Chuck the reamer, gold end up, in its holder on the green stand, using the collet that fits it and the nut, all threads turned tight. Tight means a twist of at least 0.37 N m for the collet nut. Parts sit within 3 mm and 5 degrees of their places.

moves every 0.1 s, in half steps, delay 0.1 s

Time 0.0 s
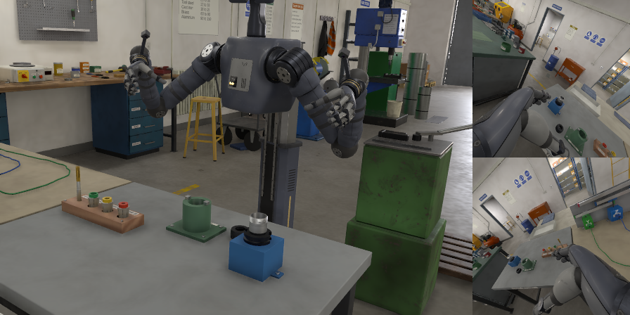C515 R425543635570544443434508425096t515488623i521606624m504606625r487607622l472604602e414579736 L554547553416543467463498593096t515512623i521394624m504394625r487393622l472396602e596590642

hold
B502500504
B507500514
B515500528
L499502496 B523501542
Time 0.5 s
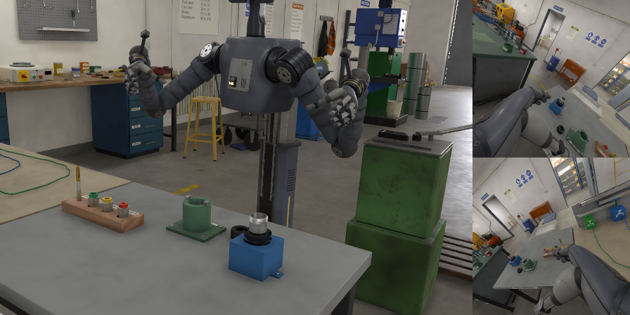C515 R425542632571544445436508424096t515488623i521606624m504606625r487607622l472604602e412579734 L557547553416542465461498592096t515512623i521394624m504394625r487393622l472396602e595590642

R497502494 L499502496 B529501554
R499502494 B534502563
R503500496 B537502569
B540503573
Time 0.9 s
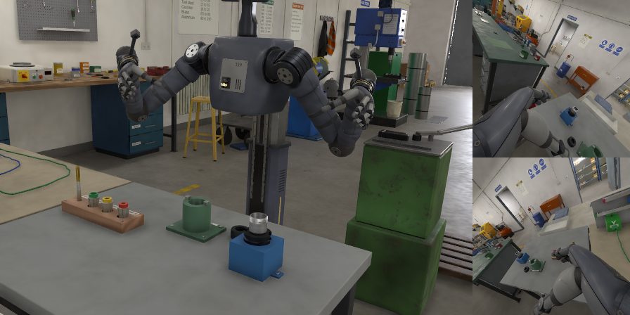C515 R428543607579544458450508414096t515488623i521606624m504606625r487607622l472604602e399579708 L570547552424543452446498584096t515512623i521394624m504394625r487393622l472396602e594590646

L502502498 B541503575
L502502498 B540503574
B538503569
B534502562
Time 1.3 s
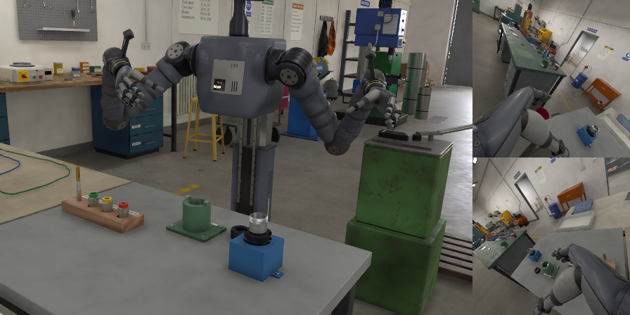C515 R438543575587544477470508405096t515488623i521606624m504606625r487607622l472604602e387579668 L589547553436543436429498570096t515512623i521394624m504394625r487393622l472396602e591590651

B529502553
L500498502 B524501543
R499498504 B517501531
B509501517
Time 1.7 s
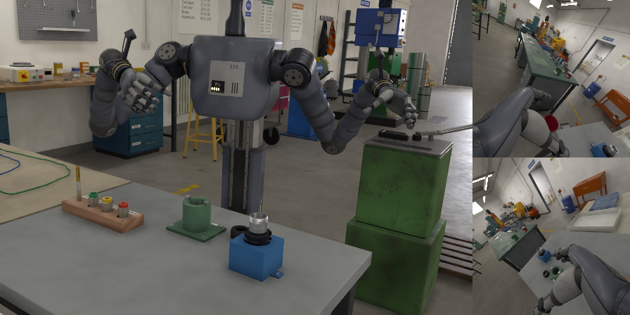C515 R449543555589544490485508401096t515488623i521606624m504606625r487607622l472604602e384579636 L602547556447543427419498558096t515512623i521394624m504394625r487393622l472396602e588590654

hold
R497498508 L497498504
hold
hold
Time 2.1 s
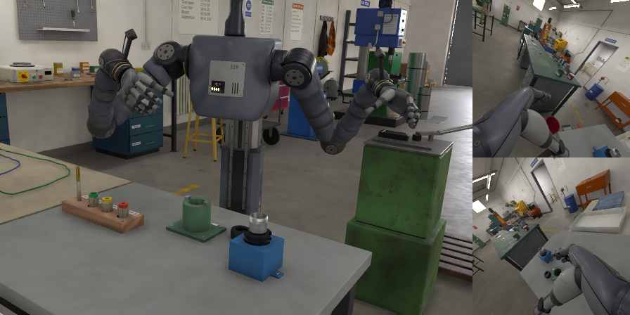C515 R450542553589544492487508401096t515488623i521606624m504606625r487607622l472604602e384579631 L603547557448542426418498557096t515512623i521394624m504394625r487393622l472396602e588590654

hold
hold
hold
hold
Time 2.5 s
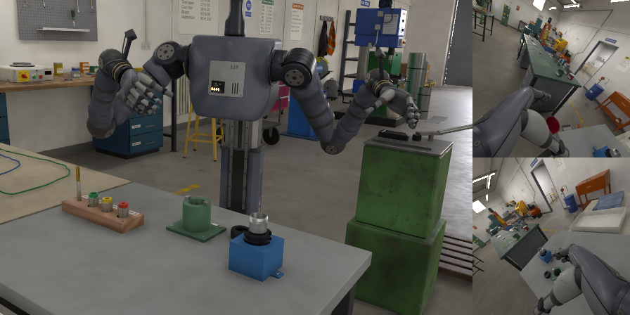C515 R450543553589544492487508401096t515488623i521606624m504606625r487607622l472604602e384579631 L603547557448543426418498557096t515512623i521394624m504394625r487393622l472396602e588590654

hold
hold
B500500500
Li501500500r500507501l500501500
Li502500500m501500500r500533498l502518507
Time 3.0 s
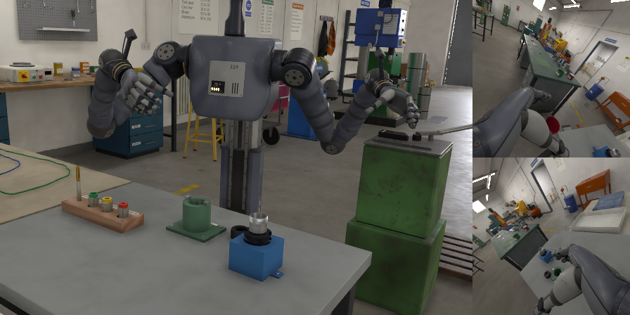C515 R450543553589544492487508401096t515488623i521606624m504606625r487607622l472604602e384579631 L603547557448543426418498557096t515512623i521394624m504394625r487393622l472396602e588590654

Lm502500500r502561474l505549500
Lr502553453l507561474
Li501500500r504527453l505541452
Ll503513463
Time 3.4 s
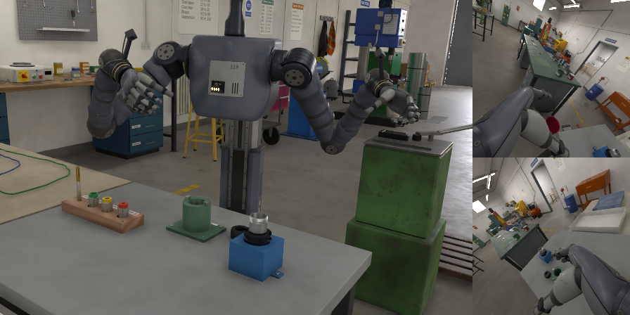C515 R450543553589544492487508401096t515488623i521606624m504606625r487607622l472604602e384579631 L603547557448542426418498557096t515512623i523394624m506394625r489455595l476448600e588590654

Lr500501492l500500483
Lr500500498
Rm500499500 Lr500500498l500499497
Ri498500500m500488501r500494501l500499500 Lr500500498l501500498
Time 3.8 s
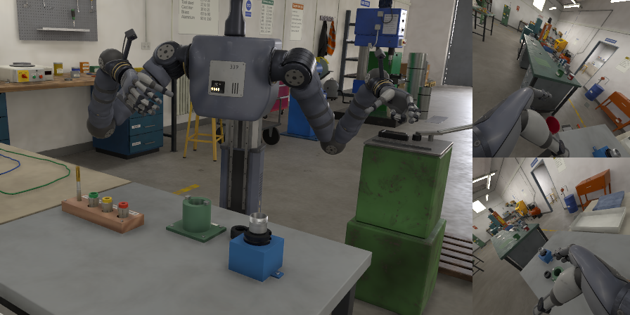C515 R450543553589544492487508401096t515488623i521606624m504606625r487607622l472604602e384579631 L603547557448543426418498557096t515512623i524395624m506394625r490460569l478462561e588590654

Ri496500500m500457488r500467498l502482507 Lr500500498l501500499
Ri495500500m502443464r502439474l505451500
Rm502459455r502447453l507439474
Ri498500500m502483468r504473453l505459452 Lr500499499
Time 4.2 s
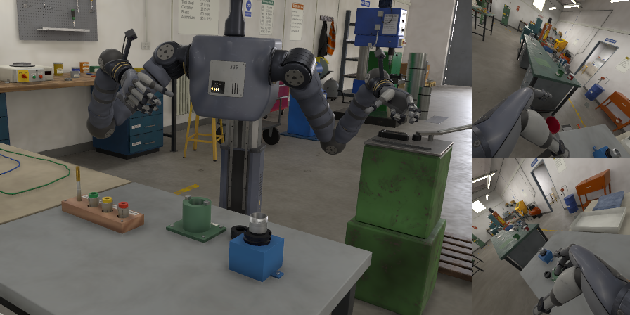C515 R450543553589544492487508401076t515488623i516605624m505552600r487553606l474565607e384579631 L603547557448542426418498557096t515512623i524395624m506394625r490460567l479461560e588590654

Rr502494475l503487463
Rm500498493r500499492l500500483
Rr500500495l500501494
R502498500500500498500t500502501i500498501m500500497 L496498497497500504500t500498501i500503501m500501500
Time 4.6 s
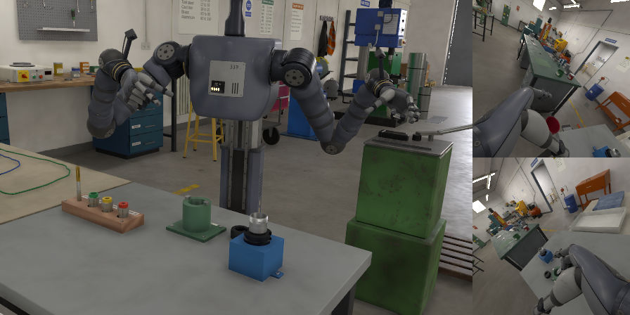C515 R450543553589544492487508401072t515488623i515605624m506543576r490540570l478538562e384579631 L603547557448542426418498557096t515512623i524395624m506394625r490460566l479461560e588590654

R508492501503500492500t500507502i500494502m500500498r500500497 L491492491495502509500t500493502i500505502m500503501r500500499l500499499
R514484502506500483500t500505501i500496501m500500499 L484486484489506519500t500496501i500504501m500505500r500501500l500499500
R522476501510500471500t500506501i500495501r500501499 L475478475484508530500t500496501i500501500m500501500r500501500
R528468502513498459500t500501500i499500500m500500501r500501500 L468468468480512542500t500494501i500502500m500501500r500500499l500500499
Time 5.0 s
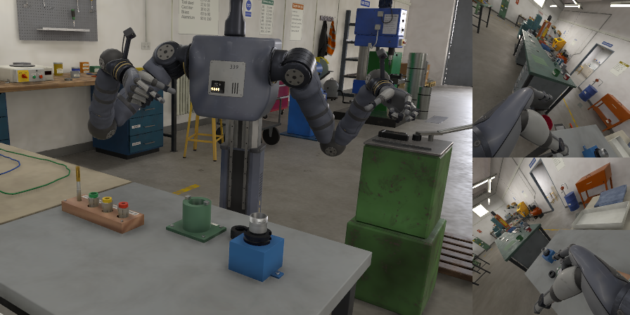C515 R452540553593536493488512402063t515493624i515599626m506543574r490540566l478539559e385579630 L600544554442532425420493559093t515507624i524401626m506398626r490460566l479461559e587591652

R532456504519496450500t500501501i500502500 L461456461477516555500t500498500i500499499m500504500r500499500l500501500
R531448506524496443500t500505501i500498500m500500498r500500498l501500499 L457448458473518567500t500497500
R529444508530494437500t500502500i500499500m501500500r500499500l501500500 L459444460474520573500i500496498m500504499l500500501
R523444507533490434500i500498499r500500501e556532485 L464444465478524578500t500497500i501502498m500504500
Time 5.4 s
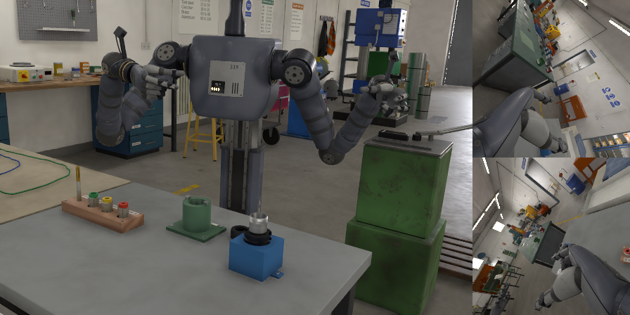C515 R459529555600499498498530405057t515498626i515595627m506543573r490540565l479539559e393584628 L591533546428490431435473571085t515503625i523405627m506401625r490460566l479461559e585596640

R517444506535488434500t500500499m500500501l500500501e558530485 L470442470480526578500t500497500m501505500
R511446506539486434500t500502499i500498499e556526489 L477444473483528581500i500504498m501505500
R504446503541484433500t500503500i500496500 L483448474487530581500t500497499i500500499m500505500
R496450499545482433500t500504500i500495500 L489454474492532580500i500504500m500505500
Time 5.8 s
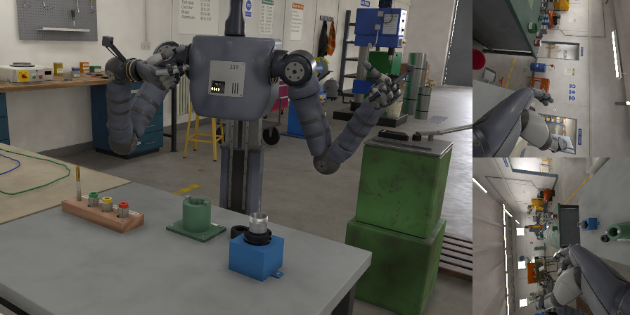C515 R462515556588452500527549417054t515499624i515593625m506543574r490540566l479539560e404590625 L585519540437440450474455586077t515499625i524409626m507407625r490459566l479461560e578601626

R488456496547480435500t500505500i500495500e518510502 L493458475494534580500t500497500i500504500m500505500
R483460492547480435500t500505500i500495500e505506507 L499464474496536580500t500494500i500505500m500505500
R477466487547478434500t500504500i500495500e499504510 L502470470500538579500i500504500m500504500
R474472484549476434500t500504500i500495500e509508509 L504476466502540579500t500495500i500505500m500505500
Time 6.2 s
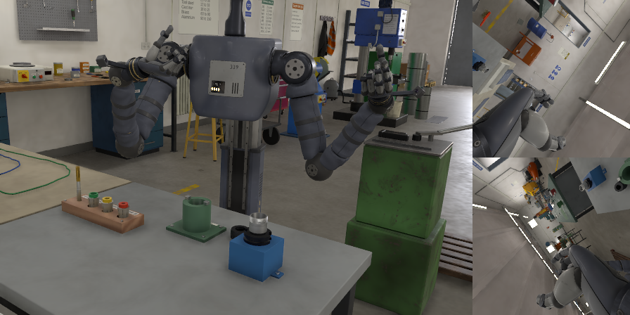C515 R458504554555418487563552442046t515504625i515587625m506543574r490540566l479539560e410593625 L586509535472410465524458588066t515494624i524413625m506414625r490459566l479461560e570603613

R472480480549474436500t500504500i500496500e509508507 L507482465504540579500t500495500i500505500m500505500e475500473
R471486476549472434500t500504500i500495500e499504510 L507490461506542577500t500498500i500501500m500501500e486500484
R467492474549472434500t500504500i500496500e499504510 L506496456506542575500t500493500i500503500m500503500r500500498l500500499e492498487
R466500469549472434500t500509500i500495500 L502502452508542576500t500499500i500501500m500501500r500501500e501498494
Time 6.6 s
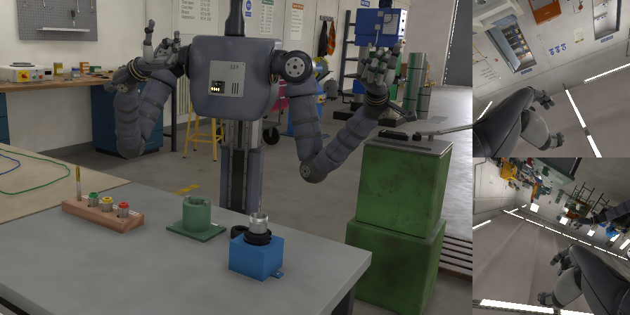C515 R450499548516409461592528474038t515509625i515581625m506543574r490540566l479539560e410594626 L589505527516408464567483572057t516489624i524418626m506418625r490459566l479461560e564603606

R466508465549470434500t500502500i500497500 L499510447510544576500t500494500i500504500m500504500r500500499e501498492
R471510472539476445500t500506499i500492499m500500498r500500498l500500499 L497512457508538562500t499501500i500499500m500499500r500500501l501500501e507498495
R486506486520488472500t500503500i500499500m500501500r500500499l501500500 L499506478504520531500i500499500m500499500e532496514
Rt500505500i500496500l500500499 Le556492532
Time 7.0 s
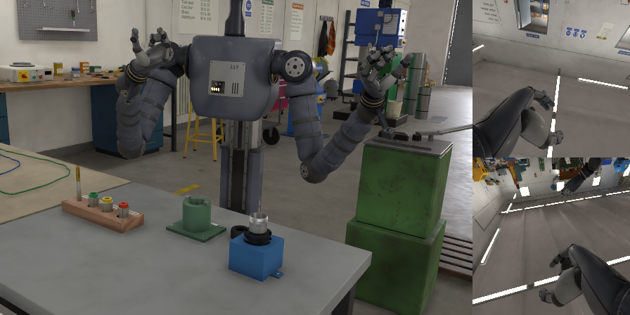C515 R442501541490424435599491495028t515516624i515574625m506543573r490540565l479539559e410595628 L590508516545426450585518550051t515486624i524420626m506420625r490460566l479461560e564602604

R502500502500500500500t500501500i500502500m500500501r500500501l500500501 Lt500501500e560490534
R496504497508496489500i499500500 L499504494503506510500e561486530
R482516480525486463500t500504500i500496500r499500500l501500500 L492514469509524539500
R470528466538476440500t500501500i500499500l501500500 L485524448512538562500
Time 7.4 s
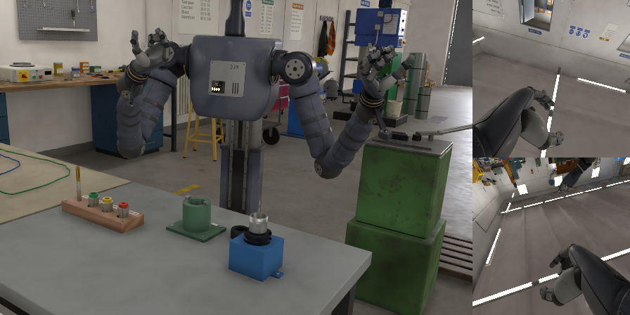C515 R442502540486429431599484497026t515518624i515574625m506544574r490540566l479539560e410595629 L590509515548431446585523547053t515487624i524419626m506419625r490460566l479461560e576600611

R467536461543474431500t500504500i500497500 L478530439515542571500
R468542464544476429500t500501500i500501500l499500500 L472534438517544573500
R468550466544478429500l499500500 L468538439519542571500
R470558466542480429500t500499500r501500500l501500500 L463542441519540569500
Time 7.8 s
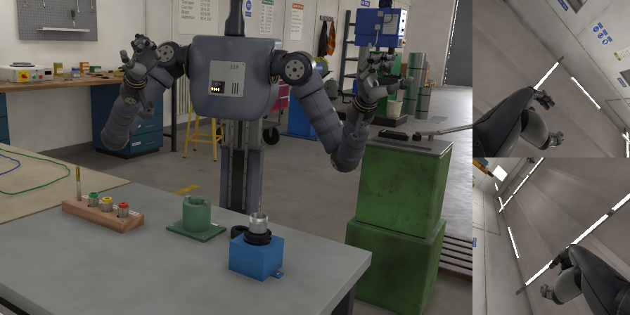C515 R434512531474465410578437502022t515521624i515573625m506543574r489540566l478539560e396589631 L585517501555467423574563525053t515487624i524419626m506419625r490460566l479461560e589593609

R476564467540482429500l501500500 L455546442521538569500
R478568471540486429500 L451550443523536570500
R479572475538490428500 L446550449526534566500
R481574479536492428500 L441552454528532566500
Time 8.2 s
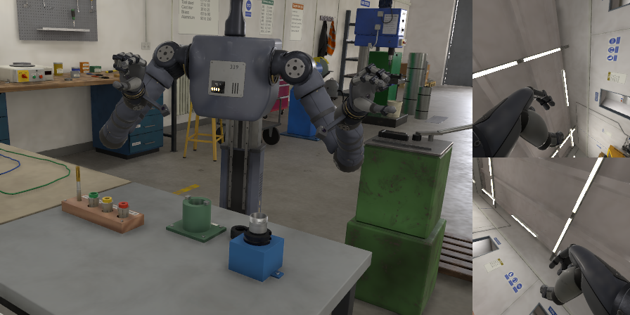C515 R429527524478507403536408485023t515520624i515573625m506543574r490540566l479539560e394588633 L574529487538506408540589522053t515487624i524419626m506419625r490460566l479461560e590591602

R482578484535496430500e529520508 L437554457528528564500
R481580489535502430500e533522508 L434558461530526562500
R483584494533506432500e543528510 L432560467532522561500
R484584500531510433500e553530511 L431562473534520561500
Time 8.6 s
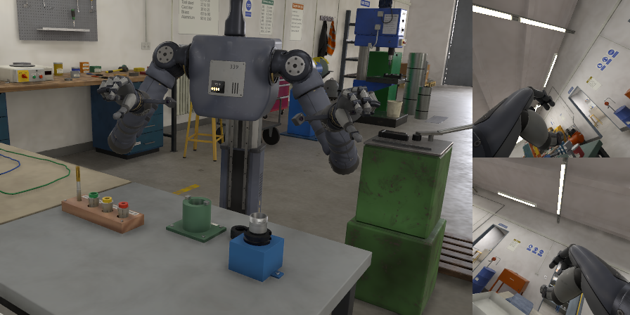C515 R425546521493540409485409461023t515520624i515573625m506543574r490540566l479539560e401593635 L560542478508538408501593538053t515487624i524419626m506419625r490460566l479461560e585591594

R483584504531516435500e559530512 L432562479537516559500
R485584510530520437500e563528510 L434564483537512555500
R484586516528522441500e555524511 L435564489540508552500
R483586522527526445500e526514514 L436566496542504550500
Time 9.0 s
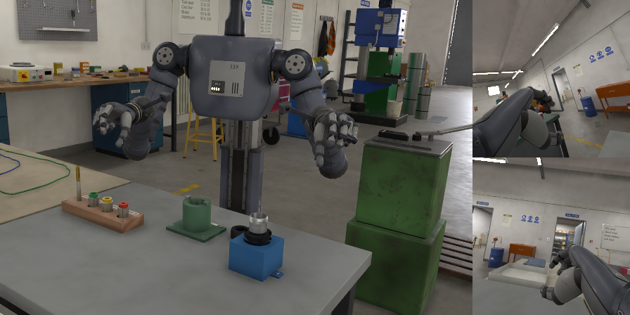C515 R423565523508559420442437448023t515520624i515573625m506543574r490540566l479539560e413599637 L544557475477558422470572562053t515487624i524419626m506419625r490460566l479461560e575593589

R480584528527532447500e509506511 L437566502542500548500
R480578532524534453500e503502510 L443566507543498544500
R481572534521534460500e509504509 L452560510540494535500
R485562534518532468500e505504509 L464552511537492529500
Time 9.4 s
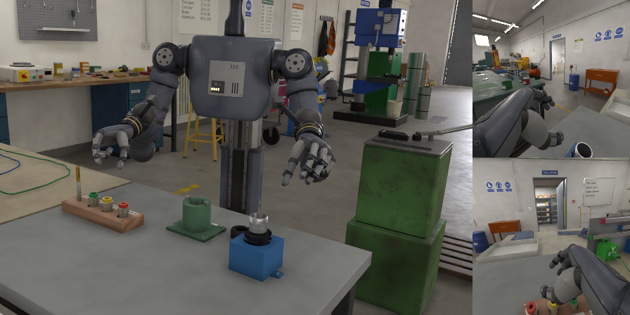C515 R419584529515568429413474457023t515520624i515573625m506543574r490540566l479539560e417601640 L530572476455568442451536580053t515487624i524419626m506419625r490460566l479461560e561595586

R488548533516530474500e503504504 L470546514531492524500e472502494
R488538529515526480500e505502505 L476540513526492518500e482500498
R491532525512520485500e497500504 L484532512523492513500e486498496
R491524519507516491500e490498503 L489522509517494510500e499498496
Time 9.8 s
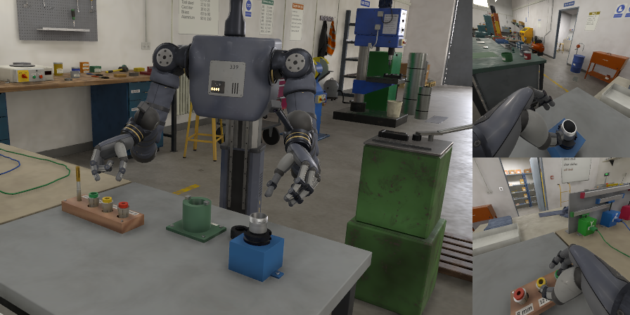C515 R416594536513573433403495475023t515520624i515573625m506543574r490540566l479539560e418602642 L523581479447572454442509581053t515487624i524419626m506419625r490460566l479461560e554596585

R492516513505510495500e494498501 L493514507511496506500e511496495
R495506507503506496500e502500500 L496508503506498503500e513496496
R499502504e502500498
L502502500
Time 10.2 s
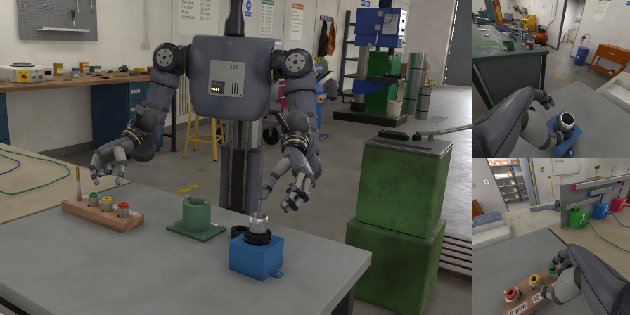C515 R415597539512575435402500482023t515520624i515573625m506543574r490540566l479539560e417602643 L522584480445572458440500580053t515487624i524419626m506419625r490460566l479461560e554596584

L502500500500500500500
hold
L496504497
L491514491
L486524486502500500500
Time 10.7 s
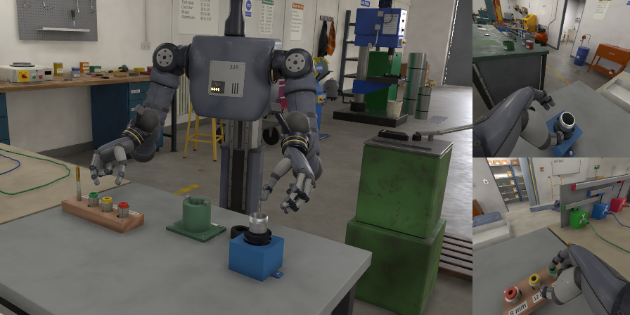C515 R415597539512575435402500482023t515520624i515573625m506543574r490540566l479539560e417602643 L522585480445572458440500580053t515487624i524419626m506419625r490460566l479461560e555596585

L478530481
L474530481e491498495
L476528483e505494493
R500500500 L482522486e513492492
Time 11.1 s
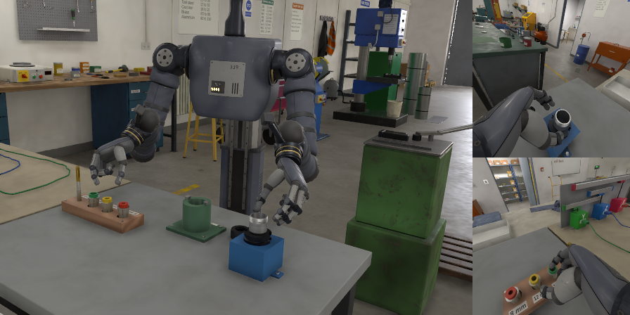C515 R415597539512575435402500482023t515520624i515573625m506543574r490540566l479539560e417602643 L517591477445573459440499580053t515487624i524419626m506419625r490460566l479461560e552595584

L487516488e505496493
L491510493e499500496
hold
L498500500
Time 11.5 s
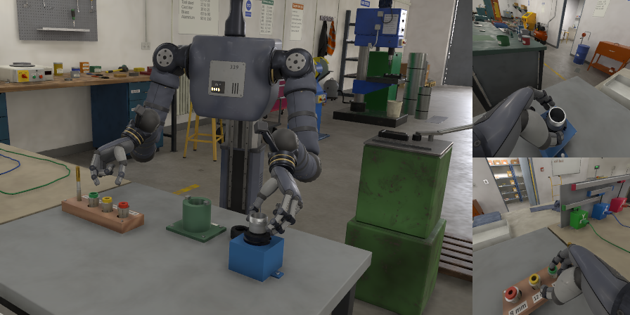C515 R415597539512575435402500482023t515520624i515573625m506543574r490540566l479539560e417602643 L514595474445573459440499580053t515487624i524419626m506419625r490460566l479461560e553594582

Lt500497500i500502500m500503500
Lt500495500i500505500m500505500
Lt500495500i500505500m500505500
Lt500496500i500505500m500505500
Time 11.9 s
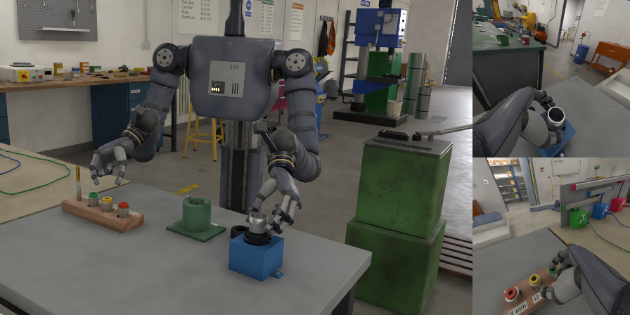C515 R415597539512575435402500482023t515520624i515573625m506543574r490540566l479539560e417602643 L514595474445573459440500580046t515484624i524422626m506423625r490460566l479461560e553594582

Lt500496500i500505500m500505500
Lt500496500i500505500m500505500
Lt500496500i500506500m500505500
Lt500496500i500506500m500505500
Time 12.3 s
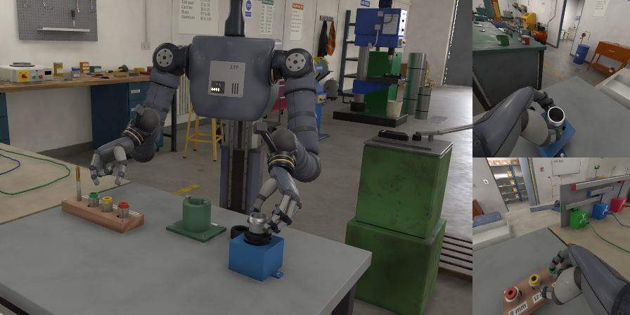C515 R415597539512575435402500482023t515520624i515573625m506543574r490540566l479539560e417602643 L514595474445573459440499580036t515479625i524429626m506429625r490460566l479461560e553594582

Lt500501500i500506500m500505500
Lt500494499i500503499m500502499l500500499
Lt502476494i498511497m499510496r500500498l500500498
Lt504460484i497519493m499517492r500500497l500500497
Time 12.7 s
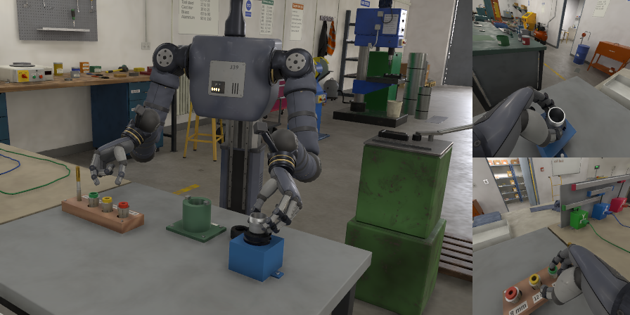C515 R415597539512575435402500482023t515520624i515573625m506543574r490540566l479539560e417602643 L514595474445573459440499580032t515479625i524431626m506432625r490460566l479461559e553594582

Lt505455480i497523492m499520491r500500497
Lr500500497l501500497
Lt506456480i497525491m500522491r500500497
Lr500500497l501499498
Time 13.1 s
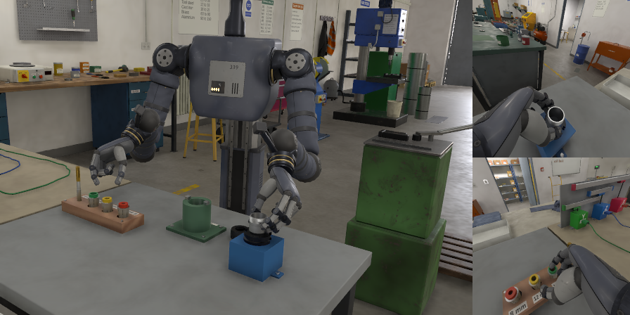C515 R415597539512575435402500482023t515520624i515573625m506543574r490540566l479539560e417602643 L514595474445573459440500580029t515476624i523432626m506432625r490460562l479461556e553594582

Lr500500497l500500498
hold
R503508492 L500492500i498524491r500499497l500500498
R506516483 L500480500
R510522473e498494482 L500462500
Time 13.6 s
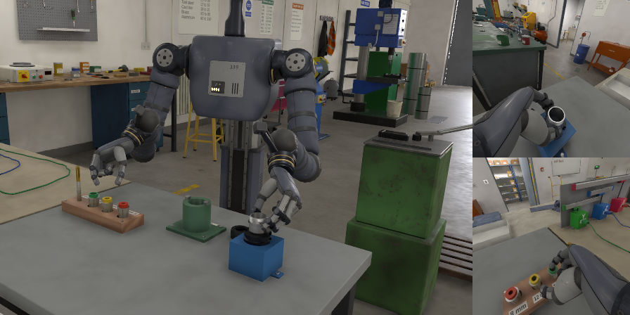C515 R415598538512575435402500482023t515520624i515573625m506543574r490540566l479539560e417602643 L514595474445573459439499580029t515476624i523432625m508432625r491460558l479460553e553594582

R510526469e483488478 L500442500r499499499l500499499
R506524472500502500500e487488478 L502424502
R503520476e498494482 L501420504t510456479m497523489r499499499l500499499
R505514480500500500500 L499420504
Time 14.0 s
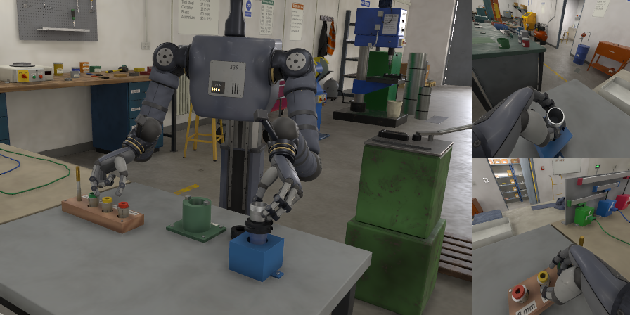C515 R417603531511575435402500483023t515520624i515573625m506543574r490540566l479539560e416601639 L514586474445573459440499580029t511476624i524433625m508432626r490459557l479459552e553592578

R506512487t500502500i500498500 L497426508
R503506494t500505500i500496500 L483430524498504500500t511456479r500499499l500499500
Ri500496500 L466438546498510500500
Rt500504500i500495500 L449458568500514500500
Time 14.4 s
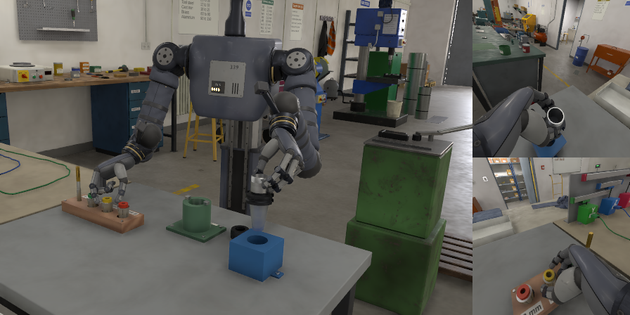C515 R418606528511575435402500483020t515522624i515571625m506543574r490540566l479539560e417600636 L513571475445573459440500580029t512476624i524432625m506432626r490458556l478459551e551588573

Rt500504500i500495500 L439478581500516502500e491516521
R500498502i500495500 L434494586500518502500e512516520
Rt500501499i500498499 L435494584500520500500e516512516
Rt500506498i501494498m500500499r500500499l500500499 L435496584500520500500e500514518
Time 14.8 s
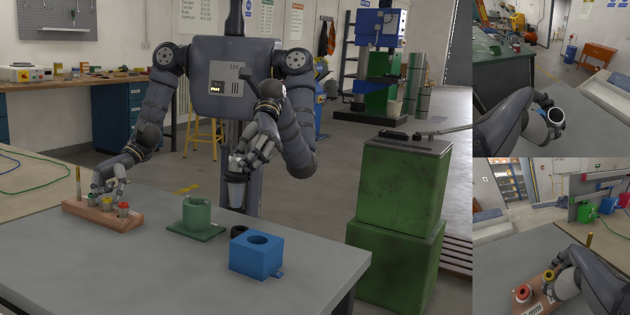C515 R417606528511575435402500483015t516526625i515567626m506543574r491540566l479539560e417600636 L500566491440572465450500586029t513476624i524432625m506432625r490457556l478458551e550590575

Rt500511497i501490497m500500497r500500497l500500497 L435494584500520502500t510455479e496512518
Rt501512497i501489497l501500497 L435498584500520502500e507508509
Rt501510498i501491498m500500497r500500497 L439506579500518500500e505508511
R500496502t500505499i500496499m500500497r500500497l501501498 L456526559500514500500e503516525
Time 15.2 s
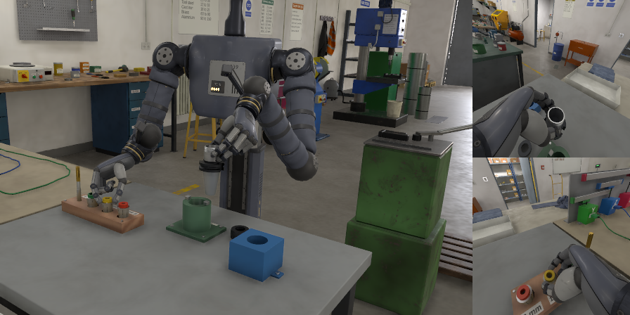C515 R417606528511575435402500483012t516527624i516566625m506544572r491540563l479539557e417600636 L485567509436572474463500593029t515477624i524432625m506433625r490457556l478458551e550592579

R500494502t500504499m500500497l500500498 L473542537e508522535
R500490502t500504499m500500497r499500497l500500498 L487550519500504500500e515522538
R500484500m500500497r499501498l500501498 L497550508e520518535
R500472500 L502546502e520514531
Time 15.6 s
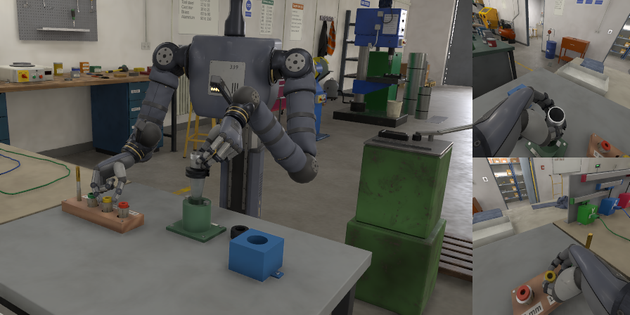C515 R417605528511575435402500483010t515529623i515564624m506544568r490540560l479539555e417600636 L478576518435573479469500595029t516477625i524432625m506433625r490457556l478458551e552596585

R502462502m500501498r500501499l500501499 L504544503e518512529
R501454504t501504500i501496500r500501499 L502534502500500502500e515510522
R500450502t501505499i501495499l500501499e487488476 L502526502
R500454502t501506499i501493499m500500499r500501498e483486476 L502510502
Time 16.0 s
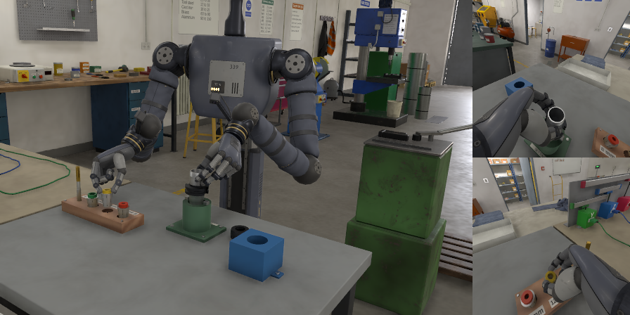C515 R417598528511575435402500483010t515530623i515564625m506545565r490541559l478541553e416599633 L478586518434572479469500595029t516477625i524432625m506433625r490457556l478458551e555599592

R500464502t501507498i501492498m500500498l500501499e488490482
R502478502t501509498i501491497r500501498l500500499 L502494502
Rt501510497i501490496l500500499
Ri501491497
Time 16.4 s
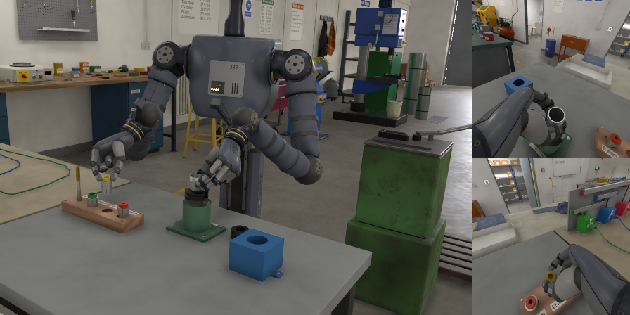C515 R417590528511575435402500483008t515530623i516562625m507545563r490542557l478542552e414597629 L478588518434572479469500595029t516477625i524432625m506433625r490457556l478458551e556600593

Rt501512497i501489497
Ri502489497
hold
R499498504 L501492504
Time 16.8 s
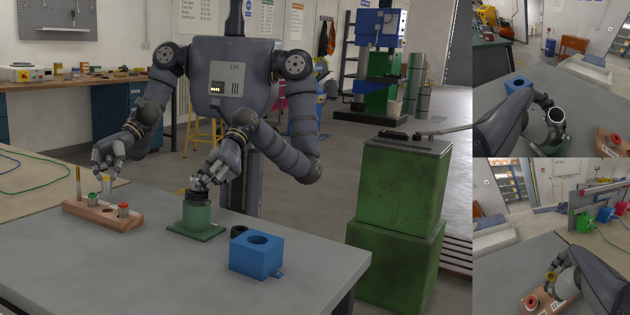C515 R417590528511575435402500483008t515531623i515563625m507545563r490543556l478542551e414597629 L478589518434572479469500595029t516477625i524432625m506433625r490457556l478458551e556600593

hold
R501498504 L501492504
R501498504 Lt506455479m499521490
hold
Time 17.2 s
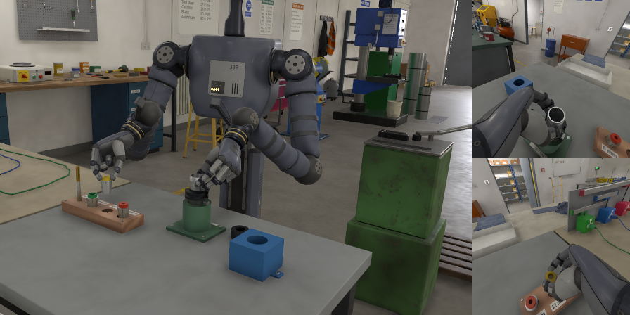C515 R417590528511575435402500483007t515531624i516563625m507545563r490543556l478542551e414597629 L478588518434572479469500595029t516477625i524432625m506433625r490457556l478458551e556600593

hold
hold
L504496503500502500500
L504500503500504498500
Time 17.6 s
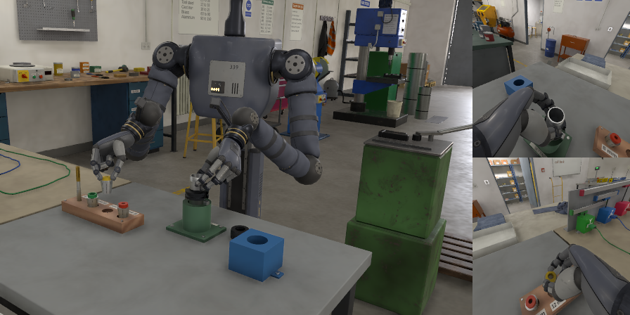C515 R418590528511575435402500483007t515531624i516563625m507545563r490543556l478542551e414597629 L478588518434572479469500595029t515477624i524432625m506433625r490457556l478458551e556600593

L504504503498504498500
L502504502
L502504502500502500500
L501504504
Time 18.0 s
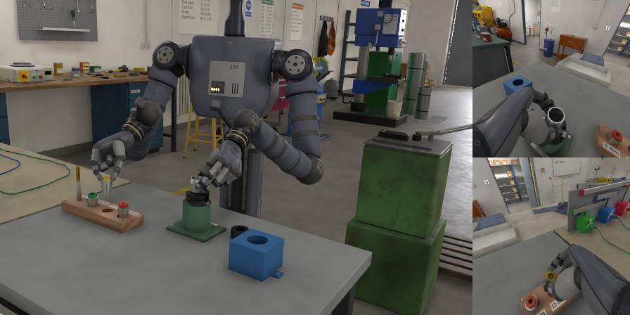C515 R418590528511575435402500483007t515531624i516563625m507545563r490543556l478542551e414597629 L478590518435573480472500596029t515477624i524432625m506433625r490457556l478458551e557600593

L503504504
L504504503
L502504502
L502506502
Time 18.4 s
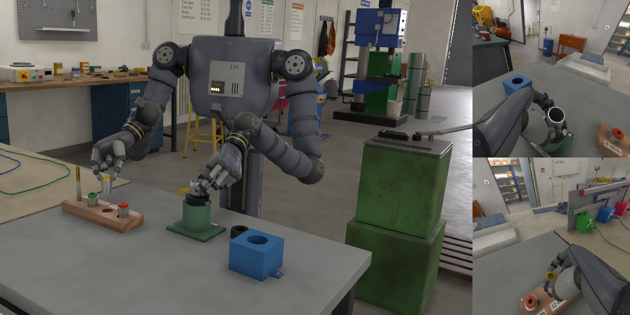C515 R417590528511575435402500483007t515531624i516563625m507545563r490543556l478542551e414597629 L478592519434573481472500596029t515477624i524432625m506433625r490457556l478458551e558600594

Rt502512497i501488497 L502494502
hold
hold
L502494502
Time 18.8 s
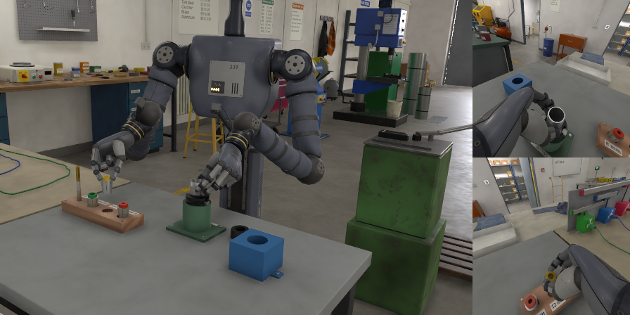C515 R417590528511575435402500483007t516531624i515563625m507545563r490543556l478542551e414597629 L478592518435573481472500596029t516477624i524432625m506433625r490457556l478458551e558600594

hold
hold
L502494502
hold
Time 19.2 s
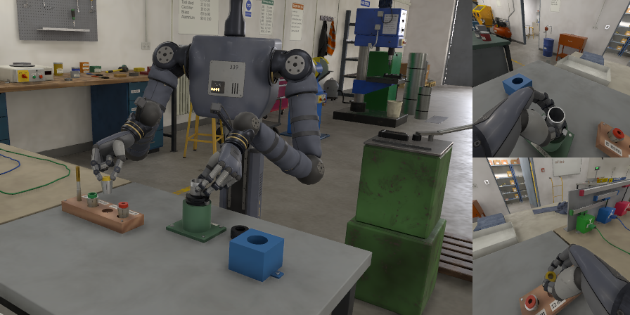C515 R417590528511575435402500483007t516532624i515563625m507545563r490543556l478542551e414597629 L479592519435573481472500596029t516477624i524432625m506433625r490457556l478458551e558600594

hold
hold
R502506500502500502500 L500500502t504465487i497518494m500516493
R502514500503500504500 Lt501487497i499506498m500506498
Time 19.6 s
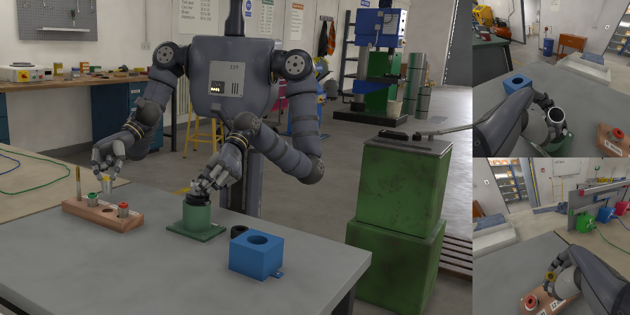C515 R417590528511575435402500483007t516532624i515563625m507545563r490543556l478542551e414597629 L479592519435573481472500596029t516477624i524432625m506433625r490457556l478458551e558600594

R502524498507500507500 L502498502t500501500i500499500m500499500
R501532496509500507500 Lt500502500i501498500m500498500
R501536494509500507500 Lt500503500i500497500m500497500
R503536496509500509500 Lt500503500i500497500m500496500
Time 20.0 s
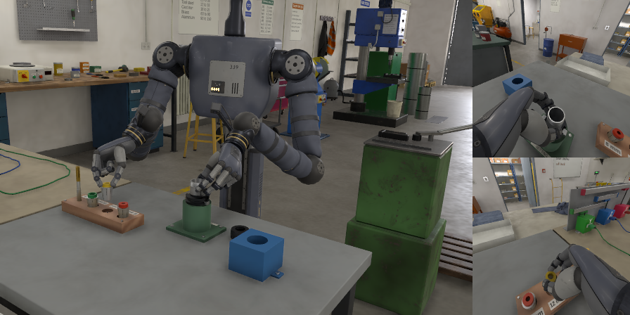C515 R418596528508579439402496483007t516532624i515563625m507545563r490543556l478542551e415597629 L479592519434573481472500596034t515479625i524430626m506431626r490457556l478458551e558600594

R502530498 Lt500510500i500490500m500489500r500500503l501502503
R500524500504500503500 L500500500t500511500i500489500m500488500r500501503l500501503
R500518500 L500488500t500507500r500502506l501502505
R500512500500500500500 L498472500r500501503l500501503
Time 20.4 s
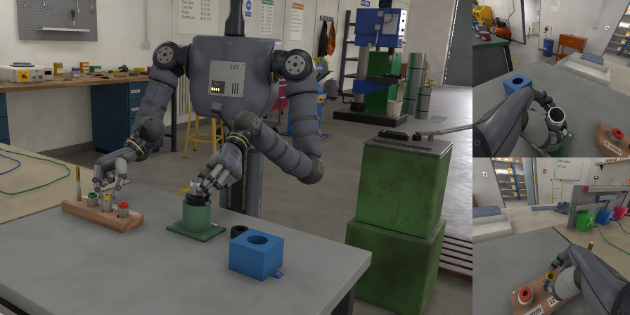C515 R418603527505582443402493482007t516531624i515563625m507545563r490543556l478542551e416598629 L479591519434573481472500596053t515488625i524420626m506420626r490458558l478459553e558600594

R500506502 L500456502t500499500r500500502
Rt501508498i502490497 L504446501500500498500r500500502l500500502
Rt500503499i500497499 L517454496502502488500
Rt500499500i500501500 L531474492505504476500r500500502
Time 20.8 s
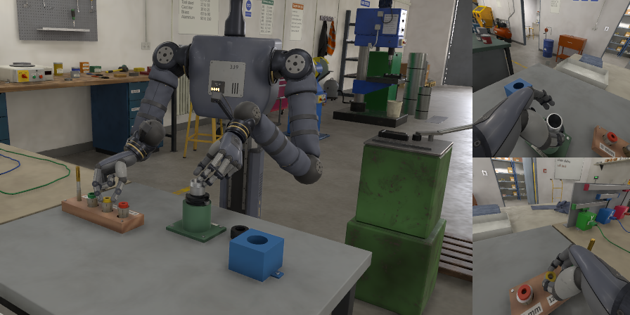C515 R418605527505582443402493482007t516531624i515563625m507545563r490543556l478542551e416598630 L479583519435573481472500596058t515489625i524417626m506417626r490459562l478460557e555598590

Rt500498500i500502500 L542504487508504471500r500500502l501500502
Rt500497500i500503500 L546532486508504467500r500500502
Rt500496500i500504500 L548546488509504465500
R500500500t500493500i500507500m500499505r500500503l501498502 L548548488508506467500r500501501e536482485
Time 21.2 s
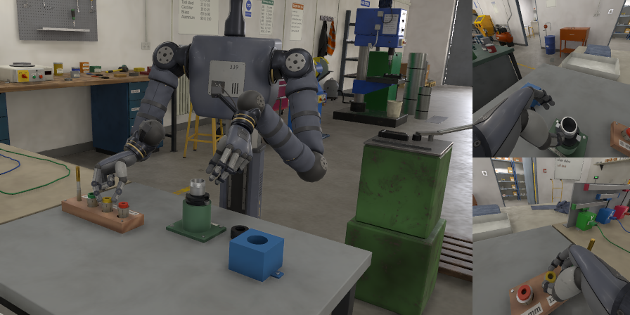C515 R418604527505582443402493482011t516529624i515566625m507545563r490543556l478542551e416598630 L488584516450586486475501597057t515489625i524417626m506417626r490459565l479461559e558594582

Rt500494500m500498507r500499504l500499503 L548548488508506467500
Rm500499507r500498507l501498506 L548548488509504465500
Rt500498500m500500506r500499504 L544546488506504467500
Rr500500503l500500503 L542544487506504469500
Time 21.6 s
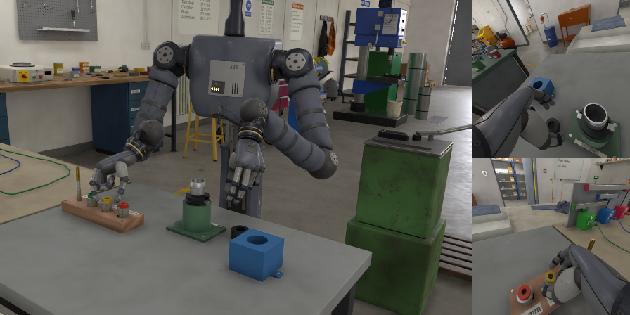C515 R418604527505582443402493482021t515522624i515572625m507543570r490541561l478540555e416598630 L499594514474596493479501598057t515489625i524417626m506417626r490460566l479461560e565590579

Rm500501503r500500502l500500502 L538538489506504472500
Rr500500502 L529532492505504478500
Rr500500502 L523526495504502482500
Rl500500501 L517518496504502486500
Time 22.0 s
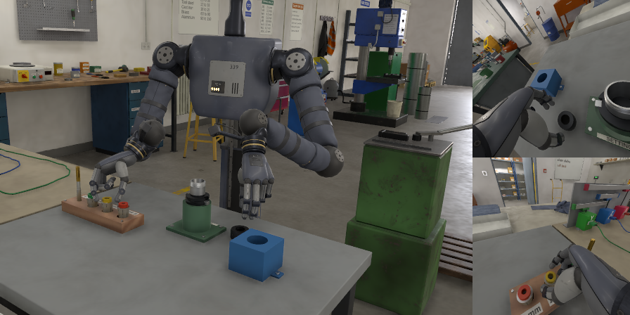C515 R418604527505582443402493482022t515521624i515573625m507544574r490541564l478539559e416598630 L508603512493600498482501598057t515489625i524417626m506417626r490460566l479461560e569588578

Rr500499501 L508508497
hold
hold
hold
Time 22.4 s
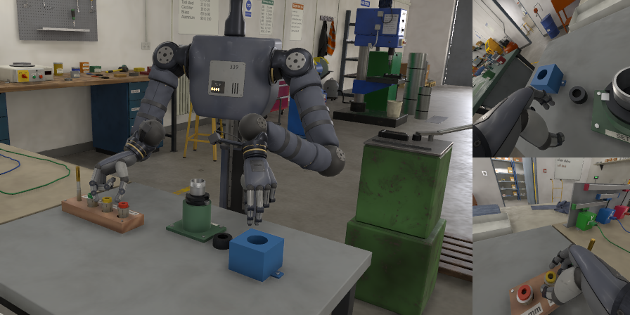C515 R418604527505582443402493482022t515521624i515573625m507544574r490540566l478539559e416598630 L510606511499600500483500599057t515489625i524417626m506417626r490460566l479461560e569587577

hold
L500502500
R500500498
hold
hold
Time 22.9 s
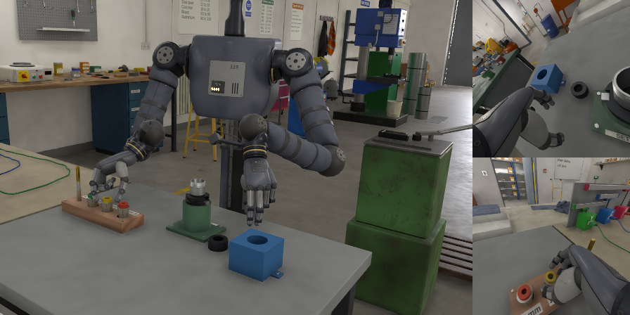C515 R418605527505582443402493482022t515521624i515573625m507544574r490540566l478539559e416598630 L510606511499600500483500599057t515489625i524417626m506417626r490460566l479461560e569588577

hold
R498500502498500498500 L488500484500506500500
R497502504497500496500e491500505 L474498468500512500500
R497504504497500496500 L462498453500520500500
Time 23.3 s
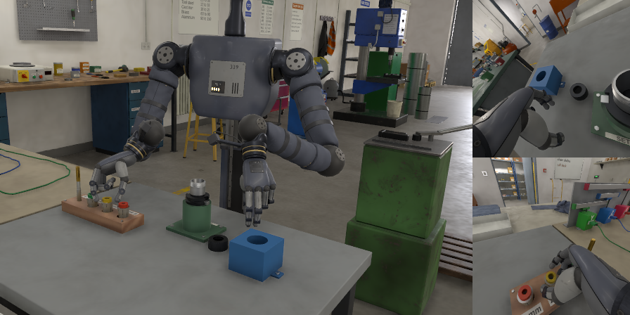C515 R418604527505581442402494482022t515521624i515573625m507544574r490540566l478539559e416598630 L509606509499600500486500599057t515489625i524417626m506417625r490460566l479461560e569587577

R497504504497500494500 L453502443500526498500
R499504504497500494500 L449510441500526498500
R499504506495500493500 L446518449498524500500
L456532470498514502500
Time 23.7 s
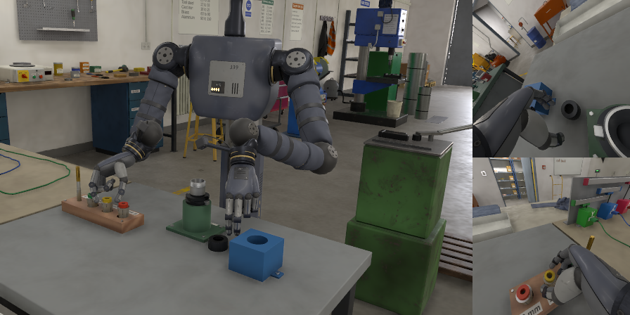C515 R418605528509579440402498482022t515521624i515573625m507544574r490540566l478539559e415598632 L499607497501600501504499600057t515489625i524417626m506417626r490460566l479461560e562584570

R497502504497500496500t500503500i500496500 L469542490e482504500
Rt500504500i500495500 L480540501
Ri500495500 L488528502
Rt500503500i500495500 L492514503
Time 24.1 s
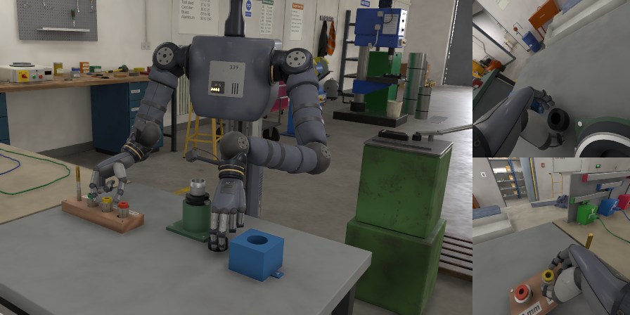C515 R417606528511578438402500483017t516524624i515569625m507544574r490540566l478539559e414599634 L492615495500600500508500600057t515489625i524417626m506417625r490460566l479461560e557584569

Rt500503500i500495500
Rt500499501i500499500 L500500500
Rt500503499i501495498m500500499
Rt500509498i501491497m500500497r500500497l501500497
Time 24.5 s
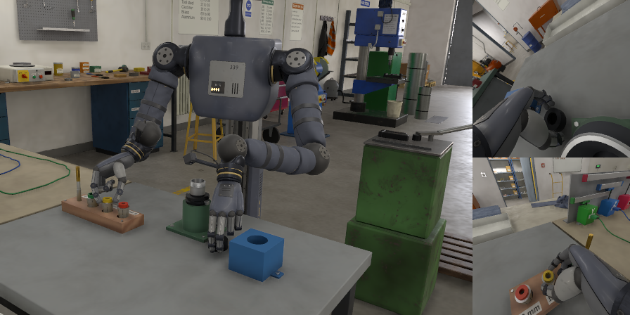C515 R417606528511578438402500483016t516524625i515567626m507544574r490540566l478539559e414599634 L491616495500600500508500600057t515489625i524417626m506417625r490460566l479461560e556584569

Rt500513497i501489497
Rm500500497r500500497
Rt500506499i501495499m500500497r500500497l501501498
Rt500507499i501494499m500500497r500500497l500500498
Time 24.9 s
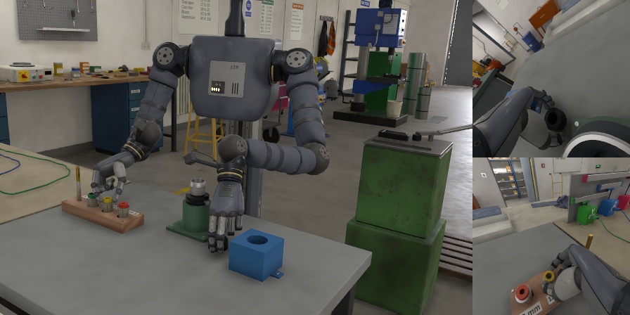C515 R417605528511578438402500483010t516528624i516563624m507544571r490540563l479539557e414599634 L492616495500600500508500600057t515489625i524417626m506417625r490460566l479461560e556584569

Rt500509498i501493498m500500497r500500497l500500498
Rt500510498i500491498m500500497r500501498l500500498
R500502500t500511497i501489497m500500497r500501498l500501498
R500500500t500513497i501488497m500500497
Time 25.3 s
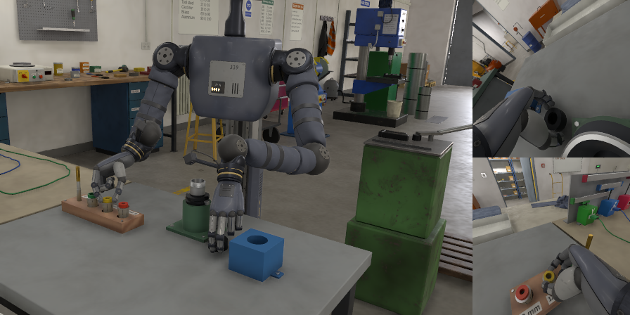C515 R417605528511578438402500483010t516528624i515563625m507544567r491540559l479540554e414599634 L492616495500600500508500600057t515489625i524417626m506417625r490460566l479461560e556584569

R500498500t501514496i502487496r499501498l500501498
R500492500m500501498
R500482500
R500470500t501514496r500501499l500501499
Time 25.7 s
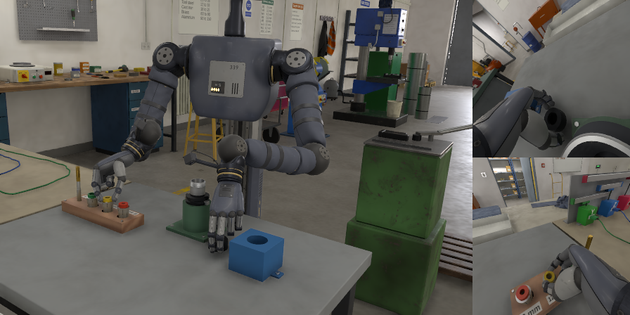C515 R417604528511578438402500483009t515529624i515562625m507545564r490541557l478541552e414599634 L492616495500600500508500600057t515489625i524417626m506417625r490460566l479461560e556584569

R500462500
R500454500
R500450500
R500456502e493488479
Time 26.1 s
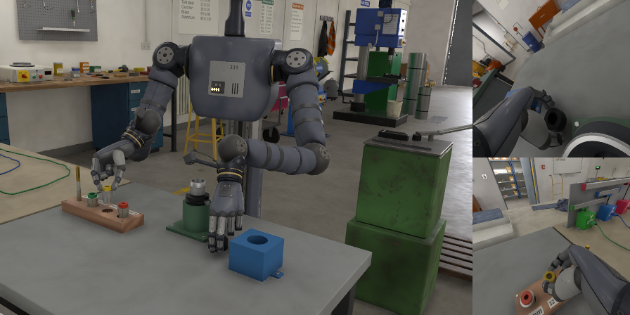C515 R417596528511578438402500483009t515529624i515562625m507545563r490542556l478542551e415598631 L492616495500600500508500600057t515489625i524417626m506417625r490460566l479461560e556584569

R500466500
R500482500
hold
hold
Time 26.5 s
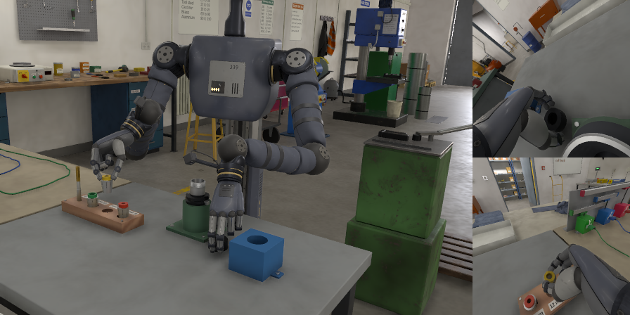C515 R417590528511578438402500483009t515529624i515562625m507545563r490542556l478542551e414596627 L492616495500600500508500600057t515489625i524417626m506417625r490460566l479461560e556584569

hold
Lt500496500i500505500m500505500
hold
Lt500496500i500505500m500505500
Lt500496500i500505500m500505500
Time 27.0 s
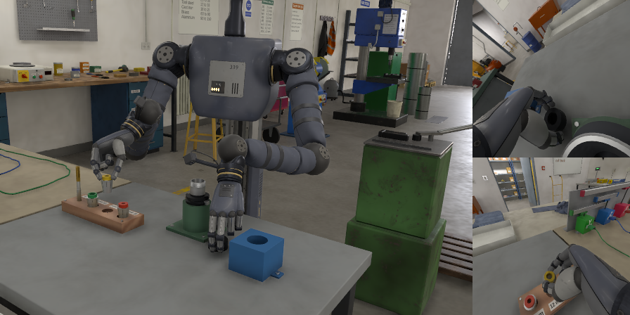C515 R417590528511578438402500483009t515529624i515562625m507545563r490542556l478542551e414596627 L492616495500600500508500600051t515486625i524421626m506421626r490460566l479461560e556584569

Lt500496500i500505500m500505500
Lt500496500i500506500m501505500
Lt499500500i500501500m501506500
Lt500495499i500502499m500502499
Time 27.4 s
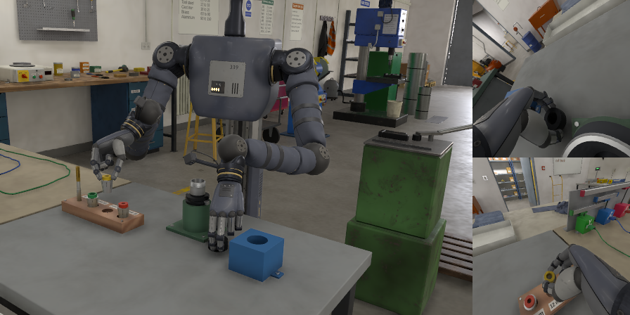C515 R417590528511578438402500483009t515529624i515562625m507545563r490542556l478542551e414596627 L492616495500600500508500600043t515484625i524426626m506426626r490460566l479461560e556584569

Lt501488498i499505499m499504498r500500498l500500498
Lt501482497i499507499m499505498r500500497
Lt501484497m500506498r500500497l501500497
Lt501484497i499509498m500508498r500500497
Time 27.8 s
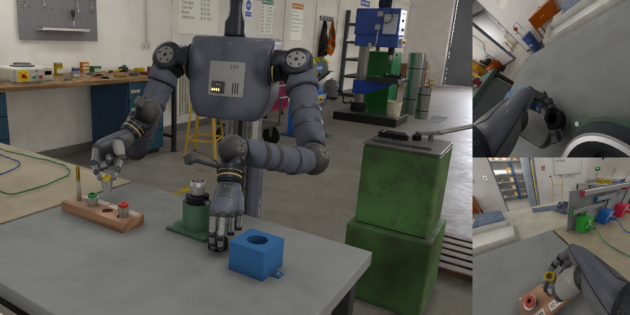C515 R417590528511578438402500483009t515529624i515562625m507545563r490542556l478542551e414596627 L492616495500600500508500600041t515482624i524426625m506427625r490460564l479461558e556584569

Lr500500497l501499498
Rt503514496r500501499 Lr500500497l500500498
hold
Li499508499r500499497l500500498
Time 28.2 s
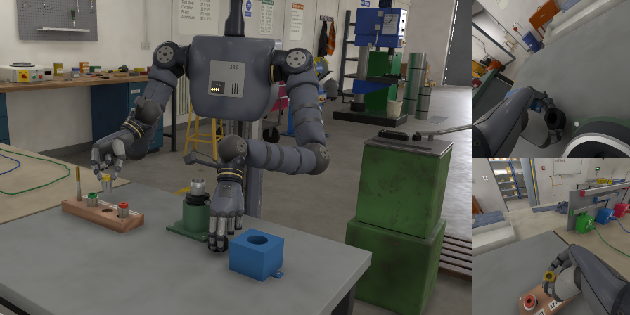C515 R417590528511578438402500483009t516529624i515562625m507545563r490543556l478542551e414596627 L492616495500600500508500600040t515482624i524427625m506427625r490460560l479460555e556584569

hold
Lr500499498l500499498
hold
hold
L500494500r500499499l500499499
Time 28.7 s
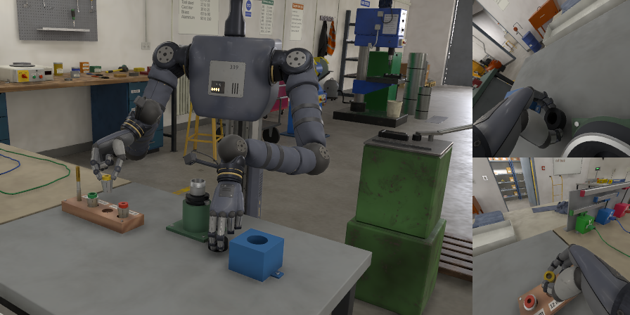C515 R417590528511578438402500483009t516529624i515562625m507545563r490543556l478542551e414596627 L492616495500600500508500600040t515482624i524427626m506427625r490459557l478459552e556584569

L500484500500498500500
R504498501500498500500 L500468500500496500500
R514494498500494500500 L500454502500494500500r499499499
R527488495500490500500 L500440502500490500500
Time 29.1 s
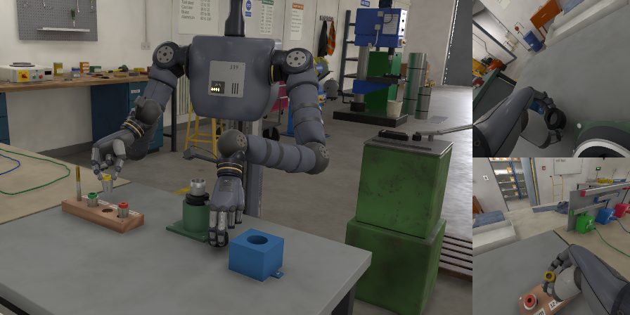C515 R418590528512578438402500482009t516529624i515562625m507545563r490543556l478542551e414596627 L492612495500600500506500600040t515482624i524427626m506427625r490458556l478458552e556584568

R539484495500488500500e500494488 L500428500500488500500
R549482492500484500500e484484482 L500418500500484500500
R560480490500478500500t500514496e487484476 L500414500500478498500
R572476489500474498500e490480468 L500424500500472498500
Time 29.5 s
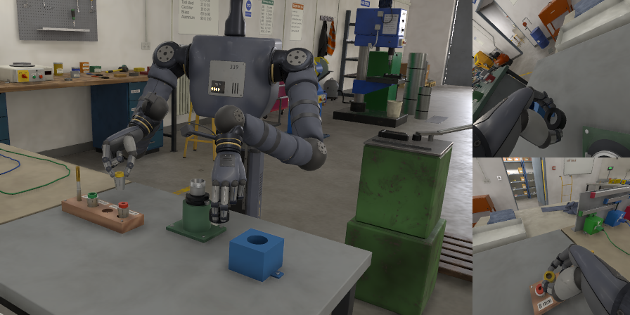C515 R427587526518578440404500471009t516529624i515562625m507545563r490543556l478542551e413594624 L492596495500600499495501600040t515482624i524427626m506427625r490458556l478458551e552580564

R584472487500472498500e493476461 L502442500500466500500
R589468483500470500500e492468455 L504458499502462500500
R593466482500468500500e492462451 L502468498502462500500
R593466484500468500500e491456446 L502472498500462500500
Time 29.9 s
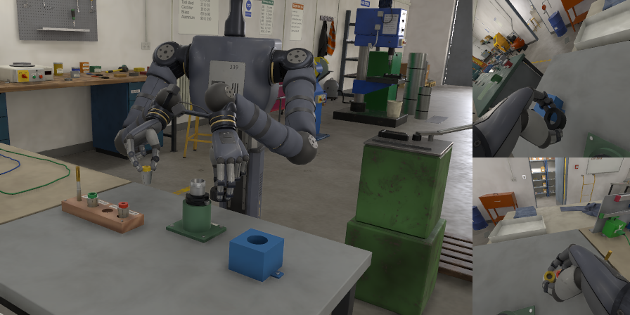C515 R446581523530578445412500452009t515529624i515562625m507545563r490543556l478542551e411589616 L492584495500600500470500595040t515482624i524427626m506427625r490458556l478458551e545574560

R591468486500468498500e502462450 L502476500500462500500e480470481
R576472488500472498500 L494474499498470500500e522428452
R556480491500480500500 L500482500498476500500e556394439
R539486493500486500500 L512492500502478498500e544412457
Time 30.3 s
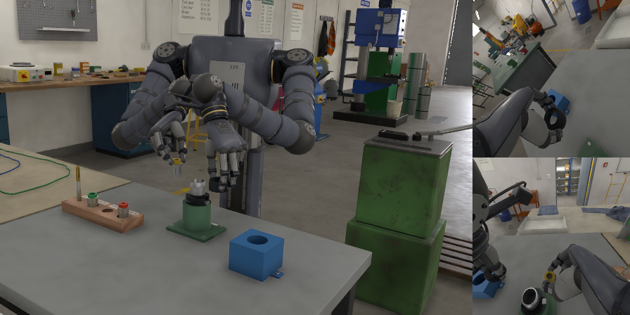C515 R464575520542578453425501434009t515529624i515562625m507545563r490543556l478542551e412582606 L491579494500600499447501585040t515482624i524427626m506427625r490458556l478458551e542566554

R531488494500490498500 L508494501504482501500e517440476
R531490496500490498500 L500490502502482500500e507442479
R535496494500486500500 L500484500500474500500e503424476
R537502493500486500500t503514496 L502482498500468500500e495418479
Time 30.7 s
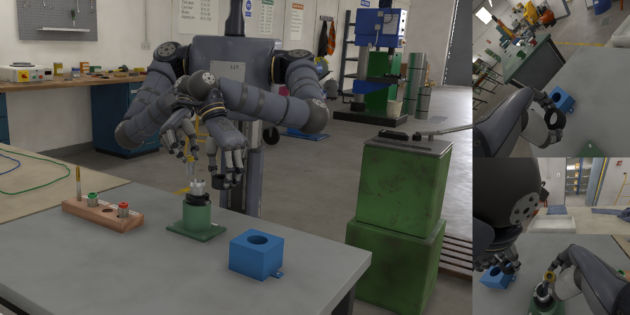C515 R472573519546578457431501428009t515530624i515562625m507545563r490543556l478542551e415580603 L493578495501600500435501576040t515482624i524427626m506427625r490458556l478458551e548550547

R527512495500492500500 L504482499500468500500e486426484
R512516500 L504484501502470500500e487442492
R502510502 L502486500500476500500e485454494
L500488500500482500500e484466496
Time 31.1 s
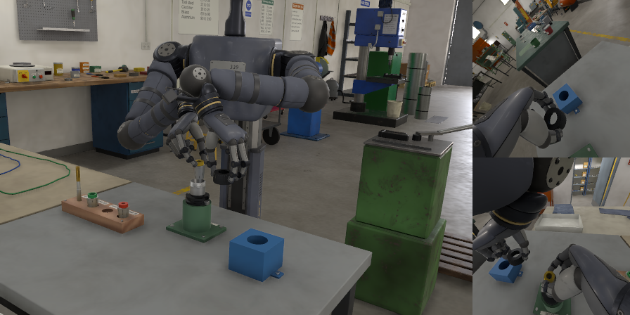C515 R477575518548578459434501425009t516529624i515562625m507545563r490543556l478542551e418580602 L494574494500600500419500558040t515482624i524427626m506427625r490458556l478458551e546534543

R500500502500498500500 L500492500500486500500e488478498
L500494500500490502500e494486499
hold
hold
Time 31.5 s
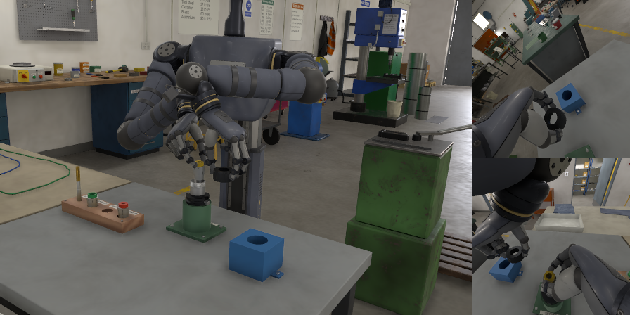C515 R477576518548578460435501424009t516529624i515562625m507545563r490543556l478542551e417580602 L493573494500600500414500550040t515482624i524427626m506427625r490458556l478458551e543529543

L500496502
hold
R500500500
R500508500
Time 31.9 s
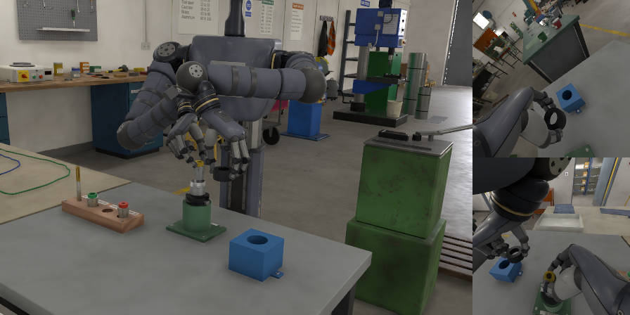C515 R477575518548578460435501424009t516529624i515562625m507545563r490543556l478542551e417580602 L493573494500600500414500551040t515482624i524427626m506427625r490458556l478458551e544529543

R500516500
R500522502
R500526502
R498528502
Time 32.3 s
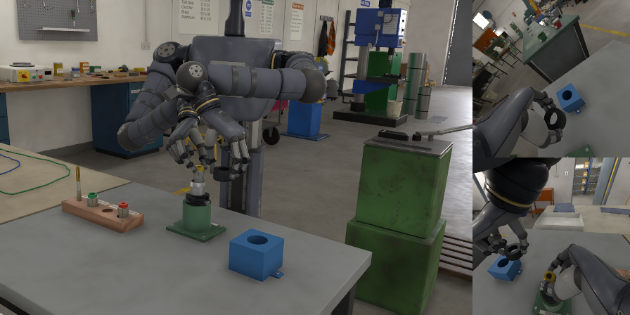C515 R477579518548578460435501424009t516529624i515562625m507545563r490543556l478542551e417582604 L493573494500600500414500551040t515482624i524427626m506427625r490458556l478458551e544529543

R498526502
R498518502
R500512502t500514496
R500506502
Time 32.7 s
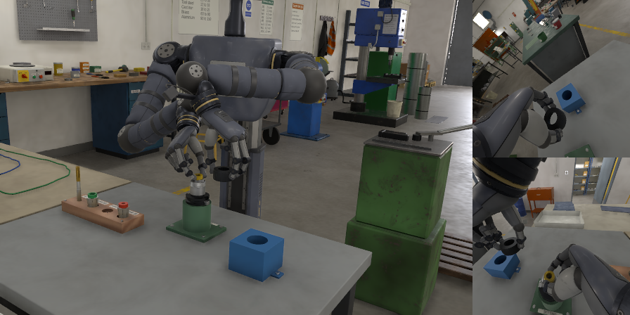C515 R476584518548578460435501424009t516530624i515562625m507545563r490543556l478542551e417584606 L493573494500600500414500551040t515482624i524427626m506427625r490458556l478458551e544529543

hold
hold
Rt501509498i501492498
Rt500502500i500498500
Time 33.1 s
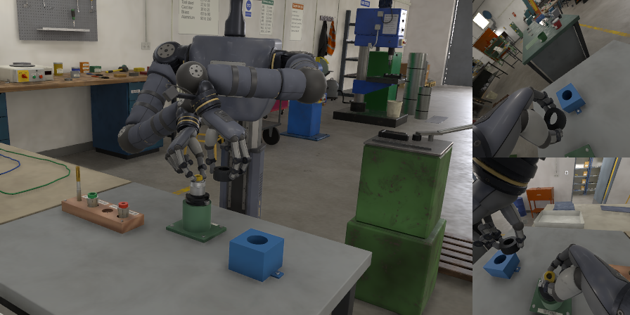C515 R476585518548578460435501424009t515530624i515562625m507545563r490543556l478542551e417584607 L494573494500600500414500551040t515482624i524427626m506427625r490458556l478458551e544529543

Rt500499500i500501500
R500502500t500498500i500503500
Rt501497500i500504500
Rt501495500i500507500m500500501r500500501l500500501
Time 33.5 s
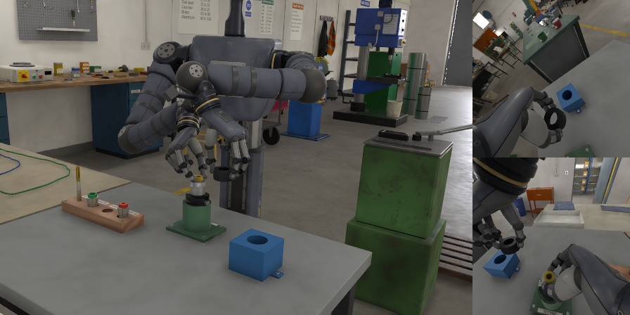C515 R476585519548578460435501424013t515527624i516564625m507545563r490543556l478542551e417584607 L494573494500600500414500551040t515482624i524427626m506427625r490458556l478458551e544529543

Rt500492500i500510500m500499505r500498504l500498504
Rt500495500i500507500m500500506r500499503l500499503
Rm499500506r500498506l501498505
Rm499500505l500500503
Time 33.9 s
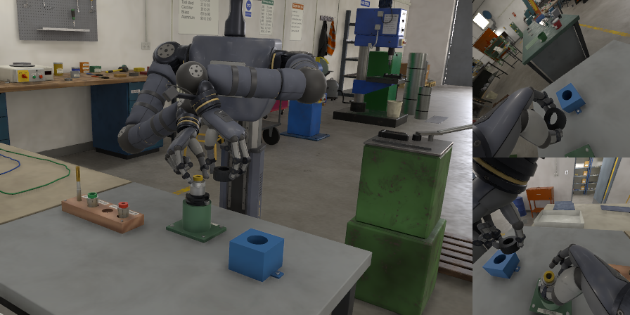C515 R476585518548578460435501424024t515520624i515574625m507545568r490541559l478541554e417584607 L493573494500600500414500551040t515482624i524427626m506427625r490458556l478458551e544529543

R500494502m500499504r500500504l500500503
R493484507m500499503r500500502
R482474514r500500502l501500501
R467466522500500502500r500500502l501500501e471488502
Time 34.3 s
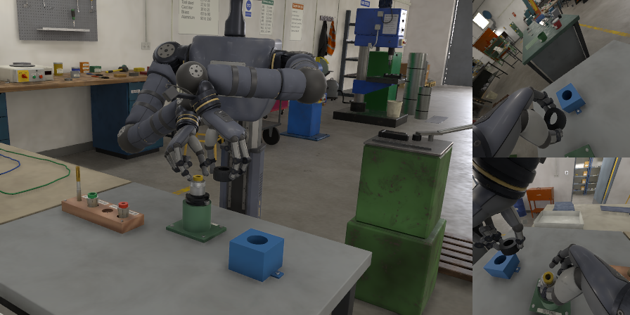C515 R475583519548578460435501424024t515520624i516574625m506543574r490540564l478540558e416584607 L494573494500600500414500551040t515482624i524427626m506427625r490458556l478458551e544529543

R452462528501500506500e459484503 L497500504
R430472529507498511500r500500501l500499501e448482509 L492500511e496492499
R412486529510496517500e437480516 L485500522e494486499
R401496529514496520500e430476523 L476498533500502500500e492480499
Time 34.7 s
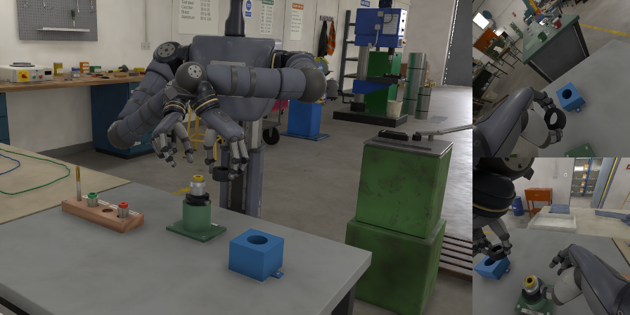C515 R463576525544582462436499423024t515520624i516574625m506543574r490540566l478540559e408581608 L493573496500600500414500551040t515482624i524427626m506427625r490458556l478458551e543528543

R399504529513494522500 L468498546e486478498
R398504527513494524500 L460498559500504500500
R398506527513494524500 L457502569
R398506527513496522500 L454506571500504500500
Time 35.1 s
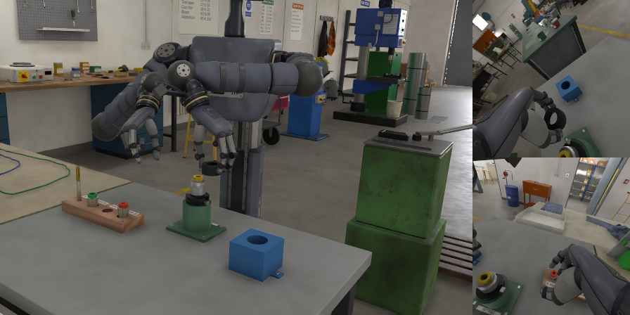C515 R440577532530591472439496421024t515520624i516574625m506543574r490540566l478539559e393577614 L485574506500600499415500553040t515482624i524427626m506427625r490458556l478458551e541525543

R398508527513496522500e440466543 L457512563e467472504
R400506527513494524500e442462545 L470528544500502500500e473480505
R400506525513494524500 L483538524e479488503
R402508526513496522500 L495538509e490496503
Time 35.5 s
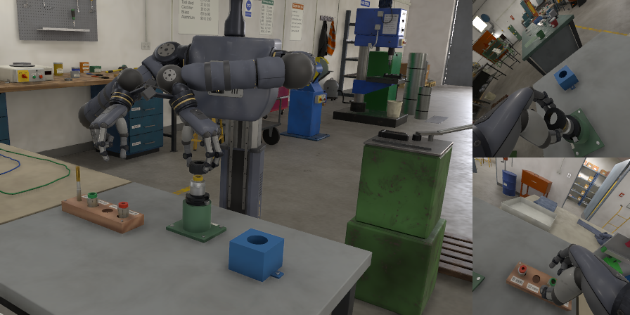C515 R418579538515597482443494418024t515520624i516574625m506543574r490540566l478539559e380570623 L477578518500600499416501554040t515482624i524427626m506427625r490458556l478458551e535520543

R408506522512496520500e462470543 L502524500e496500501
R421504520510496517500e469468540 L502510500
R433504519508498515500
R449506518508498513500
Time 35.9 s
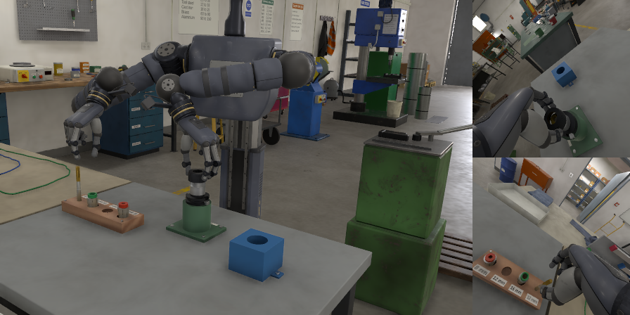C515 R398581543502600491447493416024t515520624i516574625m506543574r490540566l478539559e372563632 L477583518500600499416500554040t515482624i524427626m506427625r490458556l478458551e533520544

R464502509505498509500 L500498500
R483502504
R496500501500500502500
hold
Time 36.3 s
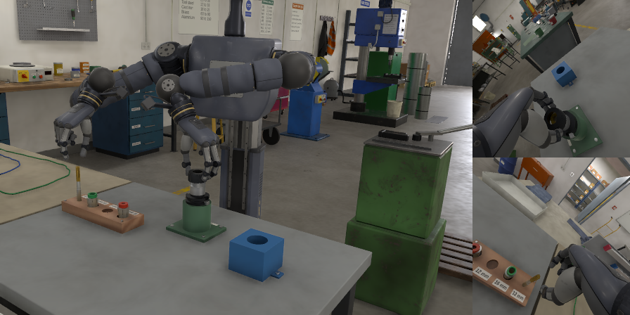C515 R392581545497600494448493415024t515520624i516574625m506543574r490540566l478539559e369561636 L477583518500600499416500554040t515482624i524427626m506427625r490458556l478458551e533521544

hold
hold
Rt499495501i500506502m500500507
Rt499485502i501514502m499504525
Rt500475500i504524500m498528544
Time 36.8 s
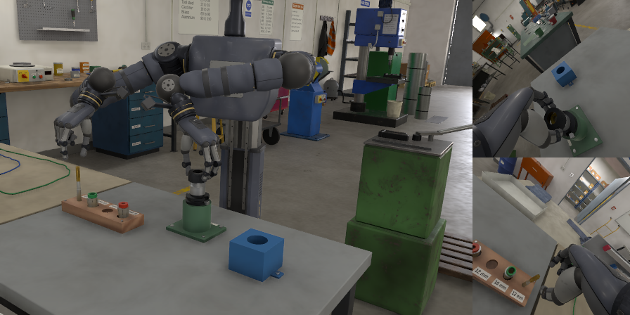C515 R392581545496600493448492415029t515516625i515579627m506543579r490540566l478539559e369561636 L477583518500600499416500554040t515482624i524427626m506427625r490458556l478458551e533521544

Rt501475497i506521498m498552540
Ri507516497m501551522
Rt500492498m502535505
Ri502503499m502516500
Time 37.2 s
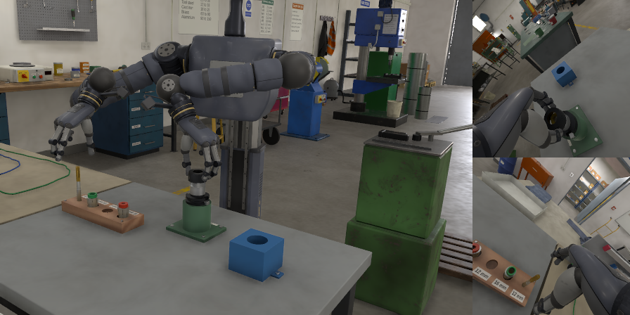C515 R392581545496600493448492415096t515490623i523604625m505596626r490540566l478539559e369561636 L477583518500600499416500554040t515482624i524427626m506427625r490458556l478458551e533521544

hold
hold
hold
R500500500
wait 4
L500502500
L502506500e502494500
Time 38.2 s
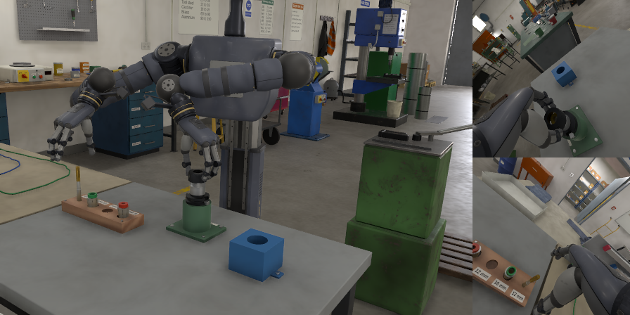C515 R392581545496600493448492415096t515487623i524606624m506606625r490540566l478539559e369561636 L477583518500600499416500554040t515482624i524427626m506427625r490458556l478458551e533521544

L502508500e500484502
L502508500e498484502
L500508500
L500506500
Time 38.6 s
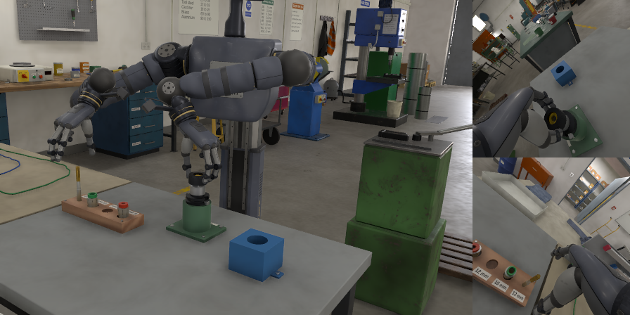C515 R392581545496600494448493415096t515487623i524606624m506606625r490540566l478539559e369561636 L477585518500600499416500554040t516482624i524427626m506427625r490458556l478458551e533519544

L502508502
L502510500
L500500500
hold
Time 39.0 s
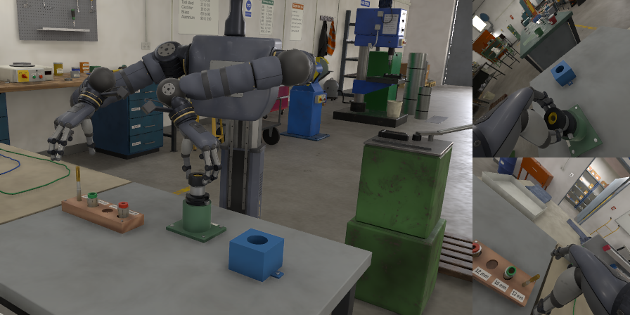C515 R392581545496600493448492415096t515487623i524606624m506606625r490540566l478539559e369561636 L477585518500600498416501554040t516482624i524427626m506427625r490458556l478458551e533519544

hold
hold
hold
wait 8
L500500500500510500500
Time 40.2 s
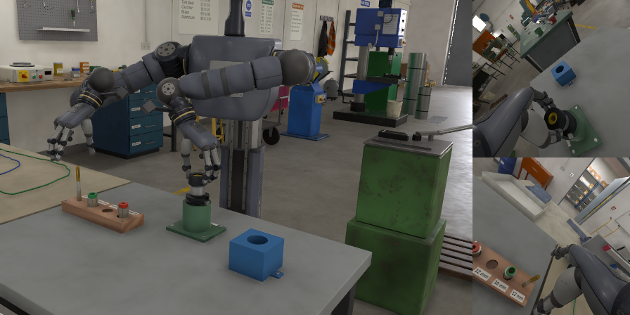C515 R392581545496600493448492415096t515487623i524606624m506606625r490540566l478539559e369561636 L477585518500600499416501554040t516482624i524427626m506427625r490458556l478458551e533519544

L500500500500522500500
L502502502500530502500
L502502500502536502500
L500502500502540500500
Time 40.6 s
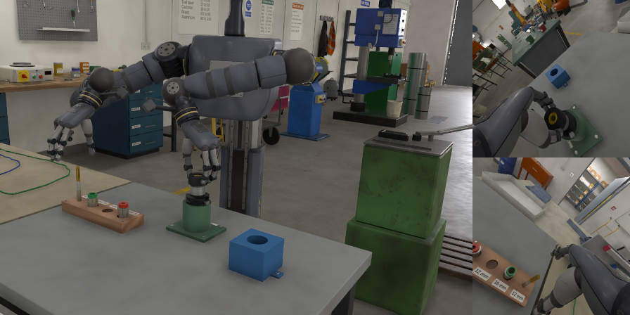C515 R392581545496600493448492415096t515487623i524606624m506606625r490540566l478539559e369561636 L477585518499600499426500568040t516482624i524427626m506427625r490458556l478458551e535518544

L500502502500540500500
L500502502500540500500e526484499
L500502502500538500500
L502502502500532500500
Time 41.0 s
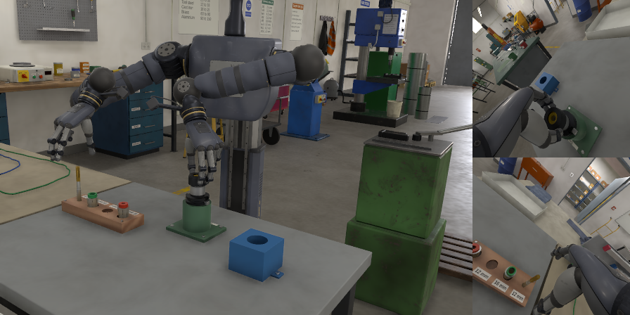C515 R392581545496600493448492415096t515487623i524606624m506606625r490540566l478539559e369561636 L477585518499600499450500586040t516482624i524427626m506427625r490458556l478458551e541515543

L502502502500526500500
Lt499485498i499510498r500499500
L500502502502504500500
hold
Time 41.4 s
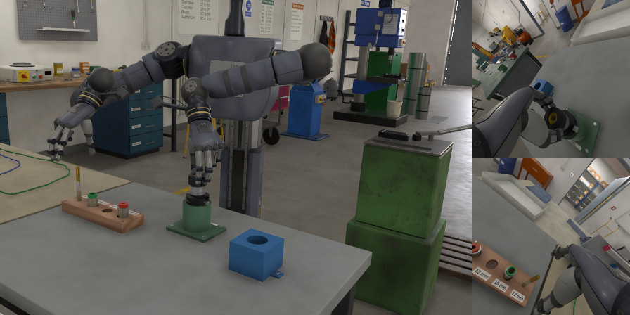C515 R392581545496600493448492415096t515487623i524606624m506606625r490540566l478539559e369561636 L477585518499600499463501593040t517482624i524427626m506427625r490457556l478458551e546514543

hold
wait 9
Lt498485497i499509498l500500499
hold
hold
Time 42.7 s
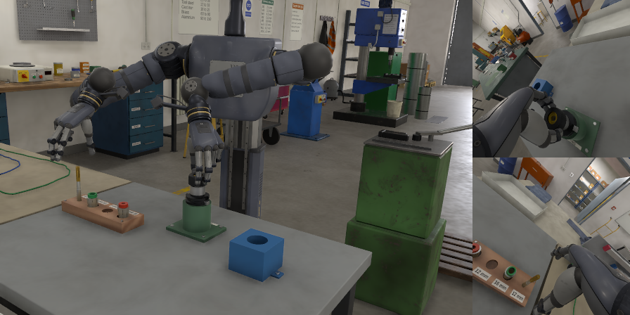C515 R392581545496600493448492415096t515487623i524606624m506606625r490540566l478539559e369561636 L477585518499600500464500593040t516482625i524427625m506427625r490457556l478458551e546514543

hold
hold
hold
hold
hold
hold
hold
hold
hold
L502502502
hold
hold
Lt500485497
hold
hold
hold
hold
hold
hold
hold
hold
hold
hold
hold
hold
hold
hold
hold
hold
hold
Lt501485497
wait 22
L500498500500500500500
hold
hold
hold
Rt500510501i500491501m500495500 L502502502500510500500
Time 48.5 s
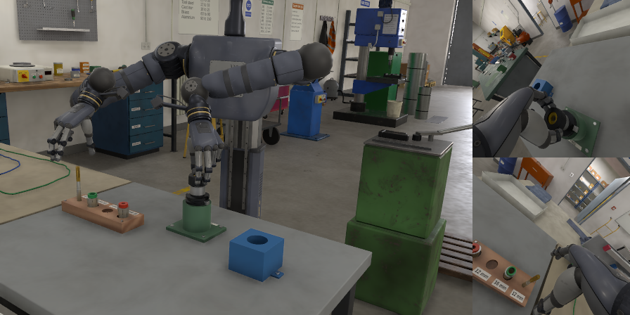C515 R392581545496600493448492415096t515487623i524606624m506606625r490540566l478539559e369561636 L477585518499600500464500593040t516482624i524427625m506427625r490457556l478458551e546514543

Rt500517501i500484501m500488500 L502502502500524500500t501486498m501507498
Rt500515501i500486500m500488500 L502502502500546500500
Rt500513500i500488500m500488500 L502504502500568500500t500487498e562494504
Rt500514500i500487500m500488500 L502502502502586500500m500506498
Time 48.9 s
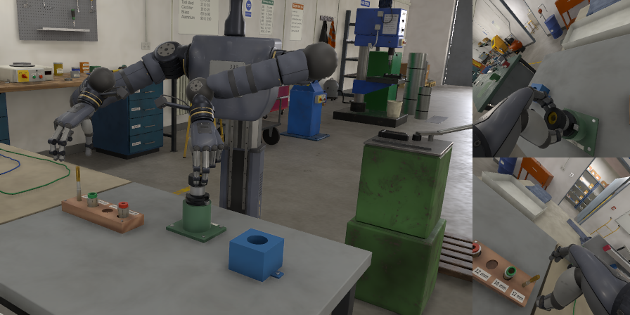C515 R392581545496600493448492415075t515503624i524591625m506595625r490540566l478539559e369561636 L477585518500600499482500598040t516482624i524427625m507427625r490457556l478458551e551514543

Rt500513500i500487500m500488500 L502504502502598500500e581492515
Rt500511500i500488500m500488500 L502504502500604500500
Rt500509500i500489500m500488500 L501502504500604500500e562486518
Rt500509500i500495500m500488500 L501504504502588500500
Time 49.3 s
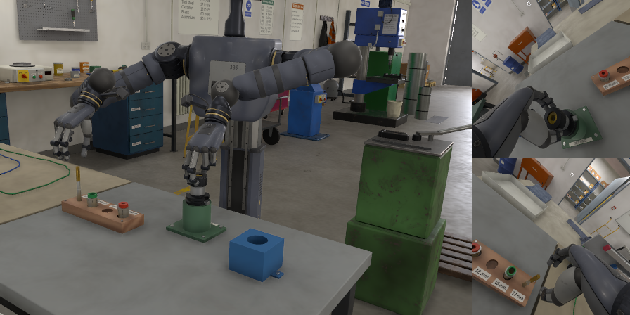C515 R392581545496600493448492415045t515518624i524575625m506580625r490540566l478539559e369561636 L477585518500600500548500588040t516482624i524426625m507426625r490457556l478458551e566512546

Rt500502500i500496500m500495500 L504504503502570502500t502489499e521486509
Rt500503500m500495500 L504502503502562502500
Rm500499500 L504502503500560500500
Rt500507499i500497499m500496499r500500498l501500499 L502504502500558500500e511552495
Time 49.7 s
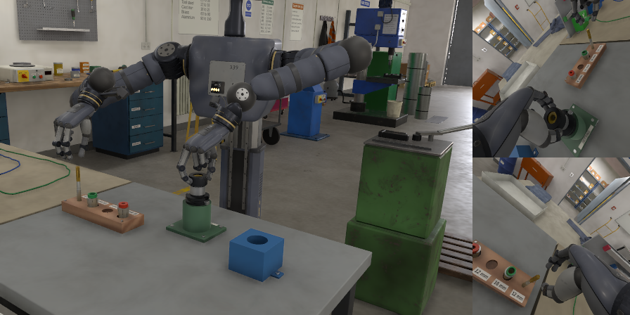C515 R392581545496600493448492415029t515524624i524568625m506570625r490540566l478539559e369561636 L477585518500600501588500548040t515481625i524426625m506426625r490457556l478458551e572509548

Rt500501500i500499500m500499500r499500500l501500500 L502502502500560500500
Rt500504499i500497499m500497499r500500499 L504502503502562500500
Rt500498500i500501500m500500501r500500501l500500501 L504504503502572500500
L504504503502582500500
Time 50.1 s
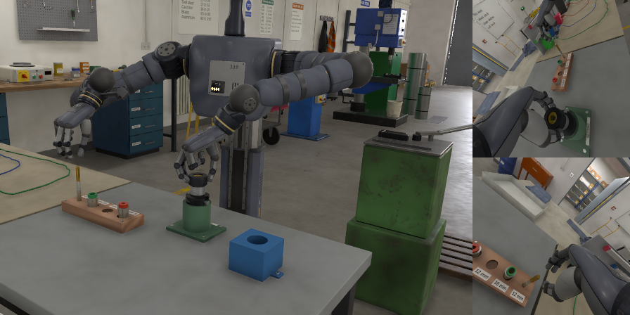C515 R392581545496600493448492415023t515529624i524566625m506567625r490540565l479539559e369561636 L477585518500600500600500505040t515482625i524426625m506426625r490457556l478458551e572520547

Ri500502501 L504504503500592500500
L504504501500600500500e415524483
L504504501502604498500
L504504501502604498500
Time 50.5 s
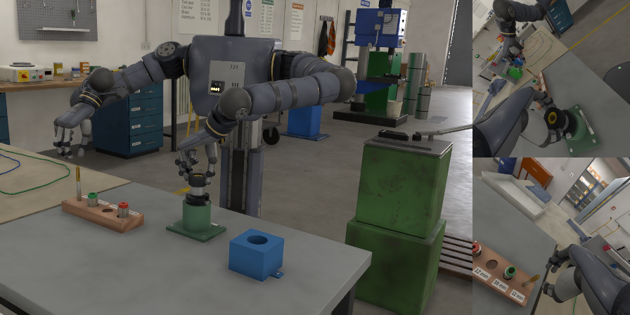C515 R392581545496600493448492415025t515527624i524567625m506567626r490540566l479539559e369561636 L477585518500600500582500443040t515482625i524426625m506426625r490457556l478458551e560528544

L504504501502598498500
L504504501500588498500t502488498i499508499m500506499e399496505
L504504501500568498500t501494499i499504499m500503499
L504504501500544498500t499500500i500499500m500499500
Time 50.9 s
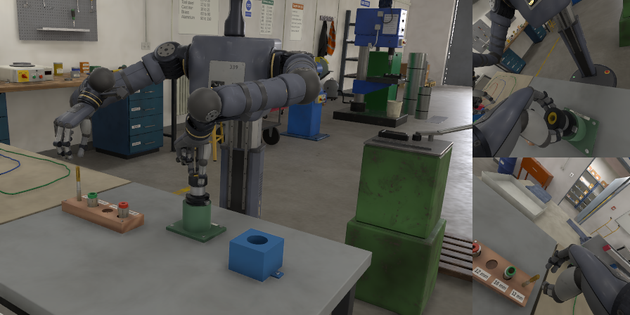C515 R392581545496600493448492415025t515527624i524567626m506567626r490540566l479539559e369561636 L477585518500600500525500403040t515482625i524427625m506426625r490457556l478458551e538529543

L504504501500516498500t500501500i500498500m500498500
L504502501500492500500t500502500i500497500m500497500
L502502500500464500500t501503500i500496500m500496500
L502500500500438500500t500504500i500496500m500496500r500502502l501501502e568500493
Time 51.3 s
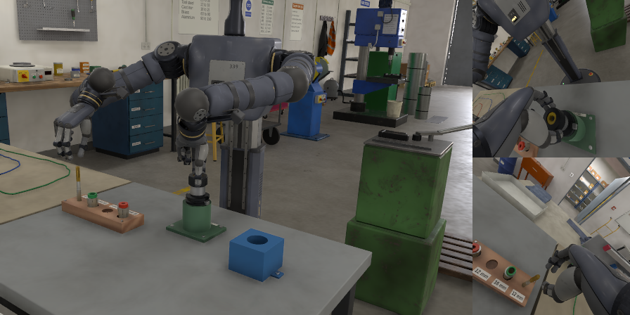C515 R392581545496600493448492415025t515527624i524567626m506567626r490540566l479539559e369561636 L477586518501600500510500400045t515484625i524425625m506424625r490457556l478458551e533529544

L502498500500416500500t500502500i500497500r500503504l500501503
L502498500500400500500r500502507l501502506e613494501
L502498500500392502500l500500504
L500498500500390502500r500500504l500500502
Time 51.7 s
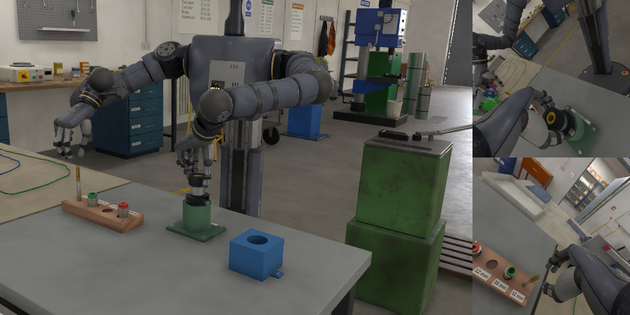C515 R392581545496600493448492415025t515527624i524567626m506567626r490540566l479539559e369561636 L477586518502600500563499422052t515487625i524421625m506420625r490460560l478460554e551529543

Re500500500 L500498500500396502500l500500502e588472518
L498498502500408502500r500500502e564452516
L498498500500418502500r500500502
L500498502500426502500l501500501e523438511
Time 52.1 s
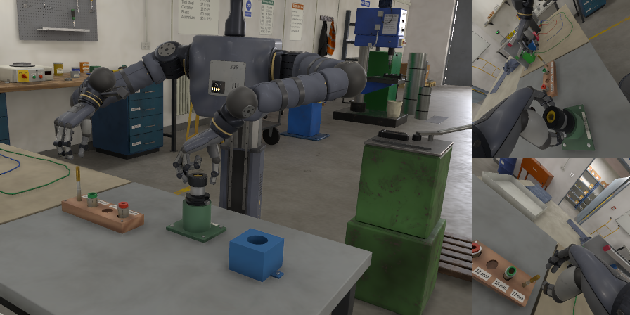C515 R392581545496600493448492415025t515527624i524567626m506567626r490540566l479539559e369561636 L478586518501600500599499486052t515487625i524420625m506420625r490460565l478460558e570523546

L500498502500434502500l501500501
L500498500500440500500e499452506
L500500502502442500500l500501501e496482501
L500500500502438500500
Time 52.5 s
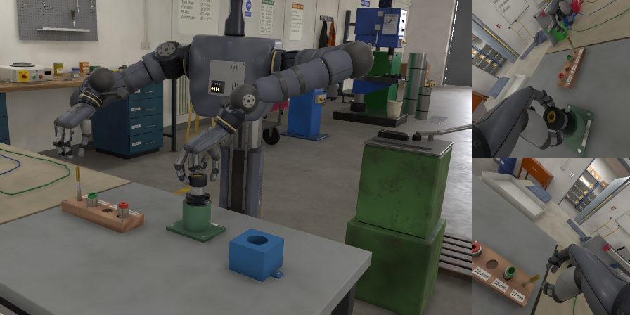C515 R392581545496600493448492415025t515527624i524567626m506567626r490540566l479539559e369561636 L478586518500600500594499535052t515487625i524420625m506420625r490460566l479460559e572511548

L500502500500436500500
L498500500498434500500
L498498500500420500500
L498498498500404502500e446506485
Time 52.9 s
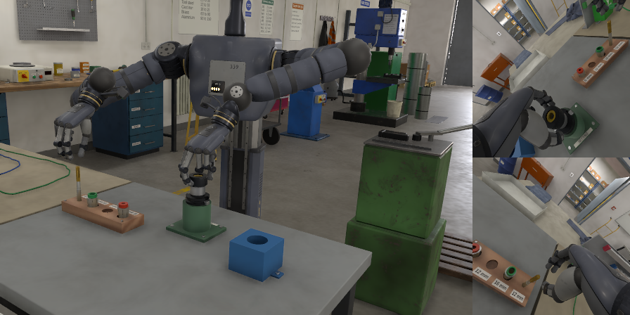C515 R392581545496600493448492415025t515527624i524567626m506567626r490540566l479539559e369561636 L478586519500600501568499574052t515487625i524420625m506420625r490460566l478461559e570511547

L498500498500396500500
L498500500500392500500e407502486
L500500500500390500500
L500500500500390498500e402514495
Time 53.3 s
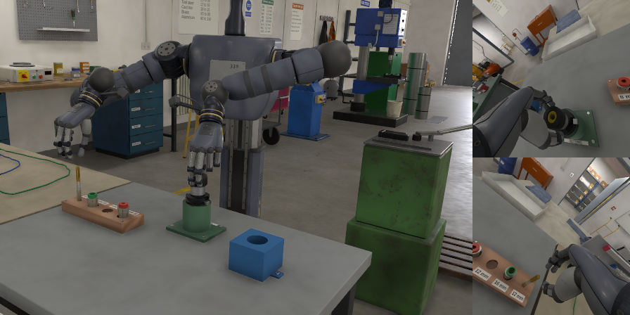C515 R392581545496600493448492415025t515527624i524567626m506567626r490540566l479539559e369561636 L477586518498600500500500600052t515487625i524420625m506420625r490460566l478461559e555512544

L500502502500398498500
L500500502500410498500t500498499i500501500m500501500
L500500502502432498500t500495499i500505500m500504500e449520503
L500500502502456500500t500495500m500504500
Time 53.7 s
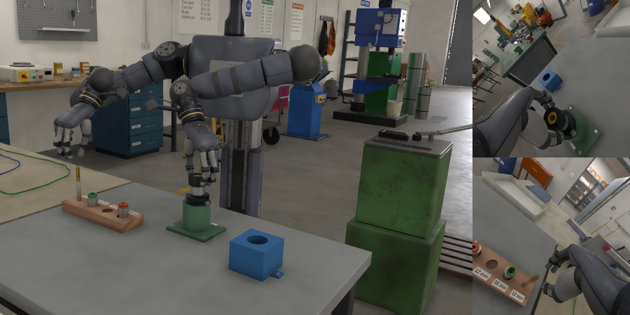C515 R392581545496600493448492415025t515527624i524567626m506567626r490540566l479539559e369561636 L477586518499600499432500574051t515487624i524421625m506420625r490460566l478461559e538516543

L502502500500484500500t500496500i500505500m500504500
L502502500500510500500t500496500i499500500m500504500
L502500500500540500500t500501500i500499500m500504500
L502500500500564500500t500497500i500502500m500501500e545476498
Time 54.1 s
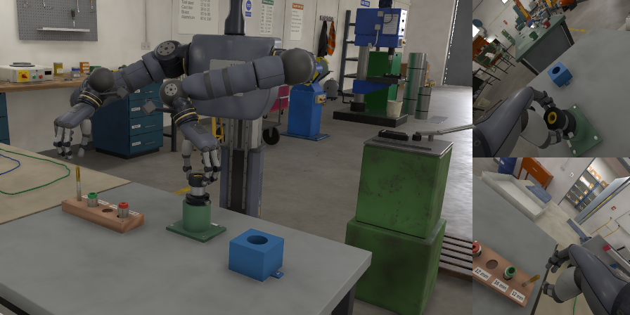C515 R392581545496600493448492415025t515527624i524567626m506567626r490540566l479539559e369560637 L477586518499600499422500562043t515483624i524425625m506425625r490460566l478461559e535518544

L500500500500584500500t500492499i500505499m500502499r500500498l501499498
L500500500500598500500t500487498i499507499m500504499r500500497
L500500500500606500500r500500497l501499497e590482504
L500500500500606500500t500488498i499507499m500506499r500500497
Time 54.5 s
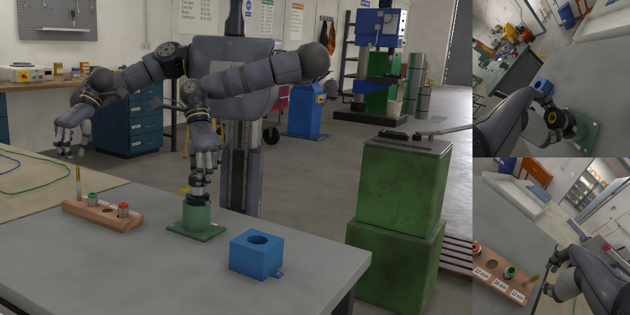C515 R392581545496600493448492415025t515527624i524567626m506567626r490540566l479539559e369561636 L477586518499600500469500595041t515482624i524425625m506426625r490460564l479460558e547514543

L500500502500606500500r500500497l500500498e589490514
L500500502502606500500r500500497l500500498
L500500502502596502500r500500497l500500498
L502500502502580502500e539484513
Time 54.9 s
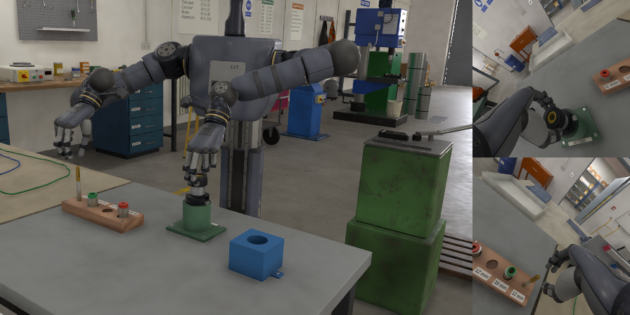C515 R392581545496600493448492415025t515527624i524567626m506567626r490540566l479539559e369561636 L477586518500600501546499589041t515481624i524425625m506426625r490460561l479460555e565511546

L502500502500572500500r500499497l500499498
L502500502500566500500
L502500502502560500500
L500500500502556500500m500507498r500499499l500499498e510538497
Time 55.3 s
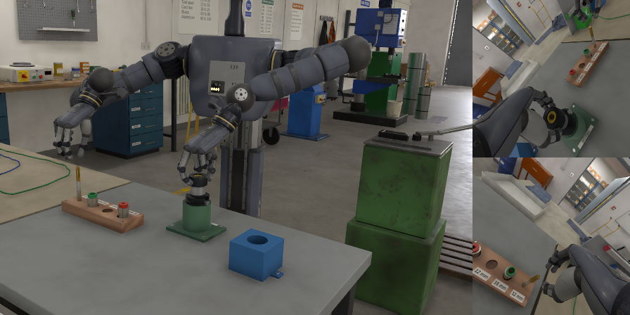C515 R392581545496600493448492415025t515527624i524567626m506567626r490540566l479539559e369561636 L477586518500600500587500550041t514480624i524425625m506425625r490459558l478459552e572509548

L500500502502558500500e513568496
L502500502502566500500
L502500502502576500500t502489498r500499499
L502500502500586500500
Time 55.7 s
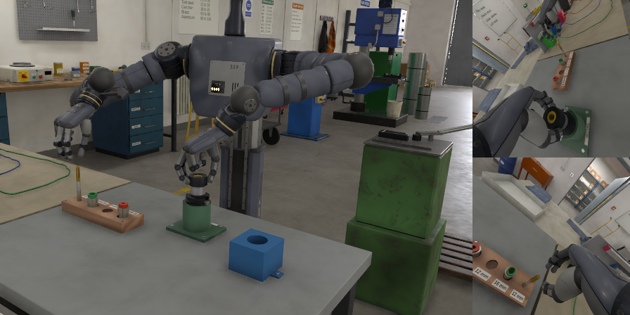C515 R392581545496600493448492415025t515527624i524567626m506567626r490540566l479539559e369561636 L477586518500600501600500508040t514480624i524425625m506425625r490458557l478458551e573520547

L502500502500598500500
L502500502500606498500
L502500502500608498500e393514486
L502500502500602500500
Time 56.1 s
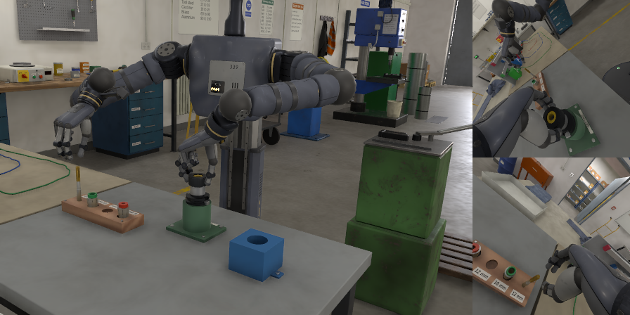C515 R392581545496600493448492415025t515527624i524567626m506567626r490540566l479539559e369561636 L477586518500600500581500442040t514481624i524425625m506425625r490458556l478458551e560530544

L502500502500592500500
L502500502500576498500t501493499i500504499m500504499
L504500503500552498500t500498500i500501500m500501500e441490504
L504498503500530498500t500501500i500498500m500498500
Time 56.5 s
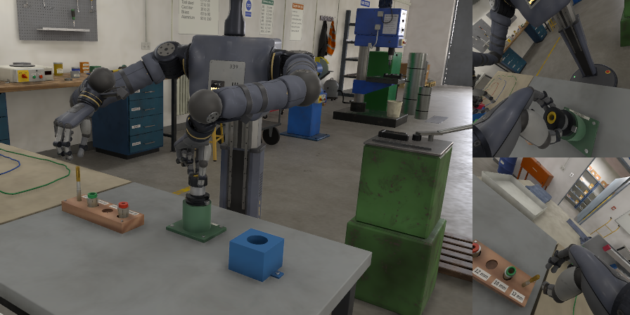C515 R392581545496600493448492415025t515527624i524567626m506567626r490540566l479539559e369561636 L477586518500600501527500404041t515482624i524426625m506426625r490458556l478458551e538531543

Lt500501500i500496500m500496500
L502500500498504500500t500502500i500495500m500496500
Lt501502500i500497500m500497500
L500500500500500500500m500498500
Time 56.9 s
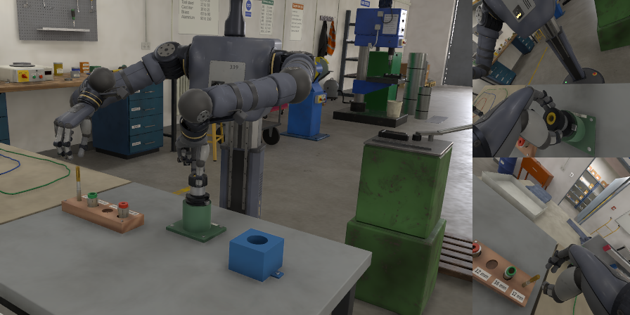C515 R392581545496600493448492415025t515527624i524567626m506567626r490540566l479539559e369561636 L477586518501600500514500401047t514484624i524422625m506422625r490458556l478458551e534529544

Lr500502503l500501501
Lt500501500r500502506l501502505
L500500500500496500500m501499500r500501505l500501504
L500500500500486500500r500500503l501501506
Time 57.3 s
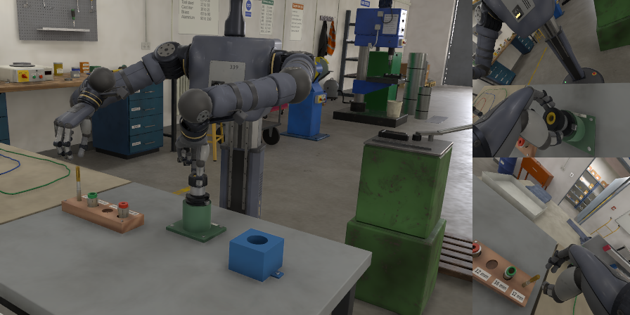C515 R392581545496600493448492415025t515527624i524567626m506567626r490540566l479539559e369561636 L477586518501600500514500401050t515486624i524421625m506421625r490459559l478459552e534529544

L502500500500468500500r500500502
L502500500500446500500i500499500r500500502l501501503
L502500500500424500500r500500502l500500502e589500497
L502498500500406502500r500500502l500500501
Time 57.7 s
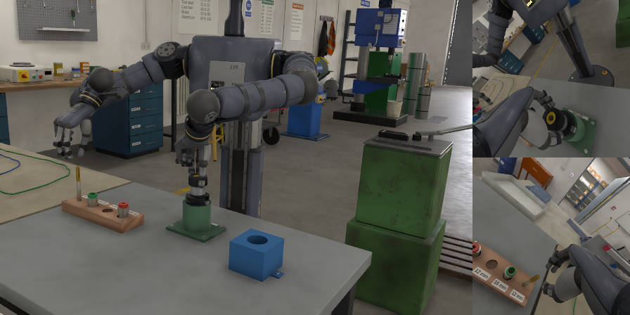C515 R392581545496600493448492415025t515527624i524567626m506567626r490540566l479539559e369561636 L477586518501600500536500407051t515486624i524421625m506420625r490459563l479461558e541530543

L502498500500398502500r500500502l500500501
L500498500500394502500e607484516
L500498502500398500500
L500498502500410502500e565456514
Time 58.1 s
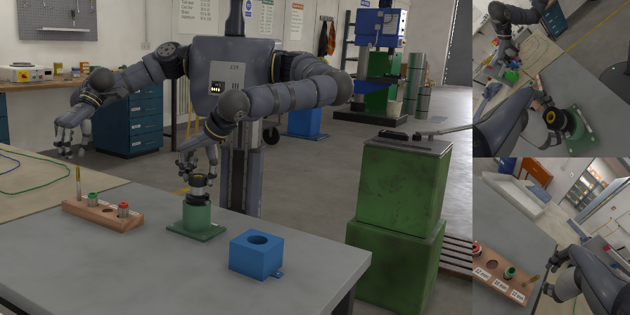C515 R392581545496600493448492415025t515527624i524567626m506567626r490540566l479539559e369561636 L478586518501600501589499455051t515486624i524420625m506420625r490460565l479461560e564529544

L498500502500418502500
L500498500500426500500e519440509
L500500502500436500500
L500498500500440500500
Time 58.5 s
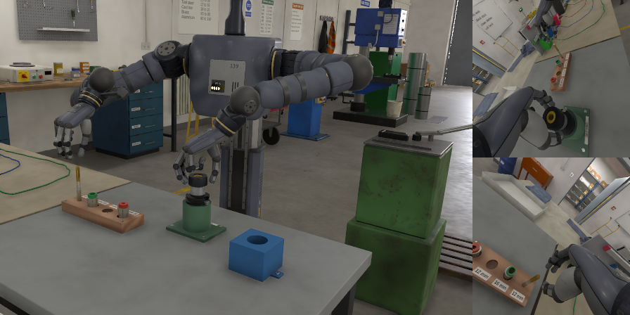C515 R392581545496600493448492415025t515527624i524567626m506567626r490540566l479539559e369561637 L477586518501600501599499515051t515486624i524420625m506420625r490460565l479461560e573518547

L500500502500442500500e484452502
L500500500500438500500
L498500500500436502500
L498500500500432502500e479502493
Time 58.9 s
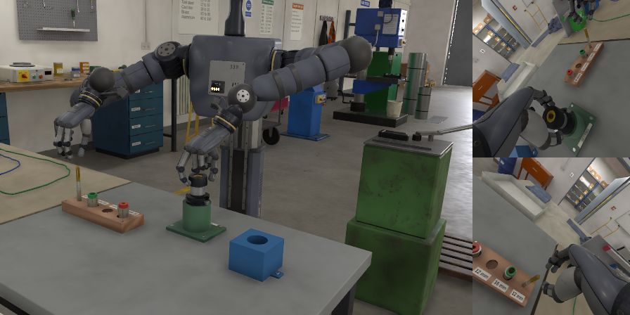C515 R392581545496600493448492415025t515527624i524567626m506567626r490540566l479539559e369561636 L478586519500600501583499556051t515486624i524420625m506420625r490460565l479461560e571509548

L500500500500422500500
L498498498500406500500e439500486
L498498498500396500500
L498498500500392500500e411506486
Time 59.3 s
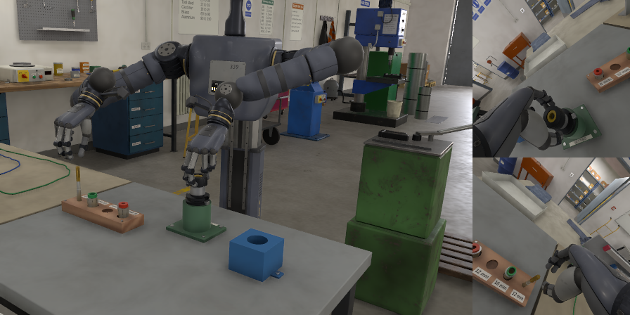C515 R392581545496600493448492415025t515527624i524567626m506567626r490540566l479539559e369561636 L478586518499600501538500592051t515486624i524420625m506420625r490460565l479461560e564509546

L500500502500392500500
L500500500500392498500e404514496
L500502502502400498500
L500500502502410498500t500499500i500501500m500501500
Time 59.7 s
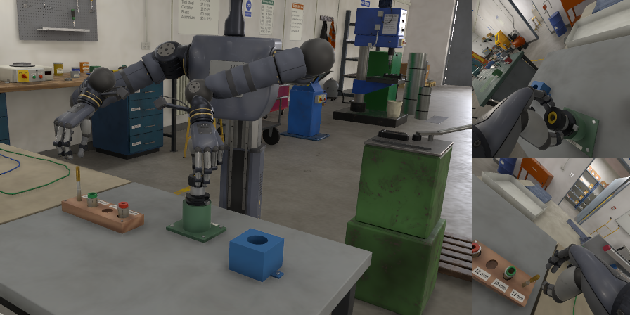C515 R392581545496600493448492415025t515527624i524567626m506567626r490540566l479539559e369561636 L477586518499600499461500592051t515486624i524420625m506420625r490460565l479461560e545512543

L500502502502430498500t500495500i500505500m500505500e449520503
L500502502500456500500
L500500502500484500500t500495500i500505500m500505500
L502500500500508500500t500501500i500504500m500505500
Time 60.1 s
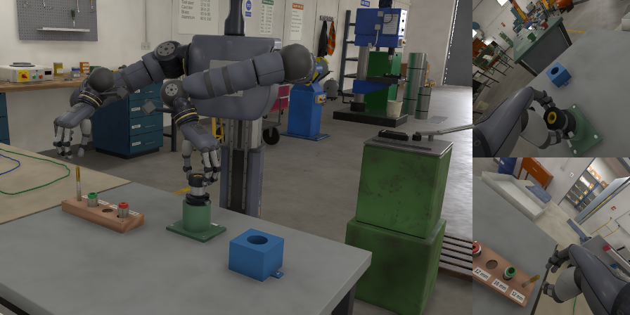C515 R392581545496600493448492415025t515527624i524567626m506567626r490540566l479539559e369560636 L477586518499600499421500561044t515483624i524424625m506424625r490460565l479461560e533516544

L502500500500536500500t501499500i499500500m500501500
L500500500500562500500t501493499i499502500m500502499r500500499l500500499e543478497
L500500500500582500500t500486498i499505499m500504499r500500497l500500497
L500500500500598500500t500485497i500507499m500506498l501500497e577476500
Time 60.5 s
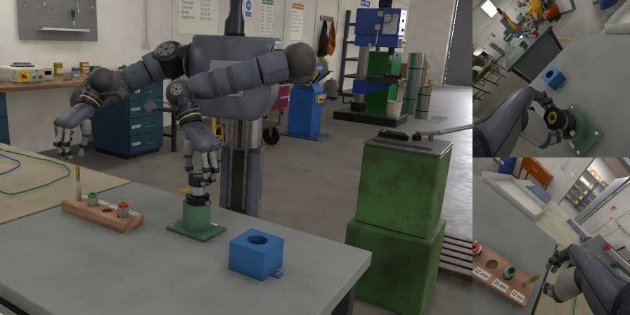C515 R392581545496600493448492415025t515527624i524567626m506567626r490540566l479539559e369561636 L477586518499600499437500577043t515483624i523424625m506425625r490460565l479461560e538514544

L500500500500604500500t500485498i500508499m500507499r500500497
L502498500500606500500i500508499m500508498r500500497l501499498e592486508
L502500500500606500500l500500498
L500500500502606500500r500500497l500500498e585496515
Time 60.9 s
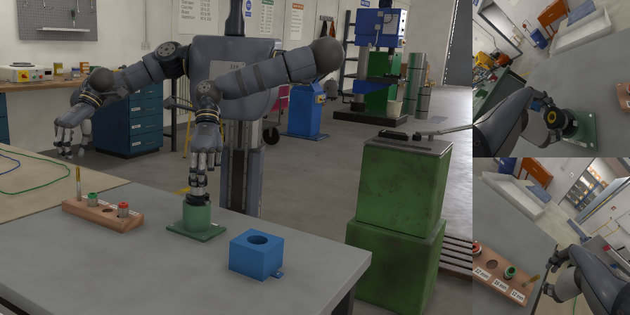C515 R392581545496600493448492415025t515527624i524567626m506567626r490540566l479539559e369561636 L477586518500600500507500600040t515481624i524425625m506426625r491460561l479460556e555510544

L500500502502596502500t501486497l500500498
L500500502500580502500r499499497l500499498e539484513
L500500502500570500500
L500500502502566500500i499509499l500499498
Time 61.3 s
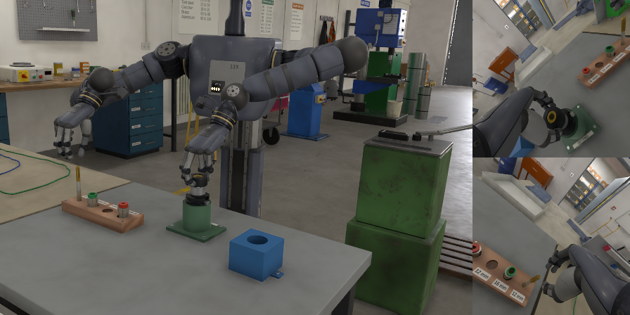C515 R392581545496600493448492415025t515527624i524567626m506567626r490540566l479539559e369561636 L477586518500600500570500572040t515480624i524425625m506425625r490459558l479460553e569508547

L500500502502560500500
L500500502500556500500r500499499l500499499e516540498
L500500502500556500500e517574494
L502500502502562500500e509590493
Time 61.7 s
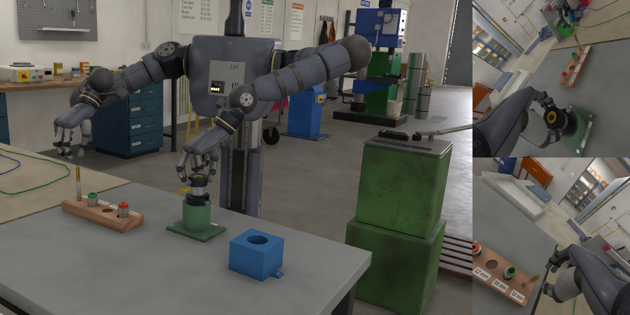C515 R392581545496600493448492415025t515527624i524567626m506567626r490540566l479539559e369561636 L477586518500600500594500534040t514481624i524425626m506425625r490459557l478459552e572510548

Re500500502 L502500502502574500500e493598493
L502500502500584500500e469588492
L502500502500594500500
L502500502500602500500
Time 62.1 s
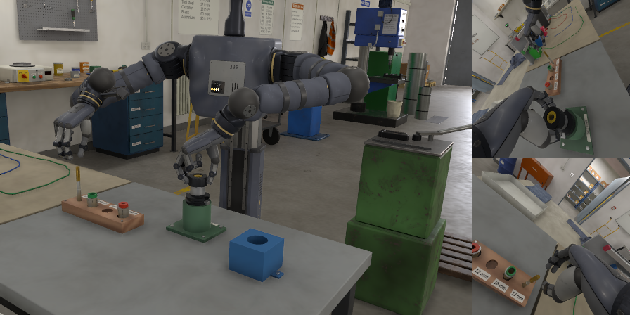C515 R392581545496600493448492415025t515527624i524567626m506567626r490540566l479539559e369561636 L477586518500600501598500482040t514481624i524425626m506425625r490458556l478458551e570530546

L502500502498606500500
L502500502498606500500e387496487
L502500502500596498500e392482496
L502500502500582498500t503489499i499506499m500506499r500499499
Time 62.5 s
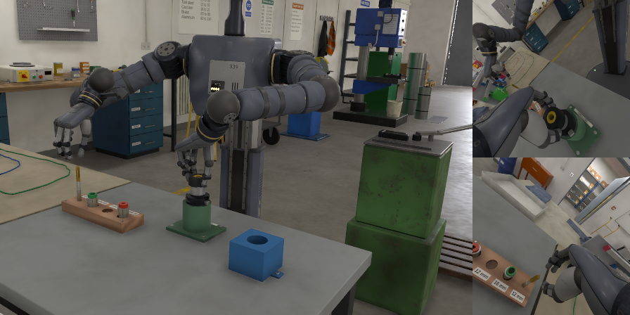C515 R392581545496600493448492415025t515527624i524567626m506567626r490540566l479539559e369561636 L477586518500600501558501419040t513481624i524426626m506426625r490458556l478458551e550533543

L504500503498560498500t501496500i500502500m500502500r500499500
L504500503498536500500t499500500i500499500m500499500r500501500
L504500501500506500500t499501500i500497500m500497500r500501500
L504500501500480498500t500502500i500496500m500496500
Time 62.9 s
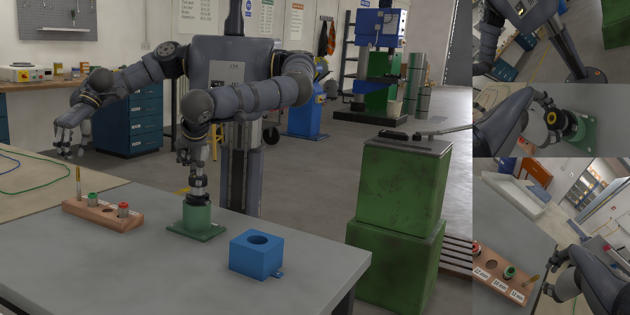C515 R391581545496600493448492415025t515527624i524567626m506567626r490540566l479539559e369561636 L477586518500600500516500401042t513483624i524426626m506426625r490458556l478458551e535532544

L502500500500454498500t501503500i500495500m500495500e551500497
L500500500498430500500m500497500
L500498500498410502500r500500502l500501501e601498497
L502498500500398502500t501500500l501502503
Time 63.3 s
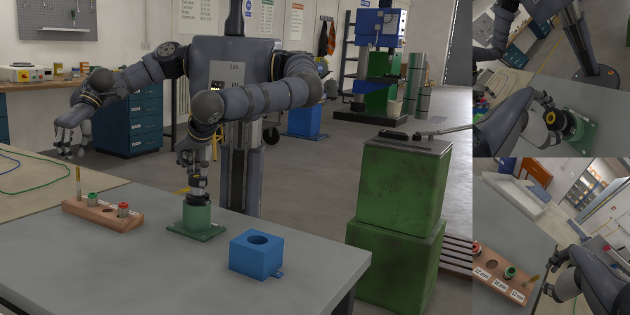C515 R392581545496600493448492415025t515527624i524567626m506567626r490540566l479539559e369561636 L477587518502600500545499411051t513486624i524420626m506420625r490458556l478458551e545532543

L502498500500394502500t501500500r500501506l501503504
L502498500500394502500t501500500r500501504l501501505e597478517
L500496500500404502500
L498498502500416502500r500500502l500500503e551454513
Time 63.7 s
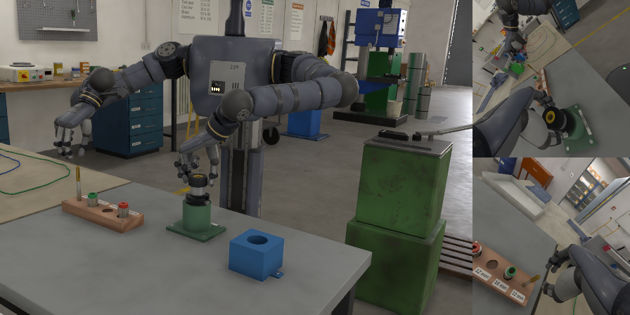C515 R392581545496600493448492415025t515527624i524567626m506567626r490540566l479539559e369561636 L478587518502600500594499467051t514486624i524420626m506420625r490459561l479461556e567530545

L498500502500424502500r500500502
L500500500500430502500r500500502l500500502
L500500502500434502500r500500502
L500498502502434500500r500500502e502480502
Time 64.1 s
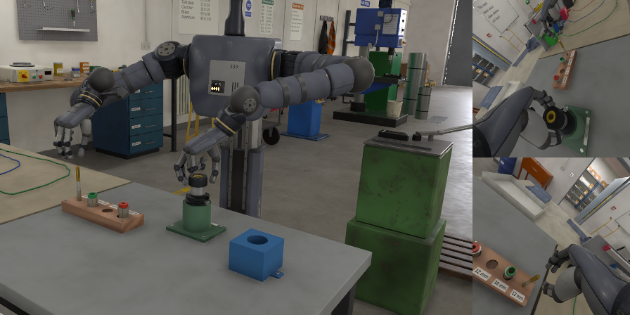C515 R392581545496600493448492415025t515527624i524567626m506567626r490540566l479539559e369561636 L477587518500600501597500524051t515486624i524420626m506420625r490460564l478461559e574520547

L500498500502430500500
L500500498500426500500
L498498498498420500500
L498500500500408500500
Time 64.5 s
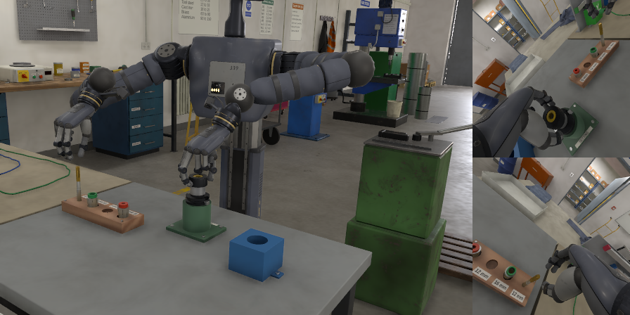C515 R392581545496600493448492415025t515527624i524567626m506567626r490540566l479539559e369561636 L478586519500600501573499568051t515486624i524420626m506420625r490460566l478461560e573518547

L498500500500398500500
L498500500500394500500
L498500500500392500500e403508485
L500500500500392498500
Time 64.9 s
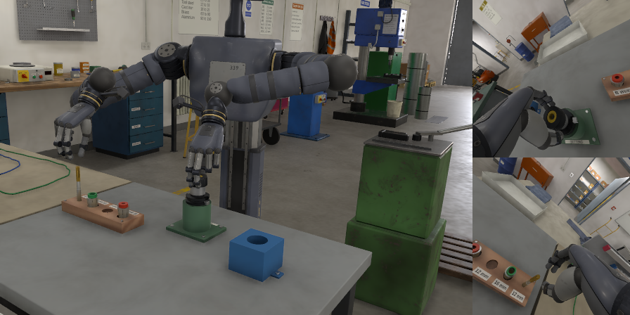C515 R392581545496600493448492415025t515527624i524567626m506567626r490540566l479539559e369561636 L477586518498600500510500600051t515486624i524420626m506420625r490460566l478461560e560521544

L500500502500394498500
Re500502500 L500504502502404498500e413500503
L500502502502420498500t500495500i500505500m500505500e427470507
L500498500500444498500
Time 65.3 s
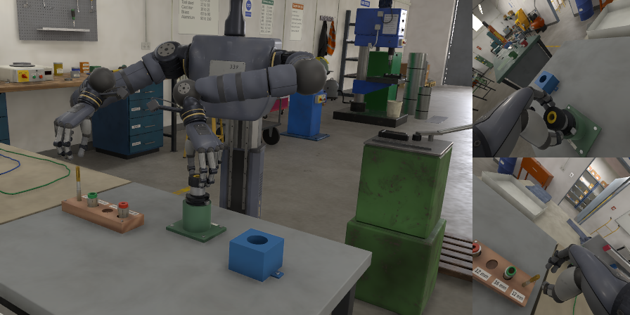C515 R392581545496600493448492415025t515527624i524567626m506567626r490540566l479539559e369561636 L477587518499600499439500579051t515486624i524420626m506420625r490460566l478461560e541523543

L502498502500466500500t500495500i500506500m500505500e471494504
Re500500500 L502502502500484500500t501500500i500502500m500502500
L502500500t501495499i499503499m500503499l500500499
Lt501488498i499505499m500505498r500500497l501500497
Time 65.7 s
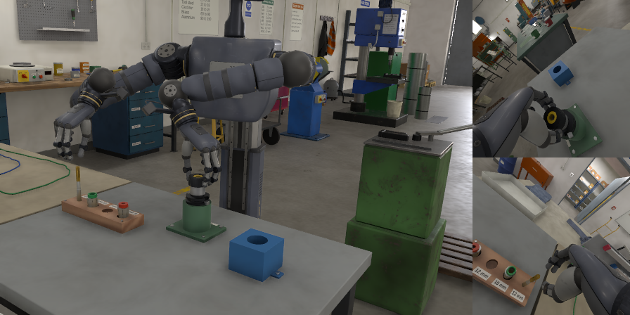C515 R392581545496600493448492415025t515527624i524567626m506567626r490540566l479539559e369561636 L477586518499600499418500558043t514483625i524425626m506425626r490460566l478461560e534519544

Lt501484497i499507499m500506498
Lr500500497l501499497
Lt501485498i499509499m500507499r500500497l501500498
Ll500500498
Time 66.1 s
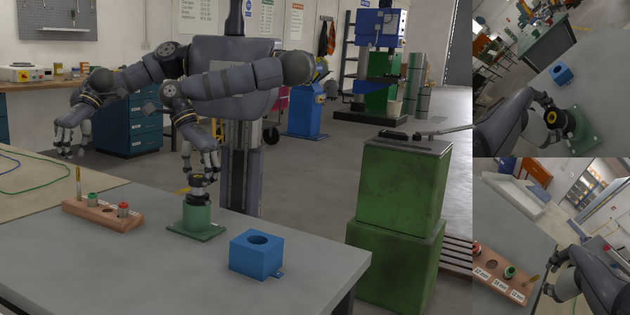C515 R392581545496600493448492415025t515527624i524567626m506567626r490540566l479539559e369561636 L477586519500600499418500558041t515481624i524426625m506426625r490460563l479461556e533519544

L504500499r500500497l500500498
Lt501484497l500500498
L502500500i499507498r500499497l500499498
hold
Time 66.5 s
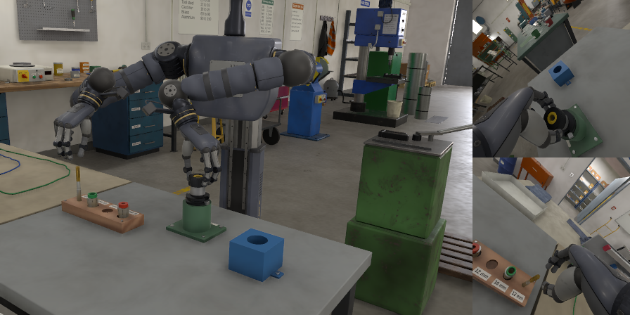C515 R392581545496600493448492415025t515527624i524567626m506567626r490540566l479539559e369561636 L477586518499600499418500558040t515482624i524427626m506427625r490460559l479460554e534519544

hold
L502500500500506500500i499507499r499499498l500499499
L502500500500518500500
L502500500500538500500
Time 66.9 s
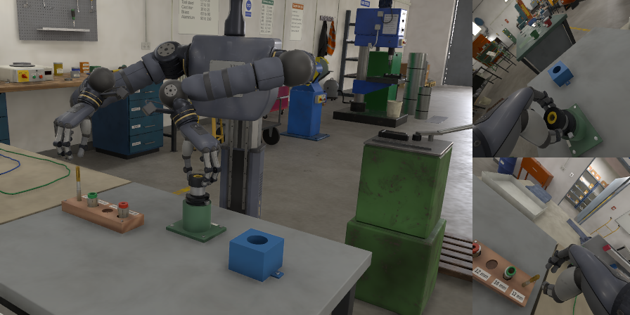C515 R392581545496600493448492415025t515527624i524567626m506567626r490540566l479539559e369561636 L477586518499600499420500560040t515482624i524426625m506427625r490458557l478459552e534519544

L502500500500560500500
L502500500500582500500
L502500500500598500500
L502500500500604500500e590482504
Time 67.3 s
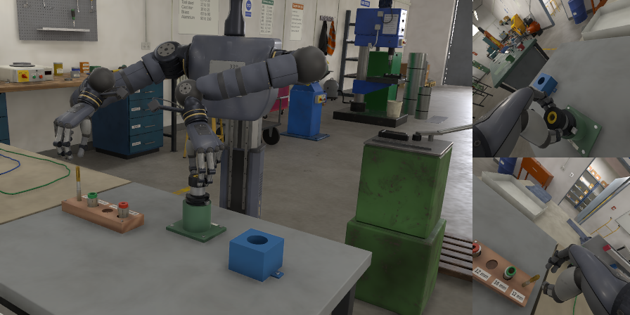C515 R392581545496600493448492415025t515527624i524567626m506567626r490540566l479539559e369561636 L477586518499600500459500591040t515482624i524426625m506427625r490458556l478459552e543516543

L502500500500606500500
L502500502500608500500e593490514
L502500502502608500500
L502500502502598502500e566496517
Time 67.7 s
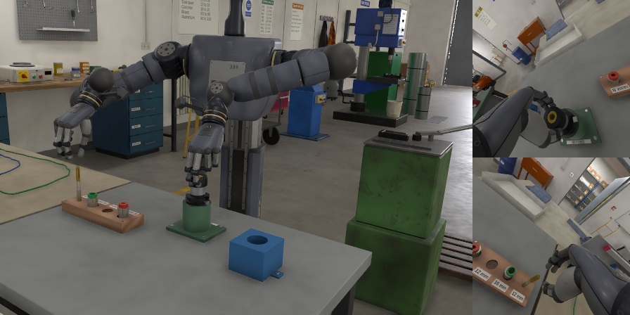C515 R392581545496600493448492415025t515527624i524567626m506567626r490540566l479539559e369561636 L478586518500600500535500594040t516481624i524425626m506426626r490458556l478459552e562514545

L502500502500584502500t499486497i498510498r500499499l500500499e539484513
L502500502500574500500
L502500502502568500500
L502500502502562502500
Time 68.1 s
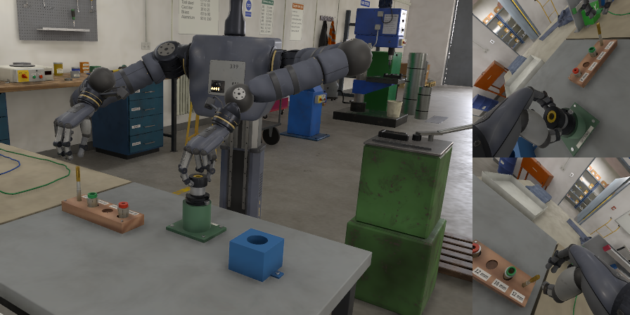C515 R392581545496600493448492415025t515527624i524567626m506567626r490540566l479539559e369561636 L477586518501600500583499556040t514480624i524424625m506425626r490458555l478459551e571511547

L502500500500560502500e512534500
L502500500500560500500e510562497
L502500502502566500500e499578494
L502500502502574500500
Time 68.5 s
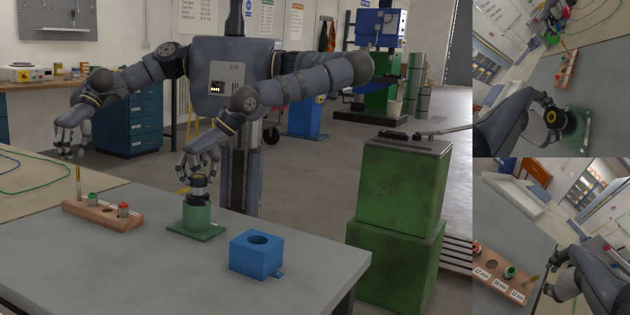C515 R392581545496600493448492415025t515527624i524567626m506567626r490540566l479539559e369561636 L477586518500600500599500515040t514480624i524425625m506425626r490457555l478459551e574518547

L502500502502582500500m500509497
L502500502502594498500
L502500502502604498500e410522482
L502500502502608500500t503487498
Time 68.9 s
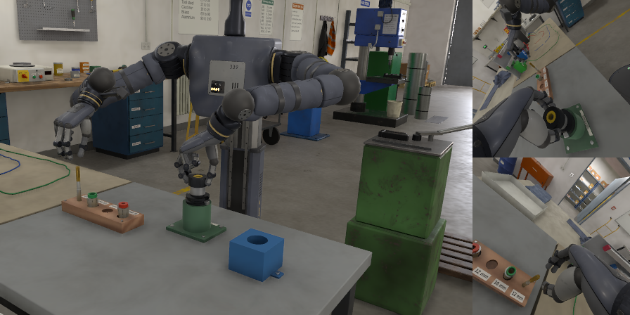C515 R392581545496600493448492415025t515527624i524567626m506567626r490540566l479539559e369561636 L477587518501600500588499452040t513480624i524425625m506425625r490457555l478459551e566529545

L504500503500604500500
L504500503500594500500e396496496
L504500503500578498500t502491499i500506500m500506499
L504500503500554498500t501497500i500501500m500501500
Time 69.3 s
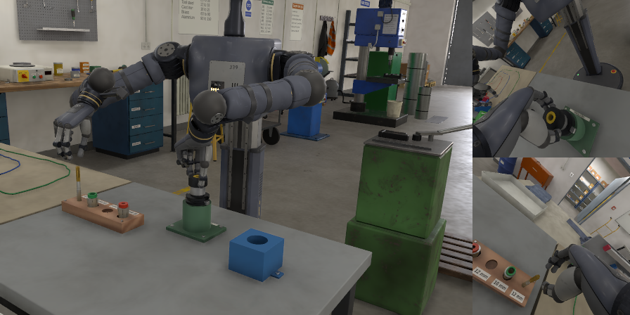C515 R391581545496600493448492415025t515527624i524567626m506567626r490540566l479539559e369561636 L477587518500600500534500406040t512481624i524426625m506426625r490457555l478459551e544531543

L504500501500528498500t501500500i500498500m500498500
L504500501500502500500t500501500i500496500m500497500
L504500501500476500500t500502500i500496500m500496500
L502500500500448500500t500503500i500496500m500496500
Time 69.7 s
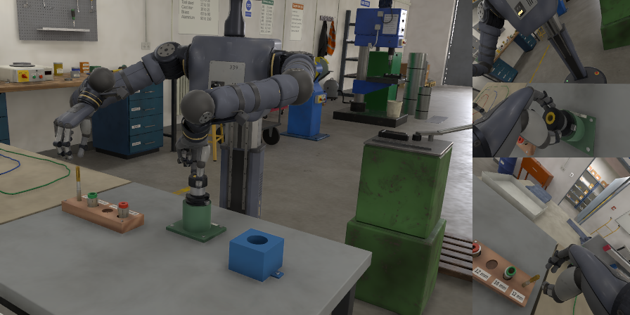C515 R392581545496600493448492415025t515527624i524567626m506567626r490540566l479539559e369561636 L478587518501600500520500402045t512483624i524423626m506423625r490457555l478459551e536530543

L500500500500424500500i500498500m500498500e585498497
L500500500500408500500t502502500r500502503l501501504
L500498500500398500500r500502506l500501503
L502498500500392502500t502501500r500501504l501502505e609486514
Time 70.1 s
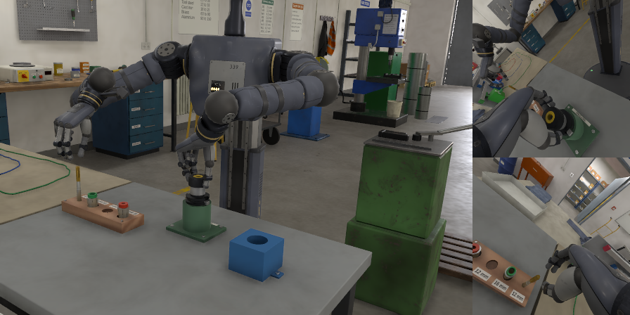C515 R392581545496600493448492415025t515527624i524567626m506567626r490540566l479539559e369561636 L478587518502600501570499429050t513486624i524421625m506420625r490459557l478459553e552530543

L500498502500396502500m501500500r500500506l500501503
L500498502500408502500t501500500e567460515
L498498500498418502500r500500504l500500502
L500498500500424502500e525446509
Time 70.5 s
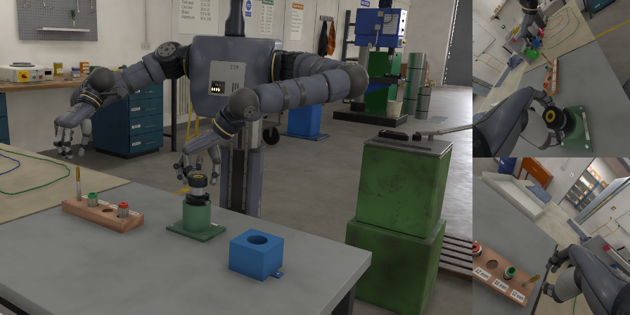C515 R392581545496600493448492415025t515527624i524567626m506567626r490540566l479539559e369561636 L478587518501600501600499494051t514486624i524421626m507420625r490459564l478461556e570525546

L500500502500432502500l501500502
L500500502500438500500e492442503
L500500502502438500500l501500501
L500498500502436500500l500500501
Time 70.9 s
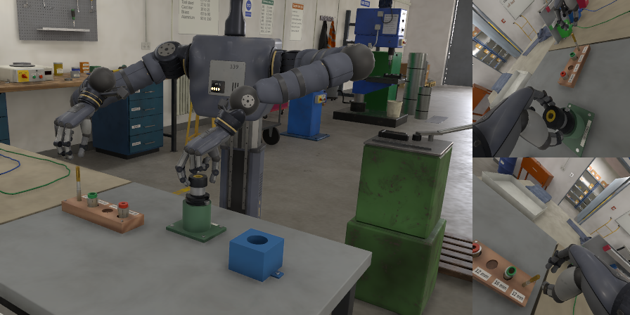C515 R392581545496600493448492415025t515527624i524567626m506567626r490540566l479539559e369561636 L478587518500600501591500542051t515486624i524420626m507420625r490459566l479461559e573514548

L500500500500432500500
L500500500498430500500e473498492
L498500500500418500500
L498498498500402500500e438506484
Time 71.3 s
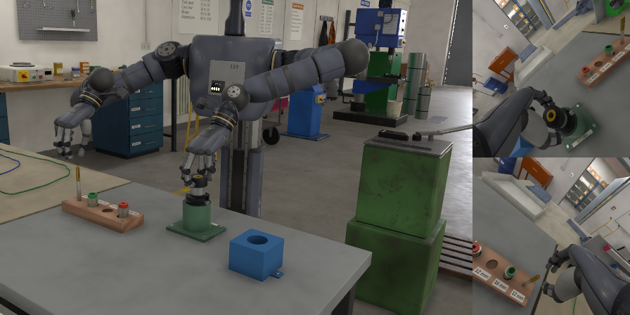C515 R392581545496600493448492415025t515527624i524567626m506567626r490540566l479539559e369561636 L478587519500600501559500581051t515486624i524420626m507420625r490459566l478461559e570511547

L498500500500394500500e419506483
L498500500500392500500
L500500500500392500500e404510492
L500500500500392498500
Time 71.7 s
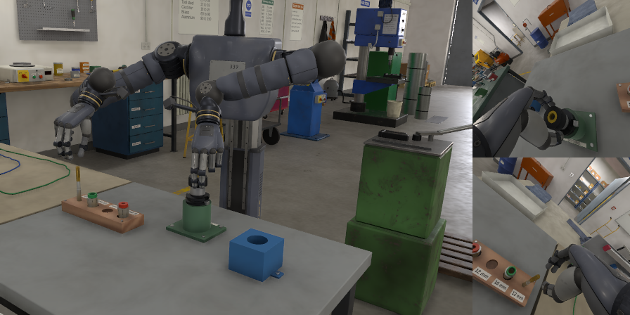C515 R392581545496600493448492415025t515527624i524567626m506567626r490540566l479539559e369561636 L478587518498600500486500599051t515486624i524420626m507420625r490459566l478461559e554512544

L500500502500402498500
L499502504502414500500t500497500i500503500m500503500e431518503
L500502502502436500500t500495500i500505500m500505500
L500500500500460498500t500495500i500505500m500505500
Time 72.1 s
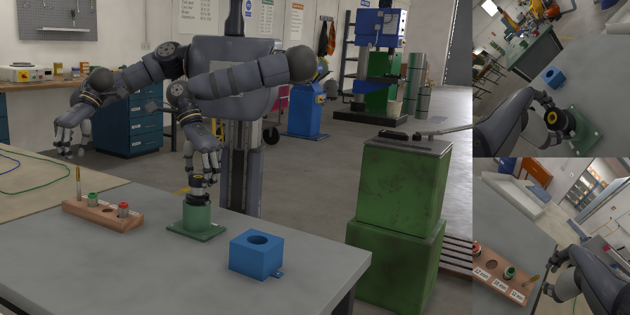C515 R392581545496600493448492415025t515527624i524567626m506567626r490540566l479539559e369561636 L478587518499600499426500568048t515485624i524422626m507422625r490459566l478461559e537516543

L502500500500488498500t501500500i500505500m500505500
L502500500500514500500t501498500i500501500m500501500
L502500500500542500500t501492499i499503499m500502499r500500499l501500499
L500500500502566500500t501485498i499506499m500504499r500500497l501500497
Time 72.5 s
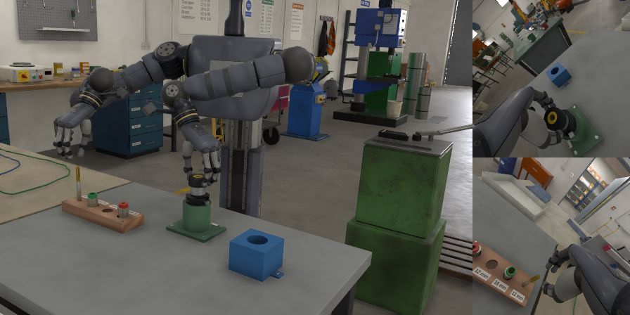C515 R392581545496600493448492415025t515527624i524567626m506567626r490540566l479539559e369561636 L478586518500600499425500566043t515484625i524425626m507426625r490459566l478461559e535517544

L500500500502586500500t501484497m499505498e563474498
L502500500500600502500t500484497i499509498m499507498r500500497l501500497
L502500500500606502500r500500497
L502500500500606500500l500500498e596492508
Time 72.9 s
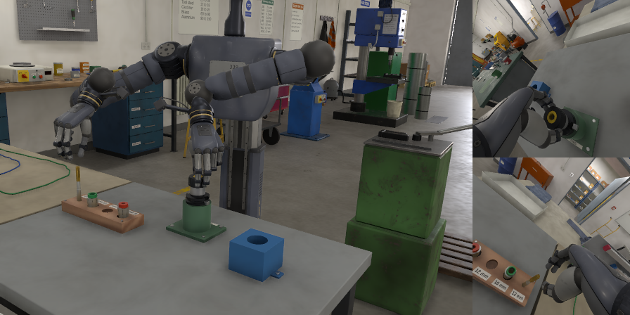C515 R392581545496600493448492415025t515527624i524567626m506567626r490540566l479539559e369561636 L478587518499600500481500598040t515481624i524425625m506427625r490460562l479461556e548513543

L500500500500606500500r500500497l500500498
L500500502500606500500e581494517
L502500502500594502500r500499497l500499498
L502500502502578502500e533482512
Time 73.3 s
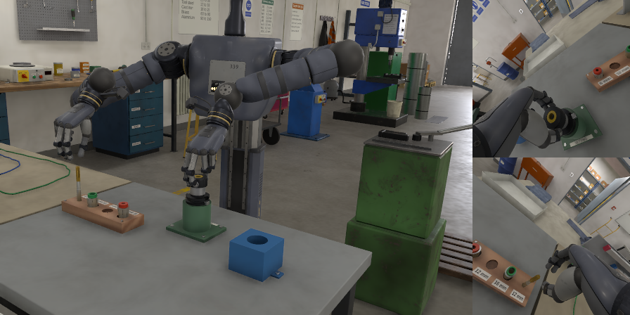C515 R392581545496600493448492415025t515527624i524567626m506567626r490540566l479539559e369561636 L478587518500600500556500583040t515481624i524425625m506426625r490460559l479461553e566511546

L502500502502568500500
L502500502502562500500t500487498i499511499m501508498r500499499l500499499
L502500502502558500500
L502500502502556500500
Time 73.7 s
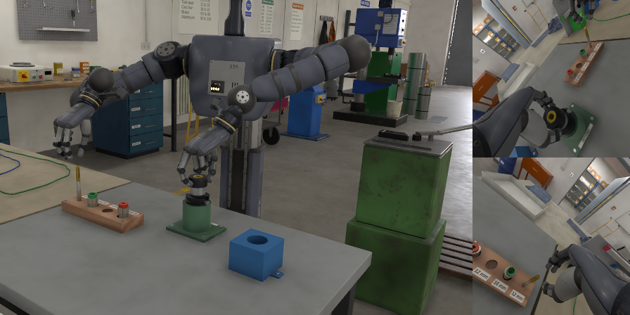C515 R391581545496600493448492415025t515527624i524567626m506567626r490540566l479539559e369561636 L477587518500600500589500546040t514480624i524425625m506426625r490458557l478459552e571508548

L502500502502556500500r499499499l500499499e515568496
L504500503502564500500
L504500503502574500500
L504500503502580500500
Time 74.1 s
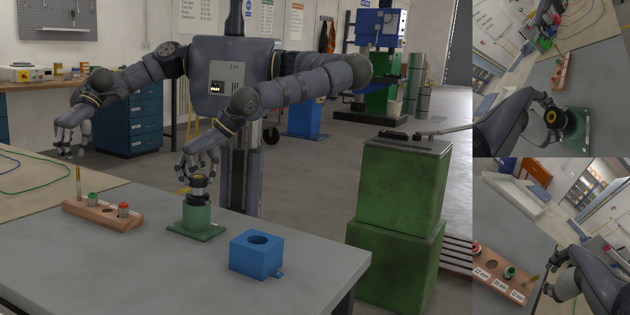C515 R392581545496600493448492415025t515527624i524567626m506567626r490540566l479539559e369561636 L477587518500600500600500502040t513480624i524425626m506425625r490458556l478458551e573519547

L504500503502592500500
L504500503502602498500
L504500503502606498500
L504500503502606498500e388508491
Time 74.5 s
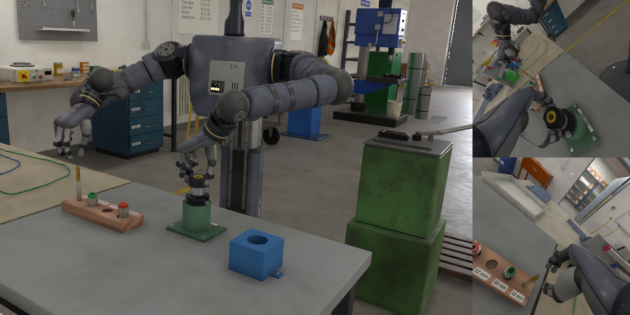C515 R392581545496600493448492415025t515527624i524567626m506567626r490540566l479539559e369561636 L477587518500600500578500438040t512480624i524425626m506425625r490458556l478458551e561529544

L504500503502596498500
L504500503502580498500t503491499i499507499m500506499
L504500503500556498500t501497500i500502500m500502500
L506500503500534498500t501500500i500498500m500499500
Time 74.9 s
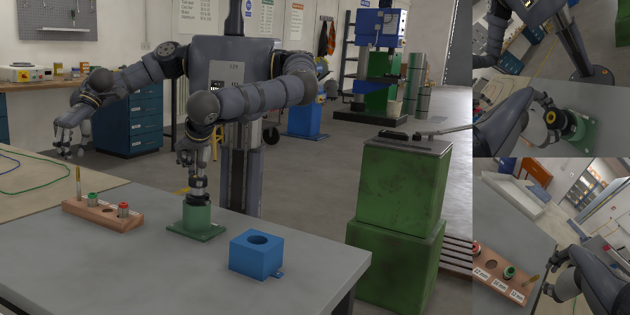C515 R391581545496600493448492415025t515527624i524567626m506567626r490540566l479539559e369561636 L477587518500600500524500403041t512482624i524426626m506426625r490458556l478458551e539531543

L506500501500516498500t501501500i500497500m500497500
Lt501502500i500496500m500496500
Lt501504500i500495500m500496500
Lt501503500r500502503l500501501
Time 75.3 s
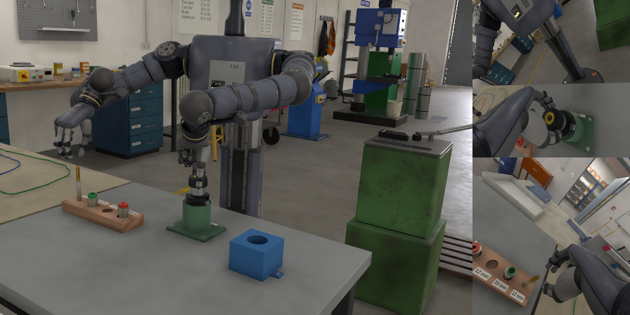C515 R392581545496600493448492415025t515527624i524567626m506567626r490540566l479539559e369561636 L478587518501600500514500401047t512484624i524422626m506422625r490458556l478458551e534531544

Lt502502500m500499500r500502506l501502505
Li500500499l501503505
L498500502l501501505
L496500501t501500500r500500502l500501504
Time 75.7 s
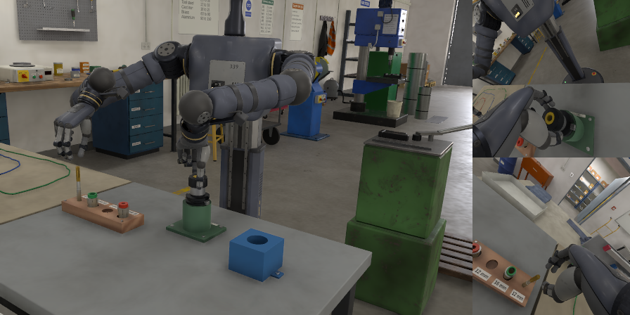C515 R392581545496600493448492415025t515527624i524567626m506567626r490540566l479539559e369561636 L478587518501600500514500401051t514486624i524420625m506420625r490460562l479461556e534531544

Lr500500502l500500503e496490499
Lr500500502
Lr500500502
Lr500500502
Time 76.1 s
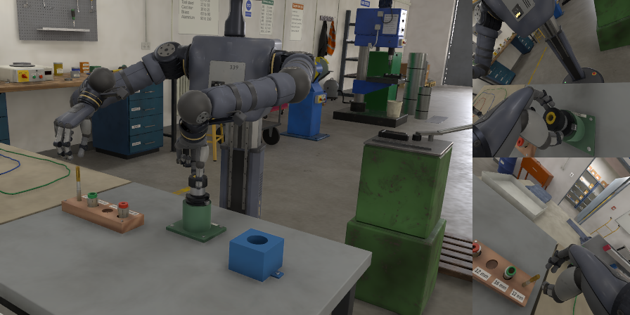C515 R392581545496600493448492415025t515527624i524567626m506567626r490540566l479539559e369561636 L477587518501600500514500401051t515486624i524420625m506420625r490460564l478461559e534529544

L502500500500492502500
L502500500500482500500
L502500500500462500500
L500500500500440500500
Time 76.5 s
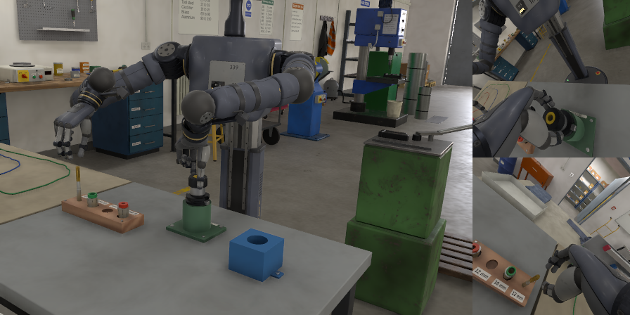C515 R392581545496600493448492415025t515527624i524567626m506567626r490540566l479539559e369561636 L477587519501600500523500403051t515486624i524420625m506420625r490460566l478461559e536529543

L502500500500418500500
L502498500500404500500e608494504
L502498500500396502500
L500498500500392502500
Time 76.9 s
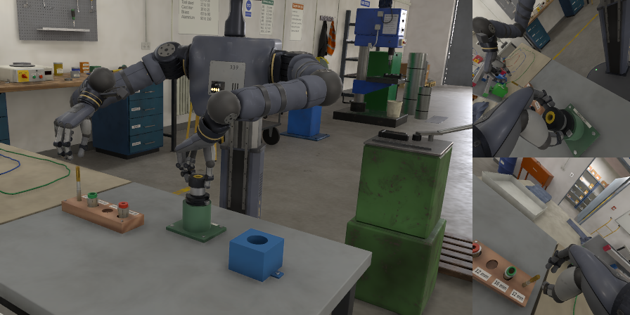C515 R392581545496600493448492415025t515527624i524567626m506567626r490540566l479539559e369561636 L477587518502600501576499435051t515486624i524420625m506420625r490460566l478461559e554530543

L500498502500400502500e583468517
L498498502500414502500e554446515
L500500500498422500500
L500500500500430500500
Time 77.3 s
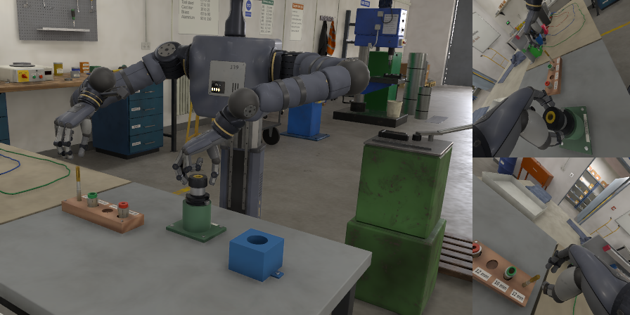C515 R392581545496600493448492415025t515527624i524567626m506567626r490540566l479539559e369561636 L477587518501600501600499499051t515486624i524420625m506420625r490460566l478461559e571523546

L500498502500438502500
L500498500500442502500e489440505
L500500500500442500500
L500500502502440500500
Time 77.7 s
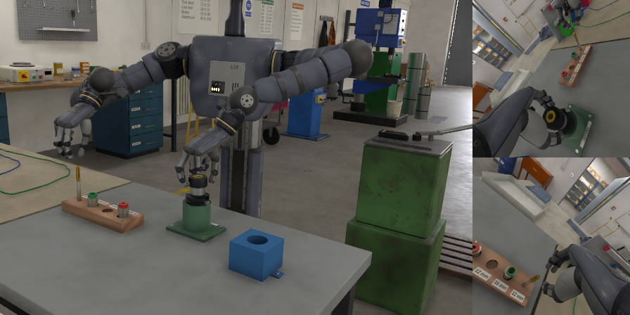C515 R392581545496600493448492415025t515527624i524567626m506567626r490540566l479539559e369561636 L478587518500600500590500544051t515486624i524420625m506420625r490460566l478461559e572511548

L498500502502436500500
L498498498500434500500
L500500498498422500500e461502489
L500500500500406500500
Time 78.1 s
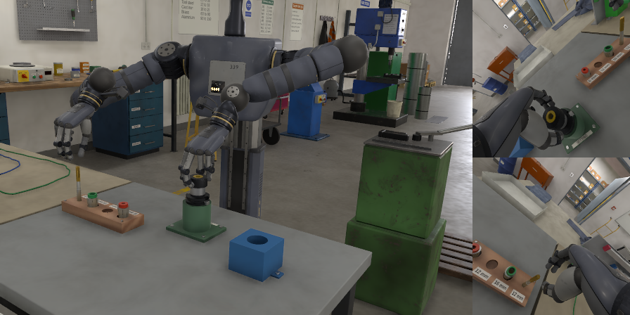C515 R392581545496600493448492415025t515527624i524567626m506567626r490540566l479539559e369561636 L477587519500600501560499580051t515486624i524420625m506420625r490460566l478461559e568509547

L496498499500396500500e419502485
L498500500500392500500
L498500500500392500500e404510492
L500502500500392498500
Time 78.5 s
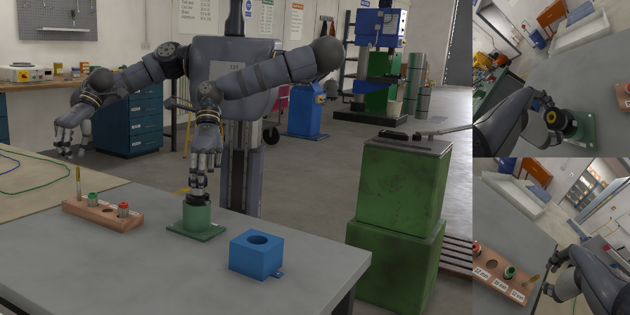C515 R392581545496600493448492415025t515527624i524567626m506567626r490540566l479539559e369561636 L477587518498600500488500599051t515486624i524420625m506420625r490460566l478461559e554510544

L500500502500400498500e413520501
L501502504502412498500t500498500i500502501m500502500
L500500502502434498500t500495500i500505501m500505500
L500500500500458500500i500505500m500505500
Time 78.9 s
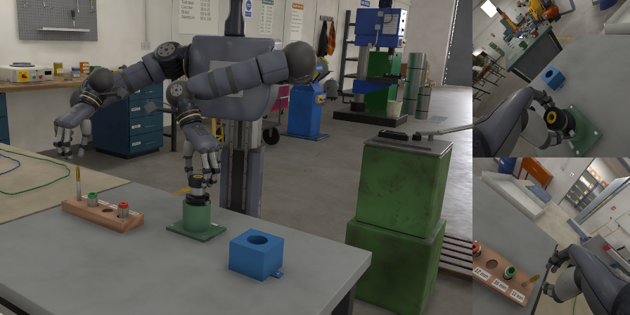C515 R392581545496600493448492415025t515527624i524567626m506567626r490540566l479539559e369561636 L477587519499600499427500568049t515485624i524421626m506421625r490460566l478461559e536514544

L502500500500486500500t500495500i500506500m500505500
L502500502500512500500t501500500i500501500m500501500
L500500500500540500500t501494499i500503499m500502499r500500499e522480499
L500500500500564500500t500488498i499506499m500505498r500500497l501500497
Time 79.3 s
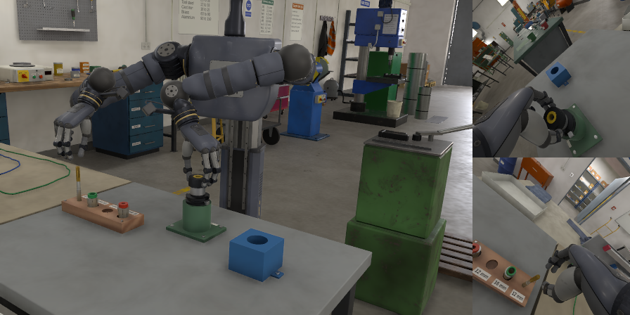C515 R392581545496600493448492415025t515527624i524567626m506567626r490540566l479539559e369561636 L477587519499600499424500565043t516483625i524424626m506425626r490460566l478461559e534515544

L500500500500584500500t500485497i499508499m500507498
L502500500500598500500r500500497e581482498
L502500500500604500500t501485497i499509498m500508498r500500497l501499498
L500500500500606500500l501499498e592486508
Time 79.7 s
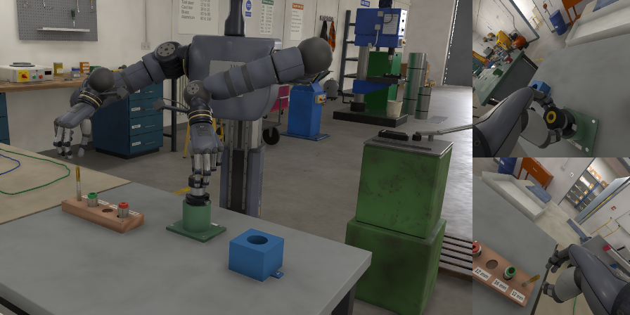C515 R392581545496600493448492415025t515527624i524567626m506567626r490540566l479539559e369561636 L477587518499600500479500598040t515481624i524425626m506425625r490460562l479461556e546511544

L500500500502606500500r500500497l500500498
L500500502502606500500l500500498e585496515
L500500502500594502500i499509499r500499497l500500498
L502500502500578502500e535480513
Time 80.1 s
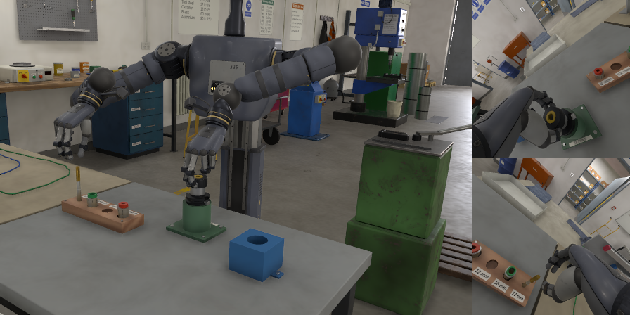C515 R392581545496600493448492415025t515527624i524567626m506567626r490540566l479539559e369561636 L477587518500600500554500584040t515481624i524425625m506426625r490460559l479460553e564509546

L502500502502568500500r500499498l500499498
L500500502502562500500
L500500502502558500500
L500500500500554500500r500499499l500499499e516538498
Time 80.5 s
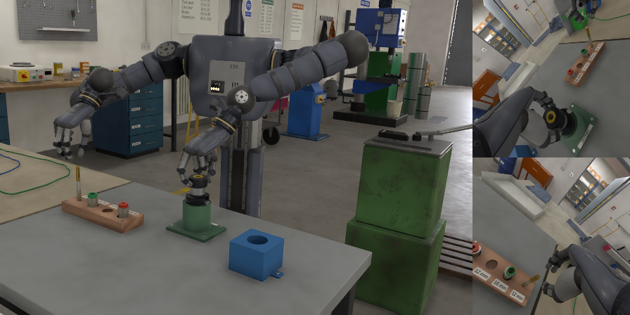C515 R392581545496600493448492415025t515527624i524567626m506567626r490540566l479539559e369561636 L477587518500600500588500548040t514480624i524425626m506425625r490459557l478459551e570506548

L500500502500554500500e521572495
L500500502502560500500e515592494
Re500498500 L500500502502570500500e497598494
L502500502500578500500e475590493
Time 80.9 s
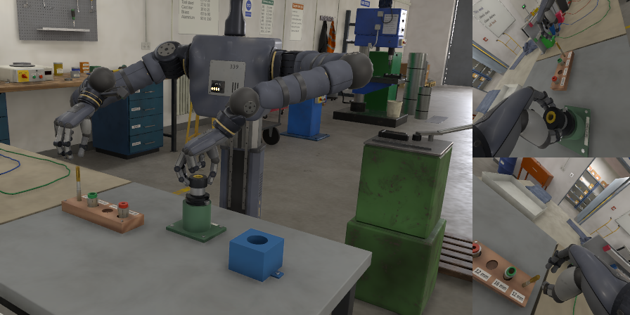C515 R392581545496600493448492415025t515527624i524567626m506567626r490540566l479539559e369561636 L477587518500600501600500507040t514481624i524426626m506426625r490458556l478458550e573519547

L502500502500590500500
L502500502500600500500
L502500502500606500500
L502500502498608500500e391498488
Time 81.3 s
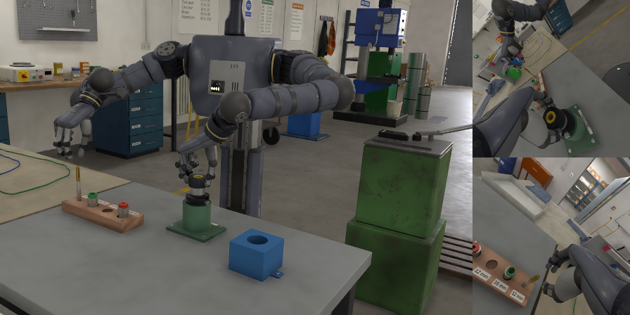C515 R392581545496600493448492415025t515527624i524567626m506567626r490540566l479539559e369561637 L477587518500600501582501442040t514481624i524426626m506426625r490458556l478458550e562533545

L502500502498598498500
L502500502498586498500t502487498i499507499m500506499r500499500e401480499
L502500502500564498500t501494500i500503500m500503500
L502498500500540498500t499500500i500499500m500499500r500501500
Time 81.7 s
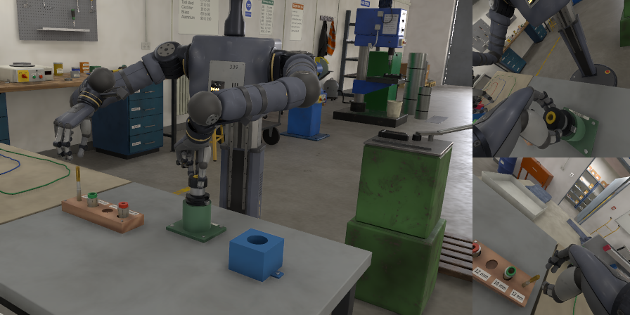C515 R392581545496600493448492415025t515527624i524567626m506567626r490540566l479539559e369561636 L477587518500600501527500404041t514482624i524426626m506426625r490457556l478458550e540532543

L504500501498512500500t499501500i500498500m500497500r500501500
L504500501498486500500t500502500i500496500m500496500
L502500500500458500500t500503500i500495500m500495500
L502500500500434500500m500497500
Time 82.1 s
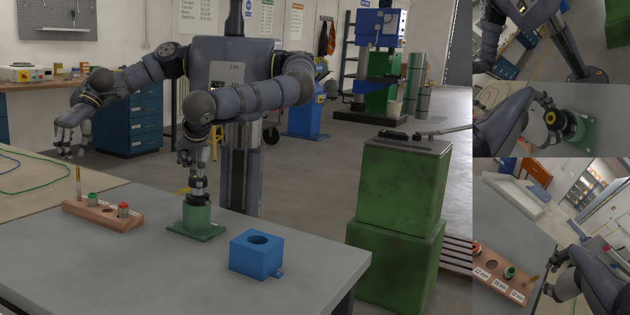C515 R392581545496600493448492415025t515527624i524567626m506567626r490540566l479539559e369561636 L477587519501600500525500403047t514485624i524423626m506423625r490458556l478458550e537531543

L502500498500414500500r500501502l500501501e597502499
L502500498500402500500t501500500r500501504l500501503
L500498500500394500500l501502506e609488512
L500498502500392502500r500501506l500501504
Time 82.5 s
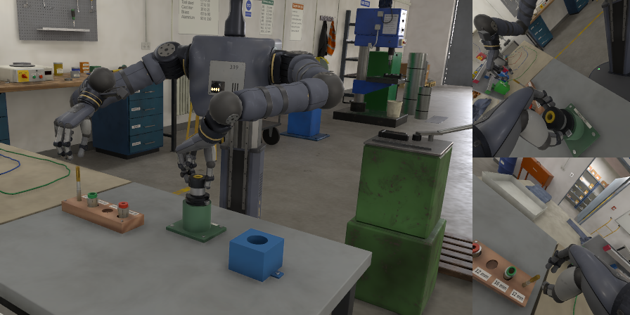C515 R392581545496600493448492415025t515527624i524567626m506567626r490540566l479539559e369561636 L477587518501600501578499438051t514486624i524420626m506421625r490459559l478459553e555532543

L500496502500402502500l500500502e579470516
L500498502500416502500r500500504l500500502e555454513
L500498500498424500500r500500502
L500500500500428500500r500500502
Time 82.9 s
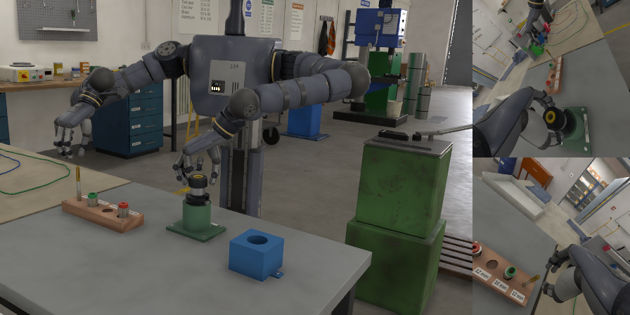C515 R392581545496600493448492415025t515527624i524567626m506567626r490540566l479539559e369561636 L477587518501600501600499502051t514486624i524420626m506421625r490460564l478460557e572525546

L500500500500432502500l501500502
L500500502500434502500l501501502e506492503
L500500502500430500500l500500501e502520500
Re500500500 L500500500500422500500l500500501
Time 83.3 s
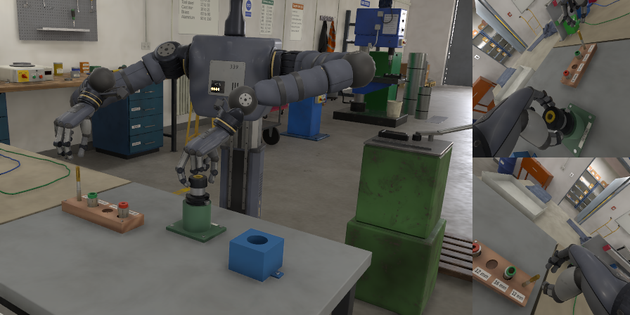C515 R392581545496600493448492415025t515527624i524567626m506567626r490540566l479539559e369561636 L477587519500600501587500550051t514486624i524420626m506421625r491460566l479461559e574518547

L498498498500416500500e471516488
Re500494502 L496496497500406500500
L500502500500396500500e430516481
L500502500500392500500
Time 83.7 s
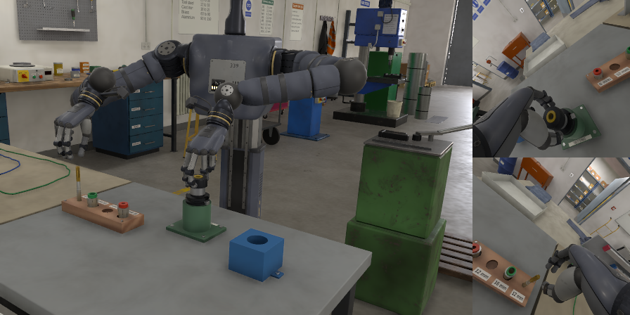C515 R392581545496600493448492415025t515527624i524567626m506567626r490540566l479539560e369560637 L477587519499600501538499592051t514486624i524420626m506420625r491460566l479461560e569522546

L498498498500392500500e403506485
L500504500500392498500
Re498502500 L500500500500396498500e404510498
Re498500498 L500502502502406498500e411482503
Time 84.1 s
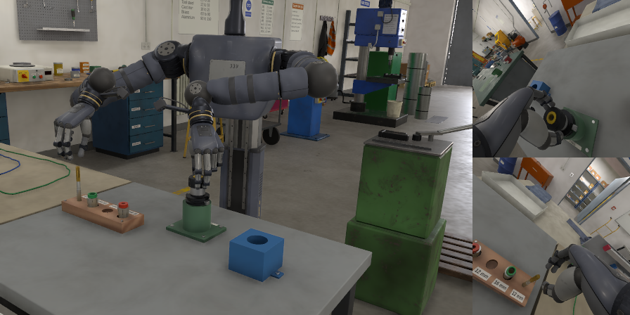C515 R392581545496600493448492415025t515527624i524567626m506567626r490540566l479539560e369560637 L477587518498600499461500592051t514486624i524420626m506420625r491460566l479461560e550525543

L500500502502420498500t501495500i500505500m500505500e423462506
L500498502500442498500
L502498500500466498500t500495500i500506500m500505500
L502500500500484500500t500499500i500502500m501500500
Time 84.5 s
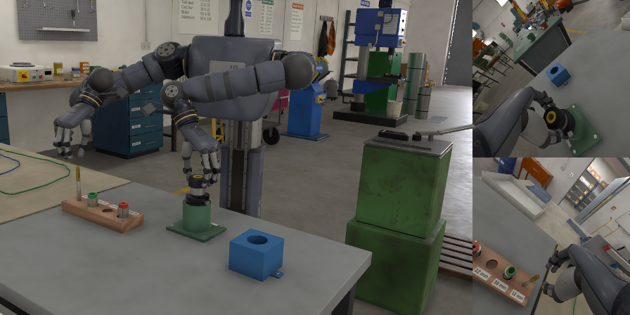C515 R392581545496600493448492415025t515527624i524567626m506567626r490540566l479539560e369561636 L477587519500600499420500561044t515483624i524424626m506424625r491460566l479461560e535521543

Lt501495499i499503499m500502499l500500499
Lt502489498i499505498m500505498r500500497l500500497
Lt502484497i499507498m500507498l501500497
Li499507499r500500497
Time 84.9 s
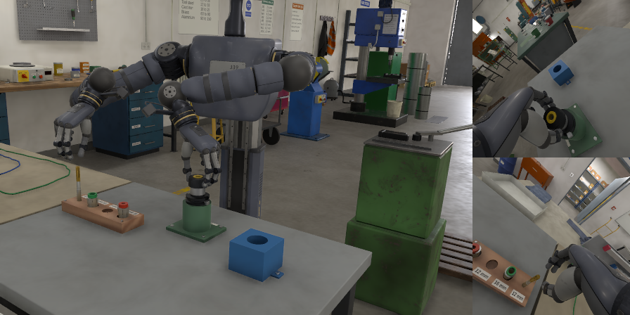C515 R392581545496600493448492415025t515527624i524567626m506567626r490540566l479539560e369560636 L477587519500600499418500557041t515482624i524425625m506426625r491460564l479461558e534522544

Li499508500m500507499r500500497l501499498
Li499508499l500500498
L504500499r500500497l500500498
Lr500500497l500500498
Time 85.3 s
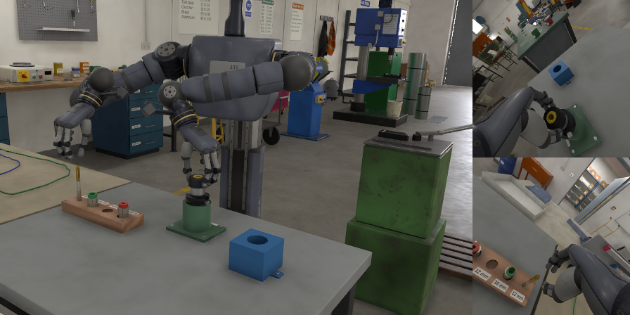C515 R392581545496600493448492415025t515527624i524567626m506567626r490540566l479539559e369560636 L477587519500600499418500557040t515482624i524426625m506426625r491460561l479460555e534522544

hold
Lr499499498l500499498
hold
R502508498 L502500500500506500500e502488500
R504522499 L502500500500518500500r500499499l500499499e508484499
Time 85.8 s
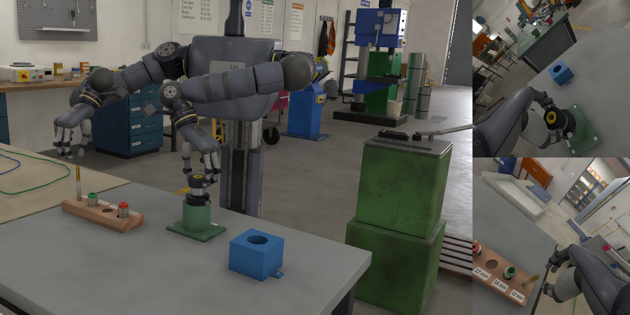C515 R392581545496600493448492415025t515527624i524567626m506567626r490540566l479539560e369560636 L477587518500600499418500557040t515482624i524426625m506427625r490460558l479459552e534522543

R506536499 L502500500500538500500
R506546497 L502500500500560500500
R509550495502500500500 L502500498500582500500t500484497m500505498r500499499l500500499
R509552495 L502500500500598500500e583478499
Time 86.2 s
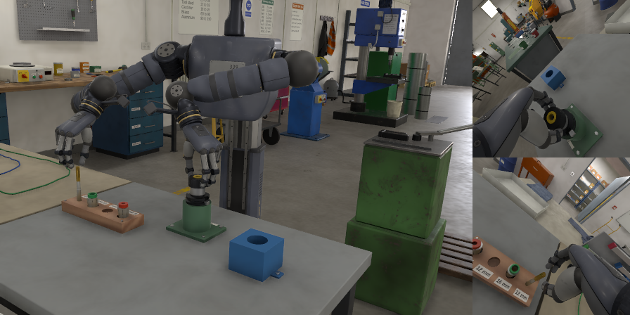C515 R392588544496600493448493415025t515527624i524567626m506567626r490540566l479539560e370563638 L477587518500600499437500577040t516482624i524426625m506427625r490459557l478458552e539519543

R508548497 L502500500500604500500
R506542497 L502500500500606500500e591484510
R504532499 L502500500500608500500
R502522498i500499500m500498500 L502500502502608500500e586494517
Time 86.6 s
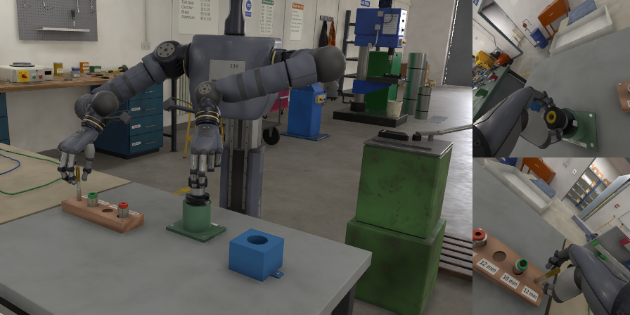C515 R394599543496600494448493415025t515527624i524567626m506567626r490540566l479539560e372567638 L478587518500600500506500600040t516481624i524426625m506426625r490458556l478458551e557515544

R502512498t500504501i500494500m500494500 L502498502502598502500t499486498r500499500
L502500502502582502500e541482513
Rt500505500i500494500m500494499 L502500502500572502500
Rt500506500i500494500m500494500 L502500502500568500500
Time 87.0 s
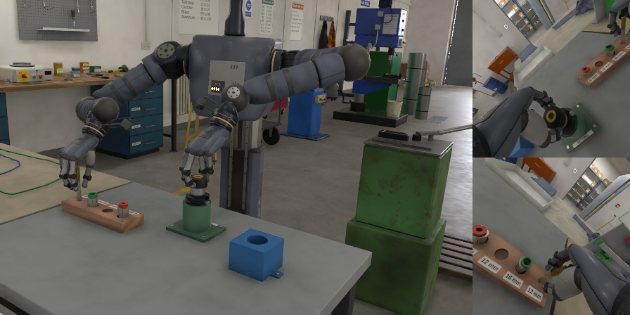C515 R394602543496600495448493415018t515529625i524562626m506562626r490540566l479539560e373568639 L478587518500600501570499571040t515480624i524424625m506425625r490457556l478458551e571513547

Rt500506500i500494500m500494500 L502500502500564500500i499510498m500509498
Rt500505500i500494500m500495500 L502500500502560500500
Rt500506500i500494500m500494500 L500500500502560500500e508556497
Rt500502499i500497499m500499499 L500500502502566500500e503584494
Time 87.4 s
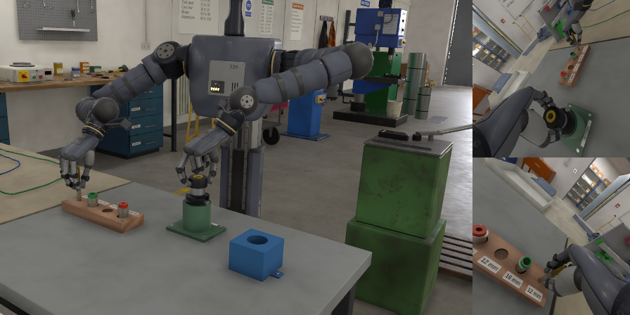C515 R394602543496600494448493415005t515536625i524555626m506555626r490540566l479539560e373568639 L478587518501600500595499531040t514480624i524424625m506425625r490457556l478458551e573514547

Rt500506498i499497498m500498498r500500499l500500499 L502500502502574502500e485596494
Rt501510496i499497498m500496497r500500497l500500497 L502500502502582500500
Rl501500497 L504500503502594500500
Rt501508498r500500497 L502500502500604500500
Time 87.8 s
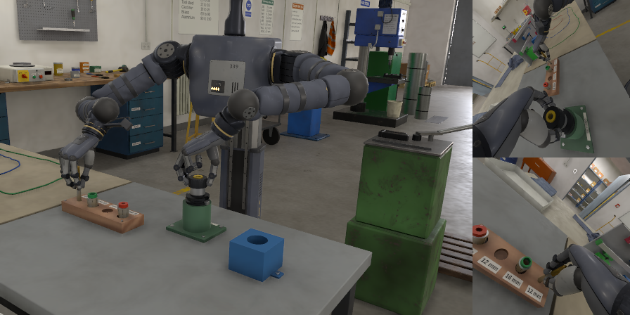C515 R394602543496600494448493415002t515537624i524553625m506554625r490540565l478539558e373568639 L477587518501600501598500478040t514480624i524425625m506425625r490457556l478458551e569530546

Rr500500497l501501498 L502500502500606500500
Rl501500498 L502500502500604500500t504487498i499509499
Rr500500497l500500498 L504500503500594498500e392486494
L504500503500578498500t502491499i499506500m500505499
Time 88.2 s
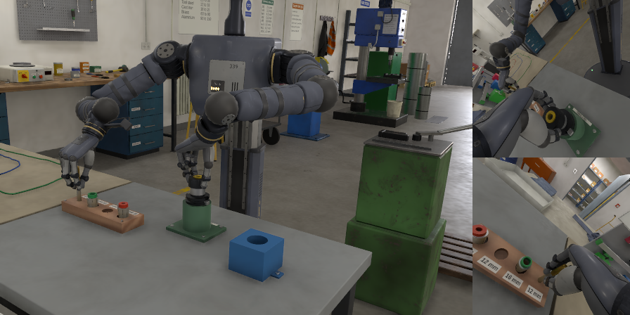C515 R394602543496600494448493415001t515538624i524553625m507555625r490540561l479540555e373568639 L477587518500600500555500417040t513480624i524425625m506425625r490457556l478458551e549534543

Rr500501497l500500498 L506500503500554498500t498497500i500501500m500501500
R502496500 L506500503500534498500t497500499i500498499m500498500
R504490501 Lt498501499i500497499m501496500
R502480500r500501498l500501499 L502500500500504500500t499502500i500496500m501496500
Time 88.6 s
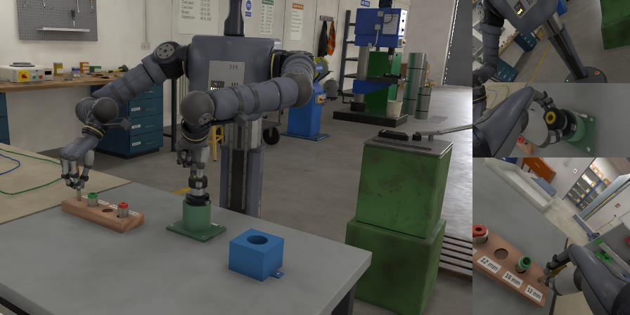C515 R394602543496600494448493415001t515538625i524553625m507554625r490541558l479540553e373568639 L477587518501600500516500401043t513483625i524425625m506425625r490457556l478458551e535532544

R500472500 Lt500502500m500496500
R500464500 Lt500503500m500498500
R500454500t501509496i499496498m499494497r499501499l500501499 Lt501502500i500499500r500502504l500501501
R502448500t501510496 Lt502501500r500501504l501502505
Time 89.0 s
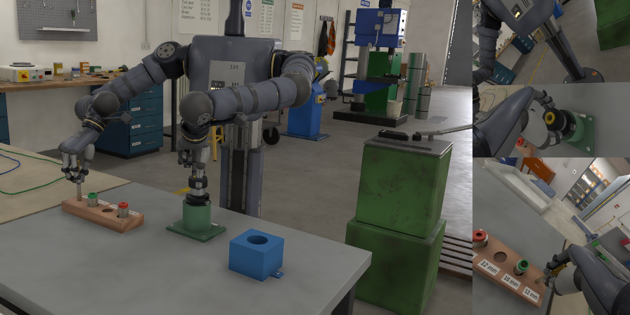C515 R394597543496600494448493415001t515538625i524553625m507554625r490542556l478540552e372567637 L478587518501600500514500401050t512485624i524421625m506420625r490457556l478458551e534532544

R500450500t501511496i498495498r499501499 Lr500500505
R500456502 Lr500501505l500501503
R500464502r500501500 Lt501500500r500501505l501501503
R500474500i499494498 Lr500501503
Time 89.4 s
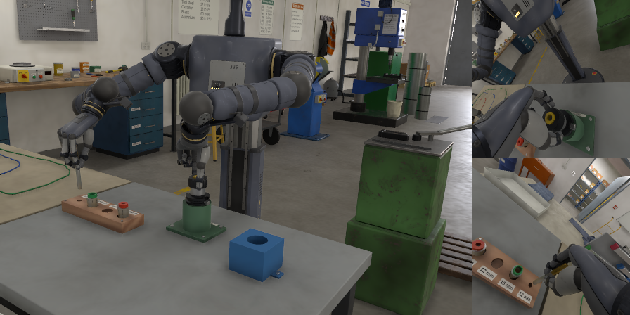C515 R394587543496600494448493415000t516539624i523554625m506554625r490543556l478541551e371564635 L478587518501600500514500401051t514486624i524421625m506420625r490459562l479461556e534532544

R500486500 Lr500500502l500500502
Ll500500502
hold
hold
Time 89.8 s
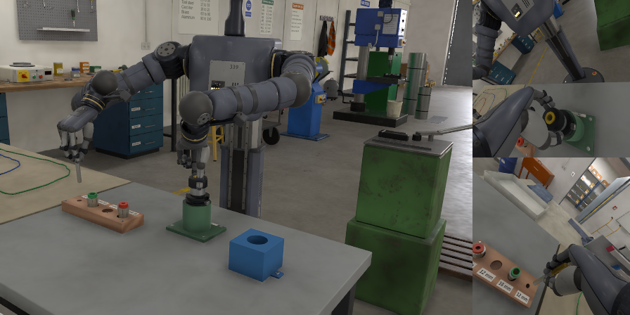C515 R394583543496600494448493415000t516539624i524554625m506554625r490543556l478541551e371563634 L478587518501600500514500401051t515486624i524421625m506420625r490460566l479461559e534532544

L500500502500490500500
L502500500500474500500
R502498500 L502500500500452500500e555498495
L502500500500430500500
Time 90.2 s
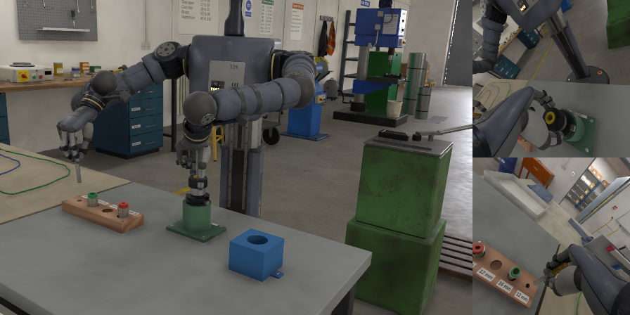C515 R394583543496600494448493415000t516539624i524554625m506554625r490543556l478541551e371563634 L477587518501600500527500404051t515486624i524421625m506420625r490459566l479461559e537533544

L502498500500412500500
L502498500500400502500e610500506
L502498500500394502500
L502500502500394502500
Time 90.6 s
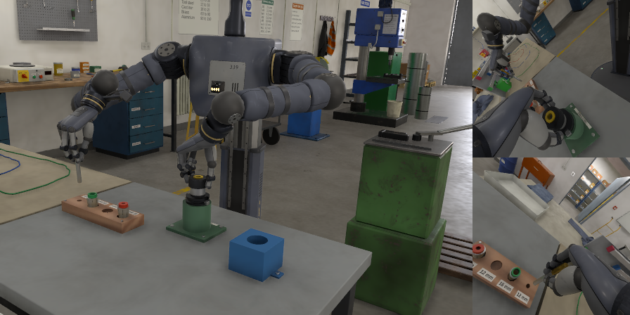C515 R394583543496600494448493415000t516539624i524554625m506554625r490543556l478541551e371563634 L478587518501600501581499441051t515486624i524421625m506420625r490459566l479461559e557532544

L500498502500402502500e575462516
Re500500500 L498498502500412502500e545426510
L498498502500422500500e519400509
L500500502500432500500
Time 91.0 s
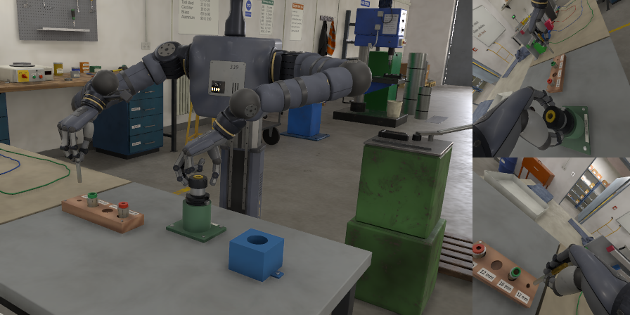C515 R394583543496600494448493415000t516539624i524554625m506554625r490543556l478541551e371563634 L478587518500600501600499507051t515486624i524421625m506420625r490459566l479461559e572524547

L500500500500440500500
L502500502500442502500
L502500502500438502500
L500500500500436500500
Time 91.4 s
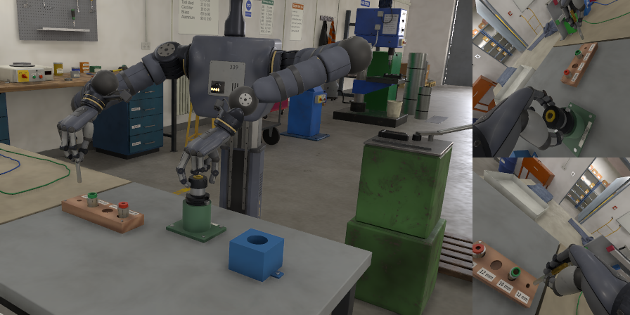C515 R394583543496600494448493415000t516539624i524554625m506554625r490543556l478541551e371563634 L478587519500600500587500550051t515486624i524421625m506420625r490459566l479461559e572509548

L498498498500432500500
L498498498500422500500
L498500500500408500500e446508485
L498500500500398500500
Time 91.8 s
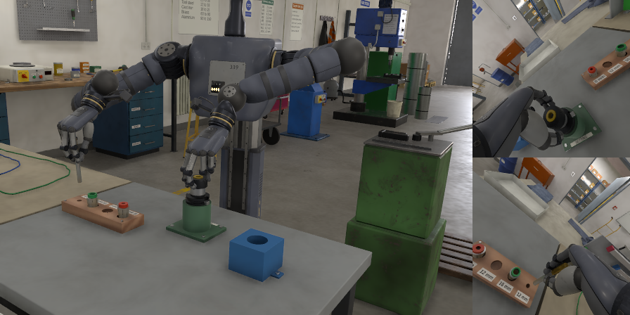C515 R394583543496600494448493415000t516539624i524554625m506554625r490543556l478541551e371563634 L478587518500600501548500588051t515486624i524420625m506420625r490459566l479461559e567510546

L498500502500392500500e409504486
L500500502500392500500
L500500500500392500500
L500502500502398498500e415522499
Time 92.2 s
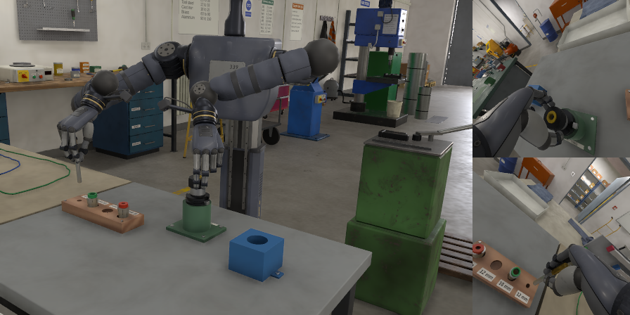C515 R394583543496600494448493415000t516539624i524554625m506554625r490543556l478541551e371563634 L478587518498600499472500596051t515486624i524420625m506420625r490459566l479461559e550512544

L500500502502410498500
L500498502500430498500t500495500i500505500m500505500
L502502502500452498500
L502500502500480500500t500495500i500505500m500505500
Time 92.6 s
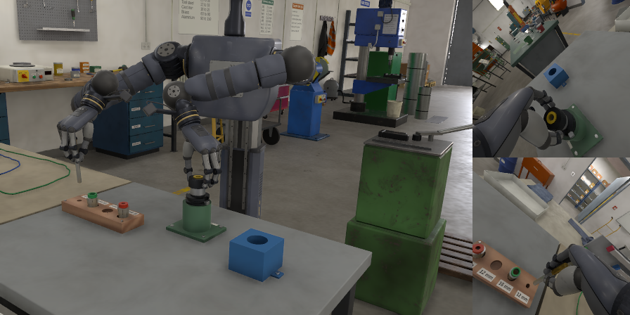C515 R394583543496600494448493415000t516539624i524554625m506554625r490543556l478541551e371563634 L478587518500600499423500564046t515484624i524423625m506423625r490459566l479461559e535516544

L502500500500506500500t501501500i500504500m500505500e502492500
L502500498500534500500t501498500i500501500m500501500e520482499
L500500500500560500500t501491499i499502500m500502499r500500498l500499499
L500500500500580500500t500484497i499505499m500504498r500500497l501500497
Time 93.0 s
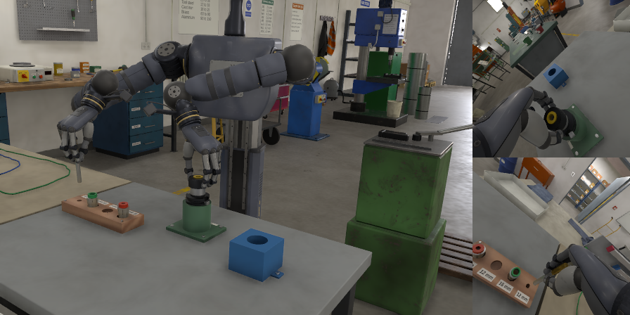C515 R394583543496600494448493415000t516539624i524554625m506554625r490543556l478541551e371563634 L478587518500600499431500572043t515484624i524426625m506426625r490459566l479461559e535516544

L502500500502596500500i499507499m500506498l501500497e575476500
L502500500502604500500t497485498i500509499m500507499r500500497l501500497
L502500500500606502500r500500497e592486508
L502500502500608502500t495486498l500500498
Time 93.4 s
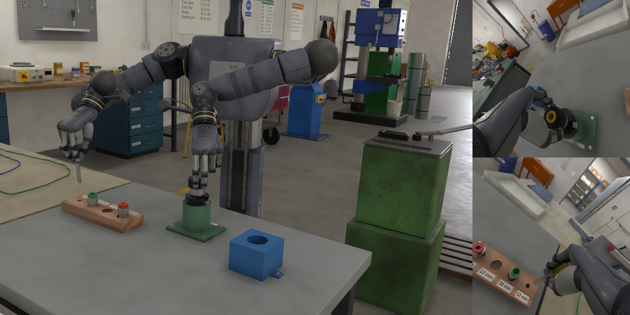C515 R394583543496600494448493415000t516539624i524554625m506554625r490543556l478541551e371563634 L478587518500600500494500600040t519481624i524425626m506427625r491460562l480461556e550512544

L499500504500610500500t492486497r499500497l500500498e585494515
L497500504500602502500
L493500507502586502500i500512498m501503499r500499497l500499498e541482513
L491502511502574500500t501492498i500510498e515480508
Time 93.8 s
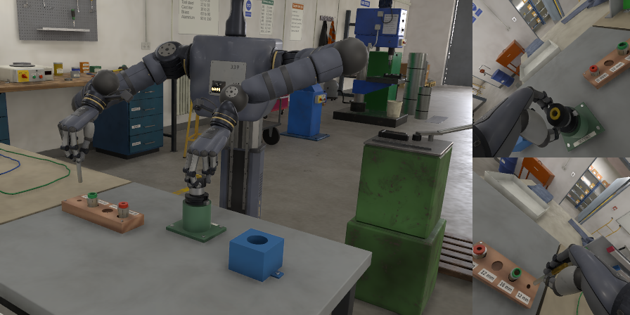C515 R395583543496600494448493415000t516539624i524554625m506554625r490543556l478541551e371563634 L479587517500600500563500578032t512475623i522423626m506432624r490460559l479461553e568510547

L488500515502570500500t503495499i500512498r500499498e505486505
L492500515502564502500i500511498m501500500r499499499l500499499e506506501
L492500515504560503500t501494499i501510498e516538498
L496500516502558500500i501514498r500499499l500499499e519572494
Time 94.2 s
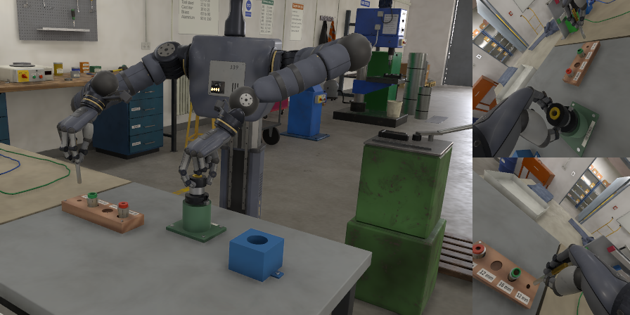C515 R394583543496600495448493415000t516539624i524554625m506554625r490543556l478541551e371563634 L478587516500600500591500541035t514477623i522423626m506431624r490458557l479459552e571507548

L496500516502564500500r500499499e511590493
Re500500500 L498502516504574501500i501512498r500499499e495600493
L500502516504582499500i502510499e473594492
L502502516502592498500t499491498i501511498m500501500e449566489
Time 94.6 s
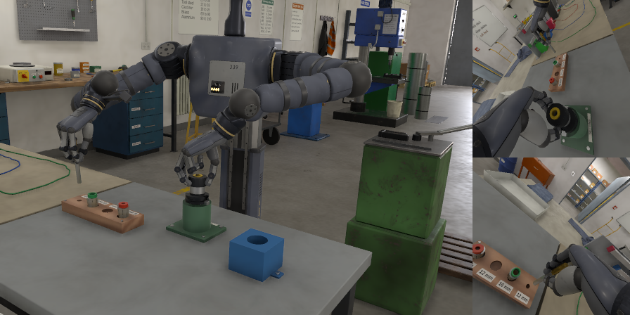C515 R394583543496600495448493415000t516539624i524554625m506554625r490543556l478541551e371563634 L477587516500600499600500494034t514476624i522423626m506431624r490457556l478459551e572524547

L504504519504604499500t500494499i501511498e423536486
R503496504 L508502515504610499500i500514497e399516483
L510502517504612497500t503491498i500512498m501502499e387506487
L511502511502602498500i500509499m501504498e392494494
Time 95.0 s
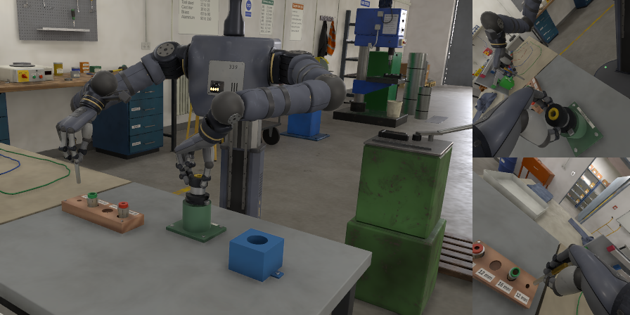C515 R394584543496600494448493415000t516539624i524554625m506554625r490543556l478541551e371563634 L476587517500600499570500429037t514478624i523423625m505429625r490457556l478459551e557533544

R506496501 L509502507502590498500t501488498i500507500m501504499e401488501
R514494498500496500500 L509502507503568496500t497495499i500503500m501502500
R523492497500492500500 L507498505503544496500t496499500i500499500m500501500
R535488492500488500500 L505492505500524498500t496500500i500497500m500501500
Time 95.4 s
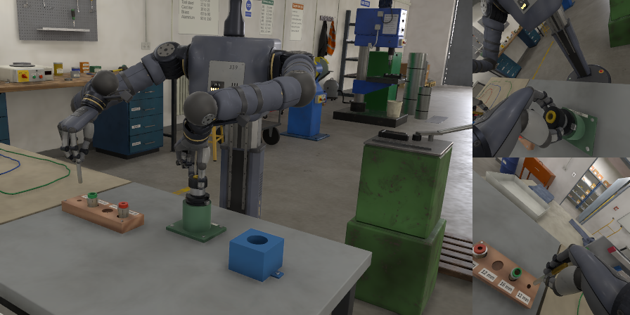C515 R396583543497600494450493414000t516539624i524554625m506554625r490543556l478541551e371563633 L477588518500600500521500402041t518481624i523424626m505426626r490457556l478459551e538531543

R546484488498484500500 L504482503t497499500i500498500m500502499
R559482483498478500500 L504464501500500498500t498499500i500497500m501501499
R569482481500474500500e517496462 L506450499502494498500t499504500i500494500m501496499r500500501
R582478476500470500500e522494452 L513454492504486499500t500508500i500493500m501491500r500503503l501502503
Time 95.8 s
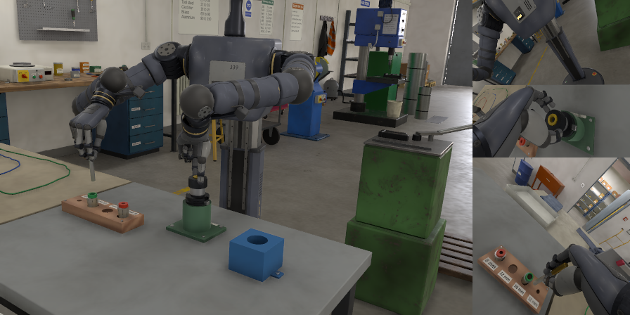C515 R406580540498600493462493408000t516539624i524554625m506554625r490543556l478541551e373564628 L478582518501600500515500401044t515482625i523421626m505425625r490457556l478459551e536530544

R590474473500466500500e527494447 L522470487507476495500t500507500i500497500m501492500r500502506l500502505
R599474471500464500500 L531484482507468493500r500501504l500501504
R599472471500464500500 L533490480507464493500r500500503l500500502
R599472471500464500500 L535494478507464495500r500500502l501500502
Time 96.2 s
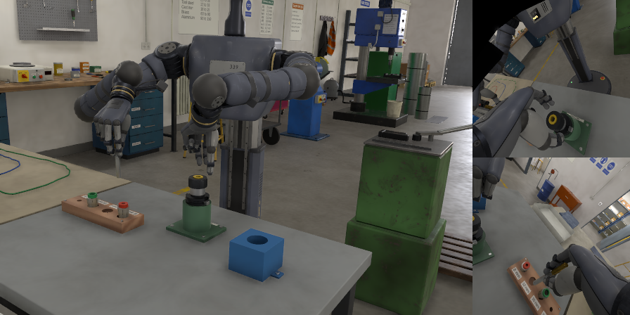C515 R426575534499600493486493401000t516539624i524554625m506554625r490543556l478541551e379562617 L483576515504600505533503406058t515490625i523416626m506417625r490459561l478461555e539527543

R599472471498464500500 L533494480507464495500r500500502
R598474472498462498500 L533496480507464493500r500500502l500500502
R598472472500462498500 L533496480507464493500r500500502l500500502e531494498
R596472472500464500500 L533496480507464493500r500500502
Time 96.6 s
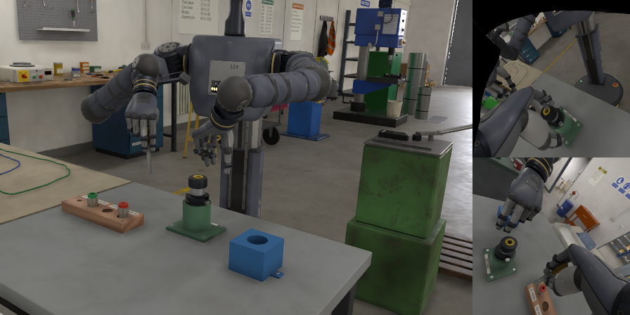C515 R447569527501600493514493401000t516539624i524554625m506554625r490543556l478541551e389560604 L490575511507599512558506418059t515490625i523416626m506417625r490460564l478461558e547527543

R594474472498466500500 L535494478507464493500r500500502l501500502
R586476475498468500500 L535494480507464495500
R578478478500472500500 L533494480507464495500
R565486482500476498500 L533496480507464493500
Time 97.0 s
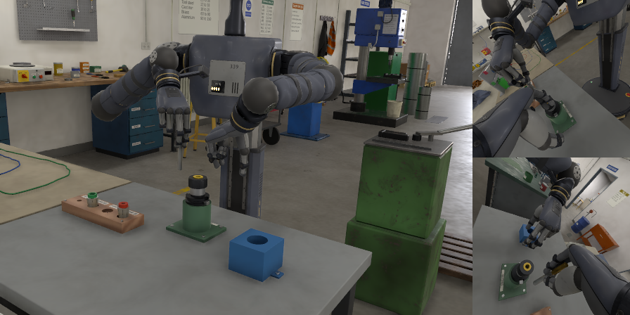C515 R467564521502600494538493408000t516539624i524554625m506554625r490543556l478541551e401556593 L498574507507598519578506437059t515490625i523416626m506417625r490460566l479461560e554527543

R550496486498480498500 L535496480507464493500
R532506490498488500500 L535496480507464493500
R517514496500494500500 L533494480507464493500
R506512499 L533494480507466493500e529490506
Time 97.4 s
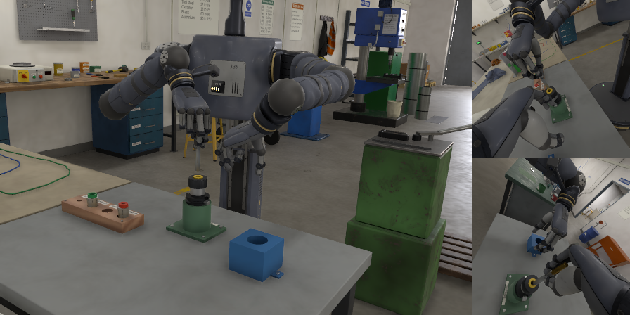C515 R477564518503600494549493413000t516539624i524554625m506554625r490543556l478541551e408554589 L505573502506596527592505461059t515490625i523416626m506417625r490460566l479461560e561527544

L533494482507466495500
L528496484505470495500
R500500502 L524498485505474495500
L520496488503480496500
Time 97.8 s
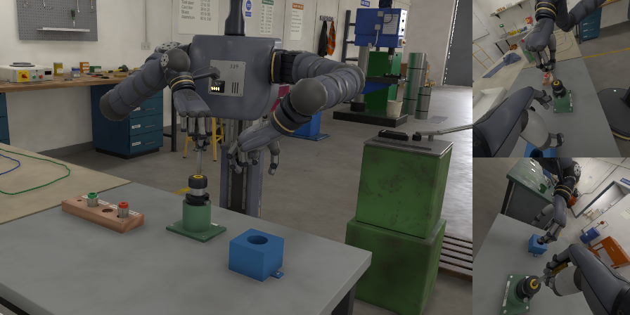C515 R477565518504600494550493413000t516539624i524554625m506554625r490543556l478541551e409555589 L512572499504595532599502484059t515490625i523416626m506417625r490460566l479461560e568526545

L515496492503484496500
L509498495502490498500
hold
hold
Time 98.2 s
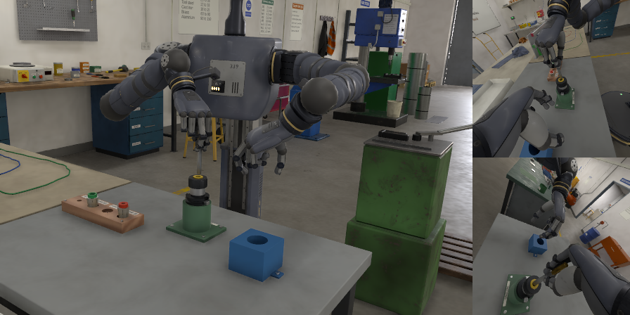C515 R477565518504600494550493413000t516539624i524554625m506554625r490543556l478541551e409555589 L514572497502594534600500494059t515490625i523416626m506417625r490460566l479461560e571526546

R500498500
hold
hold
hold
L498500502
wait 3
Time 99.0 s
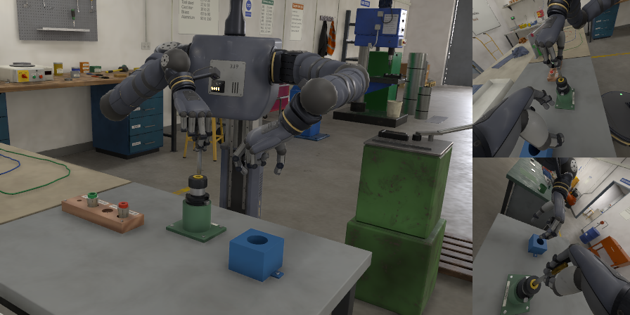C515 R477565518504600494550493413000t516539624i524554625m506554625r490543556l478541551e409555589 L514572497502594534600500494059t515490625i523416626m506417625r490460566l479461560e571526546

R500498502498500500500
R498498502496500499500
R497500504494500499500
R497500504494500497500
R497502504494500497500
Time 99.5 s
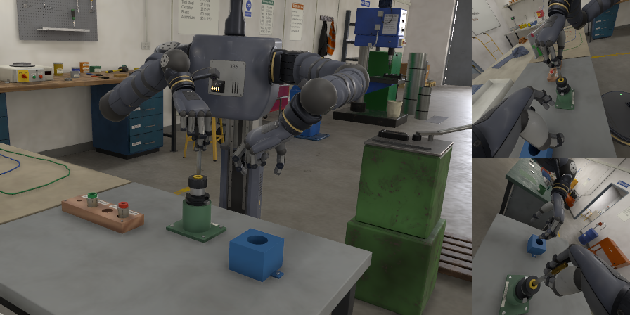C515 R477565518504600491550491414000t516539624i524554625m506554625r490543556l478541551e408555589 L514572497502594534600500494059t515490625i523416626m506417625r490460566l479461560e571526546

R496502503494500499500
R498506502
R500508500
R500510500
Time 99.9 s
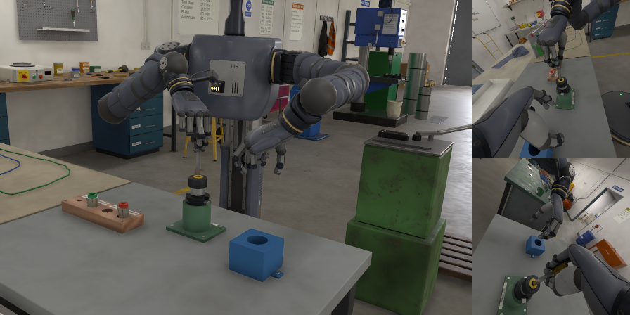C515 R476566519505599488549487414000t516539624i524554625m506554625r490543556l478541551e406557591 L514572497502594534600500494059t515490625i523416626m506417625r490460566l479461560e571526546

R500510502
R500510502
R500510502
R500512500
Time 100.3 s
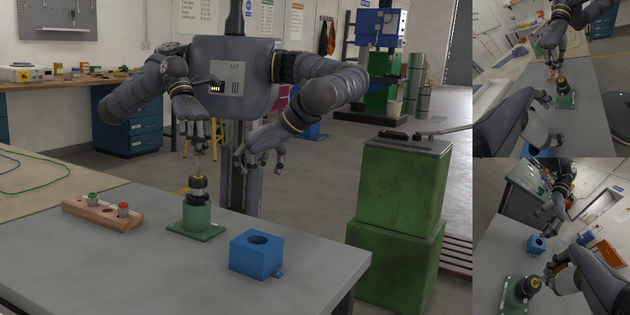C515 R477568519505599488549487414000t516539624i524553625m506554625r490543556l478541551e406558592 L514572497502594534600500494059t515490625i523416626m506417625r490460566l479461560e571526546

R500516500 L500500500
R500518500
R498520500
R498518500
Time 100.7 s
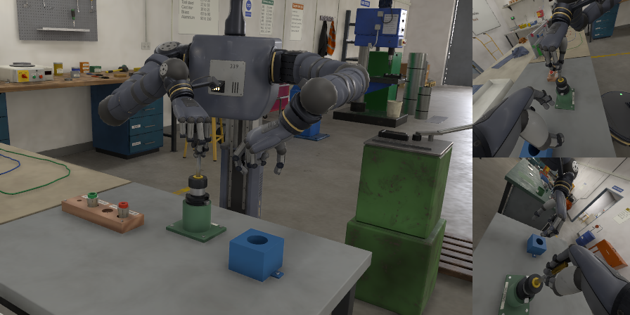C515 R477570519505599487550486414000t516539624i524554625m506553625r490543556l478541551e406559592 L514572497502594534600500494059t515490625i523416626m506417625r490460566l479461560e571526546

R498520500
R500520500
R500520500
R498520500
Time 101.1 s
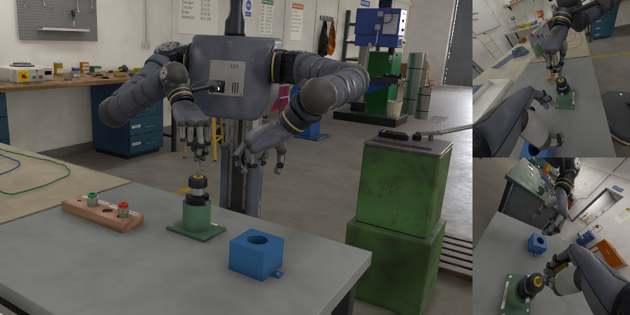C515 R477572519505599487549486414000t516540624i524554625m506553625r490543556l478541551e406561593 L514572497502594534600500494059t515490625i523416626m506417625r490460566l479461560e571526546

R498520500
R498520500
R500520500
R500520500
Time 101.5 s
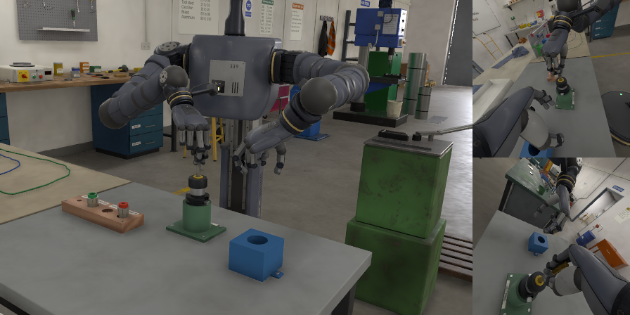C515 R477574519505599487549486414000t516540624i524553625m506553625r490543556l478541551e406562594 L514572497502594534600500494059t515490625i523416626m506417625r490460566l479461560e571526546

R500520500
R498520500
R498522500
R500522500e493506505
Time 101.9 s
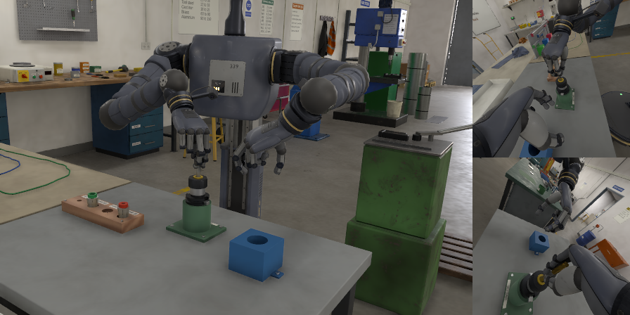C515 R477577519505599487549486414000t516540624i524553625m506553625r490543556l478541551e406563594 L514572497502594534600500494059t515490625i523416626m506417625r490460566l479461560e571526546

R500520500
R500518500
R500522500
R500500498500500500500
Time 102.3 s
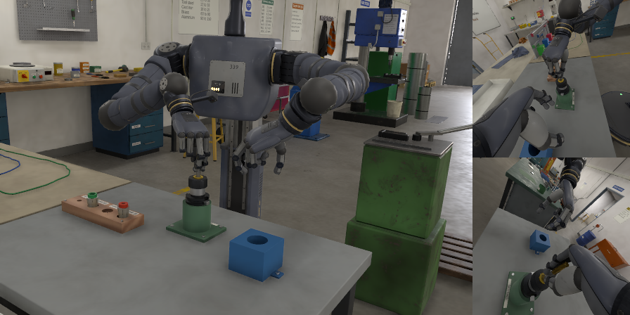C515 R477579519505599487549486414000t516540624i524553625m506553624r490543556l478541551e406563595 L514572497502594534600500494059t515490625i523416626m506417625r490460566l479461560e571526546

R500498498502500500500
hold
R500500500
hold
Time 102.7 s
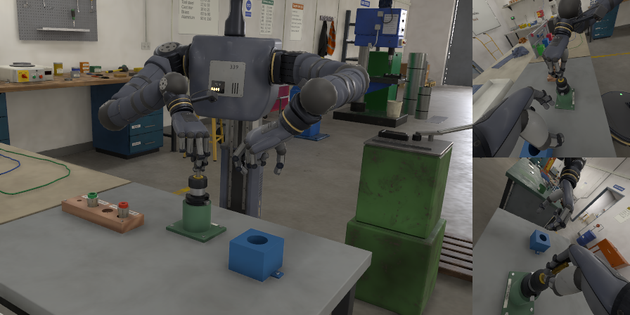C515 R476578519505599488549487414000t516540624i524553625m506553625r490543556l478541551e406563595 L514572497502594534600500494059t515490625i523416626m506417625r490460566l479461560e571526546

hold
R500502500502500498500
R500502500503500494500t500506498i499498499m500498499r500499501l500500501
R498502500505500491500t499497500i500505500m501505500r500498504l501499503
R498502500508502489500t499495501i500505500r500499506l501498507
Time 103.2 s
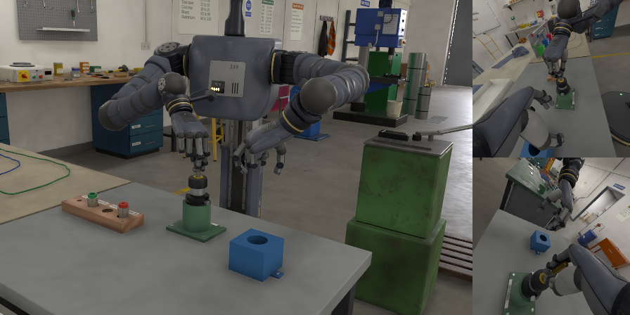C515 R476578519508599489549486414000t516540624i524554625m506554625r490542557l478541552e405564595 L514572497502594534600500494059t515490625i523416626m506417625r490460566l479461560e571526546

R498504498510502485500t499486501i500513500m501513501r500498508l500499504
R499502496513502479500t499494501i500506500m500508501
R495502495515502476500t500491500i500509500m500511500l500500502
R494504497516502474500t500497500i500502500m500503500
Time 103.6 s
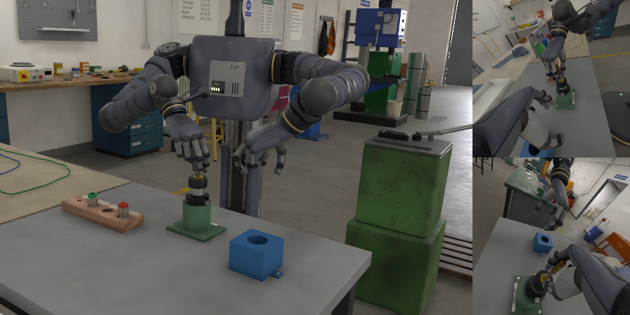C515 R476579519520598497546488412020t515530625i524565625m506565625r490540565l478540556e405565596 L514572497502594534600500494059t515490625i523416626m506417625r490460566l479461560e571526546

R494504497516504474500t500493500i500506500m500506500r500500501
R494504497516504474500t500496500i500503500m500502500l501500501
R496504497518502472500t500494500i500505500m500505500
R496504497518502472500t500497500m500502500
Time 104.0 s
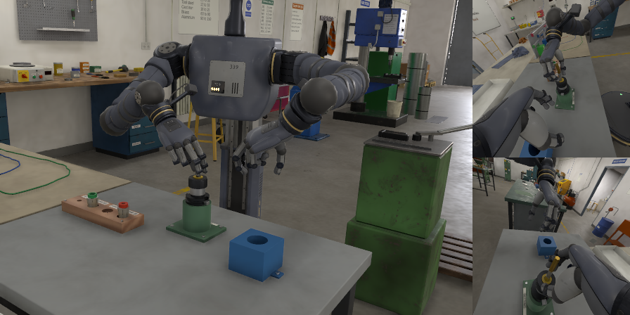C515 R476580518539592508542490410032t515523624i524570625m506571625r490540566l479540559e405568598 L514572497502594534600500494059t515490625i523416626m506417625r490460566l479461560e571526546

R496506497516502474500t500496500i500504500m500504500
R496506497515504476500t500497500i500503500
R496506497515504476500t500496500i500504500m500504500
R496506497513502476500
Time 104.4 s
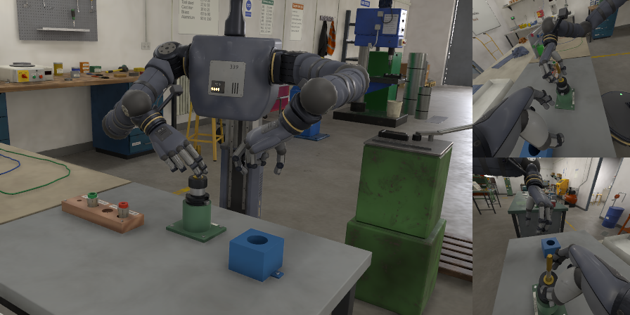C515 R476580518557580518538493408041t515519624i524575625m507575625r490540566l479540559e407571599 L514572497502594534600500494059t515490625i523416626m506417625r490460566l479461560e571526546

R496506497513502477500t500495500i500505500m500505500
R496508499513502479500
R498508500513502479500
R498508498513502479500t501497500i500503500m500502500
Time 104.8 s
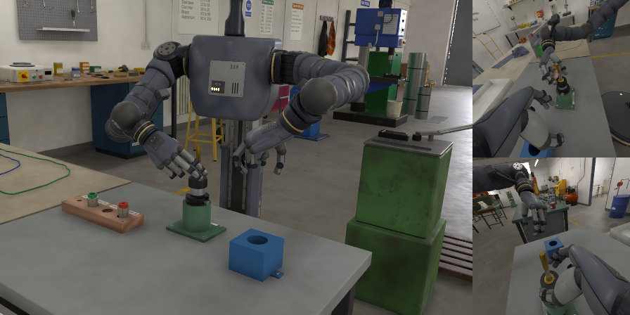C515 R476582518569568524536496407051t514514624i524580625m507580625r490540566l479540559e409574601 L514572497502594534600500494059t515490625i523416626m506417625r490460566l479461560e571526546

R498508498513502481500
R498510500510502483500
R498516500508502487500t500499500
R498524500505502491500
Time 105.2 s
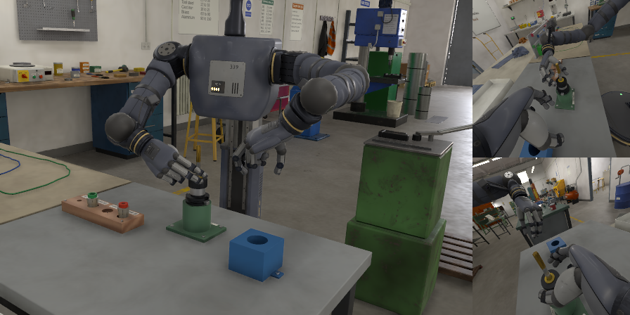C515 R476583518578556528534499406056t515512624i524583625m507582625r490540566l479540559e411576602 L514572497502594534600500494059t515490625i523416626m506417625r490460566l479461560e571526546

R500524500
R500522500
hold
hold
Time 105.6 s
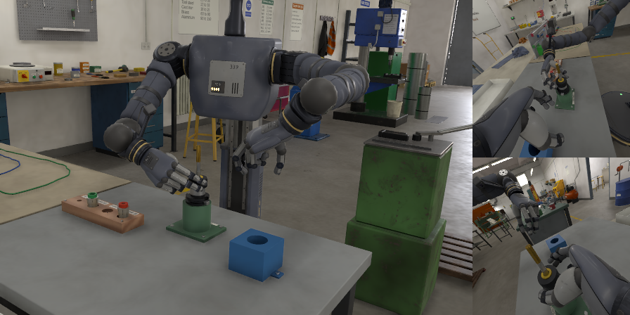C515 R476588518580553529534500406056t515511625i524583625m507582625r490540566l479540559e413578603 L514572497502594534600500494059t515490625i523416626m506417625r490460566l479461560e571526546

hold
Rt500505500i499495500m500495500
hold
Rt500505500i500495500m500495500
Rt500504500i500495500m500495500
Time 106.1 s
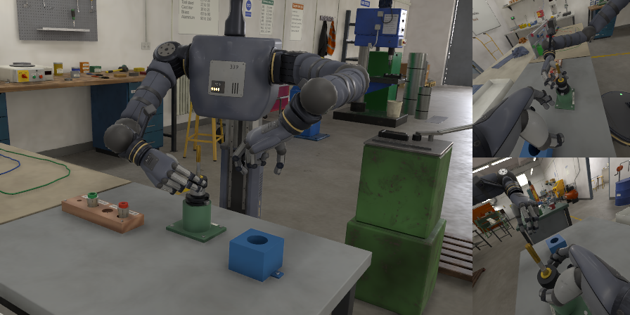C515 R476588518580553528534500406048t515515625i523578625m507578625r490540566l479540559e413579603 L514572497502594534600500494059t515490625i523416626m506417625r490460566l479461560e571526546

Rt500504500i500495500m500495500
Rt500499500i500495500m499500500
Rt500508499m500496499r500500499
Rt502527494i499489498m500487496r500500497l500500498
Rt504542485i498481494m499480492
Rt505545482i497478493m499478491r500500497l501500497
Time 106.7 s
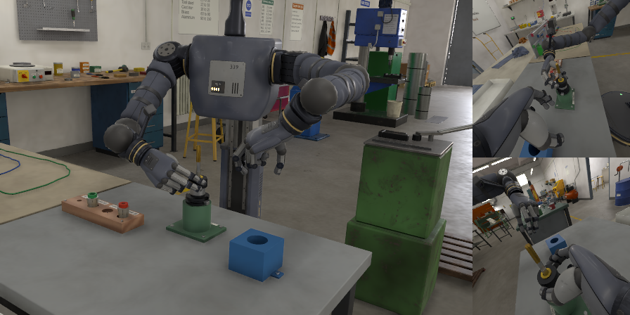C515 R476588518580553528534500406041t515518624i524574626m507575625r490540565l479540558e413579603 L514572497502594534600500494059t515490625i523416626m506417625r490460566l479461560e571526546

Rt505545481i497476493m499476491r500500497
Rr500500497l501501498
Rr500500497l500500498
Rr500500497l500500498
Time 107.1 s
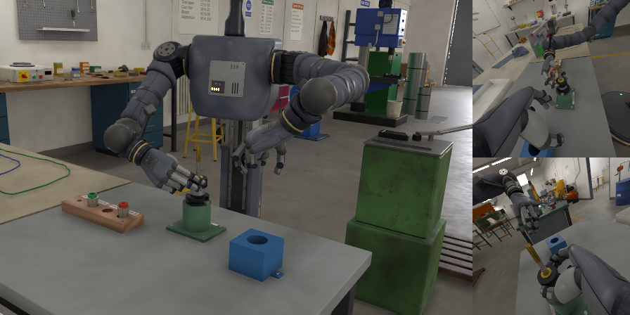C515 R476588518580553529534500406039t515519624i523574625m506574625r490540561l479540555e413579603 L514572497502594534600500494059t515490625i523416626m506417625r490460566l479461560e571526546

hold
R500502500502504500500r500501498l500501498
R500502502502512500500
R499502504500520500500
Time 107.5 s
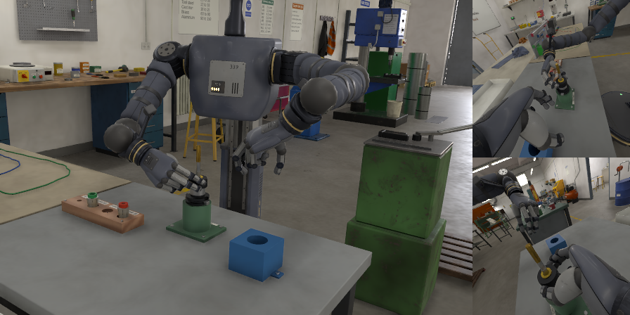C515 R476588518580553528533500406040t515519624i523574625m506574625r490540559l479540553e412579603 L514572497502594534600500494059t515490625i523416626m506417625r490460566l479461560e571526546

R499502504500528500500r500501499l500501499
R499502504500532500500
R499504504500534500500
R499504504500532500500t508543482i497475492m499474489r499501499
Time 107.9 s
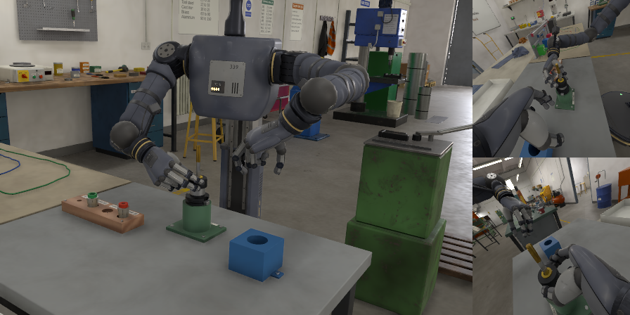C515 R476588518584553514516500401040t513520624i524574626m506575626r490541557l478542551e410583610 L514572497502594534600500494059t515490625i523416626m506417625r490460566l479461560e571526546

R496502501500524500500
R496502499500516500500e494508517
R498500500500500500500t510543482r500502499e500500500
hold
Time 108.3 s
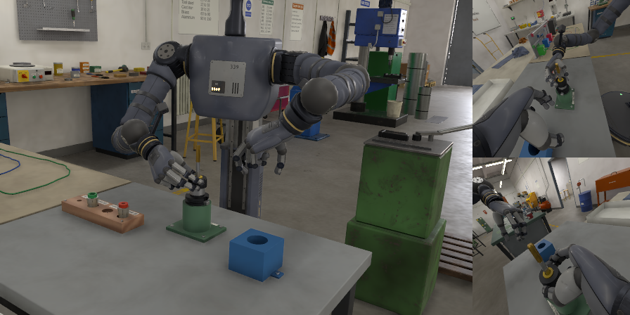C515 R476588518585553501501500400039t512521623i524573625m507575626r490542556l478542551e409587615 L514572497502594534600500494059t515490625i523416626m506417625r490460566l479461560e571526546

hold
hold
hold
hold
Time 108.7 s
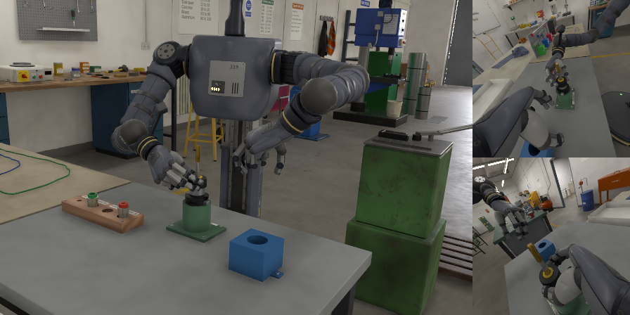C515 R476588519585553503504500400039t512521624i524573625m507575626r490543556l478542551e409586614 L514572497502594534600500494059t515490625i523416626m506417625r490460566l479461560e571526546

R498500500500506500500t511543482
R498500500500512500500
R500500502500516500500
R500500502500520500500
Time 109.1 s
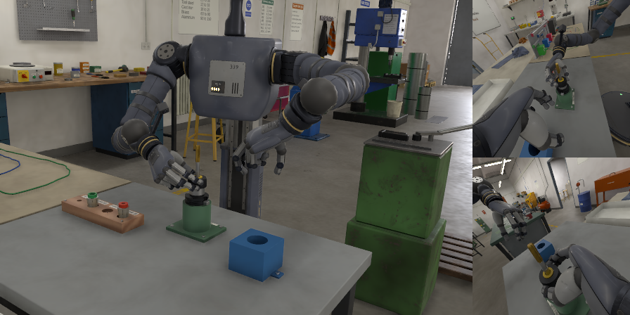C515 R476588519585553500500500400039t513521624i524573625m507575626r490543556l478542551e409587615 L514572497502594534600500494059t515490625i523416626m506417625r490460566l479461560e571526546

R498502502500522498500
R498500502500522498500
R498500502500520500500
R498500502500518500500t512543482
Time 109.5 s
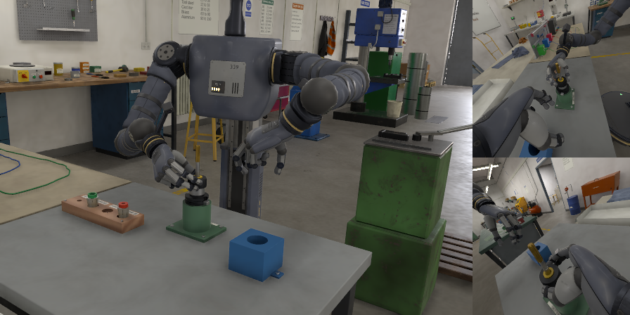C515 R476588519584553489487500401039t512521624i524573625m507576626r490543556l478542551e411590618 L514572497502594534600500494059t515490625i523416626m506417625r490460566l479461560e571526546

R498500500500514500500
hold
hold
R498500500500510500500t514543482m498473488e501504508
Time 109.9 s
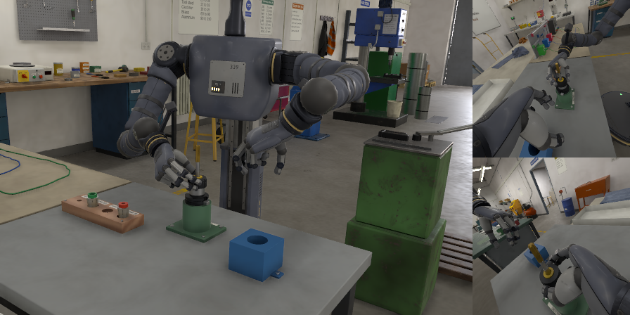C515 R476588519583553485482500402039t512521624i524573625m507576626r490543556l478542551e412592620 L514572497502594534600500494059t515490625i523416626m506417625r490460566l479461560e571526546

R498500502500516500500e500506512
R498500502500522500500e504510515
R495502505500524498500
R493500507502526498500t507542482m500474489e514514516
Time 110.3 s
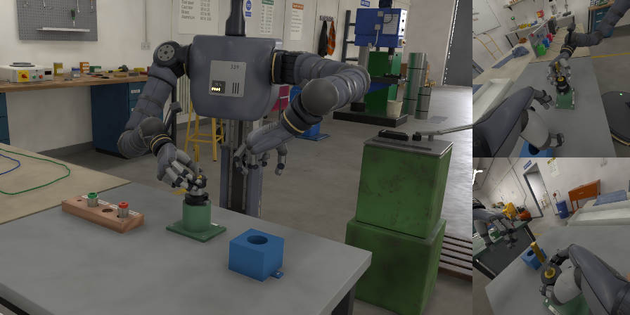C515 R477588518581553476473499404036t518522624i524571625m505574625r490543556l478542551e412592621 L515572497502594535600500494059t515490625i523416626m506417625r490460566l479461560e571526546

R493500505502526500500e507508511
R491502507502524500500t505539483e505506511
R491502509502524500500t501537485m498474489e507508509
R489502509502522500500e509508507
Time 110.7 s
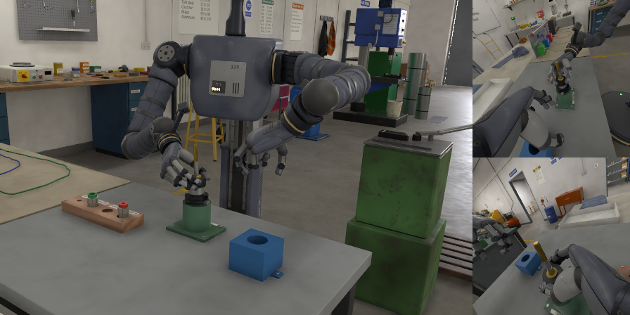C515 R478588518577553464458499409031t522525623i524569624m507574625r490543556l478542551e414594623 L515572497502594535600500494059t515490625i523416626m506417625r490460566l479461560e571526546

R489502509502520500500e511508508
hold
Rt500537483i498482494m500476490
R483504508504504499500
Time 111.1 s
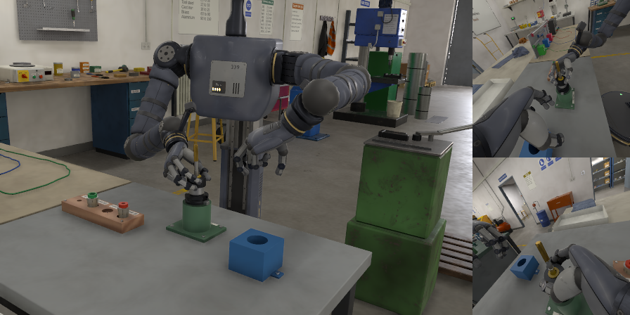C515 R479587517573553456449499414027t522529623i523568624m505574625r490543556l478542551e417595624 L515572497502594535600500494059t515490625i523416626m506417625r490460566l479461560e571526546

hold
R496498503500500500500
hold
hold
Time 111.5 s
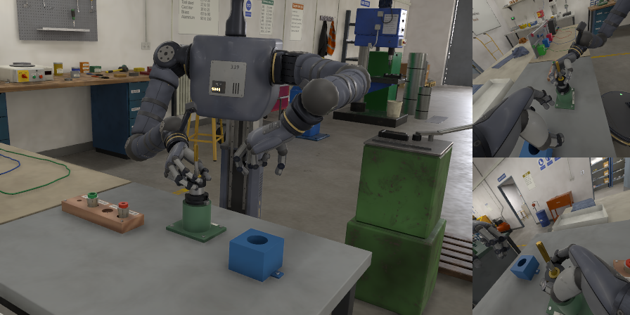C515 R479587517573552456449499414023t522531622i523565624m506573625r490543556l478542551e418596624 L514572497502594535600500494059t515490625i523416626m506417625r490460566l479461560e571526546

R489500505500500500500
R498498502
Rt498532485i498486496
Rt499534483i498483494m499473490
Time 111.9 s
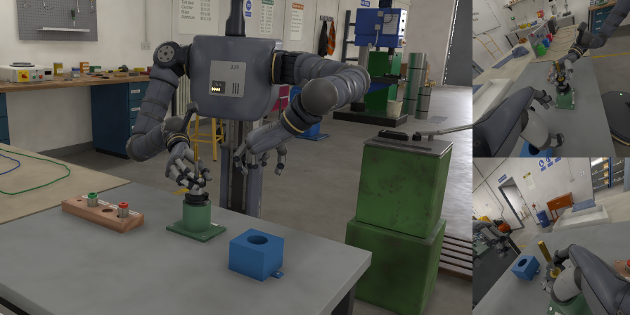C515 R480587517573552455449498414021t522532622i523564623m506572625r490543556l478542551e418596624 L514572497502594534600500494059t515490625i523416626m506417625r490460566l479461560e571526546

hold
R498500502500500500500
hold
R497500504
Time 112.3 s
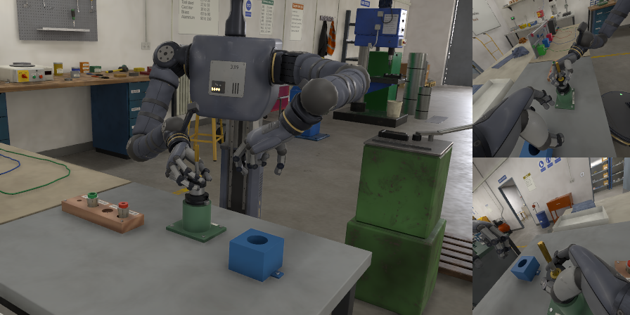C515 R480587517572552455448497414019t522532622i523561623m504571625r490544555l478542551e419596623 L514572497502594534600500494059t515490625i523416626m506417625r490460566l479461560e571526546

hold
hold
Rt498521492i499492497m501486495
Rt500502500i500499500m500498500
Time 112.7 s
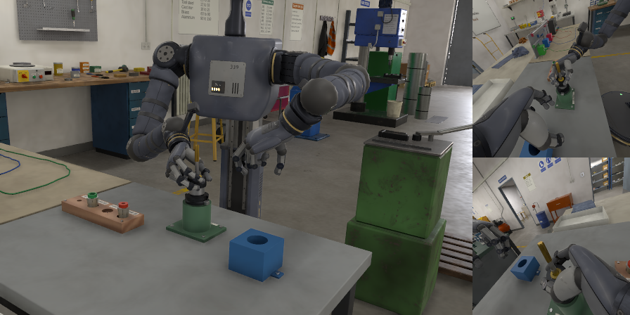C515 R480587517572553455448497414019t522532622i523561623m504571625r490544556l478542551e419596623 L514572497502594534600500494059t515490625i523416626m506417625r490460566l479461560e571526546

Rt500499500i500501500m500501500
Rt500498500i500502500m499502500
Rt499497500i500503500m500503500
Rt498491500i500508500m500506499r500499502l500499501
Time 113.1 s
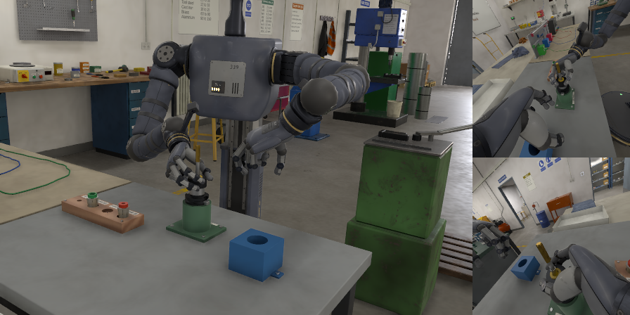C515 R480587517573552455449498414025t523529622i524564624m504574626r490544556l478542551e419596623 L514572497502594534600500494059t515490625i523416626m506417625r490460566l479461560e571526546

Rt495483501i500516501m501511499r500498503l501498503
Rt494487501i500517501m501507499r500498507l501497504
Rt495493501i500508501m502501500r500499504l501499505
Rm501497500
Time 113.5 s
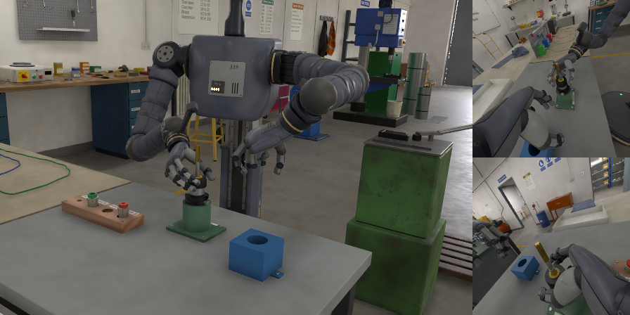C515 R479587517573552455449498414053t517514623i524582625m505583625r490541561l479539555e419596623 L514572497502594534600500494059t515490625i523416626m506417625r490460566l479461560e571526546

Ri500498500r500500502l500500503
Ri500499500
Rr500500502l500500502
Rr500500502
hold
R494500503r500499501
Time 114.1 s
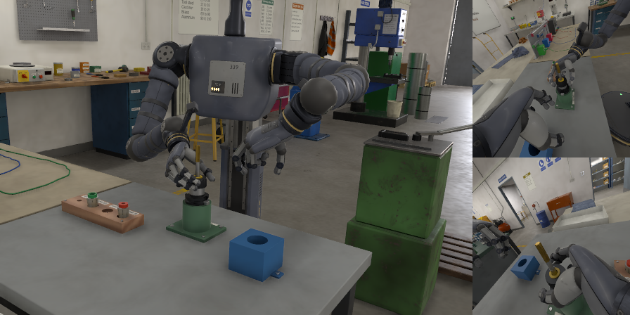C515 R480587517573552455449498414052t516513624i524580625m506581625r490541565l478539559e419596623 L514572497502594534600500494059t515490625i523416626m506417625r490460566l479461560e571526546

R477504509504498499500r500499501
R468504510506494499500
R473502507504490501500
R483502504502488500500
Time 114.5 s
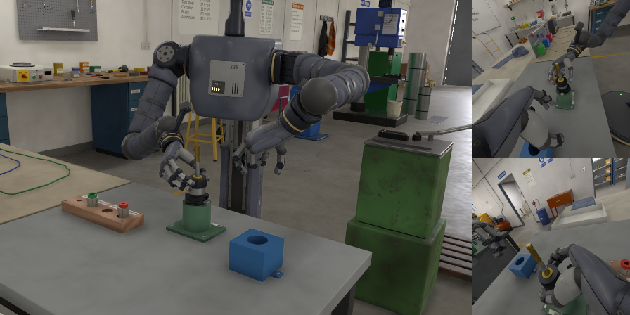C515 R475588519574553459451501413052t516513624i524580625m506580625r490540566l478539559e415595624 L514572497502594534600500494059t515490625i523416626m506417625r490460566l479461560e571526546

R488502502502488500500
R488500502500490500500
R490500503500492500500
R492500503502494500500
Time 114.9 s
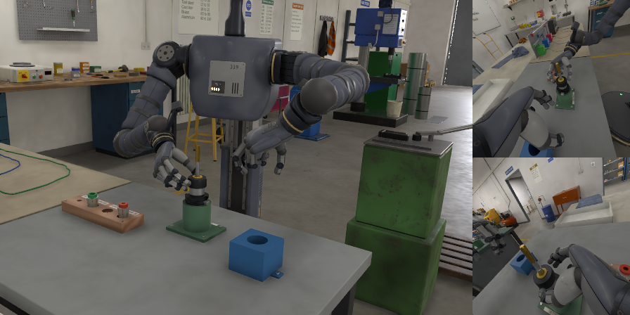C515 R473588520577554465458501409052t516513624i524580625m506580625r490540566l478539559e408592624 L514572497502594534600500494059t515490625i523416626m506417625r490460566l479461560e571526546

hold
hold
hold
Rt499505500i500495500m500495500
hold
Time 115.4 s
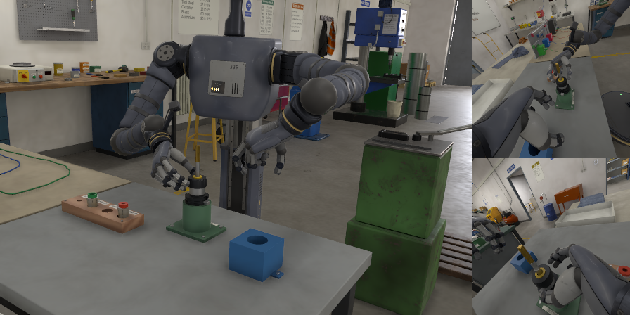C515 R472588520578554467460502408052t516513624i524580625m506580625r490540566l478539559e406591624 L514572497502594534600500494059t515490625i523416626m506417625r490460566l479461560e571526546

Ri500495500m500495500
Rt500503500i500495500m500495500
Rt500503500i500496500m500495500
Rt500503500i500495500m500495500
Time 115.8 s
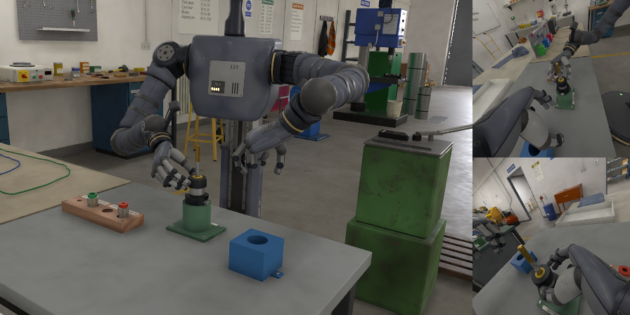C515 R472588520578554467460502408041t515518624i524574625m506574625r490540566l478539559e406591624 L514572497502594534600500494059t515490625i523416626m506417625r490460566l479461560e571526546

Rt500499500i500501500m500495500
Rm500495500
Rm500495500
Rt501506500i500496500m500498499
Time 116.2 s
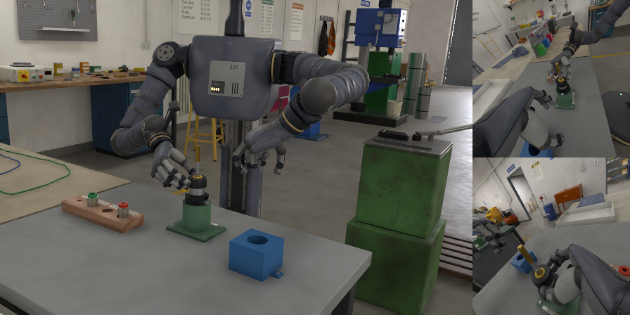C515 R472588520578554467460502408038t515518624i524574625m506568626r490540566l478539559e406591624 L514572497502594534600500494059t515490625i523416626m506417625r490460566l479461560e571526546

Rt501508499m500497498r500500499l500500499
Rt501509499i499495499r500500498l500500498
Rt501509499i499495499m500495499r500500497
Rt501510499i499494499m500494499r500501498l501500498
Rt501511498m500493498r500501498
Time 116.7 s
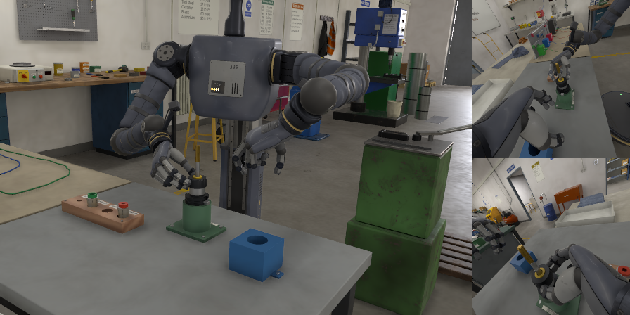C515 R472588520578554467460502408035t515520624i523572625m506568625r490540563l478539558e406591624 L514572497502594534600500494059t515490625i523416626m506417625r490460566l479461560e571526546

Rt500506499i500497500m500496499r500500499
Rt500501500i500500499m500500499r500499501l499500501
Rt500498500i500502500m500502500
Rt500497500i500503500m500503500r500500501
Rt500496500i500504500m500504500
Rt500493500i500507500m500510500r500500501
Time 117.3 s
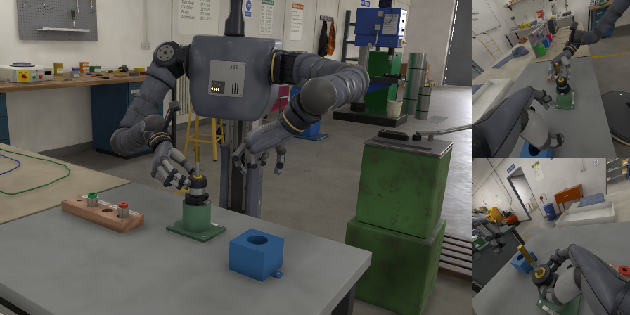C515 R472588520578554467460502408040t515518624i524575625m506570625r490540564l478539558e406591624 L514572497502594534600500494059t515490625i523416626m506417625r490460566l479461560e571526546

Rt500495500i500505500m500510500l501500501
Ri500503500r500500502
Rl501500501
hold
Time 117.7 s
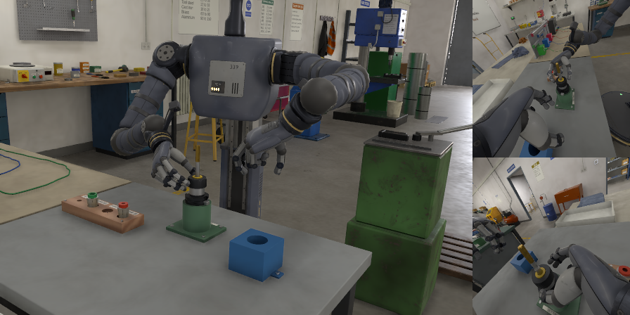C515 R472588520578554467460502408053t514513624i524580625m506581625r490540565l479539559e406591624 L514572497502594534600500494059t515490625i523416626m506417625r490460566l479461560e571526546

R502500498498500500500l500500501
R508498497498498500500
R515498496498498500500
R515496494496498499500
R513498496
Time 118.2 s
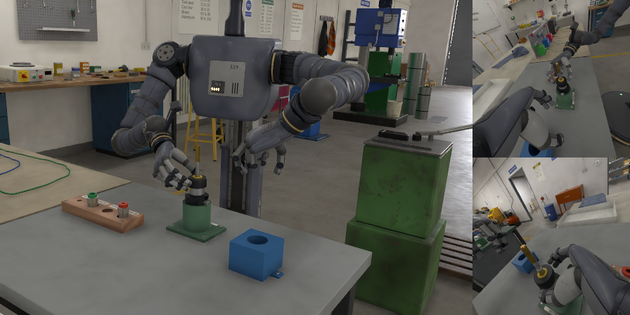C515 R473588519578553467461501408054t514512624i524581625m506581625r490540566l478539560e407591623 L514572497502594534600500494059t515490625i523416626m506417625r490460566l479461560e571526546

hold
R502500500
hold
hold
Rt501505500i500495500m500495500
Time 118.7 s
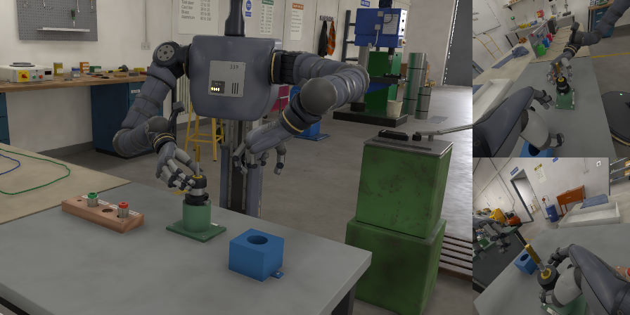C515 R475588519578553467461500408054t514512624i524581625m506581625r490540566l478539560e408591622 L514572497502594534600500494059t515490625i523416626m506417625r490460566l479461560e571526546

hold
Rt500505500i500495500m500495500
Rt500499500i500495500m500495500
Rt500499500i500495500m500495500
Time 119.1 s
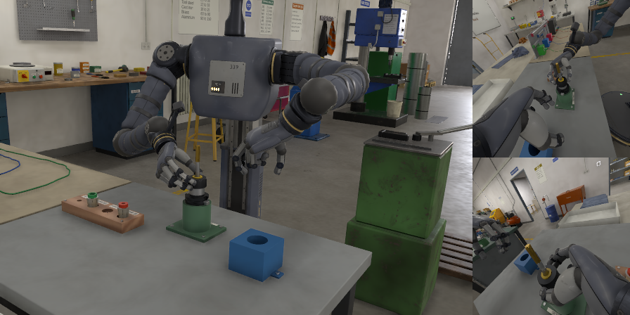C515 R475588519578553467461500408045t515516624i524576625m506576625r490540566l478539560e408591623 L514572497502594534600500494059t515490625i523416626m506417625r490460566l479461560e571526546

Rt500507499i500497499m500497499
Rt502526494i499489497m500490496r500500498l501500498
Rt504541487i498481495m499482493r500500497
Rt505544483i497478494m499479492r500500497l501500497
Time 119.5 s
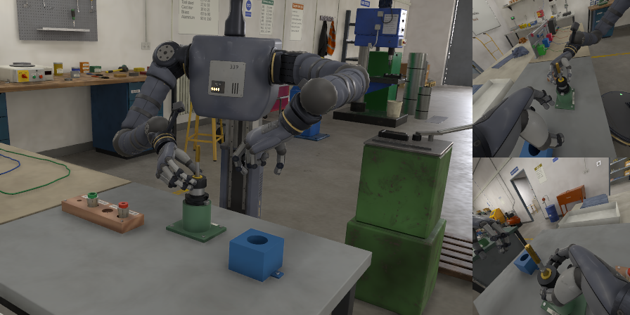C515 R475588519578553467462500408041t515518624i524573625m506574625r490540565l479539558e408591622 L514572497502594534600500494059t515490625i523416626m506417625r490460566l479461560e571526546

Rt505545483i497476493m499477491r500500497
Rr500500497l500500498
Rr500500497l500500498
Rt505545482r500500497l500500498
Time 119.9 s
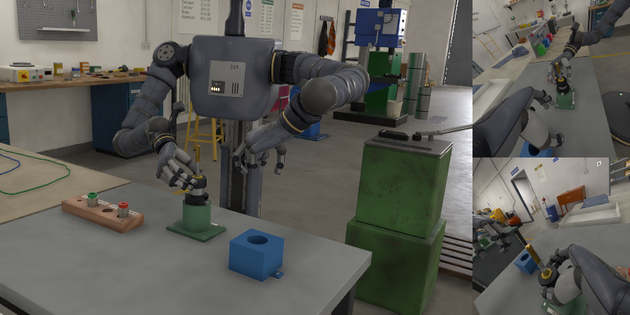C515 R475588519578553467462500408039t515519624i524573625m505573625r490540561l479539555e408591622 L514572497502594534600500494059t515490625i523416626m506417625r490460566l479461560e571526546

hold
R500500502500504500500r500501498l500501498
R500500502500510500500
R499500504500518498500
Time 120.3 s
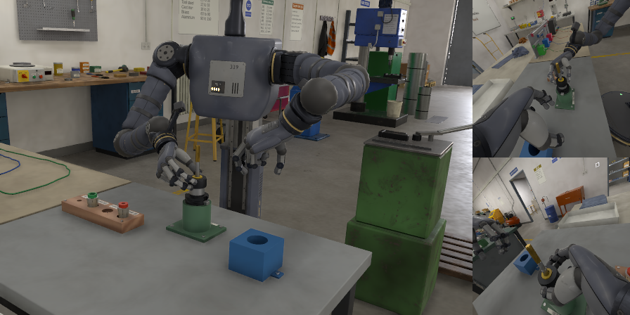C515 R475588519578553466460499408039t515519624i524573625m505573625r491540558l479540553e409592623 L514572497502594534600500494059t515490625i523416626m506417625r490460566l479461560e571526546

R501500506500526498500r499501499l500501498e538522515
R501500506500532500500e537518511
R501502506500534500500e535514507
R501502504500530500500m500476490r500501499e530510504
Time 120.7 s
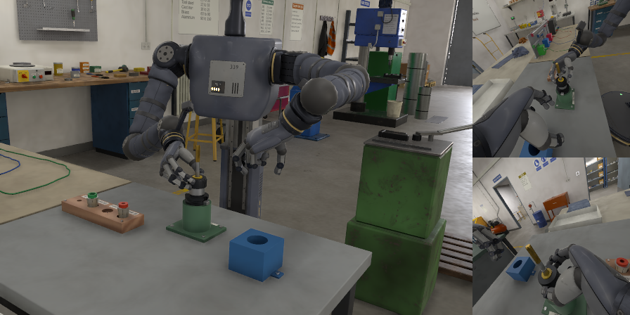C515 R475587519570552452443500418039t513520624i524573625m505574625r490541557l478541551e416596625 L514572497502594534600500494059t515490625i523416626m506417625r490460566l479461560e571526546

R502502502500520500500
R500504500500514500500t509543483i497475492m500475490r500501499l500501500e514506500
R500504500500510502500
R500504500500510502500
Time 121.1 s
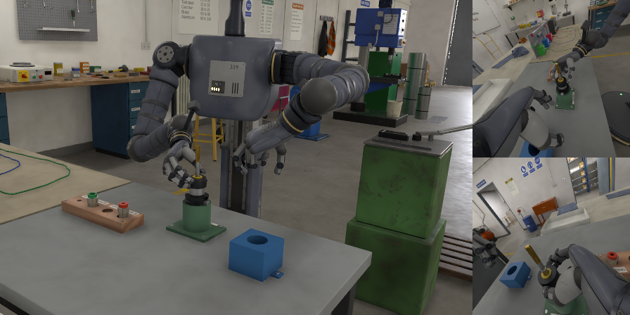C515 R475587519564552444434500425039t511521624i525574625m506575626r490542556l478542551e419597626 L514572497502594534600500494059t515490625i523416626m506417625r490460566l479461560e571526546

R502502498500510500500t510542483i496474492r500501500
R500502498500510500500e512502500
hold
R500504498t512542484
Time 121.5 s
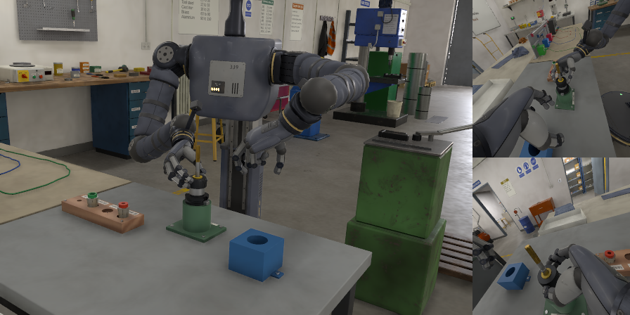C515 R475587520562553442431501428039t511521623i525574626m507575626r490543556l478542551e421597625 L514572497502594534600500494059t515490625i523416626m506417625r490460566l479461560e571526546

hold
hold
R500500498500500500500t513542483i495473491m498474489
hold
hold
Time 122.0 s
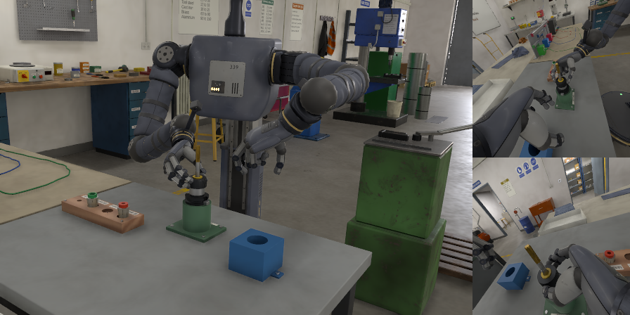C515 R475587520563553443432501427039t511521623i525574626m506575626r490543556l478542551e420597625 L514572497502594534600500494059t515490625i523416626m506417625r490460566l479461560e571526546

hold
R500502500t514541485i497474492m500475490
Rt507521495i498487497m500487496
Rt499500500i499500500m499500500
Rt500499500i500502500m499502500
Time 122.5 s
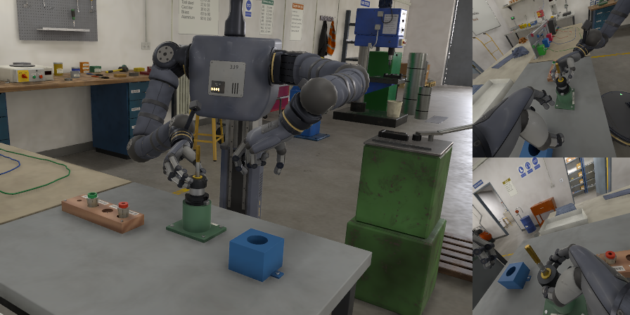C515 R475587520563552443432501426040t511520623i524575626m506575626r490543556l478542551e419597625 L514572497502594534600500494059t515490625i523416626m506417625r490460566l479461560e571526546

Rt500498500i500503500m500503500
Rt501497500i500503500m500503500
Rt502491500i500507500m500507500r500498502l500499502
Rt503493500i500505499m501503499r500498504l500499503
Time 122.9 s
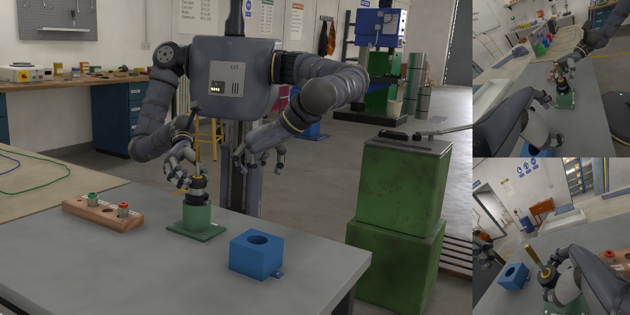C515 R475587519562553442431501427048t511516624i524579626m505579626r490543556l478542551e420597625 L514572497502594534600500494059t515490625i523416626m506417625r490460566l479461560e571526546

Rt503497501i500501500r500497504l501498505
Ri500499500r500499505l501499503
Rr500500504l501498503
Rr500500504l501498503
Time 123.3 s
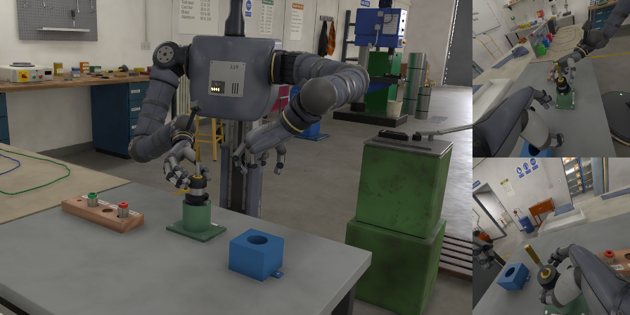C515 R475587519562552442431501428055t514512624i524582626m506582625r490540562l478540556e420597625 L514572497502594534600500494059t515490625i523416626m506417625r490460566l479461560e571526546

Rr500500502
Rr500500502l500500502
hold
Rm500501500
R495498505500502502500e490498501
R486494514498504502500t501499500i500501500e472492500
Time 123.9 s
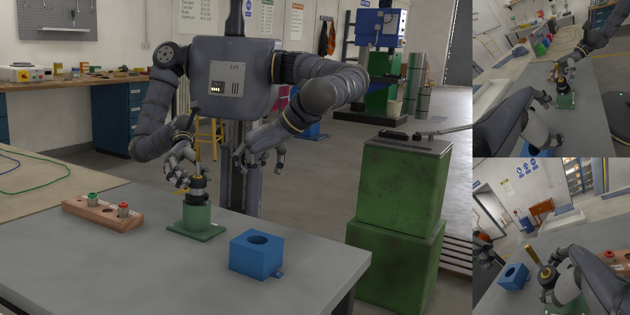C515 R475587519562553442431501428055t514512625i524582626m506582625r490540566l479539559e421597625 L514572497502594534600500494059t515490625i523416626m506417625r490460566l479461560e571526546

R473488525t501497500i500503500m500502500e457490508
R461482535e453492520
R452468544
R447454552
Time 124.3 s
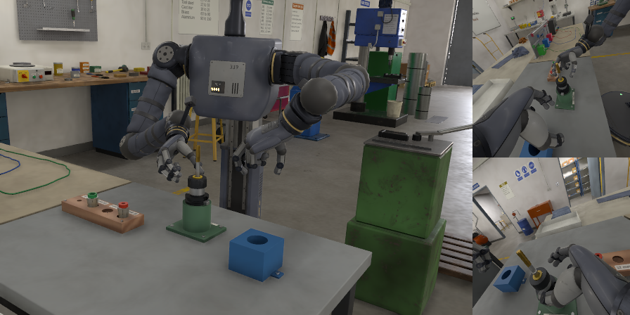C515 R469584525560552440430500429060t515509625i524584626m506584625r490540566l479539559e413596627 L514572497502594534600500494059t515490625i523416626m506417625r490460566l479461560e571526546

R449448550
R454450542
R463458534
R475468525e469486504
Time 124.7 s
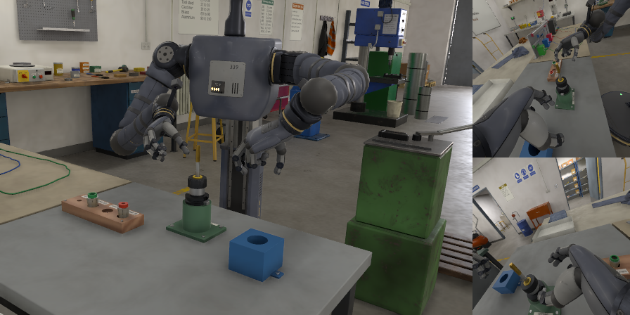C515 R458573535560552440430500429060t515509625i524584626m506584625r490540566l479539559e403594633 L514572497502594534600500494059t515490625i523416626m506417625r490460566l479461560e571526546

R486482514e480488501
R493492505
hold
hold
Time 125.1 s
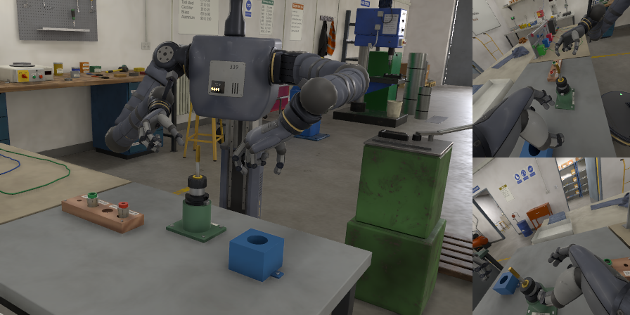C515 R455570538561552440430500429060t515509625i524584626m506584625r490540566l479539559e399591634 L514572497502594534600500494059t515490625i523416626m506417625r490460566l479461560e571526546

hold
hold
hold
hold
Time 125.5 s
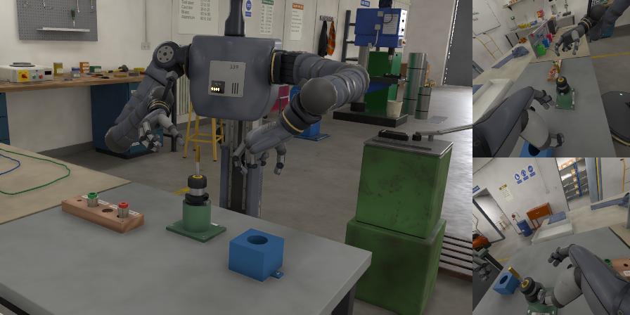C515 R455570538561552440430500429060t515509625i524584626m506584625r490540566l479539559e399591634 L514572497502594534600500494059t515490625i523416626m506417625r490460566l479461560e571526546

hold
hold
hold
hold
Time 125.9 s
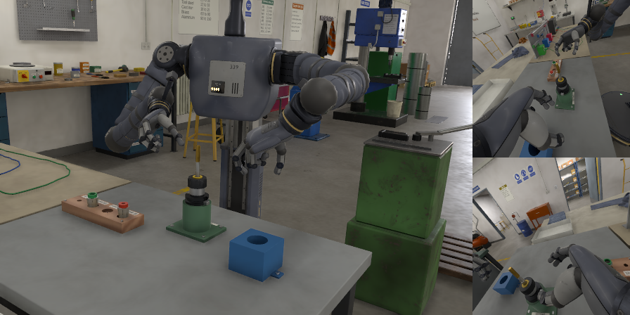C515 R455570538561552440430500429060t515509625i524584626m506584625r490540566l479539559e399591634 L514572497502594534600500494059t515490625i523416626m506417625r490460566l479461560e571526546

done
